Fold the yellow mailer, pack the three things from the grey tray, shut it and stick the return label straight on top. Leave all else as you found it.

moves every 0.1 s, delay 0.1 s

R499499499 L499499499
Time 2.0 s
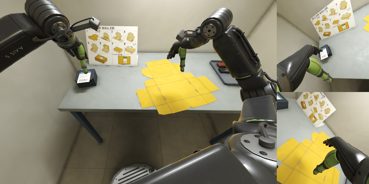C549 R546575364500600500466500594096t515488623i521606624m504606625r487607622l472604602e604570304 L440568350500600499533499406096t515512623i521394624m504394625r487393622l472396602e395540274

B500498500
B501492499
B502483498
B503475497
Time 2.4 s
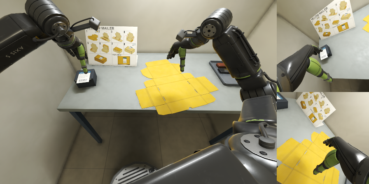C548 R546574364500600500466500594096t515488623i521606624m504606625r487607622l472604602e605571305 L440568350500600499533499406096t515512623i521394624m504394625r487393622l472396602e397540274

B504468497
R504500500 L504499500 B504461496
B505455495
B506450494
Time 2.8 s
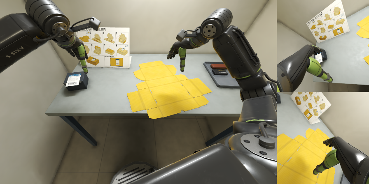C548 R546575364500600500467500594096t515488623i521606624m504606625r487607622l472604602e605570305 L440568350500600499533499406096t515512623i521394624m504394625r487393622l472396602e396540274

B506446494
B506444494
B506442494
B507441494
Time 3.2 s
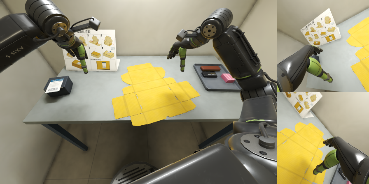C549 R546575364500600500466500594096t515488623i521606624m504606625r487607622l472604602e601570303 L440568350500600499533499406096t515512623i521394624m504394625r487393622l472396602e392540272

B507441494
B506442494
B506446494
B506450494
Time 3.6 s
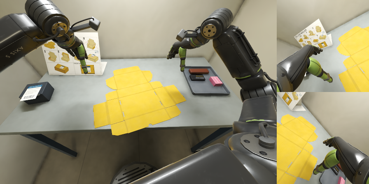C549 R546575364500600500467500594096t515488623i521606624m504606625r487607622l472604602e601570303 L440568350500600499533499406096t515512623i521394624m504394625r487393622l472396602e392540272

B505454495
B504460496
B504467496
B503474497
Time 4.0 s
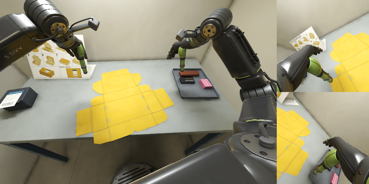C549 R545575363500600500466500594096t515488623i521606624m504606625r487607622l472604602e601570304 L439568349500600499533499406096t515512623i521394624m504394625r487393622l472396602e392540272

B502481498
B501489499
hold
hold
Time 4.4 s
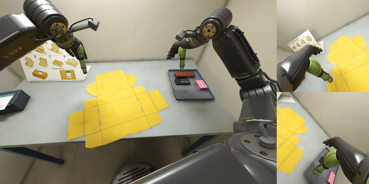C549 R545575363500600500466500594096t515488623i521606624m504606625r487607622l472604602e603570304 L439568349500600499533499406096t515512623i521394624m504394625r487393622l472396602e394540273

B500500500
L501500499
L506501499499501498500
L508504497499501495500
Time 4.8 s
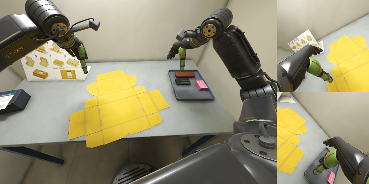C548 R546574364500600500466500594096t515488623i521606624m504606625r487607622l472604602e604570305 L440568350501600499533499406096t515512623i521394624m504394625r487393622l472396602e395540274

L509507495498501492500
L512509492497502489500
L517509491496503485500e496510498
L521511489495503482500e495511497
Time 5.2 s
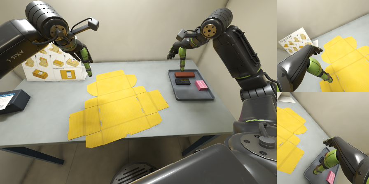C549 R546575364500600500466500594096t515488623i521606624m504606625r487607622l472604602e604570305 L447572347518598494529489405096t515512623i521394624m504394625r487393622l472396602e394545273

L524510487495502480500e494514496
L527508484493502477500e494517496
L529504481492502474500e492519494
L529500479491501471500e492521492
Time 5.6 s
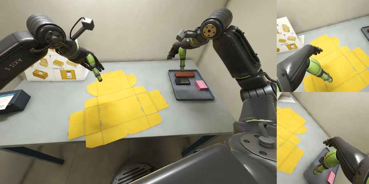C549 R546575364500600500467500594096t515488623i521606624m504606625r487607622l472604602e604570304 L461576340549585483519471406096t515512623i521394624m504394625r487393622l472396602e391552271

Re499501501 L529496478489500468500e492524492
L528488477487499466500e493523491
L525483476485498465500e493527489
L520474478484497463500e492526486
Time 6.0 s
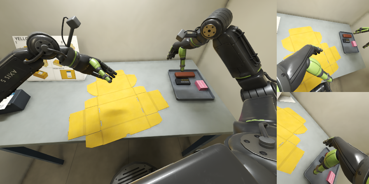C549 R546575364500600500466500594096t515488623i521606624m504606625r487607622l472604602e604570304 L473571331581552472502450413096t515512623i521394624m504394625r487393622l472396602e388559268

L513469480482496461500e492527484
L504464483480494460500e492526482
L495461486478494460500e493527480
L485459490476494459500e494526479
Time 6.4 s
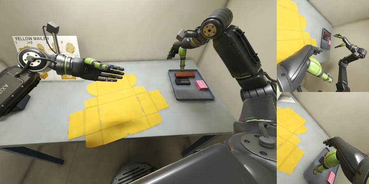C549 R546575364500600500466500594096t515488623i521606624m504606625r487607622l472604602e604570304 L478554323596490474474434429096t515512623i521394624m504394625r487393622l472396602e384570261

L475461496474493459500e495526477
L466465500472493459500e495525475
L458471504471494459500e496524474
L451479508469494459500e496522472
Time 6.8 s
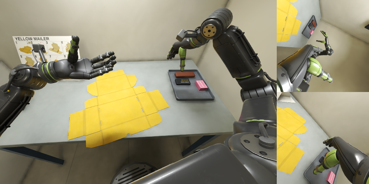C548 R546575364500600500466500594096t515488623i521606624m504606625r487607622l472604602e604570304 L465536324571430501439437452096t515512623i521394624m504394625r487393622l472396602e381581251

L446489511468495460500e497520471
L444500512467496461500e498518470
L444510512466496461500e498516469
L447520510466497462500e498513469
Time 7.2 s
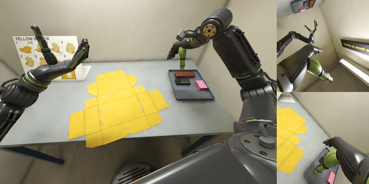C548 R546575364500600500466500594096t515488623i521606624m504606625r487607622l472604602e604570305 L440533331520414546411464472096t515512623i521394624m504394625r487393622l472396602e380590238

L451530508466498464500
L457537504466499465500
L465543500467500466500
L473546495468501468500
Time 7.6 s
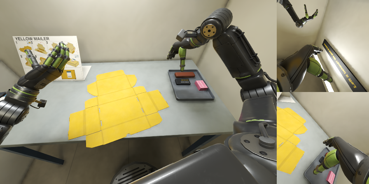C548 R546575364500600500466500594096t515488623i521606624m504606625r487607622l472604602e604570305 L418549336479451584402504478096t515512623i521394624m504394625r487393622l472396602e379594224

L481548491468502469500e499500473
L489548486468502471500e500500475
L497546481469503473500e500499476
L503543477470503474500e499497477
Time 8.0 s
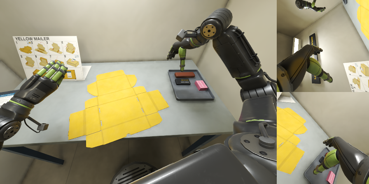C548 R546575364500600500466500594096t515488623i521606624m504606625r487607622l472604602e604570305 L410573332472508596411535471096t515512623i521394624m504394625r487393622l472396602e378594212

L508540474472504476500e499495479
L512536472473505478500e500494481
L515531470474505480500e500494483
L518526468476505481500e499493484
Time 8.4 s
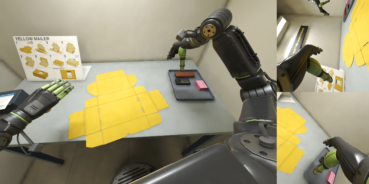C548 R546575364500600500466500594096t515488623i521606624m504606625r487607622l472604602e604571305 L415592320490555583424550457096t515512623i521394624m504394625r487393622l472396602e378592202

L519522468477505483500e499493486
L519517469479505485500e499492489
L517512472482505487500e499493490
L516510473483505488500e499494492
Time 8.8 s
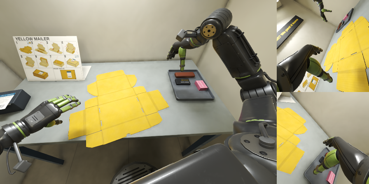C548 R546575364500600500466500594096t515488623i521606624m504606625r487607622l472604602e604570305 L424602305512579560433551446096t515512623i521394624m504394625r487393622l472396602e378589196

L515507475485504490500e499494493
L513504478487504492500e499495494
L511503482490504493500
L508502486492503494500
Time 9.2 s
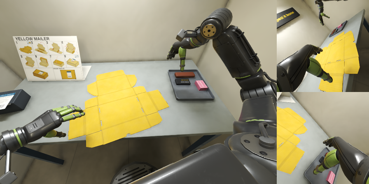C548 R546575364500600500466500594096t515488623i521606624m504606625r487607622l472604602e604570305 L431605294527587541437548439096t515512623i521394624m504394625r487393622l472396602e377587192

L506501490494502496500
L504500494497501498500
L501499497
hold
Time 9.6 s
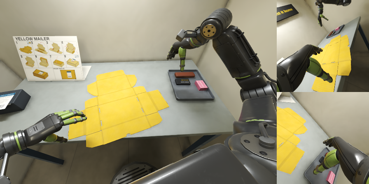C548 R546575364500600500466500594096t515488623i521606624m504606625r487607622l472604602e604570305 L434606290533588534438547437096t515512623i521394624m504394625r487393622l472396602e377585191

L500499499500500500500
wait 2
L500499500
R499503495501497501500t500509501i500491501m500491500r500491500l500493504 L501505500t500491501i500509501m500509500r500510500l500507504
R496513485503488504500t500512501i500488501m500488500r500488500l500491505 L502520501t500489501i500512501m500512500r500512500l500509505
R493520476505482507500t500513501i500486501m500488500r500488500l501491504e533491461 L503530501t500487501i500514501m500512500r500512500l501509504
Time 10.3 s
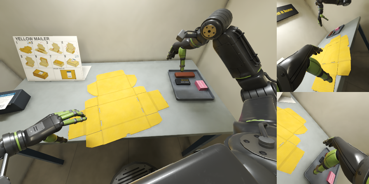C548 R546575363499600501465499594096t515490624i521604625m504605625r487605622l472603603e605571304 L434607290533588533438547437096t515510624i521396625m504395625r488395622l472397603e377586191

R494517478505485506500t500512500i500489500m500488500r500488500l501490504e531483463 L504525500t500488500i500511500m500512500r500512500l501510504
R495512483504489505500t500512500i500489500m500488500r500488500l500492503e521481472 L503515499t500488500i500512500m500512500r500512500l500508503
R495510487502490504500t500512500i500489500m500488500r500488500l500485502e517483477 L501511500t500488500i500511500m500512500r500512500l500515502
R495510489502491504500t500512500i500489500m500488500r500488500l500487500e512487481 L500511501t500488500i500511500m500512500r500512500l500513501
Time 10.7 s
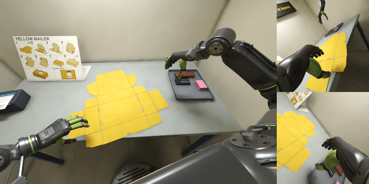C548 R542583355491599507446489583066t515506624i521587626m504588625r488588622l472591609e617565290 L435617291533588534438547437066t515494624i521414626m504412625r488412622l472409609e381592190

R495510489502491504500t500511500i500488500m500488500r500488500l500490499e506506486 L500511500t500489500i500512500m500512500r500512500l500510499
R493515482504486505500t500509500i500495500m500493500r500495500l500498499e499540484 L500507500t500490500i500505500m500507500r500505500l500502499
R492524474506480507500t500502500i500495500m500495500r500495500l500496500 Lt500498500i500505500m500505500r500505500l500503500
R493528471506478508500t500502500m500497500r500497500 Lt500498500m500503500l500503500
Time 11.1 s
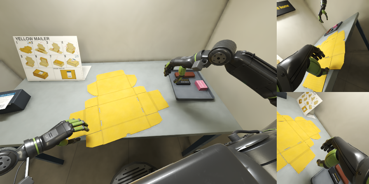C548 R539588349483598509433482572039t515520624i521573626m504574625r488575622l472577609e620570283 L435622291533588534438547437039t515481624i521427626m504426625r488426622l472423609e382594190

R492529471507476509500t500504499i500495499 Lt500496499i500505499
R490527468508474509500t500501500i500499500 Lt500499500i500501500l500501500
R489526464508473510500t500507499i500496499m500498499 Lt500499500l500501500
R489526466507475509500t500500501i500501500m500499500
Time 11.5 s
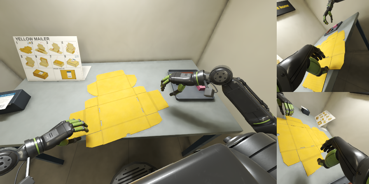C548 R535601336466594510416465541033t515523624i521570625m504571625r488572622l473574609e614594269 L435622291533588534438547437033t515477624i521430625m504429625r488428622l472426609e382594190

R489527472506479507500m500501500
R491533484504486504500t500497500m500501500 L500500500
R494540497t500499500
R497531502
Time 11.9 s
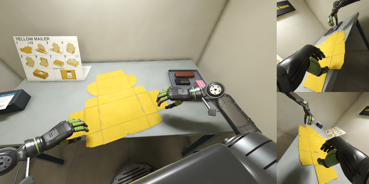C548 R530614324454589506412453511033t515523625i521570625m504571625r488572622l473574609e608605260 L435622291533588534438547437034t515478624i521429626m504429625r488428622l472427609e382594190

R499512502500500500500
hold
R500499500
hold
hold
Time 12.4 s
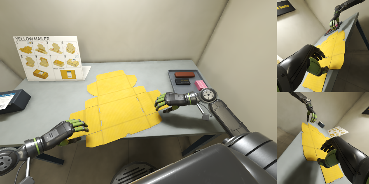C548 R530622324454588506412453510033t515523625i521571625m504571625r488572622l473574609e605607258 L435622291533588534438547437034t515478624i521429626m504429625r488428622l472427609e382594190

hold
R500499501
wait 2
R498511500 L500511499
R497521501 L500521499
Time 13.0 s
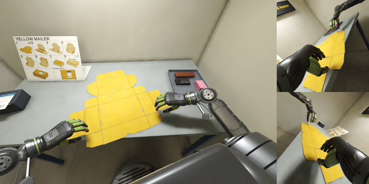C548 R530622325454588506412453510033t515523625i521571625m504571625r488572622l473574609e605607258 L435622291533588534438547437034t515478624i521429626m504429625r488428622l472427609e382594190

R497521500 L501521500499500500500
R498515500 L502514501
R497506499 L503505502
R495502498 L505502502
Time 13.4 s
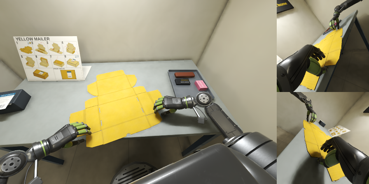C548 R528629325454588506412453510030t514526624i521571625m504571625r488572622l473574609e603610257 L436630291533588533438547437032t515476624i521429626m504429625r488428622l472427609e385598190

R490502498t501495500 L509501504
R488502497 L511501505
R492501498t501494501 L508501504t500503501
hold
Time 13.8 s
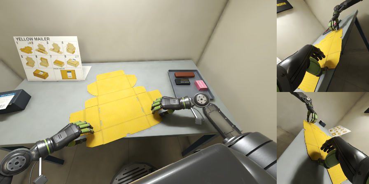C548 R525629324454589506412454509034t512522624i521571625m504571625r488572622l473574609e602610257 L439629292532589533438546437035t513479624i521429626m504429625r488428622l472427609e385599192

Rt504498501 Lt502499501
R498504500t504499501
R498503500t505499501 Lt503498500
R499499499 L504501501
R500496499t505500501 L504498501t503497500
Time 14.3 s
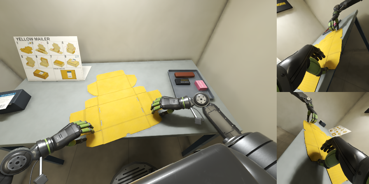C548 R525628324454589506412454509036t513520625i521571625m504571625r488572622l473574609e603610257 L440629292532589533438546437036t513480625i521429626m504429625r488428622l472427609e385599192

R495497500t505501500 L498498502t504496500
R487499501t504503500 L488500503
R474501502t503505499 L476501503t503494500
R466502504t503507499 L469502504t503494499
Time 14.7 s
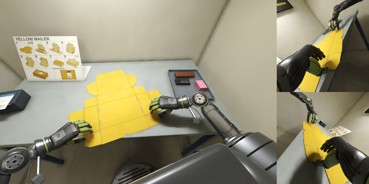C548 R520628324454589506412454509039t516517625i521571625m504571625r488572622l473574609e601611260 L434629293532589533438546437036t515480625i521429626m504429625r488428622l472427609e384598192

R474502503t502508499 L478502503
Rt502509499 L492501502t503495499
Rt502510499 Lt503495499
Rt503511499
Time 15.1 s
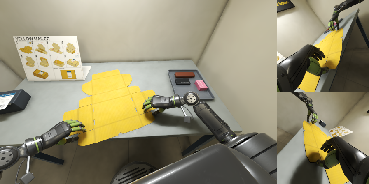C548 R514628325455589506412454509039t515517625i521571625m504571625r488572622l473574609e599613263 L429629294533589533438546437034t515478625i521429626m504429625r488428622l472427609e384597191

R498501499t503512499 L502500500
R500497497t503512499 L503496501t503494499
R502491496499501501500t503513498 L504490501500501499500
R499484496 L506483501t504492499
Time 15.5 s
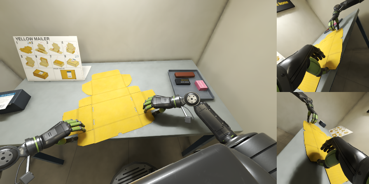C548 R515627324454589506412454510035t514521625i521571625m504571625r488572622l473574609e599613263 L429628294532589533438546437037t514481625i521429626m504429625r488428622l472427609e384597191

R494479497t504511498 L508479502t504491499
R489477496 L511477503t504490499
R485477495 L515477504t505488499
R482481494t505511498 L519481506
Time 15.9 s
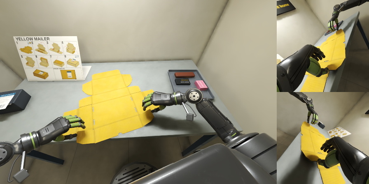C548 R511617323455589506412454510034t514522624i521571625m504571625r488572622l473574609e600611267 L432618295532589533437546438038t513482625i521429626m504429625r488428622l472427609e380593195

R484487494 L517487506t506487498
R500493500 L501493500t507486498
R519500508t505504499 L483500495t506488498
R529511511t500496501 L472511492t501500500
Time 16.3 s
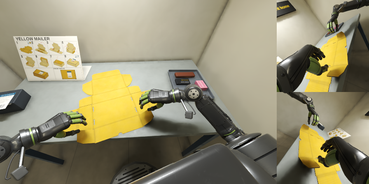C548 R511613322454589506412454510024t518532623i521571625m504571625r488572622l473574609e600610270 L434614295533589532437546437026t518470623i521429626m504429625r488428622l472427609e379592197

R528524509t497492501 L472524490t497507501
R514531504t496491501 L486531494t496508502
R499530499t497494501 L502530500t497506501
R495519499 L505519502
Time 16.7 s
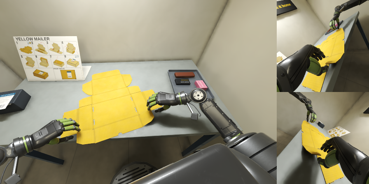C548 R518625325454588506412453510032t515524624i521571625m504571625r488572622l473574609e601611262 L426626293534588533438547438032t516476625i521429626m504429625r488428622l472427609e383595190

L502506502
hold
hold
hold
hold
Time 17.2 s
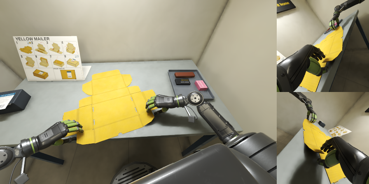C548 R518627325454589506412453511033t515522624i521571625m504571625r488572622l473574609e601612262 L426628293534588533438547438033t515477624i521429626m504429625r488428622l472427609e384596190

hold
L499498500
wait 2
L501500500
R500500500
R495501498 L506500502
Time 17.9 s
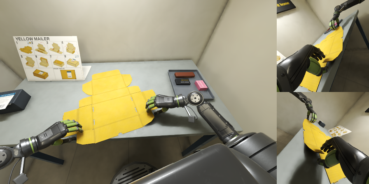C548 R518627325454589506412453511033t515522624i521571625m504571625r488572622l473574609e601612262 L426627293534588533438547438033t515477624i521429626m504429625r488428622l472427609e384596190

R485502494 L514501505
R481493493 L518493506
R485478494 L515478506
R485471495 L517470506
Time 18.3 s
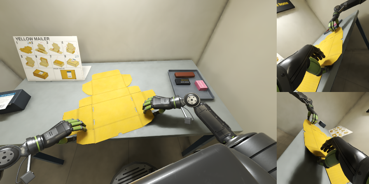C548 R513626323454589506412454511034t515522624i521571625m504571625r488572622l473574609e599613262 L431627294534588533438547438033t515477624i521429626m504429625r488428622l472427609e384597193

R478473492 L523473507
R471480490e486508516 L529480510
R467489489t501501500e479512513 L533489512t500499500
R465498488e477514510 L535498512
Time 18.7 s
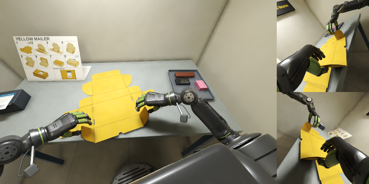C548 R503616320454589506412454511034t514521624i521571625m504571625r488572622l473574609e596613270 L441616298533589532437546437034t515478624i521429626m504429625r488428622l472427609e382597200

R465506488t501502500e475515504 L535507511
R469515489e477515497 L531516510
R477523492 L523523508
R486524495 L514524504t500498500
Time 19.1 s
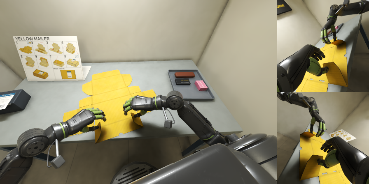C548 R488618315454589506412454511034t515522625i521571625m504571625r488572622l473574609e586620272 L456619303533589532437546437034t515478625i521429626m504429625r488428622l472427609e389608210

R494519497t501502499 L507519501
R498512499 L502512500
L500505500t501500500
hold
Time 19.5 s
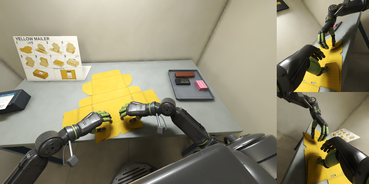C548 R484627313454588506412453510031t516525623i521571625m504571625r488572622l473574609e583622268 L459627304533588533437547438031t515475624i521429626m504429625r488428622l472427609e393612210

R500501500t500498501
Lt501502500
R501490498t500497501 L502491499t501503500
R502470495t500497501 L505470496
R504458504500502500500 L499457502501497500500
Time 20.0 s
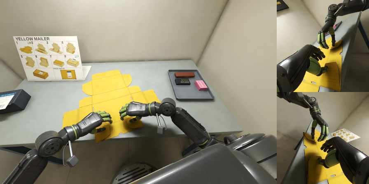C548 R485625313454589506412454510032t515524624i521571625m504571625r488572622l473574609e584622269 L460625304533589532437546437032t515476624i521429626m504429625r488428622l472427609e393612210

R505460522500506500500e490496528 L487459516501493500500
R506468541500509500500 L472468528500490499500
R509478555500511500500 L457478536499488500500t500499500
R521489556500510500500 L446489529500490500500
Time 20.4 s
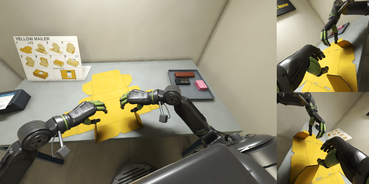C548 R486608322454589510413453518034t515522625i521571625m504571625r488572622l473574609e580619280 L454609310530588536444547432034t515478624i521429626m504429625r488428622l472427609e390609219

R540499547500507500500e518489503 L439498512501494500500e484483483
R554503538501504501500e526488494 L434503497500496500500e483481471
R559504534501503500500e527487493 L433503490500497500500e484479470
R555506531 L438506490e489484475
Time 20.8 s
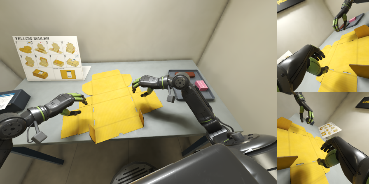C548 R502607343455588514416453527034t515522625i521571625m504571625r488572622l473574609e587614283 L428607317526588538451547426033t516477624i521429626m504429625r488428622l472427609e384602213

R546511525 L448511491
R539519520500500500500 L457520491
R535528516 L463529491500500501500
R525526510 L474526492
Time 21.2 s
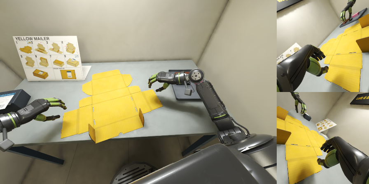C548 R524612355456588515416453528034t515522625i521571625m504571625r488572622l473574609e594610281 L404613313526588539453547426033t516477624i521429626m504429625r488428622l472427609e381597205

R511513504 L489512496
hold
hold
hold
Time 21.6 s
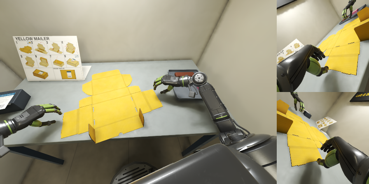C548 R530619358456588515416453528034t515522625i521571625m504571625r488572622l473574609e594611280 L397620311526588539452547426033t516477624i521429626m504429625r488428622l472427609e382599203

hold
hold
R500499499 L501499499
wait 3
R500513498 L501513499
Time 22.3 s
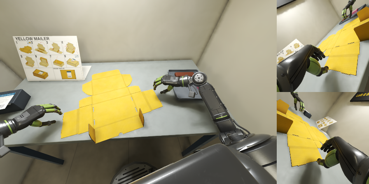C548 R530619358456589515416453528034t515522625i521571625m504571625r488572622l473574609e594611280 L397620311525588539452547426033t516477624i521429626m504429625r488428622l472427609e382599203

R499526497 L501527498
R498525498 L502525499
R498515499 L503515500
R496506498 L505506501
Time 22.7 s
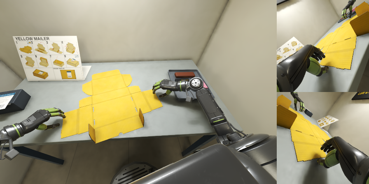C548 R530629358456588515416453528033t515523625i521571625m504571625r488572622l473574609e592614277 L398629311526588539452547426033t516477624i521429626m504429625r488428622l472427609e386603203

R493500497 L508499502
R488499495t500499500 L512499504t500502501
R486499495 L513499505
R491500496 L510499503
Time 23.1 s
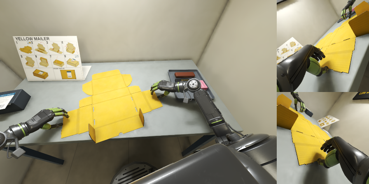C548 R526628356456589516416454528037t511519625i521571625m504571625r488572622l473574609e591614277 L401629312525589539452546426037t512481625i521429626m504429625r488428622l472427609e386604204

R495501498t504504500 L506500502t503497500
R496495499t507506500 L503495501t505495500
R497489499t508507499 L503489501t507493499
R497484499t508509499 L503484501t508491499
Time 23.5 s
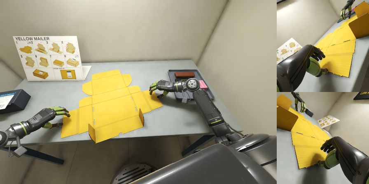C548 R525626356457589515416454528040t511516625i521571625m504571625r488572622l473574609e592614277 L403627312525589539452546425040t510484625i521429626m504429625r488428622l472427609e385603204

R496482497t509511499 L505482501t509489499
R493479496t509513499 L508479501t509487499
R490477496t510514499 L511477502t510486498
R487478494t510515498 L514478504t511485498
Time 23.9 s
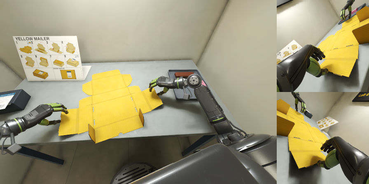C548 R523618355457589516416454528039t512517625i521571625m504571625r488572622l473574609e593612280 L404618313524589539451546426039t511483625i521429626m504429625r488428622l472427609e383600205

R484480493t510515498 L517481505t511485498
R481484493t509513498 L519484506
R484487494 L517487505
R509488502t497496501 L492487497t497504501
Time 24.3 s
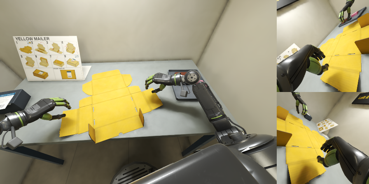C548 R516611353456589515416454528025t521531623i521571625m504571625r488572622l473574609e592611282 L411612315525589539452546426025t521469623i521429626m504429625r488428622l472427609e381599208

R528490512t494492501 L471489492t494508502
R507493529t494491501 L476493517
R475496543 L492497549t496505501
R462501545 L502501560t498502500
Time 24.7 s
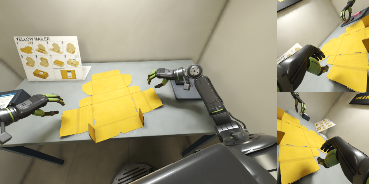C548 R519608362456588515416453528032t516524624i521571625m504571625r488572622l473574609e592608288 L403608321526588539452547426032t516476625i521429626m504429625r488428622l472427609e380597212

R464506538 L505506552
R470522524 L508522536
R477535511 L510536522
R487526503 L508527511
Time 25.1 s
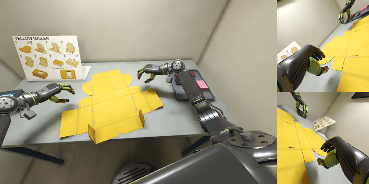C549 R505615375456589514416454528033t516523624i521571625m504571625r488572622l473574609e578607300 L406616340526589538452546426033t515477625i521429626m504429625r488428622l472427609e386600231

R496509501
hold
R500499499
hold
hold
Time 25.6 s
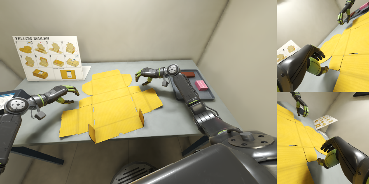C548 R503620376456589515416453528033t516523624i521571625m504571625r488572622l473574609e575609300 L407620342525589539452547426033t515477625i521429626m504429625r488428622l472427609e389603234

R499511498 L501511500
R497522497 L502522501
R497522498 L503523500
R498515499 L503515500
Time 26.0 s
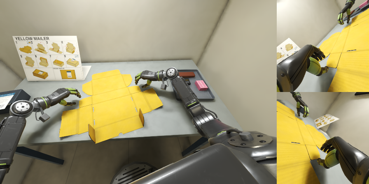C548 R502627376456589515416453528033t516523624i521571625m504571625r488572622l473574609e573612298 L408628343525589539452547426033t515477625i521429626m504429625r488428622l472427609e391606234

R498506498 L503506500
R496499497 L505500501
R491499496 L510499502
R489499496t499499501 L512499503t501502500
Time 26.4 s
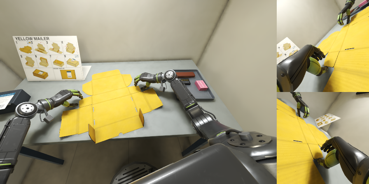C548 R500629375456589515416454528033t515523624i521571625m504571625r488572622l473574609e573612297 L409629343525588539452547426032t514476624i521429626m504429625r488428622l472427609e392607235

R493499497 L508499502
R496499498t501500501
R498495499t502502500 L503495500t504498500
R498490499500500501500t503503500 L503489500
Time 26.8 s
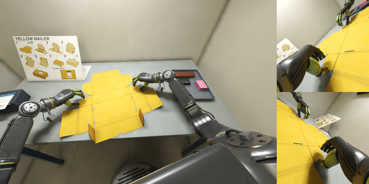C548 R498628375457589515416454528036t513520625i521571625m504571625r488572622l473574609e571613298 L411629344525589539452546426036t512480624i521429626m504429625r488428622l472427609e392607236

R497483498 L503482500t505496500
R495478496t504506499e497498504 L506478501t505495500
R491476494 L511476502t505494500
R486476494t505508499 L515476503t506492499
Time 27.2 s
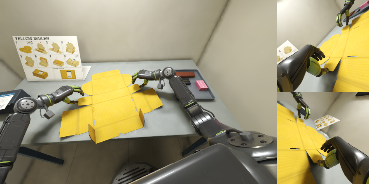C548 R497621374456589516416454528038t512518625i521571625m504571625r488572622l473574609e572612299 L413622345525589539452546426038t513482625i521429626m504429625r488428622l472427609e391605236

R483480493t506509499 L518479505t507491499
R484485493t507510499 L517485505t507490499
R500491499t508510499 L501492499t508490499
R518499506t507508499 L482499493t507492499
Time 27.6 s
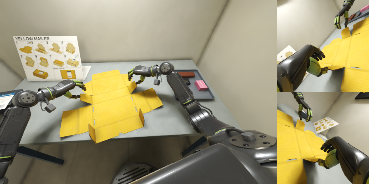C548 R492613373456589515416454528031t516525624i521571625m504571625r488572622l473574609e570610302 L417613346525589539451546426031t517475624i521429626m504429625r488428622l472427609e390603240

R529511510t502502500 L471511490t502498500
R529523508t497496500 L472523489t497504501
R515530503t496495501 L486530493t495505501
R499530499 L501530499
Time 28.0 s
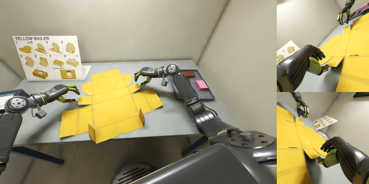C548 R502620376456588515416453528030t517526624i521571625m504571625r488572622l473574609e574610300 L407621343525589539452546426030t518474624i521429626m504429625r488428622l472427609e389603235

R495518498 L505519502t498502500
R498505499
Lt500501500
L501498498
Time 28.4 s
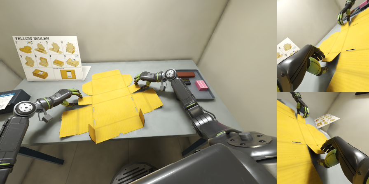C549 R501627375456588515416453528033t515523624i521571625m504571625r488572622l473574609e572612297 L409628343526588539452547426033t515477625i521429626m504429625r488428622l472427609e391606234

hold
R499499499 L502499500
R491500496 L510500502
R482498493 L519498504e502501503
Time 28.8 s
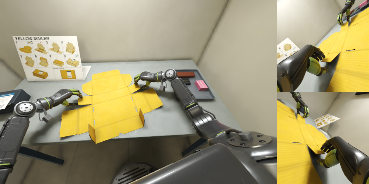C548 R500627375456588515416453528033t515523624i521571625m504571625r488572622l473574609e572612297 L409628343525589539452547426033t515477625i521429626m504429625r488428622l472427609e391606235

R482486493 L519486505e499496505
R485473494 L515472505
R482470492 L519469506
R475475489 L526475508
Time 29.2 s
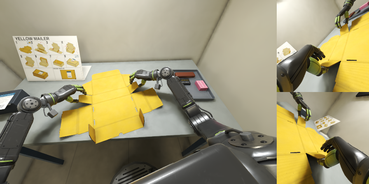C548 R492620373456588515416453528033t515523624i521571625m504571625r488572622l473574609e570612299 L417620346525589539452546426034t515478625i521429626m504429625r488428622l472427609e391605237

R469484488 L532484510
R466493487 L535493511
R465502487 L536502511
R466510487 L534510511
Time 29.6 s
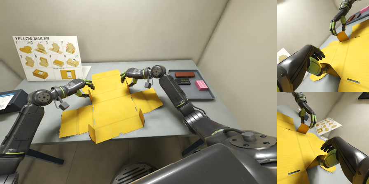C549 R476615367456588515416453528034t514522625i521571625m504571625r488572622l473574609e562613301 L433616351525589539452546426035t515479625i521429626m504429625r488428622l472427609e396605245

R474519490 L527519508t500498499
R483525492 L519525505
R490522495 L511522503
R496516498 L505516501t501499500
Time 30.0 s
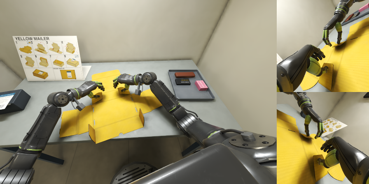C548 R468625364456588515416453528033t515523624i521571625m504571625r488572622l473574609e557616298 L442625354525589539452546426033t515477624i521429626m504429625r488428622l472427609e402609247

R500507499t501500499 L501508499
hold
Rt501499500
Lt501502501
R500497500t501490501i500507500m500507500r500507500l500507500 L500498500i500502500r500502500l500501500
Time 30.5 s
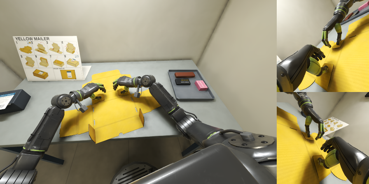C548 R468626364456588516416453528032t515524623i521571625m504571625r488572622l473574609e556616298 L442627355525589539452547426031t515475624i521429626m504429625r488428622l472427609e402610247

R500478503t502475500i500519500m500519500r500515500l500515500e495495508 L500480500t501497500i500504499m500502500
R501458504t502460498i500529501m500524502r500527500l499527495 L499461500t500501501i500501500
R505458488t501462495i500528499m500527501r500527500l500524493 L494456496497504502500m500501500
R509472468500500499500t499483498m500519500r500520499 L489462491492510506500
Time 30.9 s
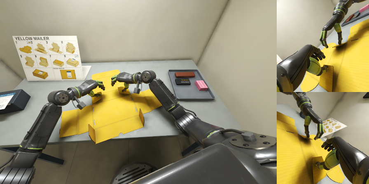C549 R468618365456588515416453528071t516502625i521589626m504588626r488586622l472590609e555614300 L442619355525589539452546426028t515474624i521432625m504430625r488430622l472427609e401607248

R508488455498501495500t499499500 L483470488488517510500
R501498449495502490500t499506502l500502499 L479478487486522513500
R488508444491504479500m500501499e481502501 L479489493487523513500
R478514444488507471500r500501500 L480499500489523513500
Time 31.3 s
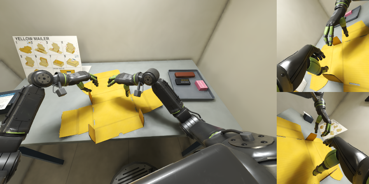C548 R470611348463592513414461531096t516486623i521605625m504606626r487606621l472604602e560616297 L434606350519596519430526434031t515476625i521431626m504430625r488430622l472428609e394593258

R481514462490507475500 L480509507491523513500
R490517481494505483500e478492510 L481513510493521513500
R497528494496502491500e498499501 L490509507496513509500
R502536501
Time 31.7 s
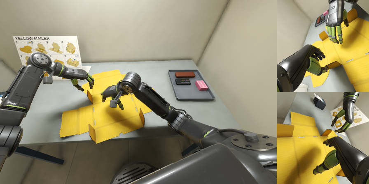C548 R464619330498600502410498543096t515488623i521605625m504606625r487607621l472605602e547614301 L425609351503600501408503460031t515476625i521431626m504430625r488430622l472428609e400578272

R502532501
R501523499
R500515499
R501514499m500501501
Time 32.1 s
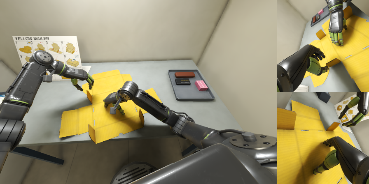C548 R464631331500600501410499543096t515488623i521605625m504606624r487607621l472605602e550617298 L424610352500600500407500463031t515476625i521431626m504430625r488430622l472428609e400577274

hold
R502513499498500497500
hold
Rm500503502
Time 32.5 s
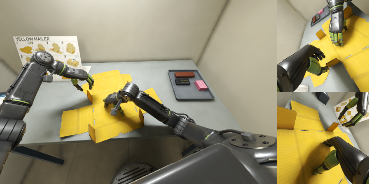C548 R463632331498600502410497543096t515486622i521605625m504604624r487607621l472605602e550617297 L424610352500600500407500463031t515476625i521431626m504430625r488430622l472428609e400577275

Rt500502501
Rm500504502
R502513499t500503501 L499500500
Rm500505502
L499501501
Rt500503501m500506502
Rm500506501
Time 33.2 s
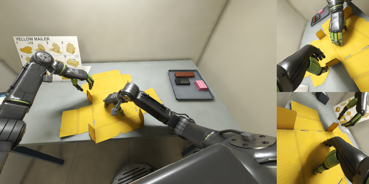C548 R463632332497600503410496543096t515487623i521605625m504604626r487607621l472605602e550617297 L424610352500600500407500463031t515476625i521431626m504430625r488430622l472428609e400577275

hold
Rm500507500 L500507501t500493500i500506500m500505500r500505500l500505500
Rm500507499 L500521502
Rm500508499 L501528502t500493500i500506500m500505500r500505500l500505500
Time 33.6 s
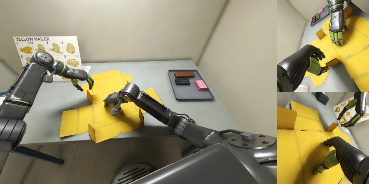C548 R463631332497600503410496543096t515488623i521605625m504605626r487607621l472605602e550617297 L424612353500600500407500463029t515475625i521432626m504431625r488431622l472428609e400577275

L502524502t500493500i500506500m500505500r500505500l500505500
Rm500508499 L502517502t500494500i500506500m500505500r500505500l500505500
L502511501t500494500i500507500m500505500r500505500l500505500
Rt499503500 L501507501t500493500i500507500m500505500r500505500l500505500
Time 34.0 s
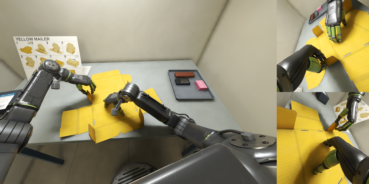C548 R463632331497600503410496543096t515488623i521605625m504606625r487607621l472605602e550617297 L425622353500600500407500463011t515465625i521441626m504439625r488439622l472436609e402582274

Lt500493500i500507500m500505500r500505500l500505500
Lt500494499i500506499m500505500r500505500l500505500
Lt500497499i500503499m500506500r500506500l501505500
Rt500505501m499501501 Lt500497499i500504499m500503500r500506500l501506500
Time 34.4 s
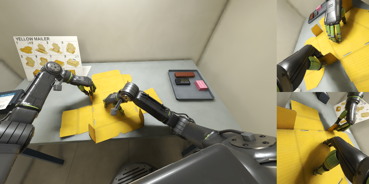C548 R464632331498600502410497543096t515487622i521605625m504611624r487607621l472605602e550617298 L425623353500600500407500463001t515461626i521446627m504444626r488444622l472442609e403582274

Rt500505501m499500501 Lt501491497i499506498m500501499r500507500l500508500
Rt500506502m499499502 Lt501485495i499509497m500501498l500506500
Rt500507502m500497502 Lt502481493i499510496m500502498
Rt500506501 Lm500503498
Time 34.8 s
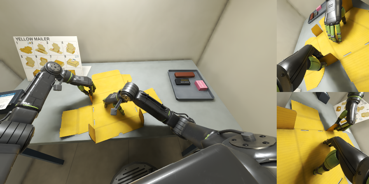C548 R463632331498600502410497543096t515487622i521605624m504611624r487607621l472605602e550617298 L425624353500600500407500463000t515460625i521447626m504445625r487452622l472450609e403582274

Rm500496502 Lt502483494i499511496
Rt500506501m500495502 Lm500504498
hold
Rm499493502
Rt499505501 L501497498502500501500
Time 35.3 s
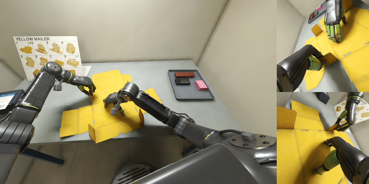C548 R463632331498600502410498543096t515487622i521605624m504611624r487607621l472605602e550617298 L425624353500600500407500463000t515459625i521447626m504445625r488453622l472451609e403582274

Rm499492503 L503492493507500502500
Rm500491503 L505488487511501503500
Rm500491503 L507487483512501504500
Rm500490503 L508489481512500504500
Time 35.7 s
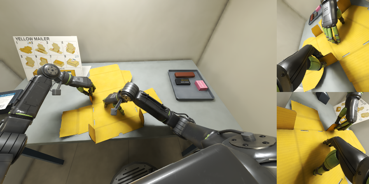C548 R463632331498600502410497543096t515486622i521605624m504610625r487607621l472605602e550617297 L427621350496599512407500464000t514459625i521446626m504445625r488453622l472451609e398586268

Rm500490503 L509491479512500504500
Rm500489503 L509494478511500504500
L509497477511500504500
Rm500488502 L509501477511501504500
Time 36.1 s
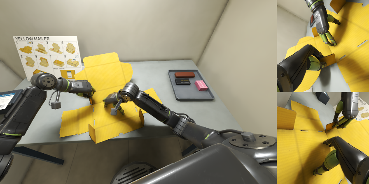C548 R463632331498600502410497543096t515486622i521605624m504609625r487607621l472605602e550617297 L429617342489595530407501463000t514459625i521446626m504445625r487453622l472451609e391592255

L509505477511501504500
Rm499487502 L509509477510500504500
L509513478509500503500
Rm500486503 L508518480508500503500
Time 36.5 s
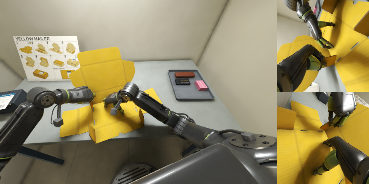C548 R463632332498600502410497543096t515486622i521605624m504609624r487607621l472605602e550617298 L432617335483586549407502464000t515460625i521447626m504446625r487453621l472451609e386597243

Rm500485503 L506523482506500503500
L504524486503500502500
Rm501484503 L501520492499500501500
Rm501483503
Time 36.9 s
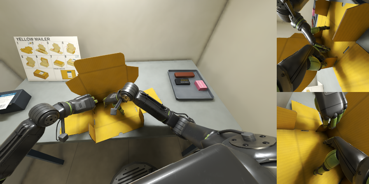C548 R463632332498600502410497543096t514487622i521605624m503609625r487607621l472605602e549617299 L435620329479576561406503465000t516461625i521447626m504447624r488454620l472451609e385601231

Rm501483503
Rm501483503 L497513503493499499500
Rt501505501m501483503 L495507508490499497500
L492502514488499496500
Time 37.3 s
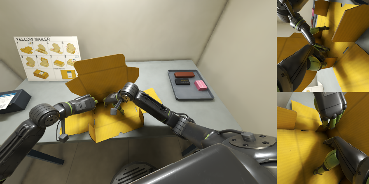C548 R463632332498600502410497543096t514487622i521605624m503608625r487607621l472605602e550617299 L435620329480578560406503465000t516461625i521447626m504447624r488455619l472451609e385601232

Rm501482503 L491499517486499496500
L491499519485499495500
L491500520485500495500r500500501
Rm501483502 L492501520486500496500
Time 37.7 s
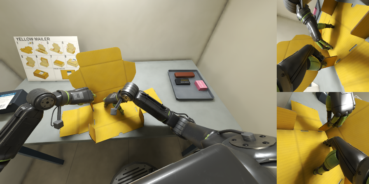C548 R463632332498600503410497543096t515488622i521605624m504607625r487607621l472605602e550617298 L432617336486589543407502464000t515459625i521447626m504446625r488453622l472451609e386596245

Rt501504501 L492503520488500497500
L494504517490500497500
hold
L498506503
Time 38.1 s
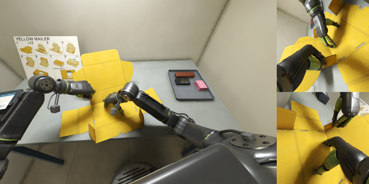C548 R463632332497600503410497543096t515487622i521605624m504606625r487607621l472605602e550617298 L430616341490594532407502464000t515459625i521447626m504446625r488454622l472451609e389593253

hold
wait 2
Lt503485495m501504498r500499500
L500500501500500500500
hold
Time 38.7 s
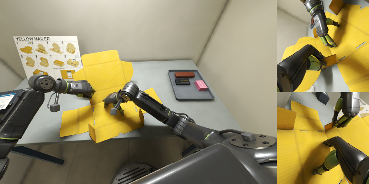C548 R463632332497600503410497543096t515487622i521605624m504606625r487607621l472605602e550617298 L430616341490594532407502464000t515459625i521447626m504446625r488454622l472451609e389592253

hold
Rm500485502
hold
L501500500
hold
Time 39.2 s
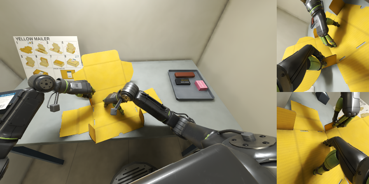C548 R463632332497600502410497543096t515487622i521605624m504606625r487607621l472605602e550617298 L430616341490594532407502464000t515459625i521447626m504446625r488453622l472451609e389592253

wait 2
Lt502487496i499509497
L500502500t501495499i500504499m500501500
Rm500486503 L500505500499500500500t500501500i500499500m500499500r500499500l500499500
Lt500503500i500496500m500497500r500497500l500497500
Rt500505501 L501504500t500505500i500495500m500495500r500494500l499495500
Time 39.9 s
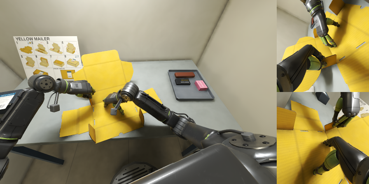C548 R463632332497600502410497543096t515487622i521605624m504606625r487607621l472605602e550617298 L430616341490594531407502464000t515460625i521446627m504445625r488453622l472451609e389592253

Lt501514498i500482498m500485500r498479501l500481500
Rm500486502 Lt500518498i500478497m500487500r500476501l500482500
Lt500511499i500488498m500491500r500484499
Lt500504500r501494499l501493500
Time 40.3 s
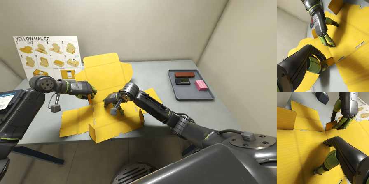C548 R463632332497600502410497543096t515487622i521605624m504606625r487607621l472605602e550617298 L430617341490595531407502464030t515476624i521431625m504432625r487432622l472433609e389593253

hold
Lt500498500l500498500
L501498500r500501500
L501495500
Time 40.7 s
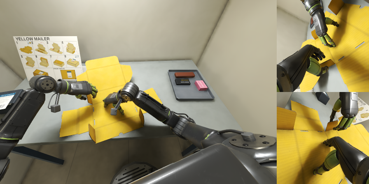C548 R463632332497600502410497543096t515487622i521605624m504606625r487607621l472605602e550617298 L430617341490595531407502464031t515477624i521430625m504430625r488429621l473428610e389593253

L501482499
L502469497
L504468491498500500500
L506475482496500499500
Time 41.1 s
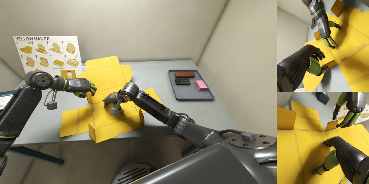C548 R463632332497600502410497543096t515487622i521605624m504606625r487607621l472605602e550617298 L430610340490595531407502464030t515476624i521430625m504430625r488430621l472428609e389590254

L511481461491500497500
Rm500487502 L516485440486500495500
L518492438487500496500
L518500446492500497500
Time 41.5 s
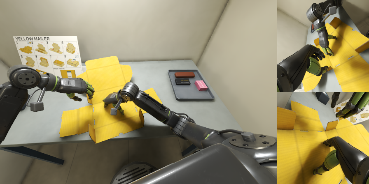C548 R463632332497600502410497543096t515487622i521605624m504606625r487607621l472605602e550617298 L436600320494598517407501464030t515476624i521430625m504430625r488430621l472428609e383587248

L517507453495500498500
L516512456
L516520458498500499500
L515525463
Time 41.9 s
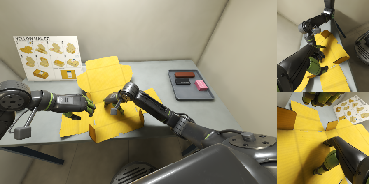C548 R463632332497600502410497543096t515487622i521605624m504606625r487607621l472605602e550617298 L443604298496599511407501463030t515476624i521430625m504430625r488430621l472428609e379591235

L510517477
L504506492499500500500
hold
hold
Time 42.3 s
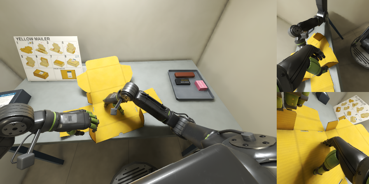C548 R463632332498600502410497543096t515487622i521605624m504606625r487607621l472605602e550617298 L446610290497599510407501463030t515476624i521430625m504430625r488430621l472428609e379592229

hold
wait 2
L501500502
Rt501505501
hold
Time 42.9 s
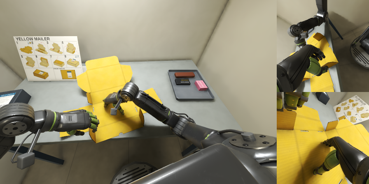C548 R463632332498600502410497543096t515487622i521605624m504606625r487607621l472605602e550617298 L447610290497599510407501463030t515476624i521430625m504430625r488430621l472428609e379592230

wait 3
Rm501487503
hold
hold
L500515501t500496500i500505500m500505500r500504500l500505500
L500529501
Rm500487502 L501528501t500496500i500505500m500505500r500504500l500505500
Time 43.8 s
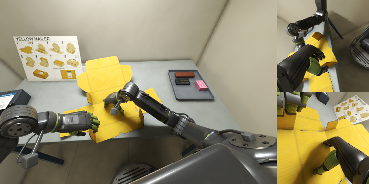C548 R463632332498600502410497543096t515488622i521605624m504607625r487607621l472605602e550617298 L447615290497599510407501463026t515474624i521433626m504433625r488432621l472431609e379593228

L502520502t500496500i500506500m500505500r500504500l500505500
L503513502i500505500m500505500r500504500l500506500
L503509502t500497500i500506500m500505500r500504500l500506500
Lt500497500i500506500m500505500r500504500l500506500
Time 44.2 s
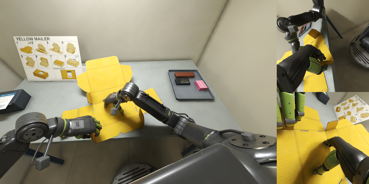C548 R463632332498600502410497543096t515488622i521605624m504607625r487607621l472605602e550617298 L447623290497599510407501463015t515470624i521439626m504439625r488437621l472437609e380596225

Lt500496500i500506500m500505500r500504500l500506500
L501500501t500496500i500506500m500505500r500504500l500506500
Lt499496500i500506500m500505500r500504500l500505500
Lt499496500m500505500r500505500
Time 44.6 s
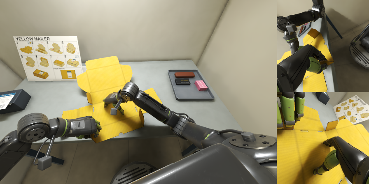C548 R463632332498600502410497543096t515488622i521605624m504607625r487607621l472605602e550617298 L448624291497599510407501463005t516466624i521446626m504445625r488442621l472445610e381597225

Lt500495500r500505500
Lt500499500i500503499m500500499r500508500l501504500
Lt501494498i500506498m500501499r500507500l501505500
Lt501488495i499508497m500502498
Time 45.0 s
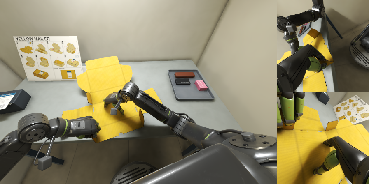C548 R463632332498600502410497543096t515488622i521605624m504607625r487607621l472605602e550617298 L448623290497599510407501463001t515465625i521449626m504448625r487449622l472448610e381597225

Lt502484494i499508497m500503499r500502499l500502499
Rm500487502 Li499506497r501502499
Lt502483494i500507497m500502499
L500497504498500500500t502484495l501501500
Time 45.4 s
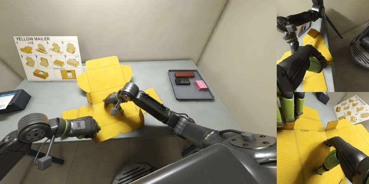C548 R463632332498600502410497543096t515487622i521605624m504606625r487607621l472605602e550617298 L448624290497599510407500464000t515464624i521451625m504450624r487450622l472450609e381597225

L499492509495500498500
L497488514493499497500t501485495
L495488518493499497500
L495489520493500497500
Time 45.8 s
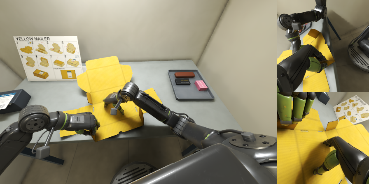C548 R463632332498600503410497543096t515488622i521605624m504607625r487607621l472605602e550617298 L447620295500600500407500464000t517464624i522451625m504449624r488449623l472450610e382596232

L494490521493500498500
L493493522493499498500
Rt502504501m501486502 L493496522493499497500t497484494i498506498r500504498l502502499
L493498522493499497500
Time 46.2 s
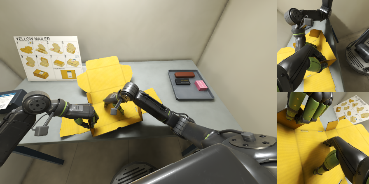C548 R463632332498600502410497543096t515488622i521605624m504607625r487607621l472605602e550617298 L444618301504599490407500464000t518464625i522451625m504449624r488449623l472450610e384595239

L493501523493499498500
L493504523493500498500
L493507521492500498500t496485495m500503499r501505497l499500500
L494509520492499498500
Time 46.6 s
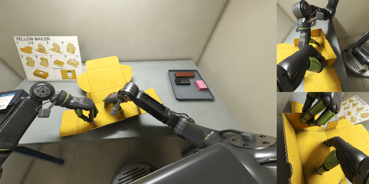C548 R463632332498600503410497543096t515487622i521605624m504606625r487607621l472605602e550617298 L442619309508597478407499464000t517464624i520451625m504449624r487449623l474451609e387594248

L494512519493499498500
L495514514495500498500
L498513506497500499500
L500512501
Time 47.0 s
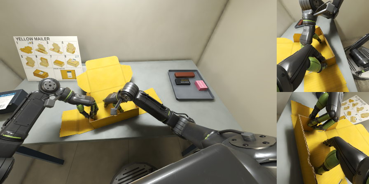C548 R463632332498600502410497543096t515487622i521605624m504606625r487607621l472605602e550617298 L440623314512594468407499464000t516464625i520451625m504450624r487450622l473451609e391594254

L501513500
L501512500i500505498r501502499
L500510500
Rm501486503
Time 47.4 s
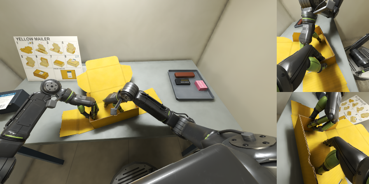C548 R463632332498600502410497543096t515487622i521605624m504606625r487607621l472605602e550617298 L440624315512594468407499464000t515465625i521452625m504450624r487451621l473451609e392595255

hold
Li500503499
Rm500486503
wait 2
Rm500486502
R504512499 Lt498482493i499505498
R507498501495501492500 Lt500473489i499509496m500504498r501503499l500501500
R511479505493503487500 Lt500470486i498511495m501505497r501503498
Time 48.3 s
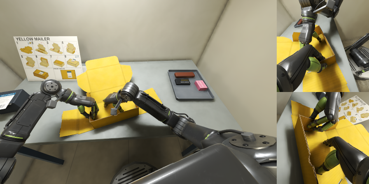C548 R463632332498600502410497543096t515488622i521605624m504607625r487607621l472605602e550617298 L440625315511594468407499464000t515464625i521452625m504450624r488450621l473451609e392595254

R509462504490506483500t500499501e477467537
R506453498489508482500t499497500m500506499e476452545 Lt500471487
R509464480492511485500m500512498e491458536 Lm500505498r500502499
R514482461495513491500m500512498e507473522 Li501512495
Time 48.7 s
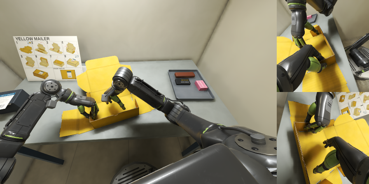C548 R468618331519597489416523549096t516489623i521605624m504594627r487607621l472605602e542604311 L440625314511594468407499464000t515463624i519451625m505450624r488450621l473452609e392595254

R513512464500512499500e523490509 Lt504473488i501516493r500502499
R506537480504508505500e532503498
R502541492503504506500e526511491
R500528500502502505500
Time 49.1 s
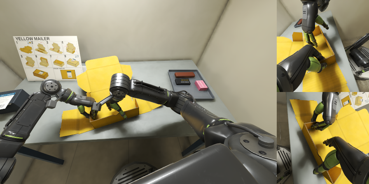C548 R472622319521597485426526562096t515488623i521605624m504606625r487607621l472605602e550598317 L440625314512594468407499464000t516463624i520451625m505450624r488449621l473452609e392595254

R499516504
R499510505
R500509504500500499500m499506500
Rm499509501
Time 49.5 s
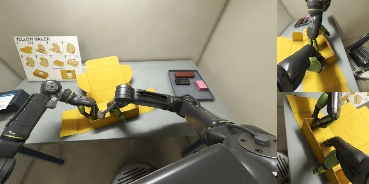C548 R471629320515598488426519564096t515488623i521605624m505599625r487607621l472605602e554601315 L439625315511594468407499464000t516463624i520451625m505450624r488449621l473452609e392595254

R503508502498500498500m498512500
Rm498515500
Rm498517500
Rm497518499
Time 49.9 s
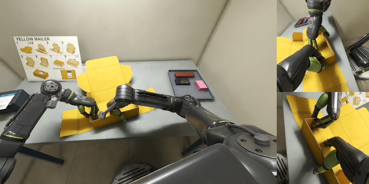C548 R470629320514598489425518564096t515488623i521605624m505597625r487607621l472605602e555601314 L439625315511594468407499464000t516463624i520451625m505450624r488449621l473452609e392595254

Rm497520499
R502508502m497521498
Rm496523497
Rm496524496
Rm496523496 Lt501480492i500511495m500504498r500501500
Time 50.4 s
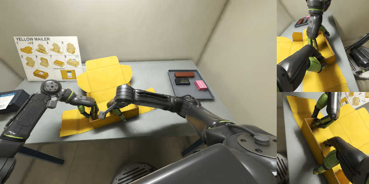C548 R470629320513599489425517564096t515488623i521605624m504602626r487607621l472605602e555601314 L439625315511594468407499464000t515463624i520451625m505450624r488449621l473452609e392595255

Rm497522495 L501506499t500494498i500503499m500501499
L501505499t500501500i499499500m500499500r500499500l500499500
L501504499t500503500i499497500m500496500r500496500l500496500
Rm499513497 L500498499t500505500i499493500m500493501r500493500l499494500
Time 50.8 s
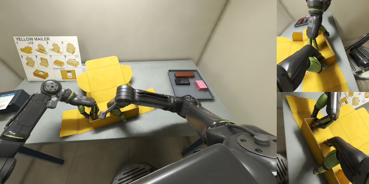C548 R470629320513599490425517564096t515488623i521605624m503614624r487607621l472605602e555601314 L440625314511594468407499464001t515466624i520451625m504449624r487448621l473451609e392595254

Rm499509498 L499474499t500517500i500475499m500482501r500482500l499477501
Rm500501500 L498455499t500529499i500466499m500472501r500471501l500469501
Rm501496502 L498459499500499500500t500535499i501460499m500468501r500465501l500461498
Rt499501500m502492503 L497474498500497500500t500532498i501463499m500465501r500469501l500465492
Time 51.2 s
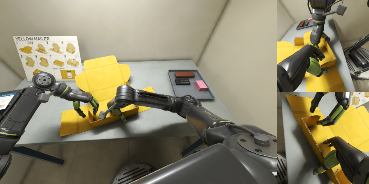C548 R471629320513599490425517564096t516487622i521605624m501623621r487607621l472605602e555601314 L439613314511594468407499464046t515486625i520424625m504427625r487425622l472425611e390591255

Rm502489505 L494485499500492499500m500473500r500478500l501482494
Rt499502501m502485505 L490490501499485499500m500483499r500488499l501491496
Rm502482506 L487492503499477499500r500491499l500493496
Rt499503501m503480505 L485492505499470498500
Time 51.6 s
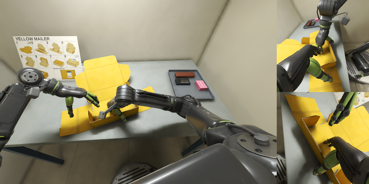C548 R470629321513599490425516565096t515486622i521605624m502621622r487607621l472605602e555601314 L435606314519594471418499443096t515512623i521394624m504394625r487396622l473400605e386589251

Rt499504501m503478505 L482492505499465498500
Rt500504501m503476505 L480492506499462497500
Rt500504501m502476504 L478493507500461497500
Rm501477504 L477495507500462496500l499498499
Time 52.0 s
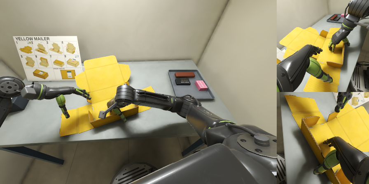C548 R470629321513599490425516565096t514489623i521605624m504613623r487607621l472605602e555601314 L428603317534592483454500411096t515512623i521394624m504394625r487393622l473398603e381589241

Rt500503501m501479503 L476496508501465495500
Rt501503501 L475496509502470496500
L476496509503479496500
Rm500488503 L473498510504486495500
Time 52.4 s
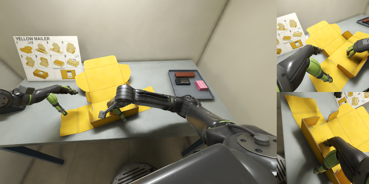C548 R470629321513599490425516564096t515490624i521605624m505602625r487607621l472605602e555601314 L417602322543590504502504400096t515512623i521394624m504394625r487393622l472396602e377589229

L461503513505494493500
Rm499492503 L448509515506501492500
Rm499493502 L445516517506505491500
Rt500501500m499494502 L448522519505506491500
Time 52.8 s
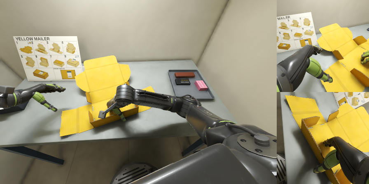C548 R470629321513599490425516564096t515491624i521605624m504600626r487607621l472605602e555601314 L396606330555582514508511401096t515512623i521394624m504394625r487393622l472396602e378591228

Rm500496502 L468527518505505493500
Rt500500499m500497502 L492531515505504495500
Rm500499502 L503539511504504496500
Rm499500502 L504545507504503497500
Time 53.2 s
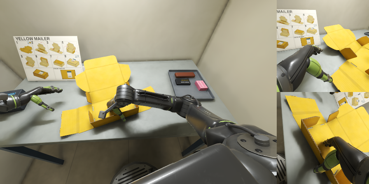C548 R470629321513599490425516564096t516492623i521605624m504600626r487607621l472605602e555601314 L388617336563576515502517402096t515512623i521394624m504394625r487393622l472396602e382594235

Rt500501500m499500501 L503533503503502499500
Rm499501501 L502512501
Rt500502501m499502501
Rm499503501
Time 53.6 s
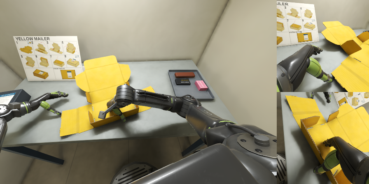C548 R470629321513599490425516564096t516491623i521605624m504601626r487607621l472605602e555601314 L389628337565574516500521402096t515512623i521394624m504394625r487393622l472396602e387599239

Rt499501501m500504501
Rt499501500m500505500
Rm500505500
Rt499501500m499506500 L500499500
Rm499507500
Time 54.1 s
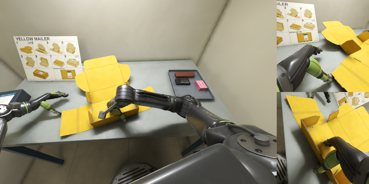C548 R470629321513599490425517564096t516492623i521605624m504603625r487607621l472605602e555601314 L389628337565574516500521402096t515512623i521394624m504394625r487393622l472396602e387599239

hold
Rm499508500
Rt499501500m500509500
hold
Rt498501500m500510500
hold
Rm500511500
Rm500512500
R502508500495499496500m500512499 L504500502
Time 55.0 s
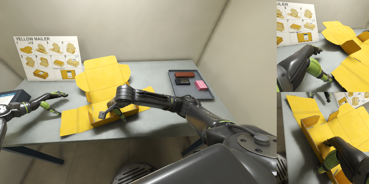C548 R470629321513599490425517564096t515492623i521605624m504603626r487607621l472605602e555601314 L388628337565574516500521402096t515512623i521394624m504394625r487393622l472396602e386599239

R502507502492499495500m500513499 L512502506499498499500
R501506502490500494500t500501500 L516502509498495496500
R501505503489500494500m500512498 L512496510495491490500
R501506502490499494500m500512498 L508491510490487486500
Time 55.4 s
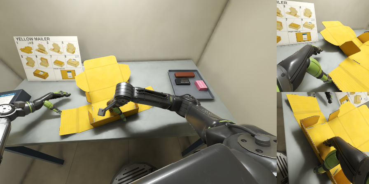C548 R470628321515598485426521563096t515491623i521605624m504605626r487607621l472605602e554600315 L392628339566573517504519402096t514513622i521394624m504394625r487393622l472396602e388601239

Rm500513498 L514492511486483483500t502498501
L522496512485484484500t502497501e499500497
R503508500495500497500 L526498512489491487500e501500503
Rt499502501m501513498 L527497513494497490500
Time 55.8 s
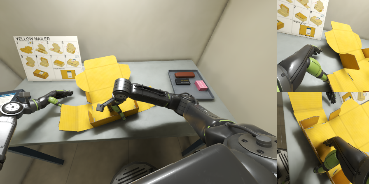C548 R470627321518596480426526562096t516491623i521605624m503605625r487607621l472605602e552599316 L399625344577560520528497404096t514513623i521394624m504394625r487393622l472396602e388601238

L529497514496502492500t503498501
Rm502513498 L528498513498507493500t504497501
Rt499501500m502513498 L526499512501513493500
Rm502513498 L525497510504517491500
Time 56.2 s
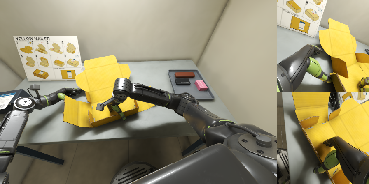C548 R470627321518596479426527562096t516491623i521605624m503606625r487607621l472605602e552599316 L411624349585550514524487404096t513513623i521394624m504394625r487393622l472396602e391601245

L525494504507520488500t504499500
L525491496509520486500i502501500
L522488488510515487500t504499500
L518487481508509489500t503499500
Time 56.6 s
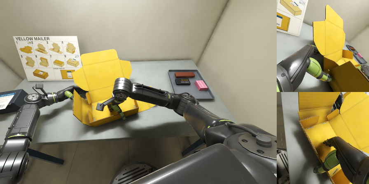C548 R470627321518596479427527562096t516491623i521605624m503606625r487607621l472605602e552599315 L421621349594534493495494400096t515510623i520394624m504394625r487393622l472396602e399599258

Rm502513499 L516489477504504491500
L516490477498500492500
L517492476491496493500
L515495479488494494500
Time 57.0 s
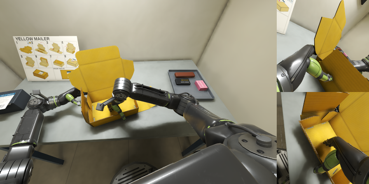C548 R470627321517596479427527562096t516491623i521605624m504606625r487607621l472605602e552599316 L429615339597519488488500401096t517509623i521393623m504394625r487393622l472396602e400608246

L509498488492496496500
Rm503513498 Lt500499500i500503501
Lt499499500i499504501
Li499506502m499502501
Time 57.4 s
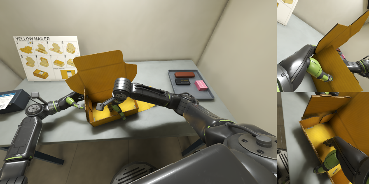C548 R470627321517596479427527563096t516491623i521605624m504607626r487607621l472605602e552599316 L432614334599514492493491401096t518509623i522393623m504392625r487393622l472396602e399611241

R501509499 Lt499498501i499507502
Lt499498501i499508503m499502501
Lt499498501i499509503
Lt498499500i499509502
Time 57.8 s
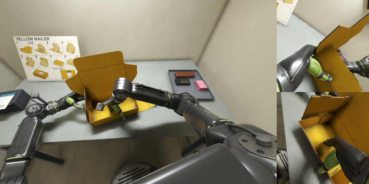C548 R470627321517596479427527563096t516491623i521605624m504607626r487607621l472605602e552599316 L432614334599513492493491401096t517509623i521396624m504394626r487393622l472396602e399611241

R501508499494499496500m503513497 L504500502498499500500i499509502
R500507501490498495500 L512496505493495499500m501499499
R500506502487498494500m503512497 L518497505492492499500e498503490
R500505502486499494500 L519504503501491501500e504509484
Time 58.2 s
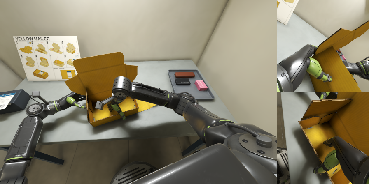C548 R470626322519595474427531561096t516491623i521605624m504606625r487607621l472605602e550598317 L435612336599512496498485401096t514509623i520401626m504394625r487393622l472396602e398611239

R501505501487499494500 L516512500509491504500i500505501
R501506499 L512518499510494505500
Rm503514499 L508519499508497505500
L505514500t493498500
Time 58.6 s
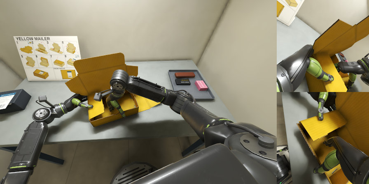C548 R470625323523591466429540558096t516490623i521605624m504605624r487607621l472605602e548597317 L439616337599515507508494400096t521510623i521401626m504393625r487393622l472396602e402615234

Rm503515499 Lt489497500
Lt486497500
Lt485496500i498505501
Rt499501500 Lt483496500
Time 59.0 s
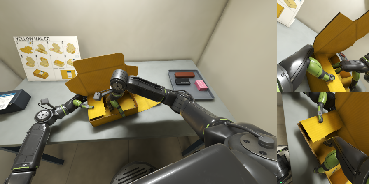C548 R470625323523591466429539558096t515491623i521605624m504606626r487607621l472605602e548597318 L438617337598516508509497400096t525510623i521402626m504393625r487393622l472396602e402616234

Lt482496500
Rm502515497 Lt481496500
Lt479495500
Rt500501501 Lt478494499
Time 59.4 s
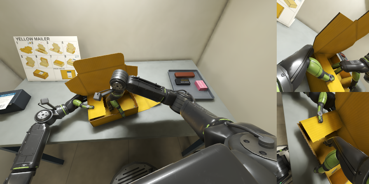C548 R470625323523591466429539558096t515492623i521605624m504606626r487607621l472605602e548597318 L438617337598516509509497400096t523510623i520402626m504393625r487393622l472396602e402616234

Rt500499501 L504509499t477495498
Rt500497500 Lt477495498
Rt500497500 Lt478495498
Rt501498499 Lt478495498i500505501
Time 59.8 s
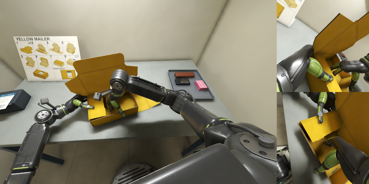C548 R470625323523591466429539558096t515490623i521605624m504607626r487607621l472605602e547597318 L438617337598516509510496401096t519510623i520402626m504393625r487393622l472396602e402616234

Rm502514496 Lt478494498
Lt479495498
Rt500499500 Lt481495498
Lt483495498i500505501
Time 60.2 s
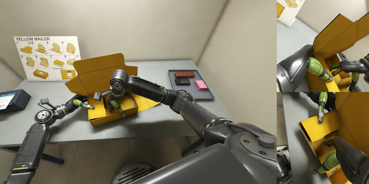C548 R470625323523591466429540558096t515488623i521605624m504607624r487607621l472605602e547597318 L438617337598516509510496401096t517511623i520402626m504393625r487393622l472396602e402616234

Rm503514498 Lt484495498
Lt486495499
hold
Rm502514499 Lt487495499
Lt489496500
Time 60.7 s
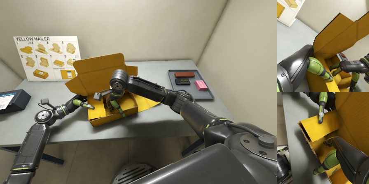C548 R470625323523591466429540558096t515487623i521605624m504607624r487607621l472605602e548597318 L439617337598516509510497401096t518511623i521402626m504393625r487393622l472396602e402616234

Lt492497500
Rt500501500
Lt491497500
Lt493497500
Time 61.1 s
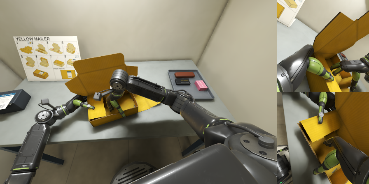C548 R470625323523591466429539558096t515488623i521605624m504606625r487607621l472605602e548597318 L439617337598516509510497401096t521511623i521402626m504393625r487393622l472396602e402616234

hold
hold
hold
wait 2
Rm502515497
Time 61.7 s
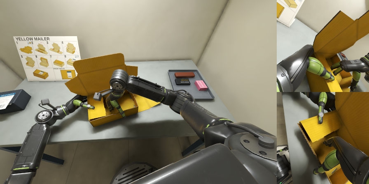C548 R470625323523591466429540558096t515488623i521605624m504606625r487607621l472605602e548597317 L439618337598516509510498400096t523511623i520402626m504393625r487393622l472396602e403616234

hold
hold
hold
Rm502516497 Li498506501
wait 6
Li499506501
hold
Rm502516496
hold
hold
R501508498497499499500m502516497 Li500506501
R501507501505502505500
R500504504514506511500
R498498505518508515500 Lt491497500
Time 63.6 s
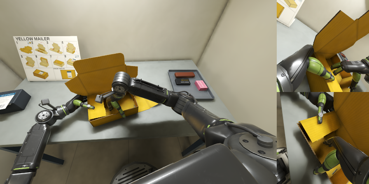C548 R470626323516595472428530563096t516487622i521605624m506614624r487607621l472605602e550598316 L439618337598516509509497400096t523511623i521402626m504393625r487393622l472396602e403616234

R497491504518509517500m499495501 Li499507501
R497489503517510518500t499502501m498487503
R496487501516511519500m498486503
R492480498516513521500t500504501
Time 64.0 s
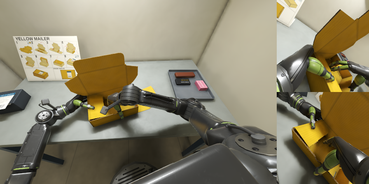C548 R467622326489599499435494576096t515485622i521605624m505612624r487607621l472605602e559603311 L439618337598516509510497400096t522511622i521403626m504393625r487393622l472396602e403616233

R487474495514514521500 Li498506501
R478476491509512514500t500504501
R471485489503509505500t500500501
R471499492497505499500e461502500 L502504498500500500500i498507501
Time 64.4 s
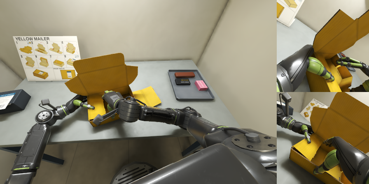C548 R457613323467592520456466583096t514487623i521605624m504607625r487607621l472605602e551612304 L439618337598516509510498400096t522511622i521402626m504393625r487393622l472396602e403616234

R477511496493500496500 L502503498499500500500
R491516500487495493500 L502502499499500500500
R502515501481491491500t501505502 L502501499499500499500t492497500i499507502
R502513500478488491500t501506502 L501501498499500499500
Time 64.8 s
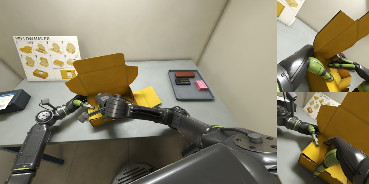C548 R451617322474597504451483585096t516485622i521605624m504607625r487607621l472605602e544611305 L439617336598515509510496401096t520511623i520402626m504393625r487393622l472396602e403616233

R498510498477486493500 L501500498t494497500
R496509493481487495500t497505501 L501500498500500500500t501499500i500506501
R497511488487490496500 Lt498499500
R506516488495494495500t497503501i502498501 Lt499499500i501504500
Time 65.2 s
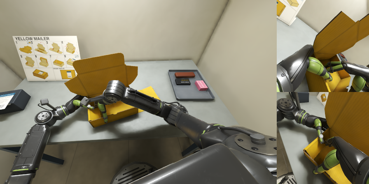C548 R450622318487595470436515575096t516488623i519607624m504607625r487607621l472605602e541608307 L439617336599514510510495401095t517509622i520404627m504393625r487393622l472396602e403616232

R514521490502496494500t497503501 Lt496499500i501502500
R513519490503498494500i503499501 Lt497499500
R508515491502499495500 L501499501t501500500i500504501
R505510493 L497495506500498500500t498500500
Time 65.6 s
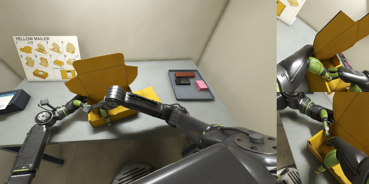C548 R454628315494596474435516574096t514490624i521605624m505609624r487607621l472605602e543609306 L439617336599514509510494401095t516508623i520403626m504393625r487393622l472396602e403616233

Rm499497501 L494491513501496500500t499500500
R503509496m499495502 L492494521502496502500t499502501i501496500
Rt501499499m499494502 L493501525503497503500t503504501i501489498
Rm499493502 L497508515502498502500t501504500i501489497
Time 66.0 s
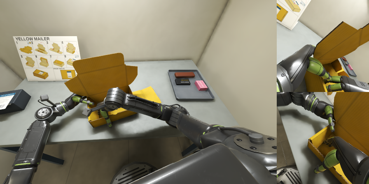C548 R454628314494597476435515574096t514491624i521606624m505610624r487607621l472605602e543610306 L436615343598515514515497401096t515509623i521403627m504393625r487393622l472396602e403615237

L500512502
Rt501498500m499492503 L501509497t498501500
Rt501498500m498491503 Lt494501500
Lt491502499
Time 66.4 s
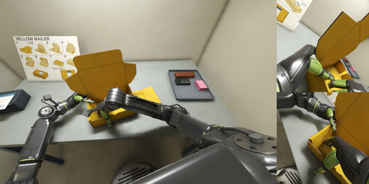C548 R454628314494597476435514574096t515489623i522605624m505610624r487607621l472605602e543610306 L436618346598515516516498401096t522510624i521398625m504393625r487393622l472396602e405615240

Rt500499500m498490503 L501505498t489502499
Ri500501500m498489504 Lt488501499
Lt487501499
Rm498488503 Lt485502498
Rm499487503 Lt485502498
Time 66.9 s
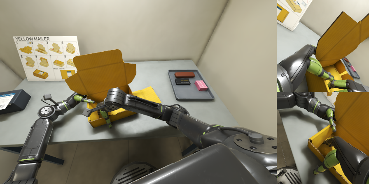C548 R454628315494597476435514574096t515487623i521605625m504610625r487607621l472605602e543610306 L435618346598516516516497401096t521511624i521398625m504393625r487393622l472396602e404615240

R504506496t500507501i501494501m499485501r500492500l500495503 Lt485502498
R509495494t500512502i500488501m500484501r500487500l500491505 Lt485502498
R513480493t500516501m500486500r500488500
R516456496t500513500i500493499m500489499r500488500l500490504e497483516 Lt483502498
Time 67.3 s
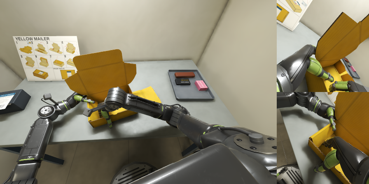C548 R457626313496596474435517574084t515496624i520595627m504596626r488597621l472598605e544609306 L436617346598516516516497401096t519513623i521398625m504393625r487393622l472396602e404615240

R517445499499499499500t500509500i501493499m500495500r500495500l500491503e497472525 Lt483501498
R510458500501496499500i500497500m500495500r500495500l500497501e497472523 Lt483501497
R500477500503492499500i500496500m500496500r500496500l500497501e496479515 Lt482503497
R490488501507484499500t500506500m500498500e493483511
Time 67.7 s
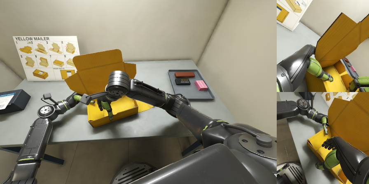C548 R461608312497597475432517571066t515507625i521588626m504589625r488589621l472590609e543600314 L436617346597516516516496401096t517511623i521398625m504393625r487393622l472396602e404615240

R483490502511477499500t500517499i500493500m500497500 Lt483503497
R479492501514471500500t500504500i500499500
R478494501514468500500t500495500m500499500
R480496500511468500500 Lt482502497
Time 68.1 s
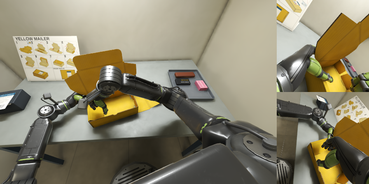C548 R454604314505600492410508544053t515517624i521584626m504585625r488586621l472588609e539593319 L436617346597516516516496401096t516513623i521398625m504393625r487393622l472396602e404615240

R483497498508468501500
R485499496505469502500
R487500495503470503500 Lt482501497
R488498495501471504500
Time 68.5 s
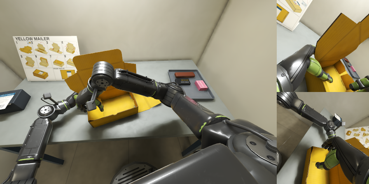C548 R446604314504600506400504498062t515508625i521586626m504586625r488586621l472588609e535588321 L436617346597516516516496401096t515513623i521398625m504393625r487393622l472396602e404615240

R488500495500473504500
R490514496500479502500
R493524497501485500500 Lt482500497
R496517498
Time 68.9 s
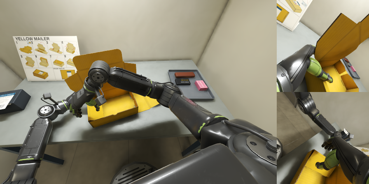C548 R441608312498600507407501462062t515508625i521586626m504586625r488586621l472588609e532588320 L436617346597516516516496401096t516513623i521398625m504393625r487393622l472396602e404615240

R499505499500498500500
Lt483500497
hold
R501501500t500504500i500496500m500495500r500495500l500495500 Lt484500497
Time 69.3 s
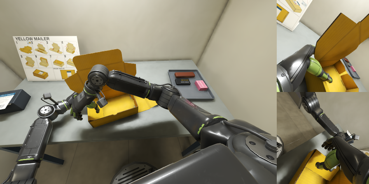C548 R440611312498600507409501459062t515508625i521586626m504586625r488586621l472588609e531590319 L436617346597516516517496401096t514513623i521398625m504393625r487393622l472396602e404615240

R501508500
R501516500t500504500m500495500r500495500
R501519500t500504500i500496500m500495500r500495500l500496500
R501517500t500504500i500496500m500495500r500495500l500496500 Lt484499497
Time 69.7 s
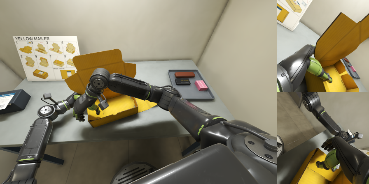C548 R441617312498600507409501459053t515513625i521581626m504580625r488580621l472582609e532592318 L436617346597516516517496401096t514513623i521397625m504393625r487393622l472396602e404615240

R501513499t500504500i500495500m500495500r500495500l500496500
R501510499t500504500i500495500m500495500r500495500l500496500 Lt483499497
R500508499t500499500i500494500m500495500r500495500l500496500 Lt485500498
R499508499i500494500m500495500r500495500l500496500 Lt487500498
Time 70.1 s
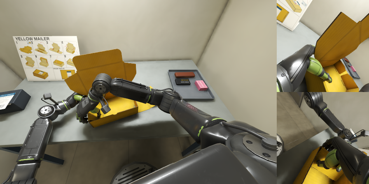C548 R441622312498600507409501459043t515516625i521575626m504573625r488574622l472577609e533595317 L436617346597516516517496401096t514512623i521397625m504393625r487393622l472396602e404615240

R498506499i500494500m500495500r500495500l500496500 L500508497502500500500t487500498i500497499
R498505499i500494500m500495500r500495500l500495500 L500508497t486500498
R498504499i500494500m500495500r500495500l500495500 L500506497
R497504499i500494500m500495500r500495500l500495500 L500505497t486500498
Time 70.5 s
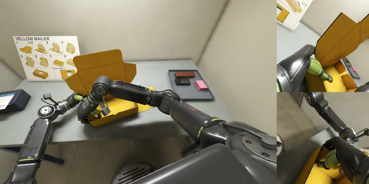C548 R440624312498600507409501459040t515513625i521568626m504568625r488568622l472572609e533596316 L436617346597516516517496402096t516512623i521396625m504393625r487393622l472396602e404615240

R497503498i500494500m500495500r500495500l500495500 L501502497
R497502498i500493500m500495500r500495500l500495500 L501499497
R498501498i500493500m500495500r500495500l501494500 L500495496
R498500499i500493500m500494500r500495500l501494500 L499493496t492502498
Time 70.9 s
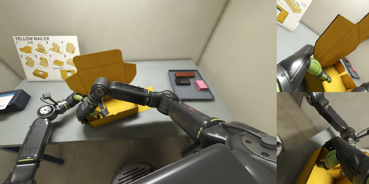C548 R439626311499600507409501459034t515513625i521561626m504562626r488562622l472566609e532596315 L436616345597516516517496401096t510511623i521395625m504393625r487393622l472396602e404615239

R499500499500500501500i500498500m500494500r500495500l500494500 Lt496502499
R500501499i500499499m500494500r500495500l500494500 L500498498t501502499
Rm500497500r500495500l500494500 Lt503502500
Rt501521497i500489497m500496498r500493500l500493500 Lt504502500
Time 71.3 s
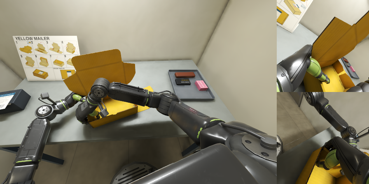C548 R438626311498600507409501459030t516512625i521558626m504556626r488556622l472558610e532596315 L436614344597516516517497401096t506512622i521395625m504393625r487393622l472396602e404615238

Rt502536491i499482493m501493495 Lt505501500
Rt503544486i499477490m501490494r501494497 Lt506499501
Rt503536487m501490495r501492496 Lt505499501
Rt503537486i499476489m500487494l501497499 Lt504499501
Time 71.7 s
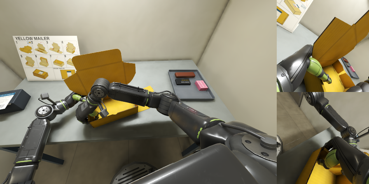C548 R438626311498600507409501458016t515523624i520554625m505554624r488553622l472553610e532596315 L436614344597516516517498401096t512513622i521395625m504393625r487393622l472396602e404615238

Rt504534487i500476489m500488495r501493497
Rt504534487i499475489m501487495
Rt504531488m502490497r501497499
Rt504533487i498478489
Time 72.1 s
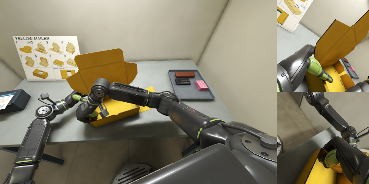C548 R438626310498600507409501459003t515529623i521548624m503547623r488547619l473550609e532597315 L436614344597516516517498401096t515513623i521395625m504393625r487393622l472396602e404615238

hold
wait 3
L502498499
R502499500i497478488m503491495
L501499499
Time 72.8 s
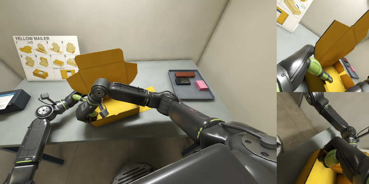C548 R438626310498600507409501459003t515529623i521547625m503547624r489547620l473550609e532597315 L436614344597516516517498401096t515513623i521395625m504393625r487393622l472396602e404615238

hold
hold
R501500499
R501501499t503529489i497482491m502492496r499500500 L501503499
R501503499t503525491i498484492m502493496r499501501 L501507499
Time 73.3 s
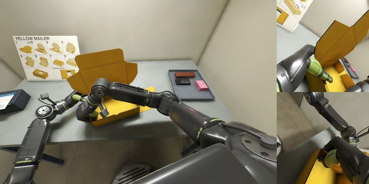C548 R438626311498600507409501459003t515528624i521546624m503546624r488546620l473550609e532597315 L436615344597516516517498401096t515513623i521395625m504393625r487393622l472396602e404615238

R501505499t502522493i498486493m502494497 L502509499
R502506499t502521494i498487494m502495498 L502510500t497499500
R502508500t502520494i499488494m502496498 L502512500t493499500
R502509500t502519495i499489495 L502513499t489499500
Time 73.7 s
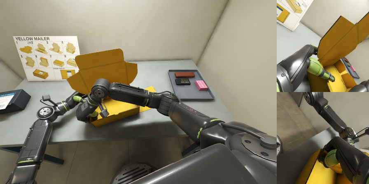C548 R438627311497600507409500459004t515527624i521546624m504545624r488547620l473550609e532597315 L435617345598515516517497401096t525513623i521395625m504393625r487393622l472396602e404615239

Ri499490496m501498499 L503511499t487499500
Rt502519495i500491496 L503507499t485499500
R502504501m500499499 L502494499499500498500t482499500
R502500501t503518495 L501482499497499496500t480500500
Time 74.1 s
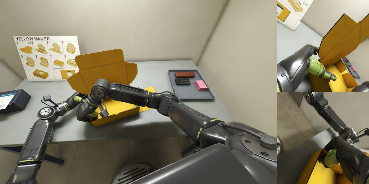C548 R438627311497600507409500459004t514527624i519546624m505546624r488547621l473550609e532597315 L435618345598515516517496401096t527512623i521395625m504393625r487393622l472396602e404615239

R502500500t502517496 L501483499t480500498
Rt502516496m500497499 L501491499501500499500t493500499
Lt504500501
L502498499t509500501
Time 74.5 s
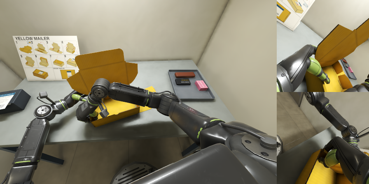C548 R439626311498600507409501459005t515527624i519547624m504547625r488547621l473550609e533597315 L435613344598512516517492402096t506512622i521395625m504393625r487393622l472396602e403614238

Rt501512497i500491496 Lt507493502i500505501m500507500r500506500l500504502
R501500500t500504499i500497499m500499499 Lt503486502i500512501m500513501r500512500l500509505
R501499500t500499500i500501500m500501500r500501500l500501500 L498498498t501491501m500513500r500511500
R502498500t500497500i500503500m500504500r500504500l500504500 L489497495498498502500t501495500i500507499m500505500r500510500l500506503
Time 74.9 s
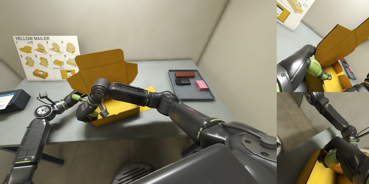C548 R438626311498600507409501459006t515526624i519547625m504547625r488547621l473550609e532597315 L435613344598512516517493402084t515503625i521405627m504402625r487402622l472401605e403615238

Rt500495500i500505500m500506500r500506500l499506500 L476496492496497504500t500496500i500500499m500505500r500504500e481489490
R501497499t501486500i499525501m500519501r499519501l499522500 L456496489496496505500m500502500r500503500l501503501
R501495499t501473498i500545497m500530501r499531501l500526502 L443496484498495506500t500484501i500507501m500506500
R501484499t501468499i501543499m500539501r500537502l500537498 L458496465498493509500t500493500i500504500m500501500
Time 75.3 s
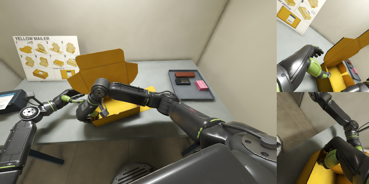C548 R439626311498600507409501459040t515512625i518567626m504565626r487566622l472570610e533596315 L417612339596520521524489403072t515495625i521408626m504409625r487408622l473407608e394609232

R502470499t500475498i502539498m500541500r501533502l498531494 L483495447497491514500t501483499i500510500m500504500
R499451499t500488499i502521500r501526500l501519494 L504491443499492518500t500508499i500497499m500499500
R500440501r500517498l501512494 L516488451501495521500
R522451509498502501500 L522483467504500524500
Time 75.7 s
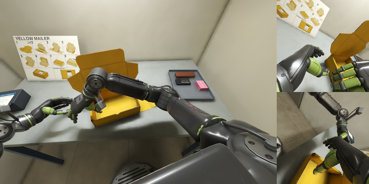C548 R438610311497600507409500459096t515487623i521606624m504604626r488601623l471599605e531591318 L414611320586541531536494407062t515489625i521413626m504411625r487408622l473407608e386604210

R549471518496504502500r500504499 L524478482506505526500
R572484527494506503500 L527475491506509527500
R581488529493508504500 L529475494505511528500
R568491523492511504500 L527481497505511527500
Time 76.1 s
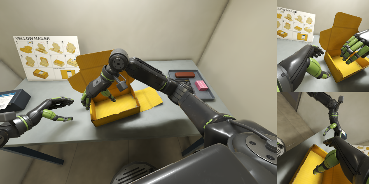C548 R465597321493600500406493467096t516488623i521606624m504606626r487607622l472604602e554588322 L424602311563572529524517404073t515497624i521409625m504410625r487408622l473407608e378592204

R549493518492514503500 L523488501504512524500
R538495518492520502500 L521495505503515522500
R535495521492525501500 L521499508504518521500
R533495523491531501500 L524501510504522521500
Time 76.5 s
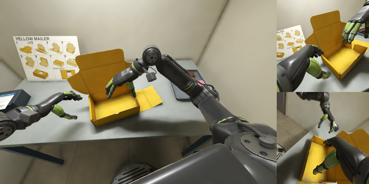C548 R484594329487599491401486497096t516488623i521606624m504606626r487607622l472604602e574589317 L433600313540589523494527404073t515497624i521409625m504410625r487408622l473407608e377592217

R532495523491535502500 L528501510504525520500
R529496523490536502500 L530502510503526519500
R527496524490537502500 L529503510502525518500
R526497525490535502500 L527502510499520516500
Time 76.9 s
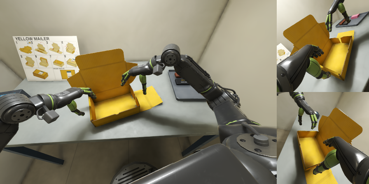C548 R495592338478597486412486545096t516488623i521606624m504606626r487607622l472604602e585588312 L443601317522596516455524414073t515497624i521409625m504410625r487408622l473407608e379592231

R526497525490533503500 L527503510497515513500
R526497524491527504500 L531520514493510511500
R526497524492521504500 L532540518491505509500
R528496526493513506500 L522549513493502506500
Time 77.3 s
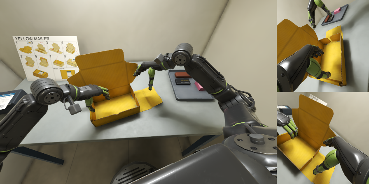C548 R506591350466593485442492581096t516488623i521606624m504606626r487607622l472604602e594586306 L455608323505600505435507425073t515497624i521409625m504410625r487408622l473407608e387591251

R531499526494506508500 L509549505496501503500
R537520529496498512500 L501544500499500501500
R540542532498492515500 L498535498
R530551527499492514500 L498522498
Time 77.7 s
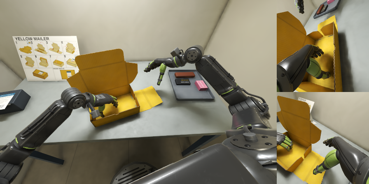C548 R523600364450583478445490583096t516488623i521606624m504606626r487607622l472604602e602588298 L459630325500600499433500425073t515497624i521409625m504410625r487408622l473407608e394599252

R514548519500494511500 L499509499
R503542512501495508500 L498506498
R498536509501496506500 Lm499498501
R497533506501497504500 Lt500499501
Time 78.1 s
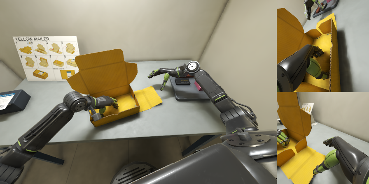C548 R526617371441576473441482579096t516488623i521606624m504606626r487607622l472604602e596597296 L459632326500600500434500425073t515498624i521409625m504411625r487408622l473407608e394600252

R498529504501498502500 Lt500499501m499497501
R499517501501499501500 Lt500498501
hold
Lm499496501
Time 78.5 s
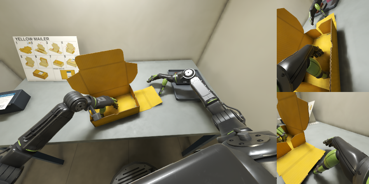C548 R526627372439574473440479577096t516488623i521606624m504606626r487607622l472604602e591602296 L459631325500600500433500425073t515498625i521409625m504411625r487408622l473407608e394600252

hold
Lt500499500
Lm499496501
R499499500
R498499500 Lm499495501
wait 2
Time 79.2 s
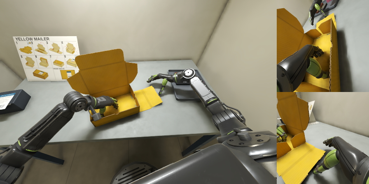C548 R525627372439574473440479577096t516488623i521606624m504606626r487607622l472604602e591602297 L459631325500600500433500425073t515497625i521409625m504410625r487408622l473407608e394600252

Lt500499499
Lm499494501
R494500498
R486502495499500500500
R482500495496502502500
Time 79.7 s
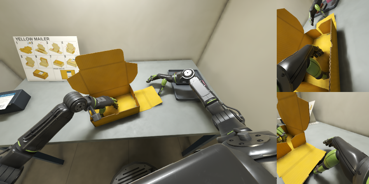C548 R524627372439574473440479577096t515488623i521606624m504606626r487607622l472604602e590602297 L459631325500600501433501425073t515497624i521409625m504410625r487408622l473407608e394600252

R483493497491506506500
R483490499485510507500 Lt501499501
R478492498480513508500 Lm499494501
R471495497481512507500t502502501
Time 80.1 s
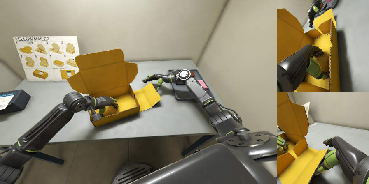C548 R516624371430564468450489586096t514487622i521606624m504606626r487607622l472604602e589604296 L459631326500600501433501425073t515497624i521409625m504410625r487408622l473407608e394600252

R468498495487506506500t501502501 Lt501498501m500494501
R467497495492501507500t502503501 Lm500494501
R468495497495499511500t503504502
R472490498497497515500t504504502 L498507498499500500500
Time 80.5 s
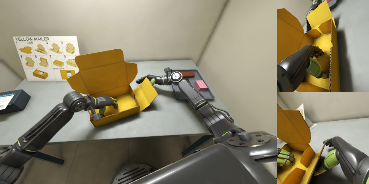C548 R501622369420546462457500590096t513487622i521606624m504606626r487607622l472604602e581608297 L459631326500600500433500425074t515497625i521409625m504408625r487408622l473407608e394600252

R476484497497495517500
R479479496494495516500t505504502 L499507498t500497500i500502500m500499500
R480477495489496513500 Lt500492500i500505501m500502500
R480481492485498508500t505502501 Lt500486500i500508501m500504500
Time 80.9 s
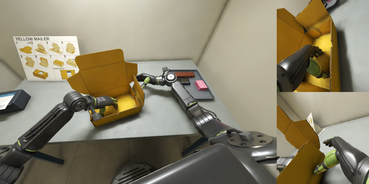C548 R492615367415525453451496587096t514489623i521606624m504606626r487607622l472604602e573611299 L459631326500600500433500426073t516497625i521410625m504408625r487408622l473407608e394600252

R478490488482499502500 Lt500487500i500505500m500505500
R480498488486500499500 Lt500491500i500503500m500504500
R484503491494500498500t501500500 Lt500495500i500501500m500501500
R486507494501500499500t499500500 Lt500498500i500499500
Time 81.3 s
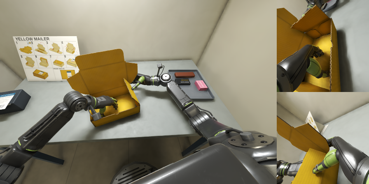C548 R484611363415511448450513585096t518489624i521606624m504606626r487607622l472604602e570612299 L459631326500600500433500426065t515492625i521414625m504412625r487408622l473407608e394599252

R486508494505500500500t499500500 Lt500500501i500498500m500499500
R487510494507499501500t498501500 Lt500501500
R490514495509499502500t496502500 Lt500502500i500497500m500498500
R494513497508500502500t494502501
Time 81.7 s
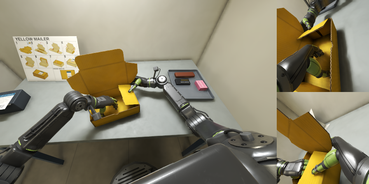C548 R479615361416514447448507585096t521486623i521606624m504606626r487607622l472604602e567613299 L459631326500600500433500426065t515493625i521413625m504411625r487408622l473407608e394599252

Rt492503501 Lt500502500i500497500
Rt490503501
Rt489504501 Lt500503500
R499505499t488504501 Li500497500
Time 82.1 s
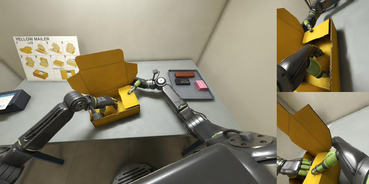C548 R478616361416515448448503585096t521486623i521606624m504606626r487607622l472604602e565615298 L459631326500600500433500426066t515493624i521413625m504410625r487408622l473407608e394599253

Rt488505500
Rt487505500
Rt487506501
Rt488506501
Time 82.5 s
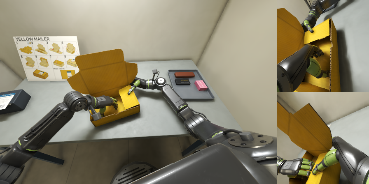C548 R478616361416515448448503585096t517487622i521606624m504606626r487607622l472604602e565615298 L459631326500600500433500426066t515492624i521413626m504410625r487408622l473407608e394600253

hold
Rt488504500
hold
Rt488503499
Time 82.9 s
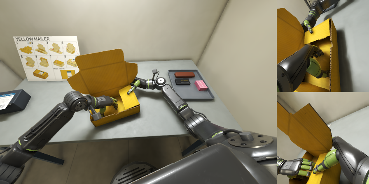C548 R478616361416515448448503585096t517489623i521606624m504606626r487607622l472604602e565615298 L459631326500600500433500426066t515492624i521413626m504410625r487408622l473407608e394600253

Rt487503499
L498497499t500504500
Rt488501499 L498481501500499500500t500505500i500496500m500499500l500499500
L502460502501503500500t500504500i500497500m500498501r500499500
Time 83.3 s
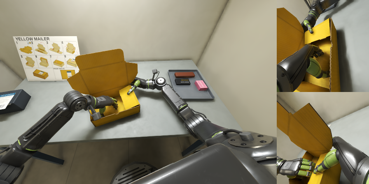C548 R478616361416515448448503585096t515488623i521606624m504606626r487607622l472604602e565615298 L459628326500600499434499425071t515496624i521410626m504410625r487408622l473407608e394598253

L509446498502511501500t500503500m500498500l500499500
L517449495503518501500
L524460494504522502500
L537475500503522502500
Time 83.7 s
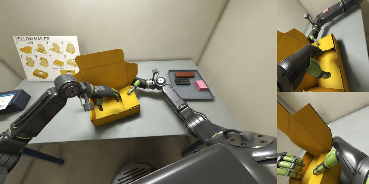C548 R478616361416516448448503585096t515488623i521606624m504606626r487607622l472604602e565614298 L464610325499600503420501440075t515498624i521408626m504408625r487408622l473407608e394591260

L554487509501518501500
L559494515500514501500
L553496515501511501500
L539504512501509500500
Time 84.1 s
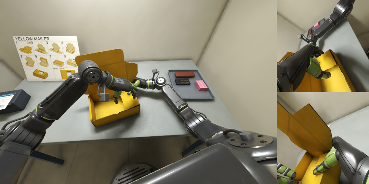C548 R478616361416515448448503585096t515487623i521606624m504606626r487607622l472604602e565614298 L486604329497600505407500462075t515498624i521408626m504408625r487407622l473407608e408586275

L525517509500507500500
L512519505500504500500
L504509501
hold
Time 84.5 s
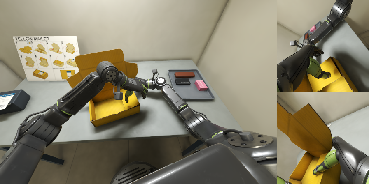C548 R478616361416516448448503585096t515487623i521606624m504606626r487607622l472604602e565614298 L496610332497600506404499471075t515498624i521408626m504408625r487407622l473407608e418586280

R501505499
hold
Rt488504499
L498500500
L497500500
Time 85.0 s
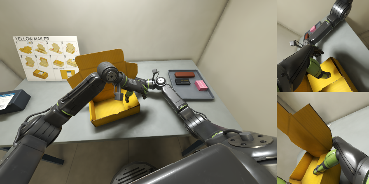C548 R478616361416516448448503585096t514488623i521606624m504606626r487607622l472604602e565614298 L496610333498600506404499471075t515498624i521408626m504408625r487407622l473407608e419586280

Rt488503499
Rt490502499 L499499499500501500500
hold
hold
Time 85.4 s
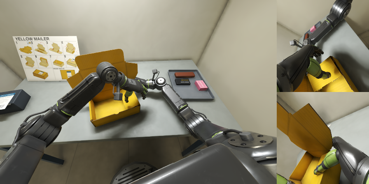C548 R478616361416515448448503585096t513489623i521606624m504606626r487607622l472604602e565615298 L495610333498600506404499472075t515498624i521408626m504408625r487407622l473407608e418587280

L501507499t500495500i500504500m500505500r500504500l500505502
L502514500
L501515500i500504500m500505500r500505500l500505501
Rt491503500 L500514499t500496500i500504500m500505500r500505500l500504500
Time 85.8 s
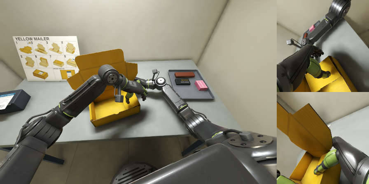C548 R478616361416515448448503585096t513489623i521606624m504606626r487607622l472604602e565615298 L496615333498600506404499472067t515494624i521412626m504412625r487411622l473412609e419589279

Rt493502500 L498513498t500496500i500504500m500505500r500505500
Rt493503500 L497511499t500496500i500504500m500505500r500505500l499504500
Rt493503500 L498510499t500496500i500504500m500505500r500505500l499505500
L499509499t500496500i500504500m500505500r500505500l500505500
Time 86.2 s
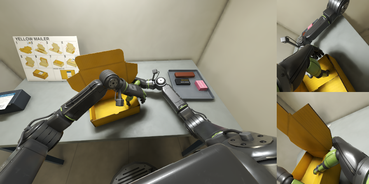C548 R478616361416516448448503585096t514489623i521606624m504606626r487607622l472604602e565615298 L496620333498600506404499472058t515490624i521416626m504418625r487417622l473416609e419591278

Rt493501499 L500508499t500501500i500505500m500505500r500505500l500505500
R501503499t494501499 L500508499i500505500m500505500r500505500l500505500
R501499499 L501508500i500505500m500505500r500505500l500505500
R501495499 L502507500t501501500i500505500m500504500r500505500l500505500
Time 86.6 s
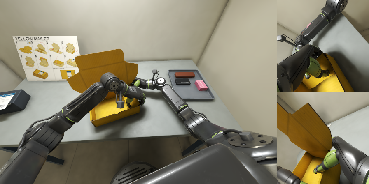C548 R478616361416516448448503585096t514491623i521606624m504606626r487607622l472604602e565615297 L496623333497600506404499471053t514490624i521422626m504424625r487423622l472423609e419592277

R501493499t497499499 L503505500i500505500m500504500r500505500l500505500
R502493499t500498499 L503504500i500506500m500504500r500506500l500505500
R501495500t503498500 L503503499i500506500m500504500r500506500l500505500
R500497500501499500500t504498501 L503502499i500506500m500504500r500506500l500505500
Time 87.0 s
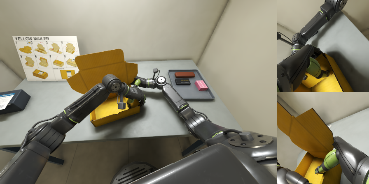C549 R478614360416516449448502586096t511490622i521606624m504606626r487607622l472604602e566614297 L497625333497600506404499472048t515492624i521428626m504429625r487430622l472429609e420593277

Rt503498501 L503501500i500506500m500504500r500506500l500505500
R500498499t502499500 L502501500i500506500m500504500r500506500l500505500
L502501499i500506500m500504500r500506500l500505500
L501501499i500506500m500504500r500506500l500505500
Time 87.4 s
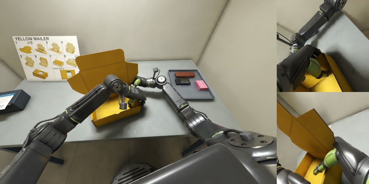C549 R478614361416516448447502585096t514487623i521606624m504606626r487607622l472604602e566614298 L498626333497600506404499472043t515492624i521436626m504434625r487437622l472435609e421593277

Li500506500m500504500r500506500l500505500
Li500501499m500504500r500506500l500505500
Lm500504500r500501500l500505500
Lm500504500r500500499l500505500
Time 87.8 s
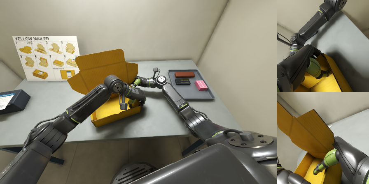C549 R478614361416516448447502585096t515488623i521606624m504606626r487607622l472604602e566614298 L498626333497600506404499472039t515493624i521439626m504439625r487443623l472441609e421594277

Lm500504500l500505500
Lt501492500m499500500r500502499l500499500
Lt501477498i500507498m500503498
Lt503463493i500514495m500506496r501504499
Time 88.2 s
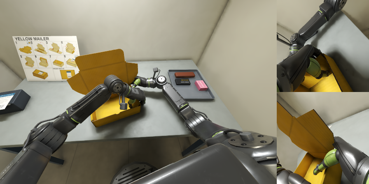C549 R478614361416516448447502585096t515488623i521606624m504606626r487607622l472604602e566614298 L498626333497600506404499472037t515491624i521439625m504440625r487442622l472444610e421594277

Lt504457488i499519492m501511495r501506498
Lt503469490i499518492m501511495
L500498499t503468489i499523491m501515495l501503499
Lt503467488i500524490m500516494
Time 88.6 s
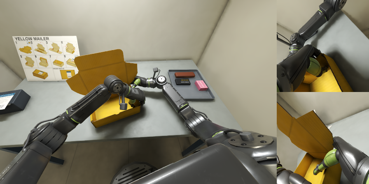C549 R478614361416516448447501585096t515488623i521606624m504606626r487607622l472604602e566614298 L498627333497600506404499472018t515476623i520442624m505443624r488444621l472442609e421594277

Lm500515494
Lr500503499
hold
hold
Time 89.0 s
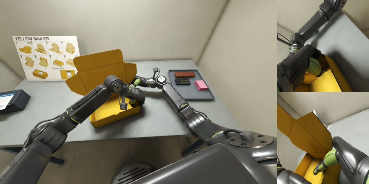C549 R478614361416516448448502585096t515488623i521606624m504606626r487607622l472604602e566614298 L498627333497600506404499472012t515474623i520447624m503448624r488448620l473445608e421594277

Lt503466487i499521491m502513494r500502500
R499499498 L500498498i499522491m502514495
hold
Lt504469487i498522490m502513494r500502499
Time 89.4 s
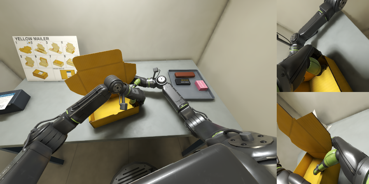C549 R478614360416516448448502585096t515488623i521606624m504606626r487607622l472604602e566614298 L499626333498600506404500472003t514470623i521451624m504452624r488449620l473445608e421594277

hold
hold
R500503499 L499501499t503472490i499515493m502510495r500500501
R500507499 L499503499t502476492i499513494m501509496r500499501l499499500
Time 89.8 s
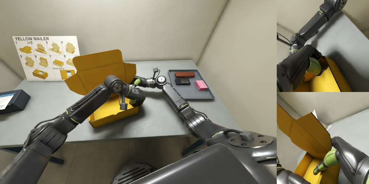C549 R478614360416516448447501585096t515488623i521606624m504606626r487607622l472604602e566614298 L499626333498600506404500472003t514471623i521453625m504453624r488451619l473445608e421594277

R500509498e500500500 L499504499t502478494i499511495m502508496
R499510498 L499505499t502480494i500512494m501507496
R499512499 L499507499t501481495i501510496m498506497
R499512499t492500500 L498508499t502481494i502508496m498504497
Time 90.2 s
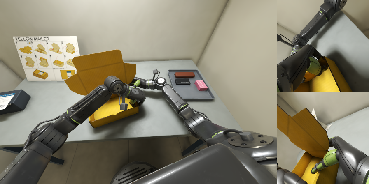C548 R478617361416516448447502585096t523488623i521606624m504606626r487607622l472604602e565614298 L499627334498600506404500472004t514473624i518454624m505454624r488450620l472444608e421594277

R499511498t488500500 Lt502482495m500504498
R499506498500500500500t483501500 Lt501483495i499508496
R500493498497501500500t480500499 L499503498i498507497
R501481498496501501500t479499498 L499499498
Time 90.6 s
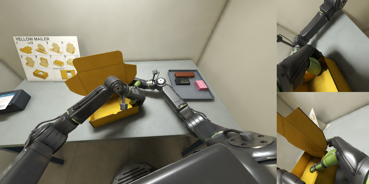C548 R478618361416515448448504585096t525489623i521606624m504606626r487607622l472604602e565614299 L499627334498600507404500471004t515473624i522453624m504454624r488450620l472444608e422594277

R501483498497501501500t484499498 L499498498t501484496
Rt497499499
Rt506499501
Rt509500501
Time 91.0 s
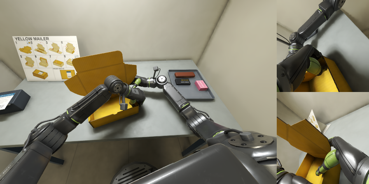C549 R479613361416513448449508585096t507488622i521606624m504606626r487607622l472604602e567613298 L499627333498600506404499471005t515473624i522453625m504454625r488450620l472444608e421594276

Rt507501501r500498500l500500501 Lt500488497i499506497m501504498
R500498499i500499501m500499500 Lt500496499i499502499m500501499
R503498501r500499500 L499498499t500501500i500499500m500499500r500499500l500499500
R513497505500501497500 L499497499t500503500i500497500m499497500r500496500l500496500
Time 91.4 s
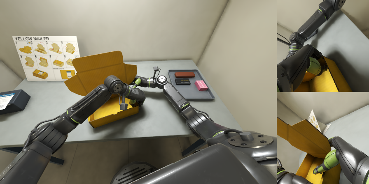C549 R479612361415512448449507585096t515489623i521605624m504606626r487605622l472603603e567613298 L499627333498600506404499472006t515473624i521452625m504453625r488450620l472444608e421594276

R526496511500503493500 Lt500505500i501494500m500495500r500494500l500494500
R540497517502505492500 L500497499t500515499i502475500m500477500r500480501l499484501
R548496519505506492500 L500494499t500524499i500471501m500465501r500474502l499476501
R547481511510505487500 L499484498t500531500i499465502m500463501r500468502l499469499
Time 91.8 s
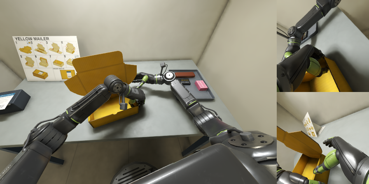C549 R493612367414522453454510588096t515489623i521604624m504605626r487605622l473602603e574610299 L499626333498600506404499472029t515483624i523438625m504439625r488437621l472433609e421594277

R542465501515504481500 L499471498t500525499i498466500m500464500r500468501l500471495
R543468497515505478500 L500453500m500474499r500477500l501480493
R548481498513506478500e544465492 L499440500500499499500i500486498r500485499
R555490501511507479500e542465487 L481445493500494495500i500494498r500490499l500493496
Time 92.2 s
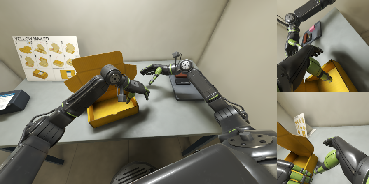C549 R513602369422553468464504593096t515489623i521604624m504605626r487605622l473602603e592598298 L498610334498600506404500471096t515512623i521399626m503397626r488401623l472401605e421588280

R559495503509508480500 L458459485501489490500
R562495503509508480500 L436468477501485486500
R564495502508508481500 L427471472502483484500
R566495502507507481500 L432474474503484485500
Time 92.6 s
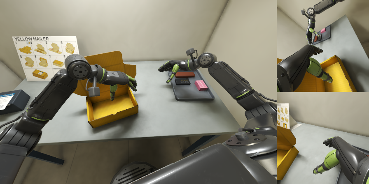C549 R541601372439578486476499597096t515489623i521604624m504605626r487605622l473602603e610583291 L478592327513599509412516455096t515512623i521398625m503394625r487393622l473398603e405586273

R566496503506506482500e521466480 L442477478504487487500
R564497504505506482500e513483482 L446478481505489489500
R563498504504506482500e507497486 L444478482506488490500
R558498504503505484500e504500490 L442479482508488490500e471498442
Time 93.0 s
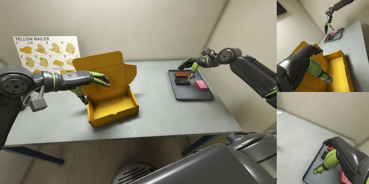C548 R571600374463593499485495599096t515489623i521604624m504605626r487605622l473602603e619569282 L453582318529593521428535440096t515512623i521398625m503394625r487393622l473398603e386590251

R552499503502504485500 L441480481509489490500e476496439
R547508502500504485500 L441481482509490491500e484498441
R545520502499504485500 L441483483510490491500e492500445
R542529504499503486500 L441486484512490492500e499505449
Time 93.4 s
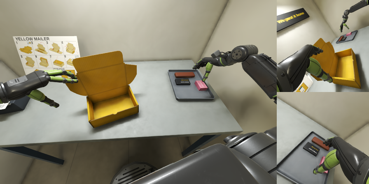C548 R594602377485599502490496599096t515489623i521604624m504605626r487605622l473602603e621569279 L428573312537584539445554436096t515512623i521398625m503394625r487393622l473398603e376589225

R537533503498503487500 L444490486512491494500e506511459
R523522501498502491500 L462495491508494496500
R508508500 L485499497
hold
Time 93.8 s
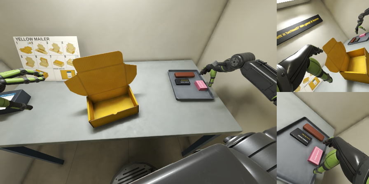C548 R608613378500600500493500600096t515489623i521604624m504605626r487605622l473602603e621568279 L409569307539574555458567439096t515512623i521398625m503394625r487393622l473398603e377592208

hold
hold
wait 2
L499501500
hold
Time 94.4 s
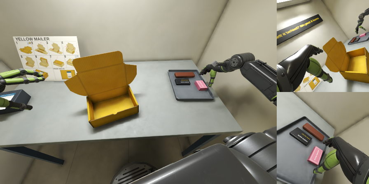C548 R608614378500600500493500600096t515489623i521604624m504605626r487605622l473602603e621568279 L409569308538575554457567439096t515512623i521398625m503394625r487393622l473398603e377593208

L500500499
hold
hold
R496517501
R494533502
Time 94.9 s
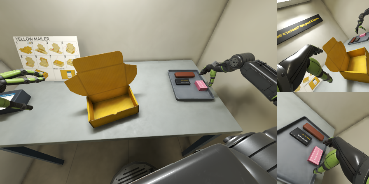C548 R608614378500600500493500600096t515489623i521604624m504605626r487605622l473602603e621568279 L409569308538574554457567439096t515512623i521398625m503394625r487393622l473398603e377593208

R496529501
R498517500
R499507499
hold
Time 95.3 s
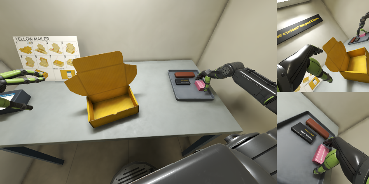C548 R606626378500600500493500600096t515489623i521604624m504605626r487605622l473602603e620571279 L409569308538575554457567439096t515512623i521398625m503394625r487393622l473398603e377593208

hold
hold
Rt500517501i500485501m500489499r500488500l500490505
hold
Rt500515501i500487501m500489500r500489500l500490504
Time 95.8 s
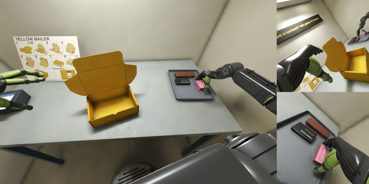C548 R606626378500600500493500600079t516501624i521593626m504597625r488596622l472595607e620572279 L409569308538575554457567439096t515512623i521398625m503394625r487393622l473398603e377593208

Ri500504500m500488500r500488500l500493502
Rt500504500i500499500m500499500r500494500l500498501
Rt500509500i500496500m500501500r500499500
Rt499515500i500492500m500502500r501500500
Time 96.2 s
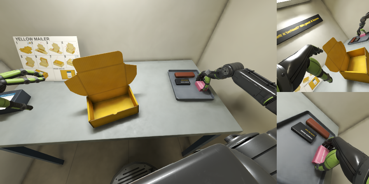C548 R607626378500600500493500600073t516504624i521591626m504592625r487590622l473588610e620572279 L409569308538575554457567439096t515512623i521398625m503394625r487393622l473398603e377593208

Rt499513500m500499500r500498500
Rt500512500i500493500m500497500l500499500
Ri500492500
hold
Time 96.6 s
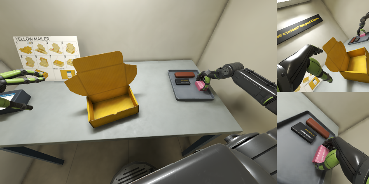C548 R607626378500600500493500600071t516506624i521591625m504592625r487591622l473586610e620572279 L409569308539575554457567439096t515512623i521398625m503394625r487393622l473398603e377593208

hold
R504486500
R505474500500499500500
R486472499499493501500
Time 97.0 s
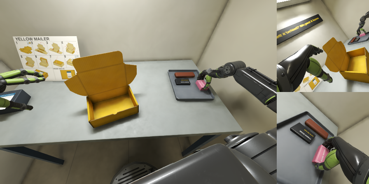C548 R608621378500600500493500600070t516506624i521591625m504592625r487591622l474585610e621569279 L409569308539575554457567439096t515512623i521398625m503394625r487393622l473398603e377593208

R462475498497486502500
R447478496496484503500e495496514
R440481495496484503500e490512516
R438484492496486504500
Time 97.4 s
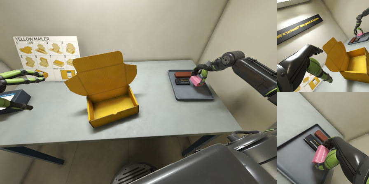C548 R591613377497600495474504596070t516506624i521591625m504592625r487591622l474585610e620567283 L409569308538575554457567439096t515512623i521398625m503394625r487393622l473398603e377593208

R440483488495492505500
R443483484494498506500
R443482482493503507500
R442482481493506509500
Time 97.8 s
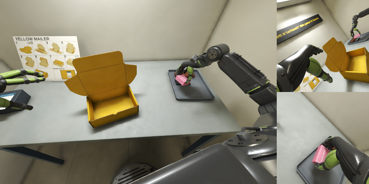C548 R564606371491599486465509593070t516506624i521591625m504592625r487591622l474585610e614574290 L409569308538575554457567439096t515512623i521398625m503394625r487393622l473398603e377593208

R440482480493508511500
R440483479493510511500
R439484479493511511500t501512500
R439486478493511511500
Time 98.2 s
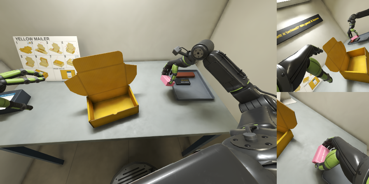C548 R537599362473594479475515596070t516506624i521591625m504592625r487591622l473585610e606580298 L409569308538575554457567439096t515512623i521398625m503394625r487393622l473398603e378593208

R440488478494510511500
R442490478496508509500 L500499499
R443493477497505506500
R444496477498503504500
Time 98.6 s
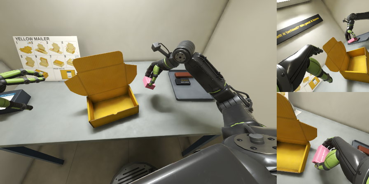C548 R510594353457587476486519597070t516506625i521591625m504592625r487591622l473585610e593587307 L409569308539575554457567439096t515512623i521398625m503394625r487393622l473398603e378593208

R445498478500501501500
R446500477503499498500
R447501477507498496500
R447502477509496494500
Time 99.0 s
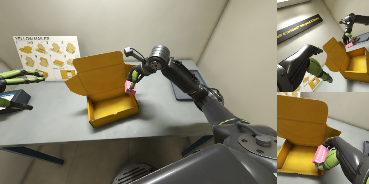C548 R483595342459589480486516598070t516506625i521591625m504592625r487591622l473585610e568592317 L409569308539575554457567439096t515512623i521398625m503394625r487393622l473398603e378593208

R447503476512494491500
R448505475514493489500
R449507475516493488500
R450509475518491486500e444476507
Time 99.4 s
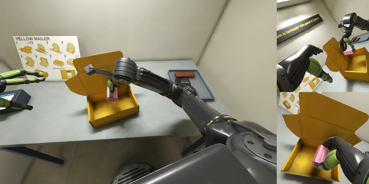C548 R462597333473596493479501598070t517506625i521591625m504592625r487591622l473585610e550590321 L409569308539574554457567439096t515512623i521398625m503394625r487393622l473398603e378593208

R451512474519490484500e445460508
R460512478517491485500e452460504
R481506489509495492500e475478500
R497501497
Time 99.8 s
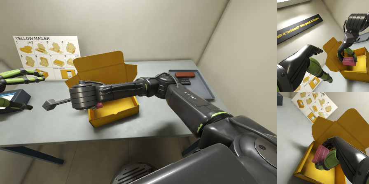C548 R444602325495598517464482592070t517506625i521591625m504592625r487591622l473586610e525575324 L410569308539574554458567439096t515512623i521398625m503394625r487393622l473398603e379593208

hold
hold
hold
R501499499
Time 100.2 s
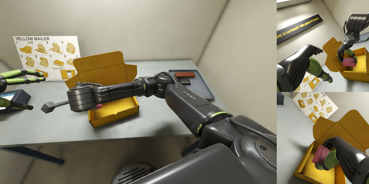C548 R444602325494598516464483592070t517506625i521591625m504592625r487591622l473586610e525575323 L410569308539575554457567439096t515512623i521398625m503394625r487393622l473398603e378593208

hold
hold
R502499500
hold
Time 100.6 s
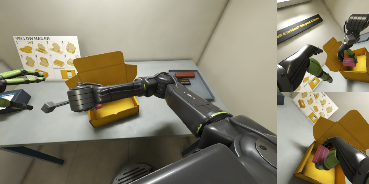C548 R444602325494598516464483592070t517506625i521591625m504592625r487591622l473586610e525575323 L409569308539574554457567439096t515512623i521398625m503394625r487393622l473398603e378593208

hold
R500516502496500499500
R498533504492500497500
R499538504492500496500
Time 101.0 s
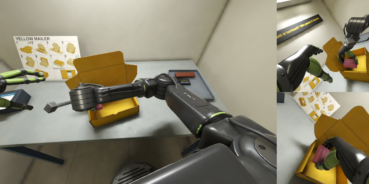C548 R444608326496599512464487592070t517506625i521591625m504592625r487591622l473586610e526577323 L409569308539574555457567439096t515512623i521398625m503394625r487393622l473398603e378593208

R499535503493500497500
R500533502494500498500e502512496
R501529501495500499500e502509497
R502518500t499512500i499493501r501497500
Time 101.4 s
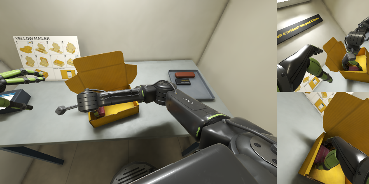C548 R443625327500600501464500593070t517506625i521591625m504592625r487591622l473587610e527584320 L409569308539574554457567439096t515512623i521398625m503394625r487393622l473398603e378593208

R501508500
hold
R502502499
hold
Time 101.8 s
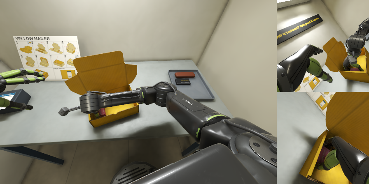C548 R443627327500600500464500593070t516506625i520591626m504591625r488591621l473587610e527585320 L409569308539574554457567439096t515512623i521398625m503394625r487393622l473398603e378593208

hold
Rt499509500i500495500m500499500
R502501499t500503500i500498500r500499500l500501500
R501500499t500499500i500501500m500501500r500501500
R501497499t500497500i500503500m500503500r500504500l500503499
R500486499t500495500i500505500m500506500r500506500l500505498
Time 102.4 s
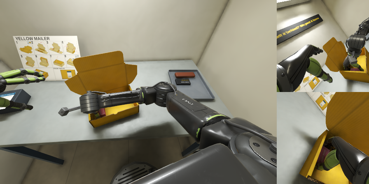C548 R443627327500600500464500593073t516504624i520592626m504592625r487592621l473588610e527585320 L409569308539574554457567439096t515512623i521398625m503394625r487393622l473398603e378593208

R499470499502500500500t499490500i500509500m500508500r500508500l499509496
R508450496509500503500t499492500i500505500m500505500r500505500l499509497
R519440494516500506500m500502500e509476512
R531461500514501505500l500503499e521484512
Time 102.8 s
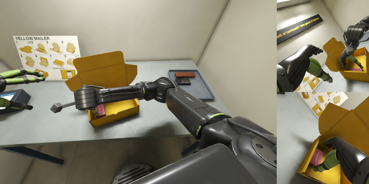C548 R445611326497600509464490593090t515494624i520599626m504599625r487599622l472597606e527581322 L410569308539574554457567439096t515512623i521398625m503394625r487393622l473398603e379593208

R539487508509501503500i501500500e533496509
R551498516505502502500t500501500l500501500e550500508
R562497521504503501500e563498506
R570496524503503501500e574495500
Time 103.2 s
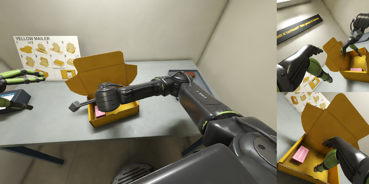C548 R463604331492597522467476591090t515495624i521599626m504599625r487599622l472599605e542577326 L410569308539574554457567439096t515512623i521398625m503394625r487393622l473398603e378593208

R574497525502503501500e581493491
R573497525502503500500e582489482
R571498525501504500500e578485473
R566499525500505500500e572484467
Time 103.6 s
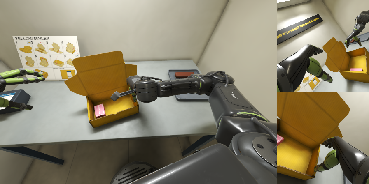C548 R498603344492596526472472592089t515495624i521599626m504599625r487599622l472598606e585572319 L409569308539574555457567439096t515512623i521398625m503394625r487393622l473398603e378593208

R562499525499505500500e560480464
R561499528499506500500
R561499532498506500500
R561500534497506500500
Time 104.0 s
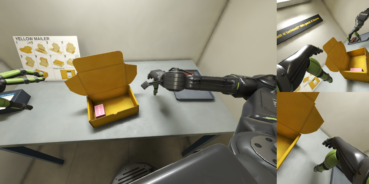C548 R525603356494597525480475595089t515495624i521599626m504599625r487599622l472598606e608563303 L409569308539574554457567439096t515512623i521398625m503394625r487393622l473398603e378593208

R560499535497507500500
R557499534496507499500
R554500533495507499500
R550499530495506499500
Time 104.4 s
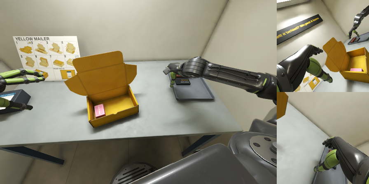C548 R548603370497598520488480597089t515495624i521599626m504599625r487599622l472598606e615558294 L409569308539574554457567439096t515512623i521398625m503394625r487393622l473398603e377593208

R547499527495506499500
R543509524494505499500
R539521522493504499500
R535532520492504499500
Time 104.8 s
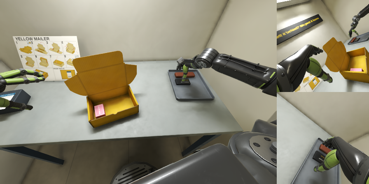C548 R570608382499600509497491600089t515495624i521599626m504599625r487599622l472598606e617557292 L409569308539574554457567439096t515512623i521398625m503394625r487393622l473398603e377593208

R531535517491504499500
R519522510
R506506503499501500500
hold
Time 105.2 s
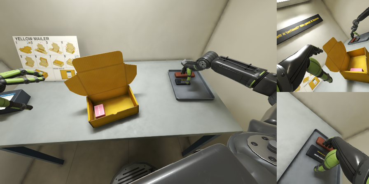C548 R579618387500600500500500600089t515495624i521599626m504599625r487599622l472598606e614560295 L409569308538575554457567439096t515512623i521398625m503394625r487393622l473398603e377593207

hold
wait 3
R499498499
hold
hold
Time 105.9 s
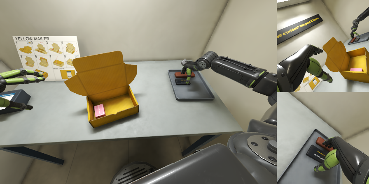C548 R579618387500600500500500600089t515495624i521599626m504599625r487599622l472598606e614560295 L409569308539575554457567439096t515512623i521398625m503394625r487393622l473398603e377593208

hold
R497502501t500505500i500496500m500495500r500495500l500496502e498497504
R495506502500501500500e497500504
R497507501i500496500m500495500r500495500e497503504
R500509499t500503500i500497500m500496500r500497500
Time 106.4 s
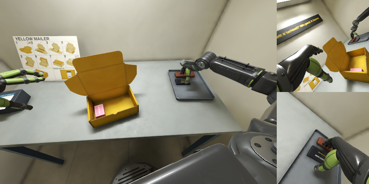C548 R578619388500600501501499600082t515499625i521596626m504596625r487596622l472595607e614560296 L409569308539575554457567439096t515512623i521398625m503394625r487393622l473398603e377593208

R500511499t500505500i500499500m500499500
R500514499t500517501i499493501m500496500
R500513499t500505500i500498500m500498500
R500510499t500496499m500499500
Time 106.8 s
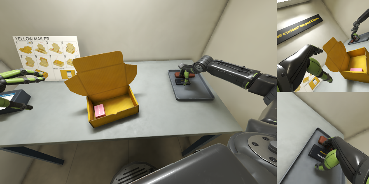C548 R578624388500600500501500600072t515506625i521592626m504593625r488593622l472594607e613561297 L409569308539575554457567439096t515512623i521398625m503394625r487393622l473398603e377593208

R500505499i500502499m500501500
hold
Rt500498500
R500500499
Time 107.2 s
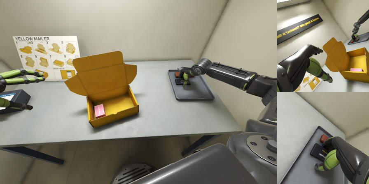C548 R578627388500600501501499600075t515502624i521592625m504592625r488593622l472594607e613562297 L409569308539574554457567439096t515512623i521398625m503394625r487393622l473398603e378593208

Rt500508500i500494500m500494500r500494500l500495502
Rt500514500i500488500m500488500r500488500l500489502
Ri500488500m500488500r500488500l500488501
Rt500511500i500503500m500488500r500488500l500489500
Rt500500501i500502500m500502500r500497500l500498499
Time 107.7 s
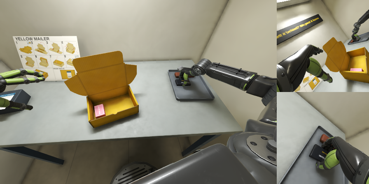C548 R578628388500600501501499600054t515513624i521582625m504582625r488583622l472583610e613562297 L409569308539575554457567439096t515512623i521398625m503394625r487393622l473398603e377593208

Rt500507500i500498500m500502500l500501500
Rt500514498i500491499m500501499
Rt500515497i500492499m500498499r500498500
Rt501517497i500490499m500493499l500497500
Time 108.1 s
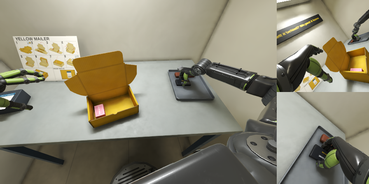C548 R578628388500600500501500600052t516515625i521582625m504583625r487581622l472581609e613562297 L409569308539575554457567439096t515512623i521398625m503394625r487393622l473398603e378593208

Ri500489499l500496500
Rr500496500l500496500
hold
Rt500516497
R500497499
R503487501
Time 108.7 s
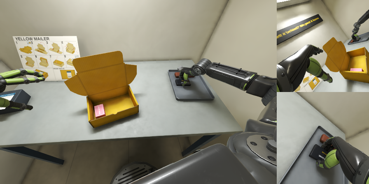C548 R578628388500600500501500600050t516516624i521581625m504581625r487580622l472577609e613562297 L409569308539575554457567439096t515512623i521398625m503394625r487393622l473398603e377593208

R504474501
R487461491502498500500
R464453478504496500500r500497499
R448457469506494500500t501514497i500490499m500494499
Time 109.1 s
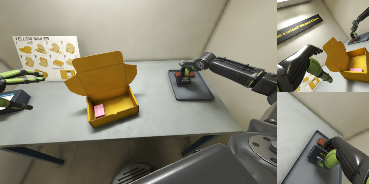C548 R574615385500600502499498600034t516526623i521574625m504577625r487577622l472577609e614560295 L409569308538575554457567439096t515512623i521398625m503394625r487393622l473398603e377593207

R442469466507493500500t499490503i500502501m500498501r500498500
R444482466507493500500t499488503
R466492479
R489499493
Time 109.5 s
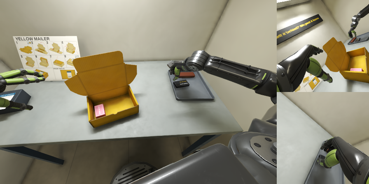C548 R551604372500599513490487599038t515521624i521574625m504575625r487574621l472577609e615558295 L409569308539574554457567439096t515512623i521398625m503394625r487393622l473398603e378593208

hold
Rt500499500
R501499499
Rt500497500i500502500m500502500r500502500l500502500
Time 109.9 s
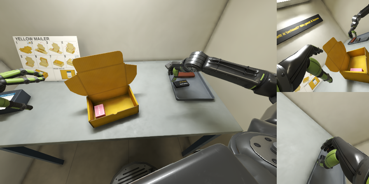C548 R550604372499599512490488599040t515520624i521574625m504575625r487574622l472577609e614559295 L409569308539575554457567439096t515512623i521398625m503394625r487393622l473398603e377593208

R509501504499499500500t500486500i500514500m500514500r500514500l500513500
R521504510496497500500t500479500i500521500m500520500r500518501l501517498
R528506512495496500500r500518500
R528508512496497499500l500507497
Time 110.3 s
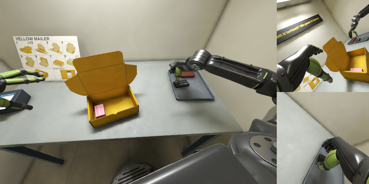C548 R556605375499600508487492599071t515504625i521590626m504590626r487589622l472592608e615558294 L409569308539574554457567439096t515512623i521398625m503394625r487393622l473398603e378593208

R525509511497498499500
R522510510497498500500
R520512509497498500500
R519514508498498500500
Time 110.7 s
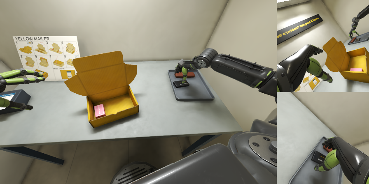C548 R568611380499600502483498598082t515498624i521595625m504595625r487596622l473593608e616558293 L409569308539574554457567439096t515512623i521398625m503394625r487393622l473398603e378593208

R517516507499498500500
R515518506499499499500
R510512503
R504504501500500500500
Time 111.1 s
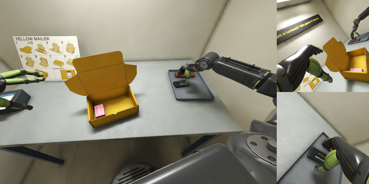C548 R574618383500600500481500598082t515498624i521595625m504595625r487596622l473593608e616559293 L409569308539575554457567439096t515512623i521398625m503394625r487393622l473398603e377593208

hold
hold
hold
hold
R499514499
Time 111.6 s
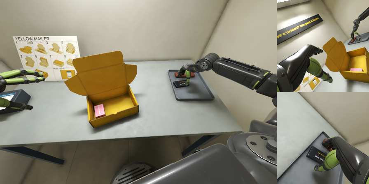C548 R575618383500600500481500598082t515498624i521595625m504595625r487596622l473593608e616559293 L409569308539575554457567439096t515512623i521398625m503394625r487393622l473398603e377593208

R499528500
R500526500
R501516499
R500507499
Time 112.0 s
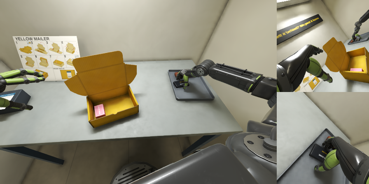C548 R575628383500600500481500598082t515498624i521595625m504595625r487596622l473593608e615562294 L409569308539575554457567439096t515512623i521398625m503394625r487393622l473398603e377593208

hold
hold
Rt500507500i500494500m500494500r500494500l500494501
Rt500513500i500488500m500488500r500488500l500487501
Ri500488500m500488500r500488500l499488501
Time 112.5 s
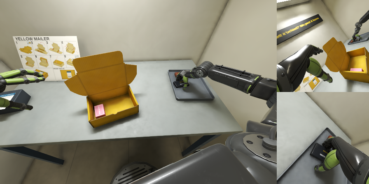C548 R574629383500600500481500598080t515499624i521594625m504594625r487595622l473591608e614562294 L409569308539575554457567439096t515512623i521398625m503394625r487393622l473398603e377593208

Rt500512500i500488500m500488500r500488500l499493499
Rt500511500i500489500m500501500r500489500
Rt500503500i500499500m500501499r500496500l500502500
Rt501510499i500498500m500500499r500498500
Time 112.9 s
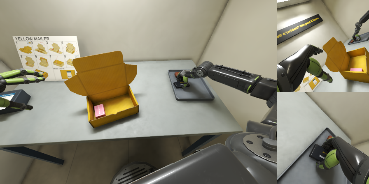C548 R575629383500600500481500598053t515513624i521580625m504581626r487580622l472579609e615562294 L409569308539575554457567439096t515512623i521398625m503394625r487393622l473398603e377593208

Rt501519497i500494499m500495499
Rt501520497i500491499r501497499
Rt500522496i500485498m500491499l500497500
Rl500495500
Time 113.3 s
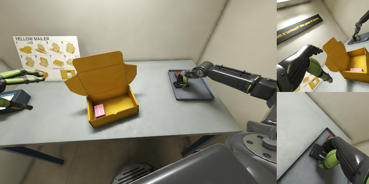C548 R575629383500600500481500598050t516516624i521580625m504581625r488580622l472581609e614562294 L409569308539575554457567439096t515512623i521398625m503394625r487393622l473398603e377593208

Rt500522496l500495500
hold
R500497499
R502487500
R502475500
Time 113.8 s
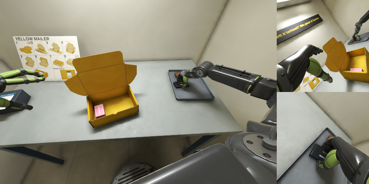C548 R575629383500600500481500598050t516515624i521580625m504580625r488580621l472576609e615562294 L409569308539575554457567439096t515512623i521398625m503394625r487393622l473398603e377593208

R496466497501500500500
R485462491502499500500
R463460479505498501500
R442463468507497502500
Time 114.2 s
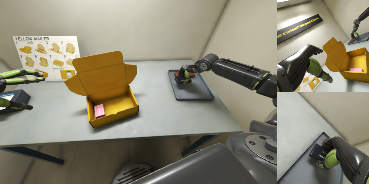C548 R570614381500600503480497598050t516515624i521580625m504580625r488580621l472576609e617558291 L409569308539575554457567439096t515512623i521398625m503394625r487393622l473398603e377593208

R438473465507496502500
R442485467507496502500
R443492467508496502500e490505514
R441492465508496502500
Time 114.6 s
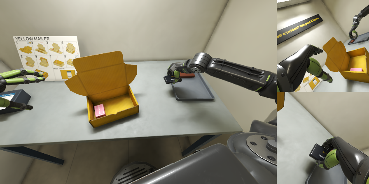C548 R544605367496599514475485596050t516515624i521579625m504580625r488580621l472576609e615559295 L409569308539574554457567439096t515512623i521398625m503394625r487393622l473398603e378593208

R439492465507496502500
R438494466506496502500t499523495m501493499
R439496469505496502500e460522537
R441498473503497501500e452522538
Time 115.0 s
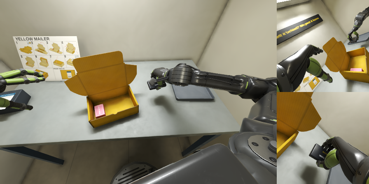C548 R520602354493597524470475592050t516515624i521579625m504580625r488580621l472576609e606565304 L409569308538575554457567439096t515512623i521398625m503394625r487393622l473398603e378593208

R443498476500498500500e443520537
R444500478498498500500e439516532
R445501479497498499500e437513526
R446502480496498498500e437510520
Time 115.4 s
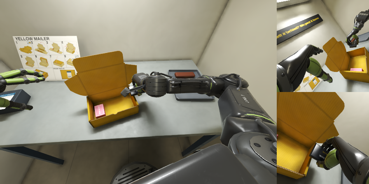C548 R491602342491597524467474591050t515515624i521579625m504580625r488580621l472576609e575575323 L409569308539575554457567439096t515512623i521398625m503394625r487393622l473398603e378593208

R447504482495498498500e437508513
R451505485494498498500e443505507
R471503491
R492500497
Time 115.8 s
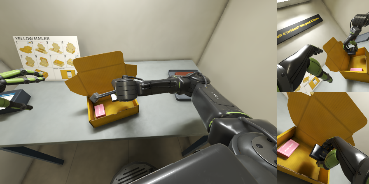C548 R471605336494598517464482592050t515515624i521579625m504580625r488580621l472576609e555578326 L409569308539574554457567439096t515512623i521398625m503394625r487393622l473398603e378593208

R502499499
hold
R501501500499500500500
R500516502496500499500
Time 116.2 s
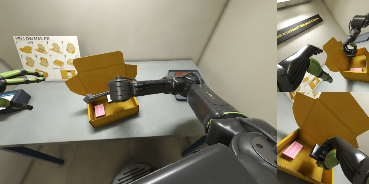C548 R468605335494598516464482592050t515515624i521579625m504580625r488580621l472576609e553578326 L409569308539574554457567439096t515512623i521398625m503394625r487393622l473398603e378593208

R499531504493500497500
R500537505492500497500
R500535503492500497500t501523496r500497500e502511496
R500532501494500498500
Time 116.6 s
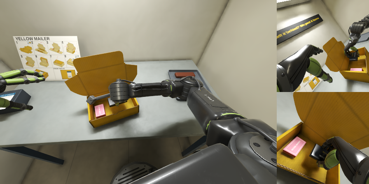C548 R468617336497600507464492593050t515515624i521579625m504580625r488580621l472576609e554583324 L409569308539574554457567439096t515512623i521398625m503394625r487393622l473398603e378593208

R500528500496500499500
R501519500498500499500
R501508500
hold
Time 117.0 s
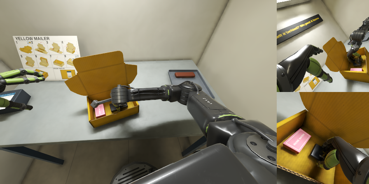C548 R468629337500600500464500593050t515515624i521579625m504580625r488580622l472576609e554587322 L409569308539574554457567439096t515512623i521398625m503394625r487393622l473398603e378593208

hold
Rt501518497i499490499m500495499r500497500
R501498499t500506500i500497500m500498500r500499500
Rt500499500i500501500m500501500r500501500l500501500
R501495500t500497500i500503500m500503500r500503500l500504500
R500483500t500496500i500505500m500505500r500506500l500506500
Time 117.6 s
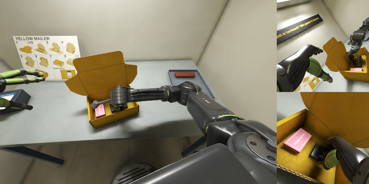C548 R468630337500600500464500593053t515513625i521580626m504581625r488581622l472576609e554587322 L409569308539574554457567439096t515512623i521398625m503394625r487393622l473398603e378593208

R500468499502500501500t500489500i500511500m500510500r500509500l500512500
R506447496508500503500t500491500i500507500m500507500e502479509
R516434495514500506500t500495500m500504500l501506499e510472510
R530453500514501505500l500503499e527480505
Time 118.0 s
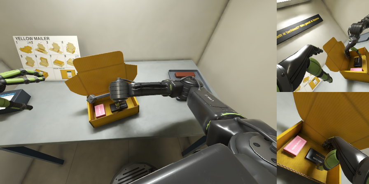C548 R469612336496600509464491593071t515504625i521590626m504589625r488589622l472589609e553582325 L409569308539574554457567439096t515512623i521398625m503394625r487393622l473398603e378593208

R545482507511503504500e544492496
R564495518508505503500e567495485
R578497524505506502500e583489473
R576497526503506501500e581482466
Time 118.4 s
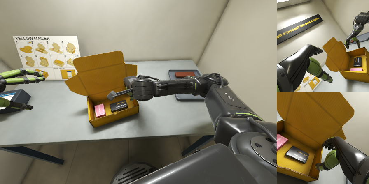C548 R491603342492597524470474592071t515504625i521589626m504590625r488590622l472589609e573576323 L409569308539574554457567439096t515512623i521398625m503394625r487393622l473398603e378593208

R567499526501505500500l500502499e566479463 L505498501500499499500
R561500531499505500500e553477463 L526493512499494493500
R559499537498505500500 L549487524497489486500e497497521
R559499542498505500500 L557485529498487484500e502504535
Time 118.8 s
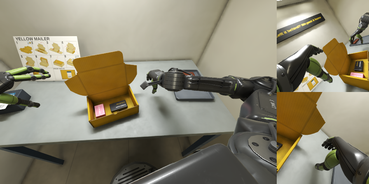C548 R523603357493597525478474594071t515504625i521589626m504590625r488590622l473588609e607565304 L420567313541572556470569434096t515512623i521398625m503394625r487393622l473398603e377592212

R558499545497506500500 L555486529500487486500e514517548
R556499547497506500500 L549489528500487488500e526527556
R553498547497505499500 L542491527500486489500
R551498545496504499500 L534493524501486491500
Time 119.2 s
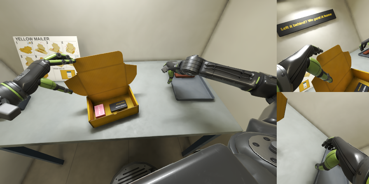C548 R545603375495598521485478596071t515504625i521589626m504590625r488590622l473588610e613560296 L439563325543566562493571430096t515512623i521398625m503394625r487393622l473398603e383598229

R549498542496504499500 L526496522501486494500
R546497538496505499500 L521499521502485499500
R543499534496504499500 L519502521505483504500
R540510530495504499500 L516504523508480510500
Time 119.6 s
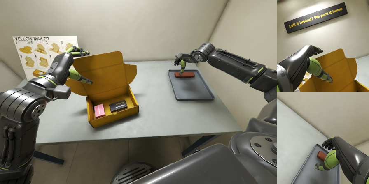C548 R569603395497599513491487599071t515504625i521589626m504590625r488590622l473588610e612560298 L451562337528561574515573433096t515512623i521398625m503394625r487393622l473398603e405609251

R539521529493504499500 L513507524510478515500e540512518
R536530528492503498500 L508510523512477520500e522503513
R531531524492503498500 L503512521512477521500e506495512
R517520513 L499507512508486514500e500494508
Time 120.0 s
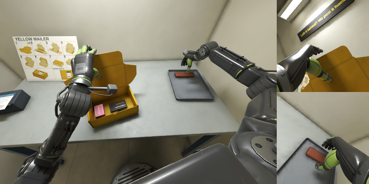C549 R584613405499600503496497600071t515504625i521589626m504590625r488590622l473588610e605563305 L454566347491552585514585449096t515512623i521398625m503394625r487393622l473398603e415612256

R505505503499501499500 L498501502504495505500e500497503
R500498498
L499498497500500500500
hold
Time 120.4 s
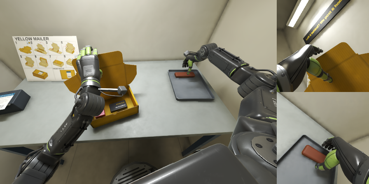C549 R587617407500600500497500600071t515504625i521589626m504590625r488590622l473588610e601565308 L454567349480547586511589455096t515512623i521398625m503394625r487393622l473398603e415610258

hold
L499499500
hold
R498498498 L499498499
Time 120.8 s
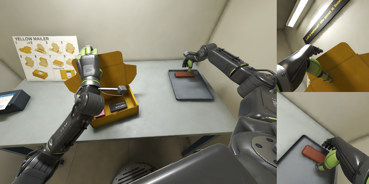C549 R587617408500600500497500600071t515504625i521589626m504590625r488590622l473588610e601565308 L454567349480547586511588454096t515512623i521398625m503394625r487393622l473398603e415610258

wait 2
L499499498
hold
R500507497 L499501499
R500523495 L500506501
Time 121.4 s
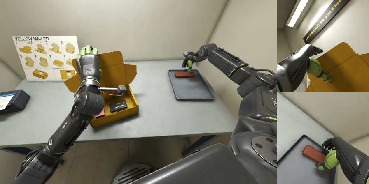C549 R587617407500600500497500600071t515504625i521589626m504590625r488590622l473588610e601565308 L454566349480547586511588454096t515512623i521398625m503394625r487393622l473398603e415610258

R500529495 L502510502
R499522497 L502511502
R500511499 L501508501
Li500497499
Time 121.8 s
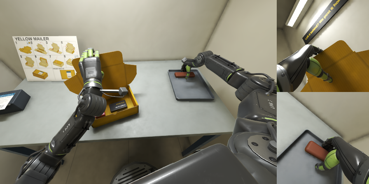C549 R587628406500600500497500600071t515504625i521589626m504590625r488590622l473588610e601568308 L454570350480547586511588455096t515512623i521397625m503394625r487393622l473398603e416612257

R499499499
hold
hold
Rt500511500i500489500m500488500r500488500l499491500 L502500491
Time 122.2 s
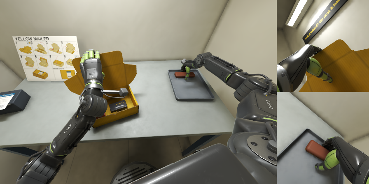C549 R587629407500600500497500600071t515504625i521589626m504590625r488590622l473588610e601569308 L454571350480547586511588455096t515512623i521393624m503394625r487393622l473398603e416612257

L505500483i501502501
Rt500511500i500489500m500488500r500488500 L507501481i501503501
Rt500510500i500493500m500503500l500494499 L506504482
Rt500508500i500494500r500495500l500497499 L506507483i501504501e501506491
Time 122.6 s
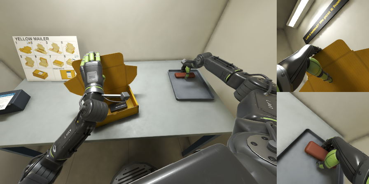C549 R587629407500600500497500600050t515514625i521579626m504578625r488579622l472579610e601569308 L456571345480547586511588455096t515512623i521392623m503394625r487393622l473398603e417614254

Rt500500499i500498500m500498500r500499500l500496500 L506510483i501505502e500506489
Rt500506499i500495499m500493499r500498499 L506512482i501507503e502508488
Rt501513498i500492499m500491499r500497499 L506513482i500509504e503509487
Rt501517497i500491498m500494499 L505515486i500513505r500501500
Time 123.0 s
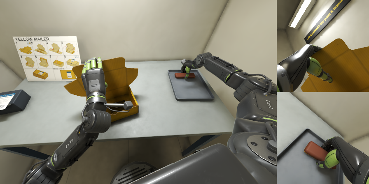C548 R587629407500600500497500600047t515515624i521576626m504577625r487576622l472574609e600569309 L460574337480545587511589456096t515512623i522386621m503394625r487392622l473396602e418618249

Rt501519497i499490498m500494499r500498500 L503519491i500514505
Ri499489498 L501525496i500516506r500502500
Rm500494499 L499530500i500519507l498500500
Rt500518497 L498532503494500499500i500521507r500504501l498501501
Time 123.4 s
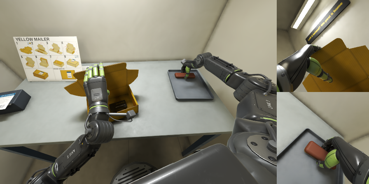C548 R587629407500600500497500600045t516516624i521576625m504576625r487576622l472574609e600569309 L461580332480544587510590457096t515512623i522387621m503393625r487392621l473395602e417621243

L498525503493500498500i500517505r500501500
L499521500490500498500l500499499e500500498
L499520500488500498500i499508502r500499500e500499502
L496516507488500497500i499506501
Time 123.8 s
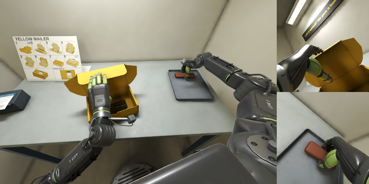C548 R587629407500600500497500600045t516516624i521576625m504576625r487576622l472574609e600569308 L461589332481552583512585449096t515512623i522400626m503393625r488394621l471395602e418622240

L493512513489500497500i500504501l501500500
L494506510493500499500i500503501m501501500
L497503504i500499500
Li500499499m501505501
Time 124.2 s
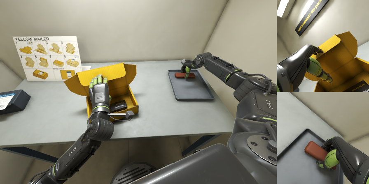C548 R587629407500600500497500600045t516516624i521576625m504576625r487576622l472574609e600569308 L460595335482563576514578438096t515512623i521401626m503390624r487393622l472396602e418621243

Li500498499l499500500
L499501500499500499500i500497499m500506502
Rt499518497 Li500495498
Li500494498m500506502
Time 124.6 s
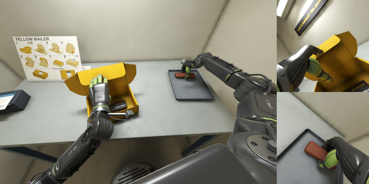C548 R587629407500600500497500600045t516516624i521576625m504576625r487576622l472574609e600569309 L460595335483563575514577438096t515512623i521401626m504391625r487393622l472396602e418621243

R500497499 Li500494498m500507501
hold
Lm500508501
hold
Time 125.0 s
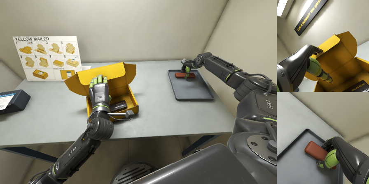C548 R587629407500600500497500600045t515516624i521576625m504576625r487576622l472574610e600569308 L460595335483564575514577438096t515512623i521397625m504393625r487393622l472396602e418621243

hold
R503486501 L506502482495509499500t500488501i500511500m500514500r500512500l501508505
R503474501500499500500 L512504468491518499500m500513500e474494486
R487463489502498500500 L505505478488521502500t500486501i500512500m500512500r500512500
R468459475504497500500e522481483 L494506495485522505500t500489500i500509500m500511500r500512500l500505503
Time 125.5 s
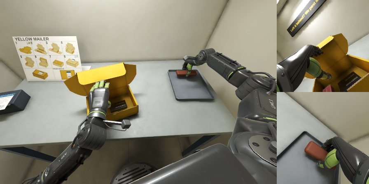C549 R587622407500600500496500600045t515516624i521576625m504576625r487576622l472574610e601567308 L464597327495570571503571430081t515502624i521407625m504405625r488404622l473403606e412620239

R453462464505496500500 L487509499481521508500t500494500i500502500m500503500r500508500l500508503
R443468457505495500500 L483511497478520511500i500503500m500503500r500502500l499500500
R443478455505495501500 L480511495476518511500t500496500i500502500m500501500r500502500l500505501
R448488458505495502500 L477511493476516509500t500498500i500502500
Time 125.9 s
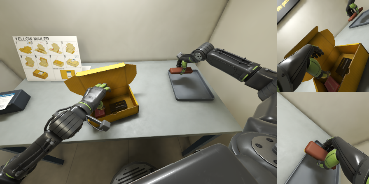C548 R566607392500600509490491599045t515516624i521576625m504576625r487576622l472574610e610560300 L458602326503588547470546416068t515494624i521412625m504411625r488412622l473410609e393605243

R450493457506494502500 L474506490477510502500t500495500i500502500
R447493453506494501500 L469497486478503494500t500499500m500502500l499498499
R445493451506494501500 L454476473478495486500t500501500l500501500
R443494450506494502500 L439454459476489481500t500502500
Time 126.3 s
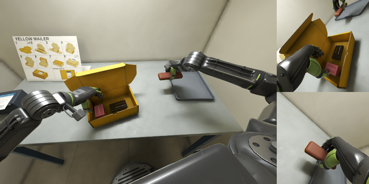C549 R540603370496598519481481596045t515516624i521576625m504576625r487576622l472574610e612561297 L442601317511599510463514408062t515491624i521415625m504414625r488414622l474416611e378586239

R442494452505494502500e486508518 L450451464481489484500t500501500l499496499
R443495456504494501500 L473460479489493489500
R444497464503495501500 L491471494498500494500
R443499470502495500500 L499478502506506498500
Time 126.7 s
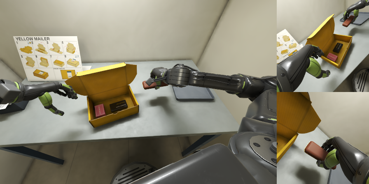C548 R519601354493596525474474593045t515516624i521576625m504576625r487576622l472574610e607564305 L429585307527596495474502403063t515492624i521415625m504414625r488414622l473415610e372577232

R443500475500495500500 L499480504514512499500l500500499
R443500477499496499500e441514533 L497480504520516498500
R444500478497497499500 L495481504525519498500
R444502479496497499500 L494482506529522498500l499496499
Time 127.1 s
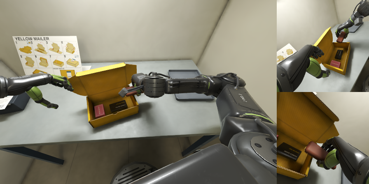C548 R493602343492597525468474591045t515516624i521576625m504576625r487576622l472574610e584573319 L428576310531594512456525414063t515492624i521415625m504414625r488414622l474417611e372576228

R445504481495497498500 L493484509531524498500
R448505484494497498500 L493487511532524499500
R465503490496498499500e461501504 L492489513532524500500l500500499
R488500496 L492490515531523501500l500500499
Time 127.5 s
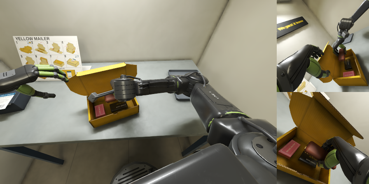C548 R470604335494598516464482592045t515516624i521576625m504576625r487576622l472574610e557577326 L425569315543580541433559454063t515492624i521415625m504414625r488414622l473414610e375585226

R501499499 L494492516528520503500l499497499
L494493517524516504500
L493496519519512506500
L493499521515508508500
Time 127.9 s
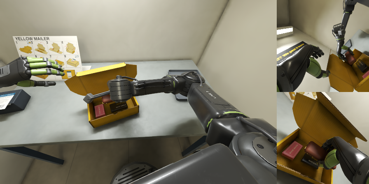C548 R469604335493598516464482592045t515516624i521576625m504576625r487576622l472574610e553577326 L422566324555562556425566500063t515492624i521415625m504414625r488414622l473415610e382593238

L501507534511504511500l500501500
L511515548508501513500
L512512537505499510500
Rt499518497i501490499l499500500 L506504515502499505500l498494498
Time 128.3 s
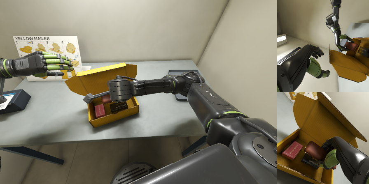C548 R469605335494598516464482592045t515516624i521576625m504576625r487576622l472574610e553577326 L423570340549561562416552515063t515492624i521415625m504414625r488414622l474419611e388589253

hold
hold
hold
hold
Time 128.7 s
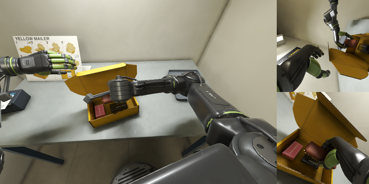C548 R469604334493598516464482592045t514516624i522575626m504576625r487576622l471575610e553577326 L423570342547562563415550514063t515492624i521415625m504414625r488414622l473416611e389588256

L502499500
R502500501 L503499499
hold
R502499499
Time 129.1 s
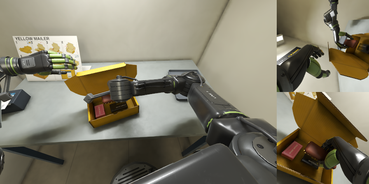C549 R469605335493598516464482592045t514516624i522575626m504576625r487576622l471575610e553577326 L424571342547562563415550514063t515492624i521415625m504414625r488414622l473416611e389588255

hold
Rl501499500
R500504501498500499500
R498522503492501497500
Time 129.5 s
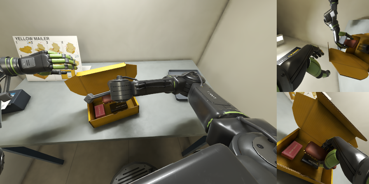C548 R469605335494598516464483592045t514516624i522575626m504576625r487576622l472575609e553577326 L424571342547562563415550514063t515492624i521415625m504414625r488414622l473416611e389588255

R496537505489501496500
R497542504490500496500
R500535501493500497500e501512495
R502521499497500499500e502506497
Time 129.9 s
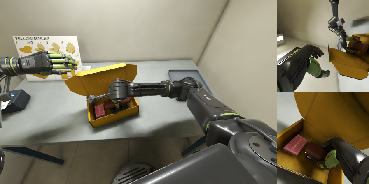C549 R468623336500600500464500593045t514516624i522575626m504576625r487576622l472574609e553584323 L424571342547562563415550514063t515492624i521415625m504414625r488414622l473416611e389588255

R502508499
R501502499
hold
Rt501518497i499490498
hold
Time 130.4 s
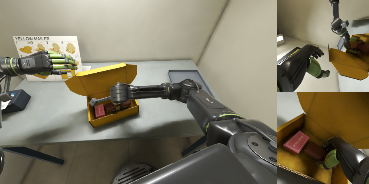C548 R468625336500600500464500593045t514516624i522575626m504576625r487576622l472574609e553585323 L424571342547562563415550514063t515492624i521415625m504414625r488414622l473416611e389588255

Rt501512498i499494499m500496499
Rt500503500i500499500m500499500r500499500l500500499
R501498500t500499500i501502500m500502500r500502500l500502500
Rt500497500i501504500m500504500r500504500l500504500
R500493499t500494500i501508500m500507500r500508500l500509501
R498481499t500490500i500511500m500510500r500510500l500512500
R500467499503500502500t500494500i499508500
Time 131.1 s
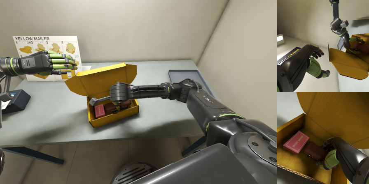C549 R468624336500600500464500593053t514512624i522580626m504580625r487580622l472579610e553584323 L424571342547562563415550514063t515492624i521415625m504414625r488414622l473416611e389588255

R512453497511499504500m500504500
R530447496512497506500i499500500l500502500e530478505
R550450500500490505500e562472499
R562457504488481502500
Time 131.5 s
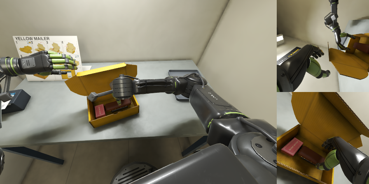C549 R473606336494599512463487592066t514506624i521588626m504587625r487587622l472589609e559577326 L424571342547562563415550514063t515492624i521415625m504414625r488414622l473416611e389588255

R562462506483475501500
R550466506485474503500
R528469506493476505500
R511473507500478508500
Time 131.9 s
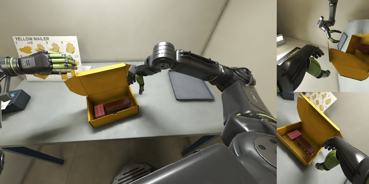C549 R497589337491599490435502576066t514506624i521587626m504587625r487587622l472589609e589566318 L423570342547562563414550514063t515492624i521415625m504414625r488414622l473416611e388588255

R507476508504478511500
R509478509506478515500 L500499499
R509479511508478519500
R508480512509478521500
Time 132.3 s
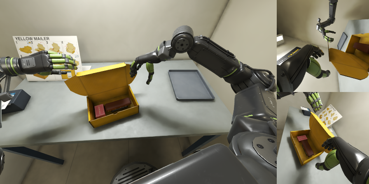C549 R502577342476596490413483545066t514506624i521587626m504587625r487587622l472589609e600566310 L424571342547562563415550514063t515492624i521415625m504414625r488414622l473416611e389588255

R506481514510478521500
R503483515511479521500
R501487515512479521500
R500489515512480518500
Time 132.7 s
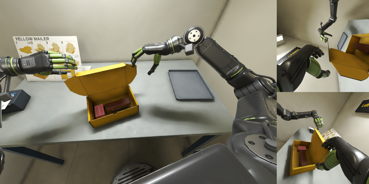C548 R503570348452587492413454516066t514506624i521587626m504587625r487587622l472589609e600570308 L423570342547562563414550514063t515492624i521415625m504414625r488414622l473416611e389588256

R498492515513482515500
R496495514515483512500
R494498514517485508500
R489500516519488507500
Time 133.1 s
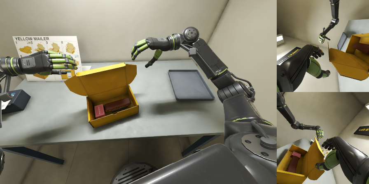C549 R502566355435576492427435481066t514506624i521587626m504587625r487587622l472589609e590579313 L424570342547562563414550514063t515492624i521415625m504414625r488414622l473416611e389588255

R482503518522490508500e471501515
R475507519524492509500
R471510521527494510500
R473510519525495509500
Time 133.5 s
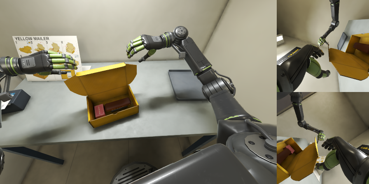C549 R492568365425566506442439446066t514506624i521587626m504587625r487587622l472589609e573581321 L424570342547562563414550514063t515492624i521415625m504414625r488414622l473416611e389588255

R485506510514497505500
hold
R501498498
hold
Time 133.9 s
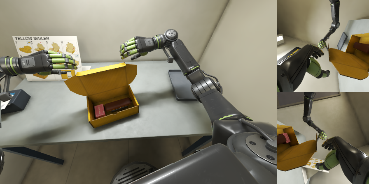C549 R487570369421559514448447433066t514506624i521587626m504587625r487587622l472589609e569581322 L424570342547562563415550514063t515492624i521415625m504414625r488414622l473416611e389588255

R500503499t501502500i500501500r500499500l501499500 L500503501
R500516500t501511500i500496500m500497500 L499516506501500498500
R499524500t501502500i500501500m500499500l500499500 L499525508501500497500
R499520500t501513499i500494499m500495499r500499500 L499520506501500498500
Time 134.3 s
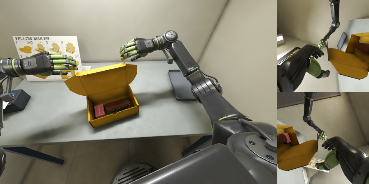C548 R487573369421559515448447433063t515509624i521587626m504587625r487587622l473587610e569583321 L423573343547561563415551514063t515492624i521415625m504414625r488414622l473416611e390590255

R500509498499504498500t500496500i501500500m500501500l499500500 L500510502499496499500
R501503493495513491500i501497500m500501500e523500492 L503503495492487501500i501501500
R503499489490521487500i502498500l500501500 L505498491485479502500i501502500e484501476
R502498487487524487500l500501499 L507497490482476501500e482495476
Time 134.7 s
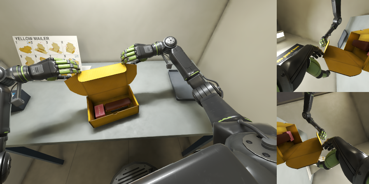C549 R487579369425564519440447440060t515512625i520587625m504585625r487586622l473583611e573585319 L423579344543563564415553505063t515492624i520413625m504414625r488414622l473416611e390593252

R499499488486525489500 L508498491483475499500i501502500
R497500488487525491500i501498500l499504499 L509498493485475497500
R495501487488525493500i501497501 L511499493486474496500
R493501486489526496500t502500500 L515500494489474495500
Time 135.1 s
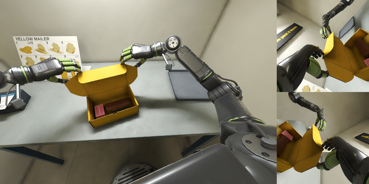C548 R487578364448580530415451483064t513507624i521587625m504586625r487586622l473586610e588579315 L426578340519580557425549456064t513493624i521414625m504414625r488414622l473416611e382590243

R491502485490527498500 L518501495492473494500t503498500i500503501
R488502485490527500500t502503500i500497500m500499500 L520500497494473493500t504497500
R487501488491525503500t502511500i499494500m500497500 L518500500496475492500
R491501493495515502500t503518499i499491500m500495500 L511500501498485494500t505497500
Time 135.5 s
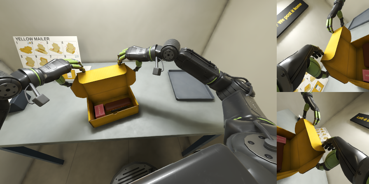C548 R485578360460585535415452519065t513506624i521587625m504586625r487586622l472588610e590576315 L431578339506585553449548429065t513494624i521414626m504414625r488414622l473416611e383591244

Rt503520499i500489500 L505500500t505497501
Rt502513499i500490500m500496500r500492500l500497500 Lt505497501
R499502498t502506500m500495500r500489500l500489500 L502500498
Rt501502500r500489500l500489499 Lt505498500
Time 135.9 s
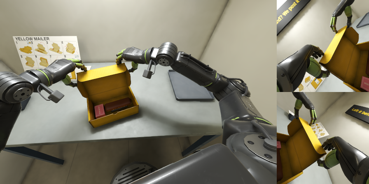C548 R483577358462585537419450532048t514520624i520584625m504581625r487585622l472587610e588577315 L433578339504585552462550422062t514492624i521415626m504414625r488414622l473416611e386593246

Rt501500500i501493500
R500503499499501499500r500497500l500497499 Li501501499
Rt501500500i501494500l500499500 Li501500499
R500504499499500499500t502500500i500495500m500499500
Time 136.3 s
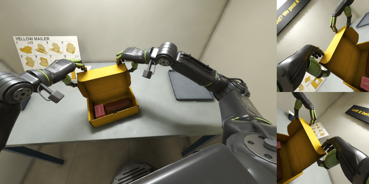C548 R483577358462585537420450532048t514518624i521583626m504579626r487574622l473576609e588577315 L434578339504585552461550422062t515492624i521415626m504414625r488414622l473416611e386593246

R500504499t502500500
Rt502500500
R500503499499502500500t502500500 L501499499500498499500t503501500i500498500m500498500r500498500l499495498
R501502498498510506500t502497500i500498500m500502500r500503500l500503501 L500498497504491493500i500497501e509515496
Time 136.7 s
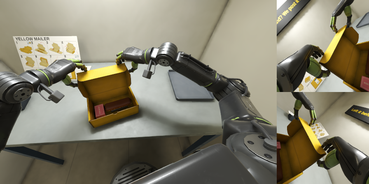C548 R482577358461585537420449532049t513516624i521583626m504578626r487573622l473575609e588578315 L434578339504585552461549422062t516492624i521415625m504414625r488414622l473416611e385593246

R503501498496518512500t502493500i500502500m500506500r500510500l500508501e496525491 L498497495508482488500t502501500
R502501500494524510500t502491500i500505500m500509500r500514500l501511500 L498497498504476489500t502501500
R499500504491525504500t502492500i500506500l500511499 L497499504496475491500
R497501505487516499500t503493500 L498501506490485492500
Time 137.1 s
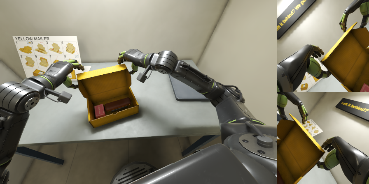C548 R483578358460582542436443551058t513511624i521584626m504583626r487582622l473583610e585586313 L432578338501582558487557419068t516495624i522412626m504412625r488412622l473414610e391601245

R497504504483504497500m500502500 L499503505486497491500
R497506500479492498500t504497501 L501505502483508487500t502497501
R497506495477485500500t505498501 L504507499483514484500
R500506490485489501500 L506507493490511489500t502496501
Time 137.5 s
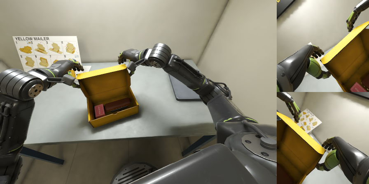C548 R482580360466591523439460569068t513505624i521588626m504587626r487588622l472590609e578584317 L432580340510591540501540408069t516496624i522412626m504412625r488412622l473414610e395598253

R504508485496495502500t505500500 L506508487499505497500
R508511479504499503500 L508511479505501501500
R509513475508500504500t504501500 L509513475508500503500t501498500
R509517474513501505500t503501500 L510517475513500505500
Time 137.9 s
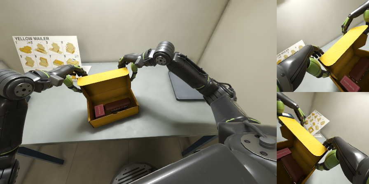C549 R484585352462592511433464565069t515504625i521588626m504588626r487588622l472590609e586587312 L436585333521592534494536407066t516493625i522412626m504412625r488412622l473414610e394603245

R509520476517501507500 L510521476517500507500
R508521479518500507500t500506500i500497500m500498500r500495500l500495500 L509522478518500507500t501500499
R506522483518500507500t499514500i500492500m500496499 L507522482518500507500
R505523487517500507500t499521499i500487500m500494499 L506523487518500506500t501501499
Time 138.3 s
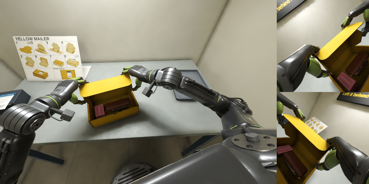C548 R487592344454584530437446555069t516505624i521590625m504587626r487587622l473588609e594593302 L439593325514584553490554417065t515492625i522412626m504412625r488412622l473414610e395612230

R504522489515500506500t500514499i500491500m500497499 L504522490516500506500t501501500i499501500
R502515494510501503500t501509499i500490500m500495500r500495500l500495500 L502514494509500504500
Rt501503499i500491499m500495500r500492500l500492500
R499502501t501500500i500492500 L500500501
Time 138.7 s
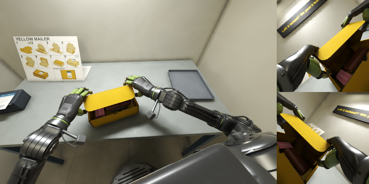C548 R489600340447571547442430542050t514519624i521585625m504582625r487582622l472584609e598603287 L440600322508571570485570430067t515494624i521412626m504412625r488412622l473414610e402618212

Rt501498500i500494500
R501500502i500497500m500500501r500499500
R509490506t500501500i500499500m500501500r500501500l500501500
R514478511498500499500t500501500i500502500m500502500r500503500l500503500 Lt501498501
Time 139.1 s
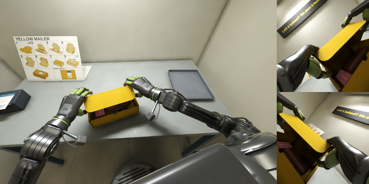C548 R489600340448571547442430541049t514517624i521583625m504578625r487575622l472577609e599603287 L440601321508571570485570430068t515495624i521412626m504412625r488412622l473414610e402619211

R507468511491498498500t500499500i500504500m500504500r500505500l500505500 L500500500
R498465511483496496500t500487500i500511500m500511500r500515500l500514499 Li501500500
R494465512477496494500t501487500i500506500
R493467512474496492500t501489500m500508500e478469541 L500500500501500500500t500496500i500501500m500501500r500505500l500501499
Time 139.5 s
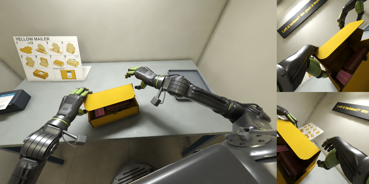C548 R491586345450580532438441551062t514511624i521590625m504585625r487585622l472588609e600584303 L440600321508571570485570430067t515494625i521412626m504412625r488412622l473414610e402618211

R493470510473496491500 Lt500490500i500505500m500503500l500501499
R493480504479499489500l500501500 Lt501483499i500508500m500505500l499500499
R491492496488504486500 Lt501485499i500507500l499498498
R477500482493511484500 Lt501490499i500507500m500505500r500504500l499501498
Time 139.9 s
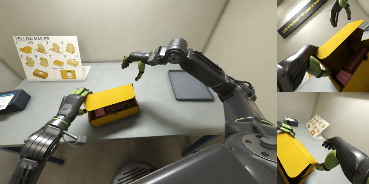C548 R489577348460592502430468564072t515504624i521591625m504591625r487591622l472592608e591577314 L440600321508571570485570430059t514488625i521414626m504415625r488417622l474418611e402619211

R461505468496516482500 Lt501497500i500508500m500505500r500507500l499505498
R449512456500519481500 Lt501501500i500507500
R446518451502521481500e405475522 Lt501503500i500505500m500501500
R463513465503515487500e432476510 Lt501503500
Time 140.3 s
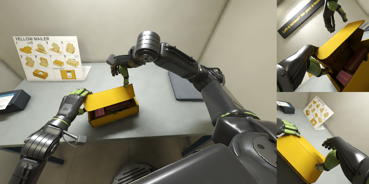C548 R472582333489599501444493582072t515503624i521591625m504591625r487591622l472593608e552568329 L440600321508571570485570431050t514483624i521416626m504421625r488423622l472422609e402619211

R487503486e473488502 Lt501502500i500503500
Re496497500
hold
Lt502501500m500499500
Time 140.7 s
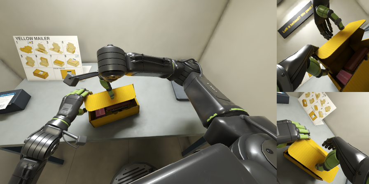C548 R466584327498600505452495587073t515503624i521591625m504591625r487591622l472593608e546564330 L441600321508571570485570430052t513485624i521416626m504420625r488424622l472422609e403619211

R500501499t500506500i500495500m500495500r500496500l500496501
R500507500499500500500t500514500i500488500m500488500r500489500l500488501e503497500 L500499499t502503500i500500499m500497500r500497500l500497501
R502513501498501499500i500488500m500488500r500489500l500487501e507495501 L499499499t501507500i500496500m500493500r500491500l500491500
R503514501498500499500t500511500i500488500m500488500r500488500l500489500e506499500 Lt501510500i500494500m500490500r500486500l500487499
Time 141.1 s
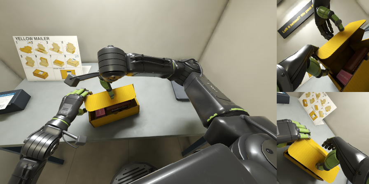C548 R466585327498600504451496587062t515509624i521586625m504586625r487587622l472587609e546564330 L440600321508571570485570430054t514487624i521416626m504419625r488423622l472421609e402619211

R502512499t501507500i500497500m500499500r500494500l500496500e503503499 L498498499t501509500i500494500r500488500
R502510499505500503500t501516498i500493499m500497499r500495500l500497500 L486493496t502507500
R502509500511500506500t501509499i500498500m500501500 L471489495t502505500l500498500
R501508501512500507500t500505500i500497500m500498500r500496500l500497500 L457489501t501501500
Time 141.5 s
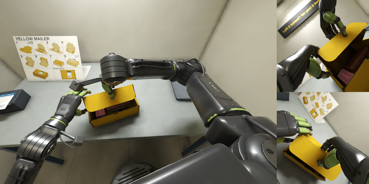C548 R466591327497600505452494587043t515519624i521576625m504578625r487576622l472577609e549565330 L437599321508571570485570431072t514497624i521409625m504410625r488409622l472408608e399616209

R501508501510500506500t500502500i500497500 L449491508t500499500
R501508502509500505500t500503500i500495500m500497500r500496500l500496500 L464494508
R501508502509500505500t500504500 L487497503
R502505501506500503500t500505499i500498500 L500499500
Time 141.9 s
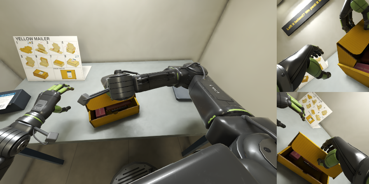C548 R466593329488597521453476585037t515522624i521573625m504575625r487572622l472574609e552568329 L419596323508571570485570430074t515498624i521409625m504409625r488409622l472409609e386603205

L502499500
hold
Rt500505500i500497500m500498500r500497500l500498500
R501502501501501501500t500503500i500498500 L498499500498499500500t500494500i500505500m500505500r500504500l500504501
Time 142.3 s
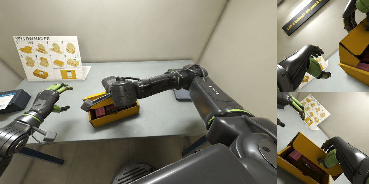C548 R466594329485595526453470583035t515523624i521572625m504574625r487570622l472572609e553570329 L418596323508571570485570431073t515498624i521409625m504409625r488409622l473409609e385603205

R502505498505501503500t500502500i500499500 L476500497486495498500t500487500i500513500m500512500r500512500l500511501
R503510495510500505500t500501500 L450500494472491497500m500512500
R504513494511500506500t499500500m500501500 L436500491469490497500t500495500i500502500m500501500r500506500l500503499e468446506
R504514494510500506500 L433500490473490497500t500499500i500503500m500503500r500503500e480459504
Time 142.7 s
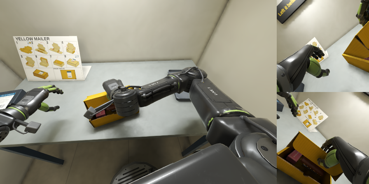C548 R466596328480591535456459580034t515523624i521572625m504572625r487568622l472570609e553572328 L403597320504587549494549413051t515486624i521421625m504420625r488419622l473420610e377592207

R504513494510500506500i500501500 L435501489481493498500t500498500r500502500l500500499e488471498
R505513494510500505500t500501500 L436502488490496499500t500491499i500507499m500505499
R504514494510500505500 L430503485498498500500t500498500i500501500m500501500
R504514495510500506500 L421502482505499502500
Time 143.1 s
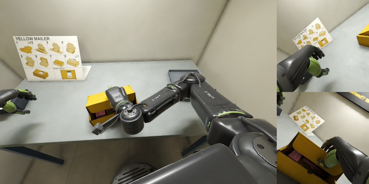C548 R468602325473583548459445573036t515522624i521573625m504573625r487568622l472570609e555578326 L374599314504596527503527404044t515482624i521424625m504423625r488421622l473420609e371577206

R504514496510500506500t500501500e501511495 L415502480510498503500
R503514497509501505500i500499500 L414502479513498504500e505512494
R502509498506500504500 L423503482516497505500e508528506
R502504500502500502500t500501500 L437506487517497505500
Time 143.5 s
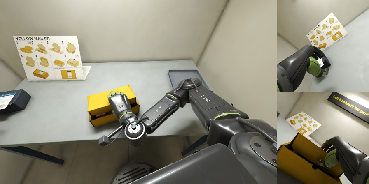C548 R469607324467574559464432564037t515521624i521573625m504573625r487569622l472570609e555583325 L336600306500590543504543410047t515484624i521422625m504422625r488421622l473420609e372575200

L462508497518496505500
L486511507520494505500
L501522513522489504500
L505530513523486502500
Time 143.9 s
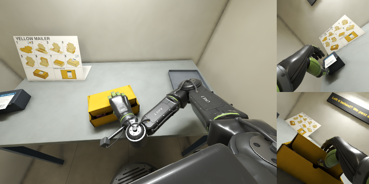C548 R469607323466573560465431564037t515521624i521573625m504573625r487569622l472570609e556584324 L322604307490574567508568427047t515484624i521422625m504422625r488421622l473420609e377591205

Rt500501500 L504523508515490501500
L503508504506496500500
hold
L502498500
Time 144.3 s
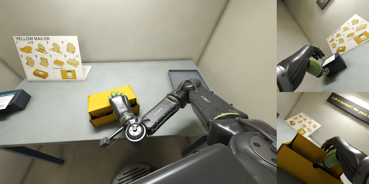C548 R469607323466573560465431564038t515520624i521573625m504573625r487569622l472570609e556584324 L322611310481560578515580442047t515484624i521422625m504422625r488421622l473420609e389607211

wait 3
L502498500
hold
hold
L501498500
hold
R501499499497501498500t500501500i500499500r500499500 L499501503502500501500t500496500i500505500m500505500r500505500l500506500
R501496496491503495500t500501500i500499500r500499500 L496508511507499502500
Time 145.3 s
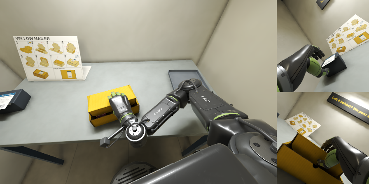C548 R469607323467573559464432564038t515520624i521573625m504573625r487569622l472570609e555584324 L322611311480560578515580442047t515484624i521422625m504422625r488422622l473420609e389608212

R502497494487503493500t500498500i500502500m500502500r500502500l500502500 L495512518509499502500t500496500i500505500m500505500r500505500l500506500
R502502494486501493500t500497500i500504500m500504500r500504500l500505500 L497509519507499502500t500496500i500505500m500505500r500506500l500506500
R503506494486500493500t500492500i500509500m500509500r500513499l500514500 L498503514t500496500i500505500m500505500r500506500l500505500
R504506493486500493500t500487500i500515500m500516500r501515499l501515500e498497501 L499500510501500501500t500496500i500505500m500505500r500506500l500505500
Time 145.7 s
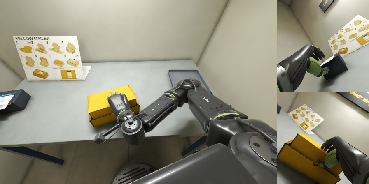C548 R470608321477586545461449577045t515517625i521577626m504577625r487573623l472574609e553584324 L320615318478551583513586451035t515479624i521429625m504429625r488429622l473428609e393610225

R504505493486500493500t500489500i500514499m500516500r501516499 L499499507t500496500i500505500m500505500r500506500l500505500
R503505495487500493500t500494500i500511499m500512500r500508499 Lt500496500i500505500m500505500r500506500l500504500
R503507496488500494500r500503500 Lt500496500i500505500m500505500r500506500l500504500
R503508496491500495500r500499500l500501500 L501498500t500496500i500505500m500505500r500506500l500504500
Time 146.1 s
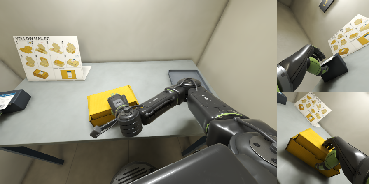C548 R471610318485595529457468584073t515505625i521592625m504594625r488589622l473587609e553583325 L319616321478550584513587452026t515475624i521434625m504434625r488435622l473433609e392609228

R502509497494500497500i500499500m501499500r500499500 Lt499495500i500505500m500505500r500506500l500504500
R502510498497500498500i500497500m501496500 Lt499495500i500505500m500505500r500506500l500504500
R502508499498500499500i500495500m501494500l499502500 Lt500495500i500505500m500505500r500506500l500504500
Ri500495500m500492500 Lt500495500i500505500m500505500r500506500l500504500
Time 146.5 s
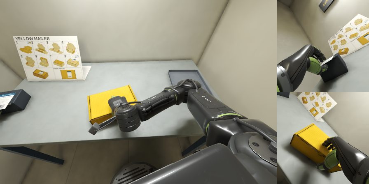C548 R472615316490598519456478587075t515505625i521594625m504597625r488589622l473588609e553585324 L319616321478550584513587451014t515470624i521440625m504440625r488443622l473438609e392609228

Ri500496501m500492501 Lt500495500i500505500m500505500l500504500
Rm500492501 Lt500495500i500506500m500505500l500504500
Rm500492501 Lt500495500m500505500l500504500
Rm500492500 Lt500495500l500504500
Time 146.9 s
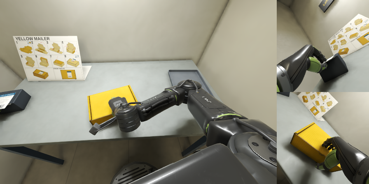C548 R472615316491598519455479587071t515505625i521589625m504593625r488589621l473589609e553585324 L319616321478550584513587451003t515464624i521446626m504446626r488448622l473443609e392609228

R501501499m500492500 Li500501499m500501499
Lt501493497i500505498m500502498r500504500l500506500
Lt501489495i499508497m500504497
Rm500493500 Lt501485494i499510496m500506497r500503499
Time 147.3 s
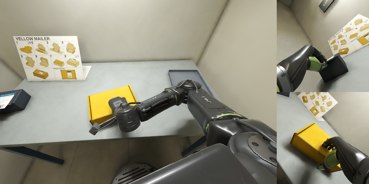C548 R471615317491598519456479587069t515505625i521588626m504590625r488589621l473589609e553585324 L319616321478550584513587452000t515462625i521447626m504447626r488449622l473447609e392609228

Li499509497m500505498r501504498
R502493499t500508500i500491500m500487500r500489500l500491500 L502498498
R503475499t500510500i500489500r500488500l500490500e495486506 L503496496
R505464501500499500500t500510500i500490500m500495500r500489500l500491499e498479509 L503489492t502486495r500503498
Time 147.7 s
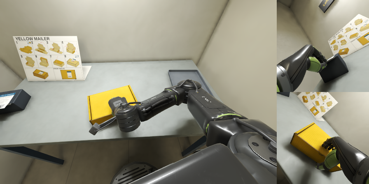C548 R472613316491598518455480587059t515509625i521584626m504581625r488583622l473584610e552582325 L319615321478550584513587452000t515461624i521449626m504448625r488450622l473451609e392609227

R509471503499496499500t500508500m500496500l500498499 L504478486499500499500
R515480510497491497500t500502500i500497500l500499500 L504467479496499499500t502488496i499509496e488494463
R521483521494483494500t500503500 L503459477492500498500
R525485531492476492500t500503499i500496499 L508463479487502497500
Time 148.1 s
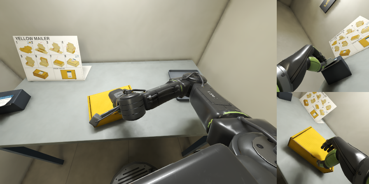C548 R475603318492598516449483584044t515517625i521576626m504576625r488576622l473579609e558576326 L320608315478553582514585449000t515460624i521449626m504449625r487453620l473451609e390608218

R526487537491471492500t500502499i500499499 L522479483482505497500
R525488539491468492500 L540491489477509495500
R521489536491467493500t500499500i500502500 L557494495472511494500e470420464
R515491531493469495500 L567495500470511494500e474414482
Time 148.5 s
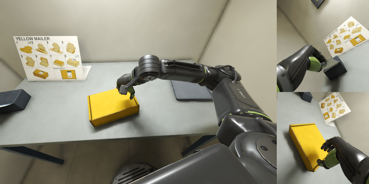C548 R487596335503600500415503552041t515519624i521574625m504575625r488576622l473578609e582565323 L332598307489577562512563423000t515460624i520449625m504449625r487453620l473451609e374579193

R508494523495473497500 L569497503473510494500e485448503
R502498516497476498500 L565496504476509494500e495501520
R498500513498476499500 L563494508481507495500e499528531
R495502512498474500500 L564493514487505497500e501530538
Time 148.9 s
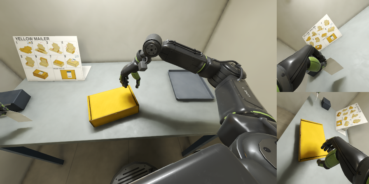C548 R490595344509599495402510518042t515518624i521575625m504575625r488576622l473578609e579564324 L359599307501595531504531405000t515460624i520449625m504449625r487453620l473451609e370568195

R494506512498472501500 L564491519493503500500
R495510512499471501500 L562485524500501504500
R497509508499477501500 L562480526506499508500
R499504503500489501500 L564476527511498512500
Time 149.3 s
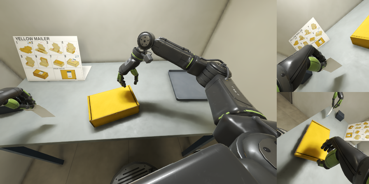C548 R487598350511599495403509477042t515518624i521575625m504575625r488576622l473578609e569566327 L386595314501598519499519402000t515460624i520449625m504449625r487453620l473451609e372579212

L564474527513497514500
L564473527514497515500
R502499499500500500500 L561477527514497514500
R501499499 L558482526514496513500
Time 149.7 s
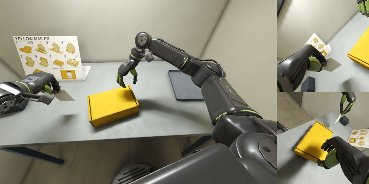C548 R487599351510599496406509468042t515518624i521575625m504575625r488576622l473578609e566566327 L417583329478590539496539408000t515460624i520449625m504449625r487453620l473451609e382589244

L555491521513496509500
L553499515514496504500
L551508505518495499500
L552516493523494495500e537535503
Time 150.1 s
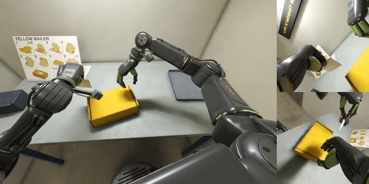C549 R487599350510599496406508467042t515518624i521575625m504575625r488576622l473578609e566566327 L437580337467579552496554416000t515460624i520449625m504449625r487453620l473451609e395594258

L551522485527494491500t501489496r500500501e537540490
L549527481529493489500e538542481
L540525481525494490500e533533481
L521513488514498495500
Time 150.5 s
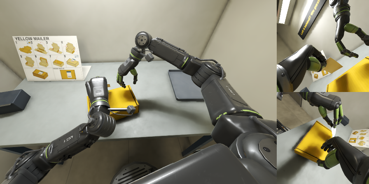C549 R487598350510599496406508467042t515518624i521575625m504575625r488576622l473578609e566566327 L460588334469558575512581442000t515460624i520449625m504449625r487453621l473451609e412610256

L504502497
L498499500r500501500
hold
hold
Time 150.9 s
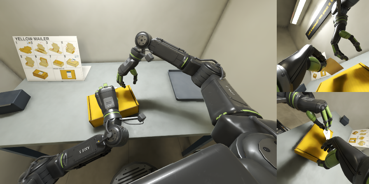C549 R487599350510599496406508467042t515518624i521575625m504575625r488576622l473578609e566566327 L466591331470550581517587453000t515460624i520449625m504449625r487453621l473451609e417615253

hold
R499498498 L497499498
L496499497
hold
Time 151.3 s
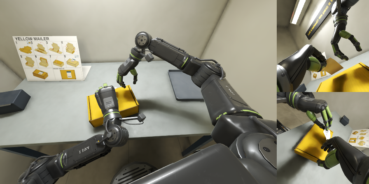C549 R487599350510599496406508467042t515518624i521575625m504575625r488576622l473578609e566566327 L465591331470550581517586453000t515460624i520449625m504449625r487454621l473451609e416615253

hold
hold
R499499498 L502502502500496501500
L504506503500493503500
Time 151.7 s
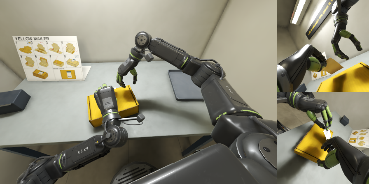C549 R487598350510599496406508467042t515518624i521575625m504575625r488576622l473578609e566566327 L465591331469550581517587453000t515460624i520449625m504449625r487454621l473451609e416615253

R498500498 L503512500
L501518497499499501500
R498499498 L501518493498500499500
R493499497 L502516491497500498500
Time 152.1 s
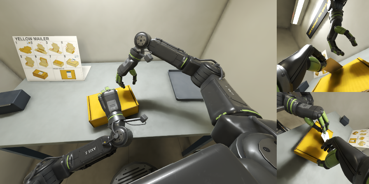C549 R486599350510599496406508467042t515518624i521575625m504575625r488576622l473578609e565566327 L466598331463550578518586453000t515460624i520449625m504449625r487454621l473451609e419617252

R471500491500500501500 L502515491496500498500e501504494
R451502485501500502500 L502516491495500498500e501503495
R451505485501499502500 L501516493494500498500
R465508489501499502500 L500515495493500497500
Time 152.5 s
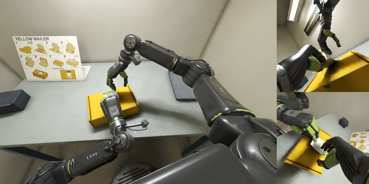C549 R471600346509600497406507467042t515518624i521575625m504575625r488576622l473578609e557567328 L467605327465556575520582447000t515460624i520449625m504449625r487454621l473451609e420619249

R485515495500500502500 L501508497495500498500
R500521498 L501502499t500489496r501502499
R504522500
R502519500
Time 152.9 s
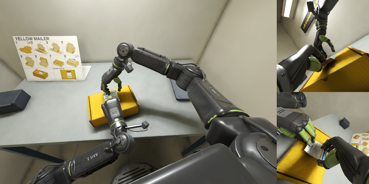C548 R466607344507600496406505467042t515518624i521575625m504575625r488576622l473578609e551571328 L468609326466561571522579443000t515460624i520449625m504449625r487453622l473451609e421620247

R500515499e502506498
R500511499e502502499
R501507499 L500499499
Rm500502501
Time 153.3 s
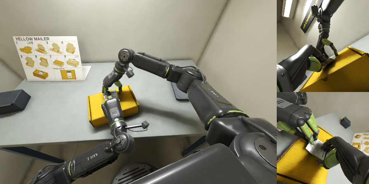C548 R466612345505600496406504467040t515518624i521574625m504573624r488576622l473578609e552573328 L468609327466561571522579442000t515460624i520449625m504449625r488453622l473451609e421620248

Ri500502501
Rm499503501
Lt500492497i500506498m500502499
Ri500503501 L500497499t500497499i500502499m500501499r500501500
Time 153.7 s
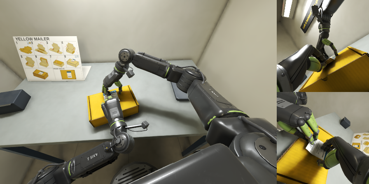C548 R466612345505600496406503467040t515518624i521574625m504574624r488576622l473578609e552573328 L467609327466561571522579442000t515460624i520449625m504449625r488453622l473451609e421620248

Rm500504501 L500495500t500501500i500499500m500499500r500499500l500499500
Rm500504502 L500494500t500503500i500496500m500496500r500497500l500496500
Ri500503501 L500494499t500504500i500494500m500494500r500497499l500495500
Ri499503501 L500493499t500515499i500483500m500486500r499479500l498481501
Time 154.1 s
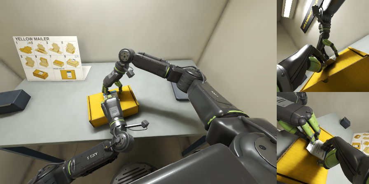C548 R466612345505600496406503467041t515518624i521574625m504574625r488576622l473578609e552573328 L467608327466561571522579442002t515464625i521447625m504447625r488451622l473449609e421620248

L500494499t500516499m500485500r500478501l499484501
R501507499i499504501m500504502 L500495498t500514498r500484500
Rm500505502 Lt500508498l501493499
hold
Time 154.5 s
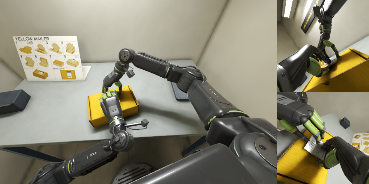C548 R466612345505600496406503467041t515518624i521575626m504574625r488576622l473578609e552573327 L467607327466561571522579443034t515481624i521432625m504432625r487431622l472432610e421619248

Rm499505502 Lt500501499
Lt500499500
Ri501500500 Lt500497501
Lt500496501
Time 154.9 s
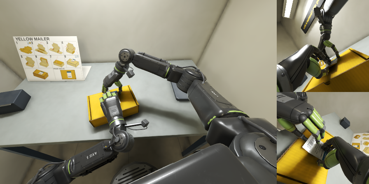C548 R465612345504600497406503467043t515518624i520577626m504575625r488576622l473578609e552573328 L467606327466561571522579443037t515483623i521431625m504431625r487431622l473429609e421619249

Lt500496501
Ri500499499 L500500499t500496501
L501500497
L502499495t500498501
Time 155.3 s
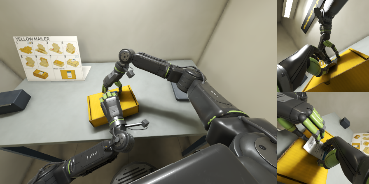C548 R465612345504600497406503467042t515518624i521576626m504575625r488576622l473578609e552573328 L467606327466561571522579443032t515478624i521431625m504431625r487431622l473429609e421619249

Ri500499500 L502498495
L502497494t499498500
R500499499500500500500 L500499500
Rm499505503
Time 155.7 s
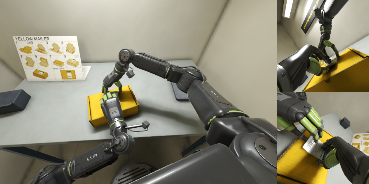C548 R465612345504600497406503466042t515518624i521575625m504575625r488576622l473578609e552573328 L468607325466561571522579443032t515478625i521431625m504431625r487431622l473429609e422620248

hold
Rm500504502
Rm500503501 L499498499
hold
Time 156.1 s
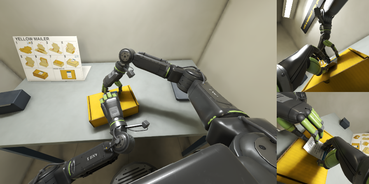C548 R465612345504600497406502467042t515518624i521575625m504576626r488576622l473578609e552573327 L468607326466561571522579442030t514476625i521431625m504431625r487431622l473429609e422620248

Rm500503501 L500498498t500500499
L501498496
Rm500503501 L502498494
L503498493t500499500
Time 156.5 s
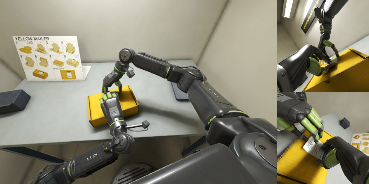C549 R465612344504600497406502467042t515518624i521575625m504576626r488576622l473578609e553573327 L468606325466561571522579443031t515477624i521431625m504431625r487431622l473429609e422620248

Rm500502500 L502499494t500498500
L501499495500499500500
L501499495t500499500
L501499495
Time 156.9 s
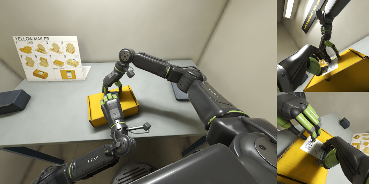C548 R465612345504600497406503467042t515518624i521575625m504576626r488576622l473578609e552574327 L469606323466561571522579443029t515475624i521431625m504431625r487431622l473429609e423621247

L502499494
Rm500501500 L502499494
L501499495
hold
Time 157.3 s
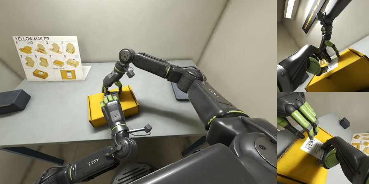C548 R465612345504600497406503467043t515518624i521575625m504576625r488576622l473578609e552574327 L470606321466561571522579443029t515476624i521431625m504431625r487431622l473429609e424621246

hold
Rm500500501
hold
hold
L501500500
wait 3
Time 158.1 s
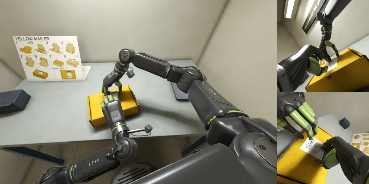C548 R465612345504600497406503467042t515518624i521575625m504576626r488576622l473578609e552574327 L470606321466561571522579443029t515476624i521431625m504431625r487431622l473429609e424621246

R500505499500500498500m500499500 L496489491
R500508499500501496500 L490481485501501499500e489497498
Rm500500501 L472484491509504497500e463491488
R502504500 L455490502516508494500e438482474
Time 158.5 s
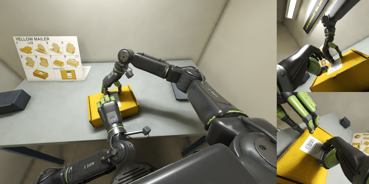C548 R465612345505600497406504467041t515518624i521575625m504574624r488576622l473578609e551574328 L467601318468560573523580445029t515476624i521431625m504431625r487431622l473429609e422621246

R504495500m500501502 L444494509517510494500e427471465
R507486499 L439494511515511497500e429460462
R509484488 L441493508508512503500e436451462
R510489477 L444493505501512510500e445444463
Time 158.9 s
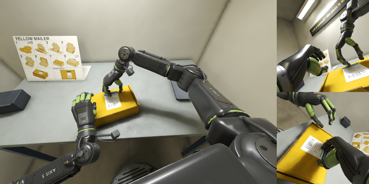C549 R467609344507600496406506468042t515518624i521575625m504576626r488576622l473578609e553572328 L443598322483543589520590461029t515475624i521431625m504431625r487431622l473429609e393609232

R509501479m500500499 L444493504494513516500e453436463
R506512487 L447494504490513519500e464437464
R503516494 L466496502492508513500
R502514498
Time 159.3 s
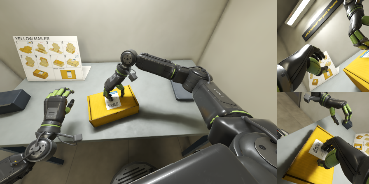C548 R470611337507600497406506467042t515518624i521575625m504575625r488576622l473578609e558573327 L419596325490548587491587451029t515475624i521431625m504431625r487431622l473429609e372582216

hold
R503503501 L502500500
R503493500m500501502
R503484498m500501502
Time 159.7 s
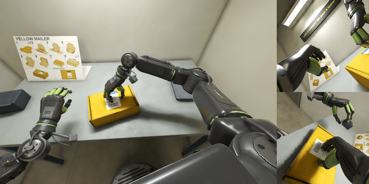C548 R470612337507600496406505467042t515518624i521575625m504575625r488576622l473578609e559574327 L418596325490549587490586450029t515475624i521431625m504431625r487431622l473429609e371579214

R506483488
R510490477 L502498498
R509502479
R506512487m500500499
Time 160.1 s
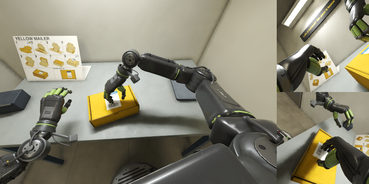C548 R472607330507600497406506467042t515518624i521575625m504576626r488576622l473578609e562573327 L419596324490549587490586450029t515475624i521431625m504431625r487431622l473429609e371579214

R503516494
R501514498
hold
hold
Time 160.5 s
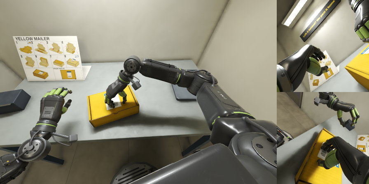C548 R473613328507600497406505467041t515518624i521575625m504574624r488576622l473578609e564576326 L419596325490549587490586450029t515475624i521431625m504431625r487431622l473429609e371579214

Rm499501502
Rm499502502
hold
Rm500503502
hold
Rm500503503
hold
Rm499504503 L502499500
hold
Rm499505502
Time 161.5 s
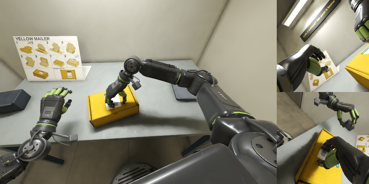C548 R473612328506600497406505467041t515518624i521575625m504573625r488576622l473578609e564576326 L419596325490549587490586450029t515475624i521431625m504431625r487431622l473429609e371579214

hold
Rm500506502
R501496500t500488500i500512500m500519502r500512500l500511500 Lt500513500i500487500m500487500r500487500l500487500
R498481499t500476500i500524500m500530501r500518500l499521496e494486505 Lt500525500i500475500m500479501r500477500l499478499
R501469500500502501500t500472499i500526500m500539497r500527501l500522493 Lt501531500i500469500m500470501r501471501l498472494
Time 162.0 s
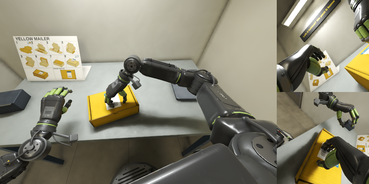C548 R473611328507600496406505467055t515513624i521581626m504585627r488582622l472585610e564576326 L419596325490549587490586450042t515481624i521425625m504424625r487424622l472422609e371579214

R512468504501505504500t500480498i500517499m500519497r500521500l500512495 Lt500526499i500477500m500474500r500477500l500480493
R534473514500510508500i500509498m500505498l500508496 Lm500483499r500487499
R559475526499516514500m500495500 L502498499i500495498r500492499l500493496
R570478532500520517500
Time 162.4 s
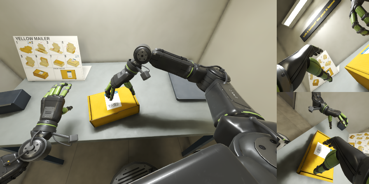C548 R482598332497600496402497478096t515489623i521602625m504609624r488606622l472602603e572570325 L419596325490549587490586450096t515511623i521398625m504395625r487397622l473399604e372579214

R566481530501521518500m500498501
R554484527501521517500e559488456
R542486525502520516500 Ll500498499
R534488525503520516500
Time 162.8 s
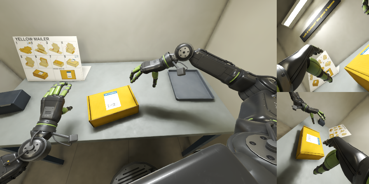C548 R507590346470595503405470509096t515488623i521604625m504606625r488606622l472604602e603568307 L419596325490549587490586450096t515512623i521399626m504394625r488393622l472397603e371579214

R530491525504521516500
R523494519503516512500
R511497509501508506500
R502499502
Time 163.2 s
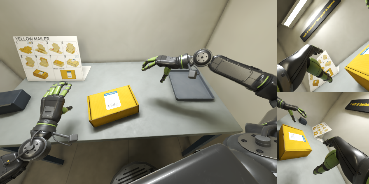C548 R518586356454587518418451531096t515488623i521604625m504606625r488606622l472604602e616562293 L419596325490549587490586450096t515512623i521399626m504394625r488393622l472396602e371579214

hold
hold
hold
hold
R499500499 L499499498
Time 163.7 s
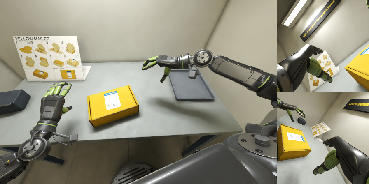C548 R518587356454587518419451531096t515488623i521604625m504606625r488606622l472604602e616562292 L419596325490549587490586450096t515512623i521399626m504394625r488393622l472396602e371579214

R498500499
hold
hold
hold
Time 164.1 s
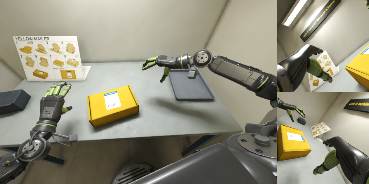C548 R518587356454587518419451531096t515488623i521604625m504606625r488606622l472604602e616562292 L419596325490549587490586450096t515512623i521399626m504394625r488393622l472396602e371579214

hold
hold
hold
hold
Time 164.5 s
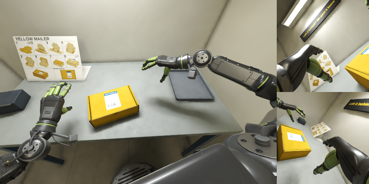C548 R518587356454587518419451531096t515488623i521604625m504606625r488606622l472604602e616562292 L418596325490549587490586450096t515512623i521399626m504394625r488393622l472396602e371579214

hold
hold
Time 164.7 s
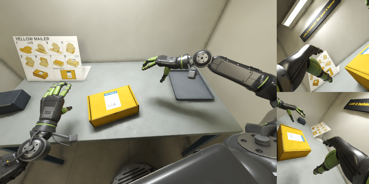C548 R518587356454587518419451531096t515488623i521604625m504606625r488606622l472604602e616562292 L418596325490549587490586450096t515512623i521399626m504394625r488393622l472396602e371579214

hold
hold
hold
hold
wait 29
done
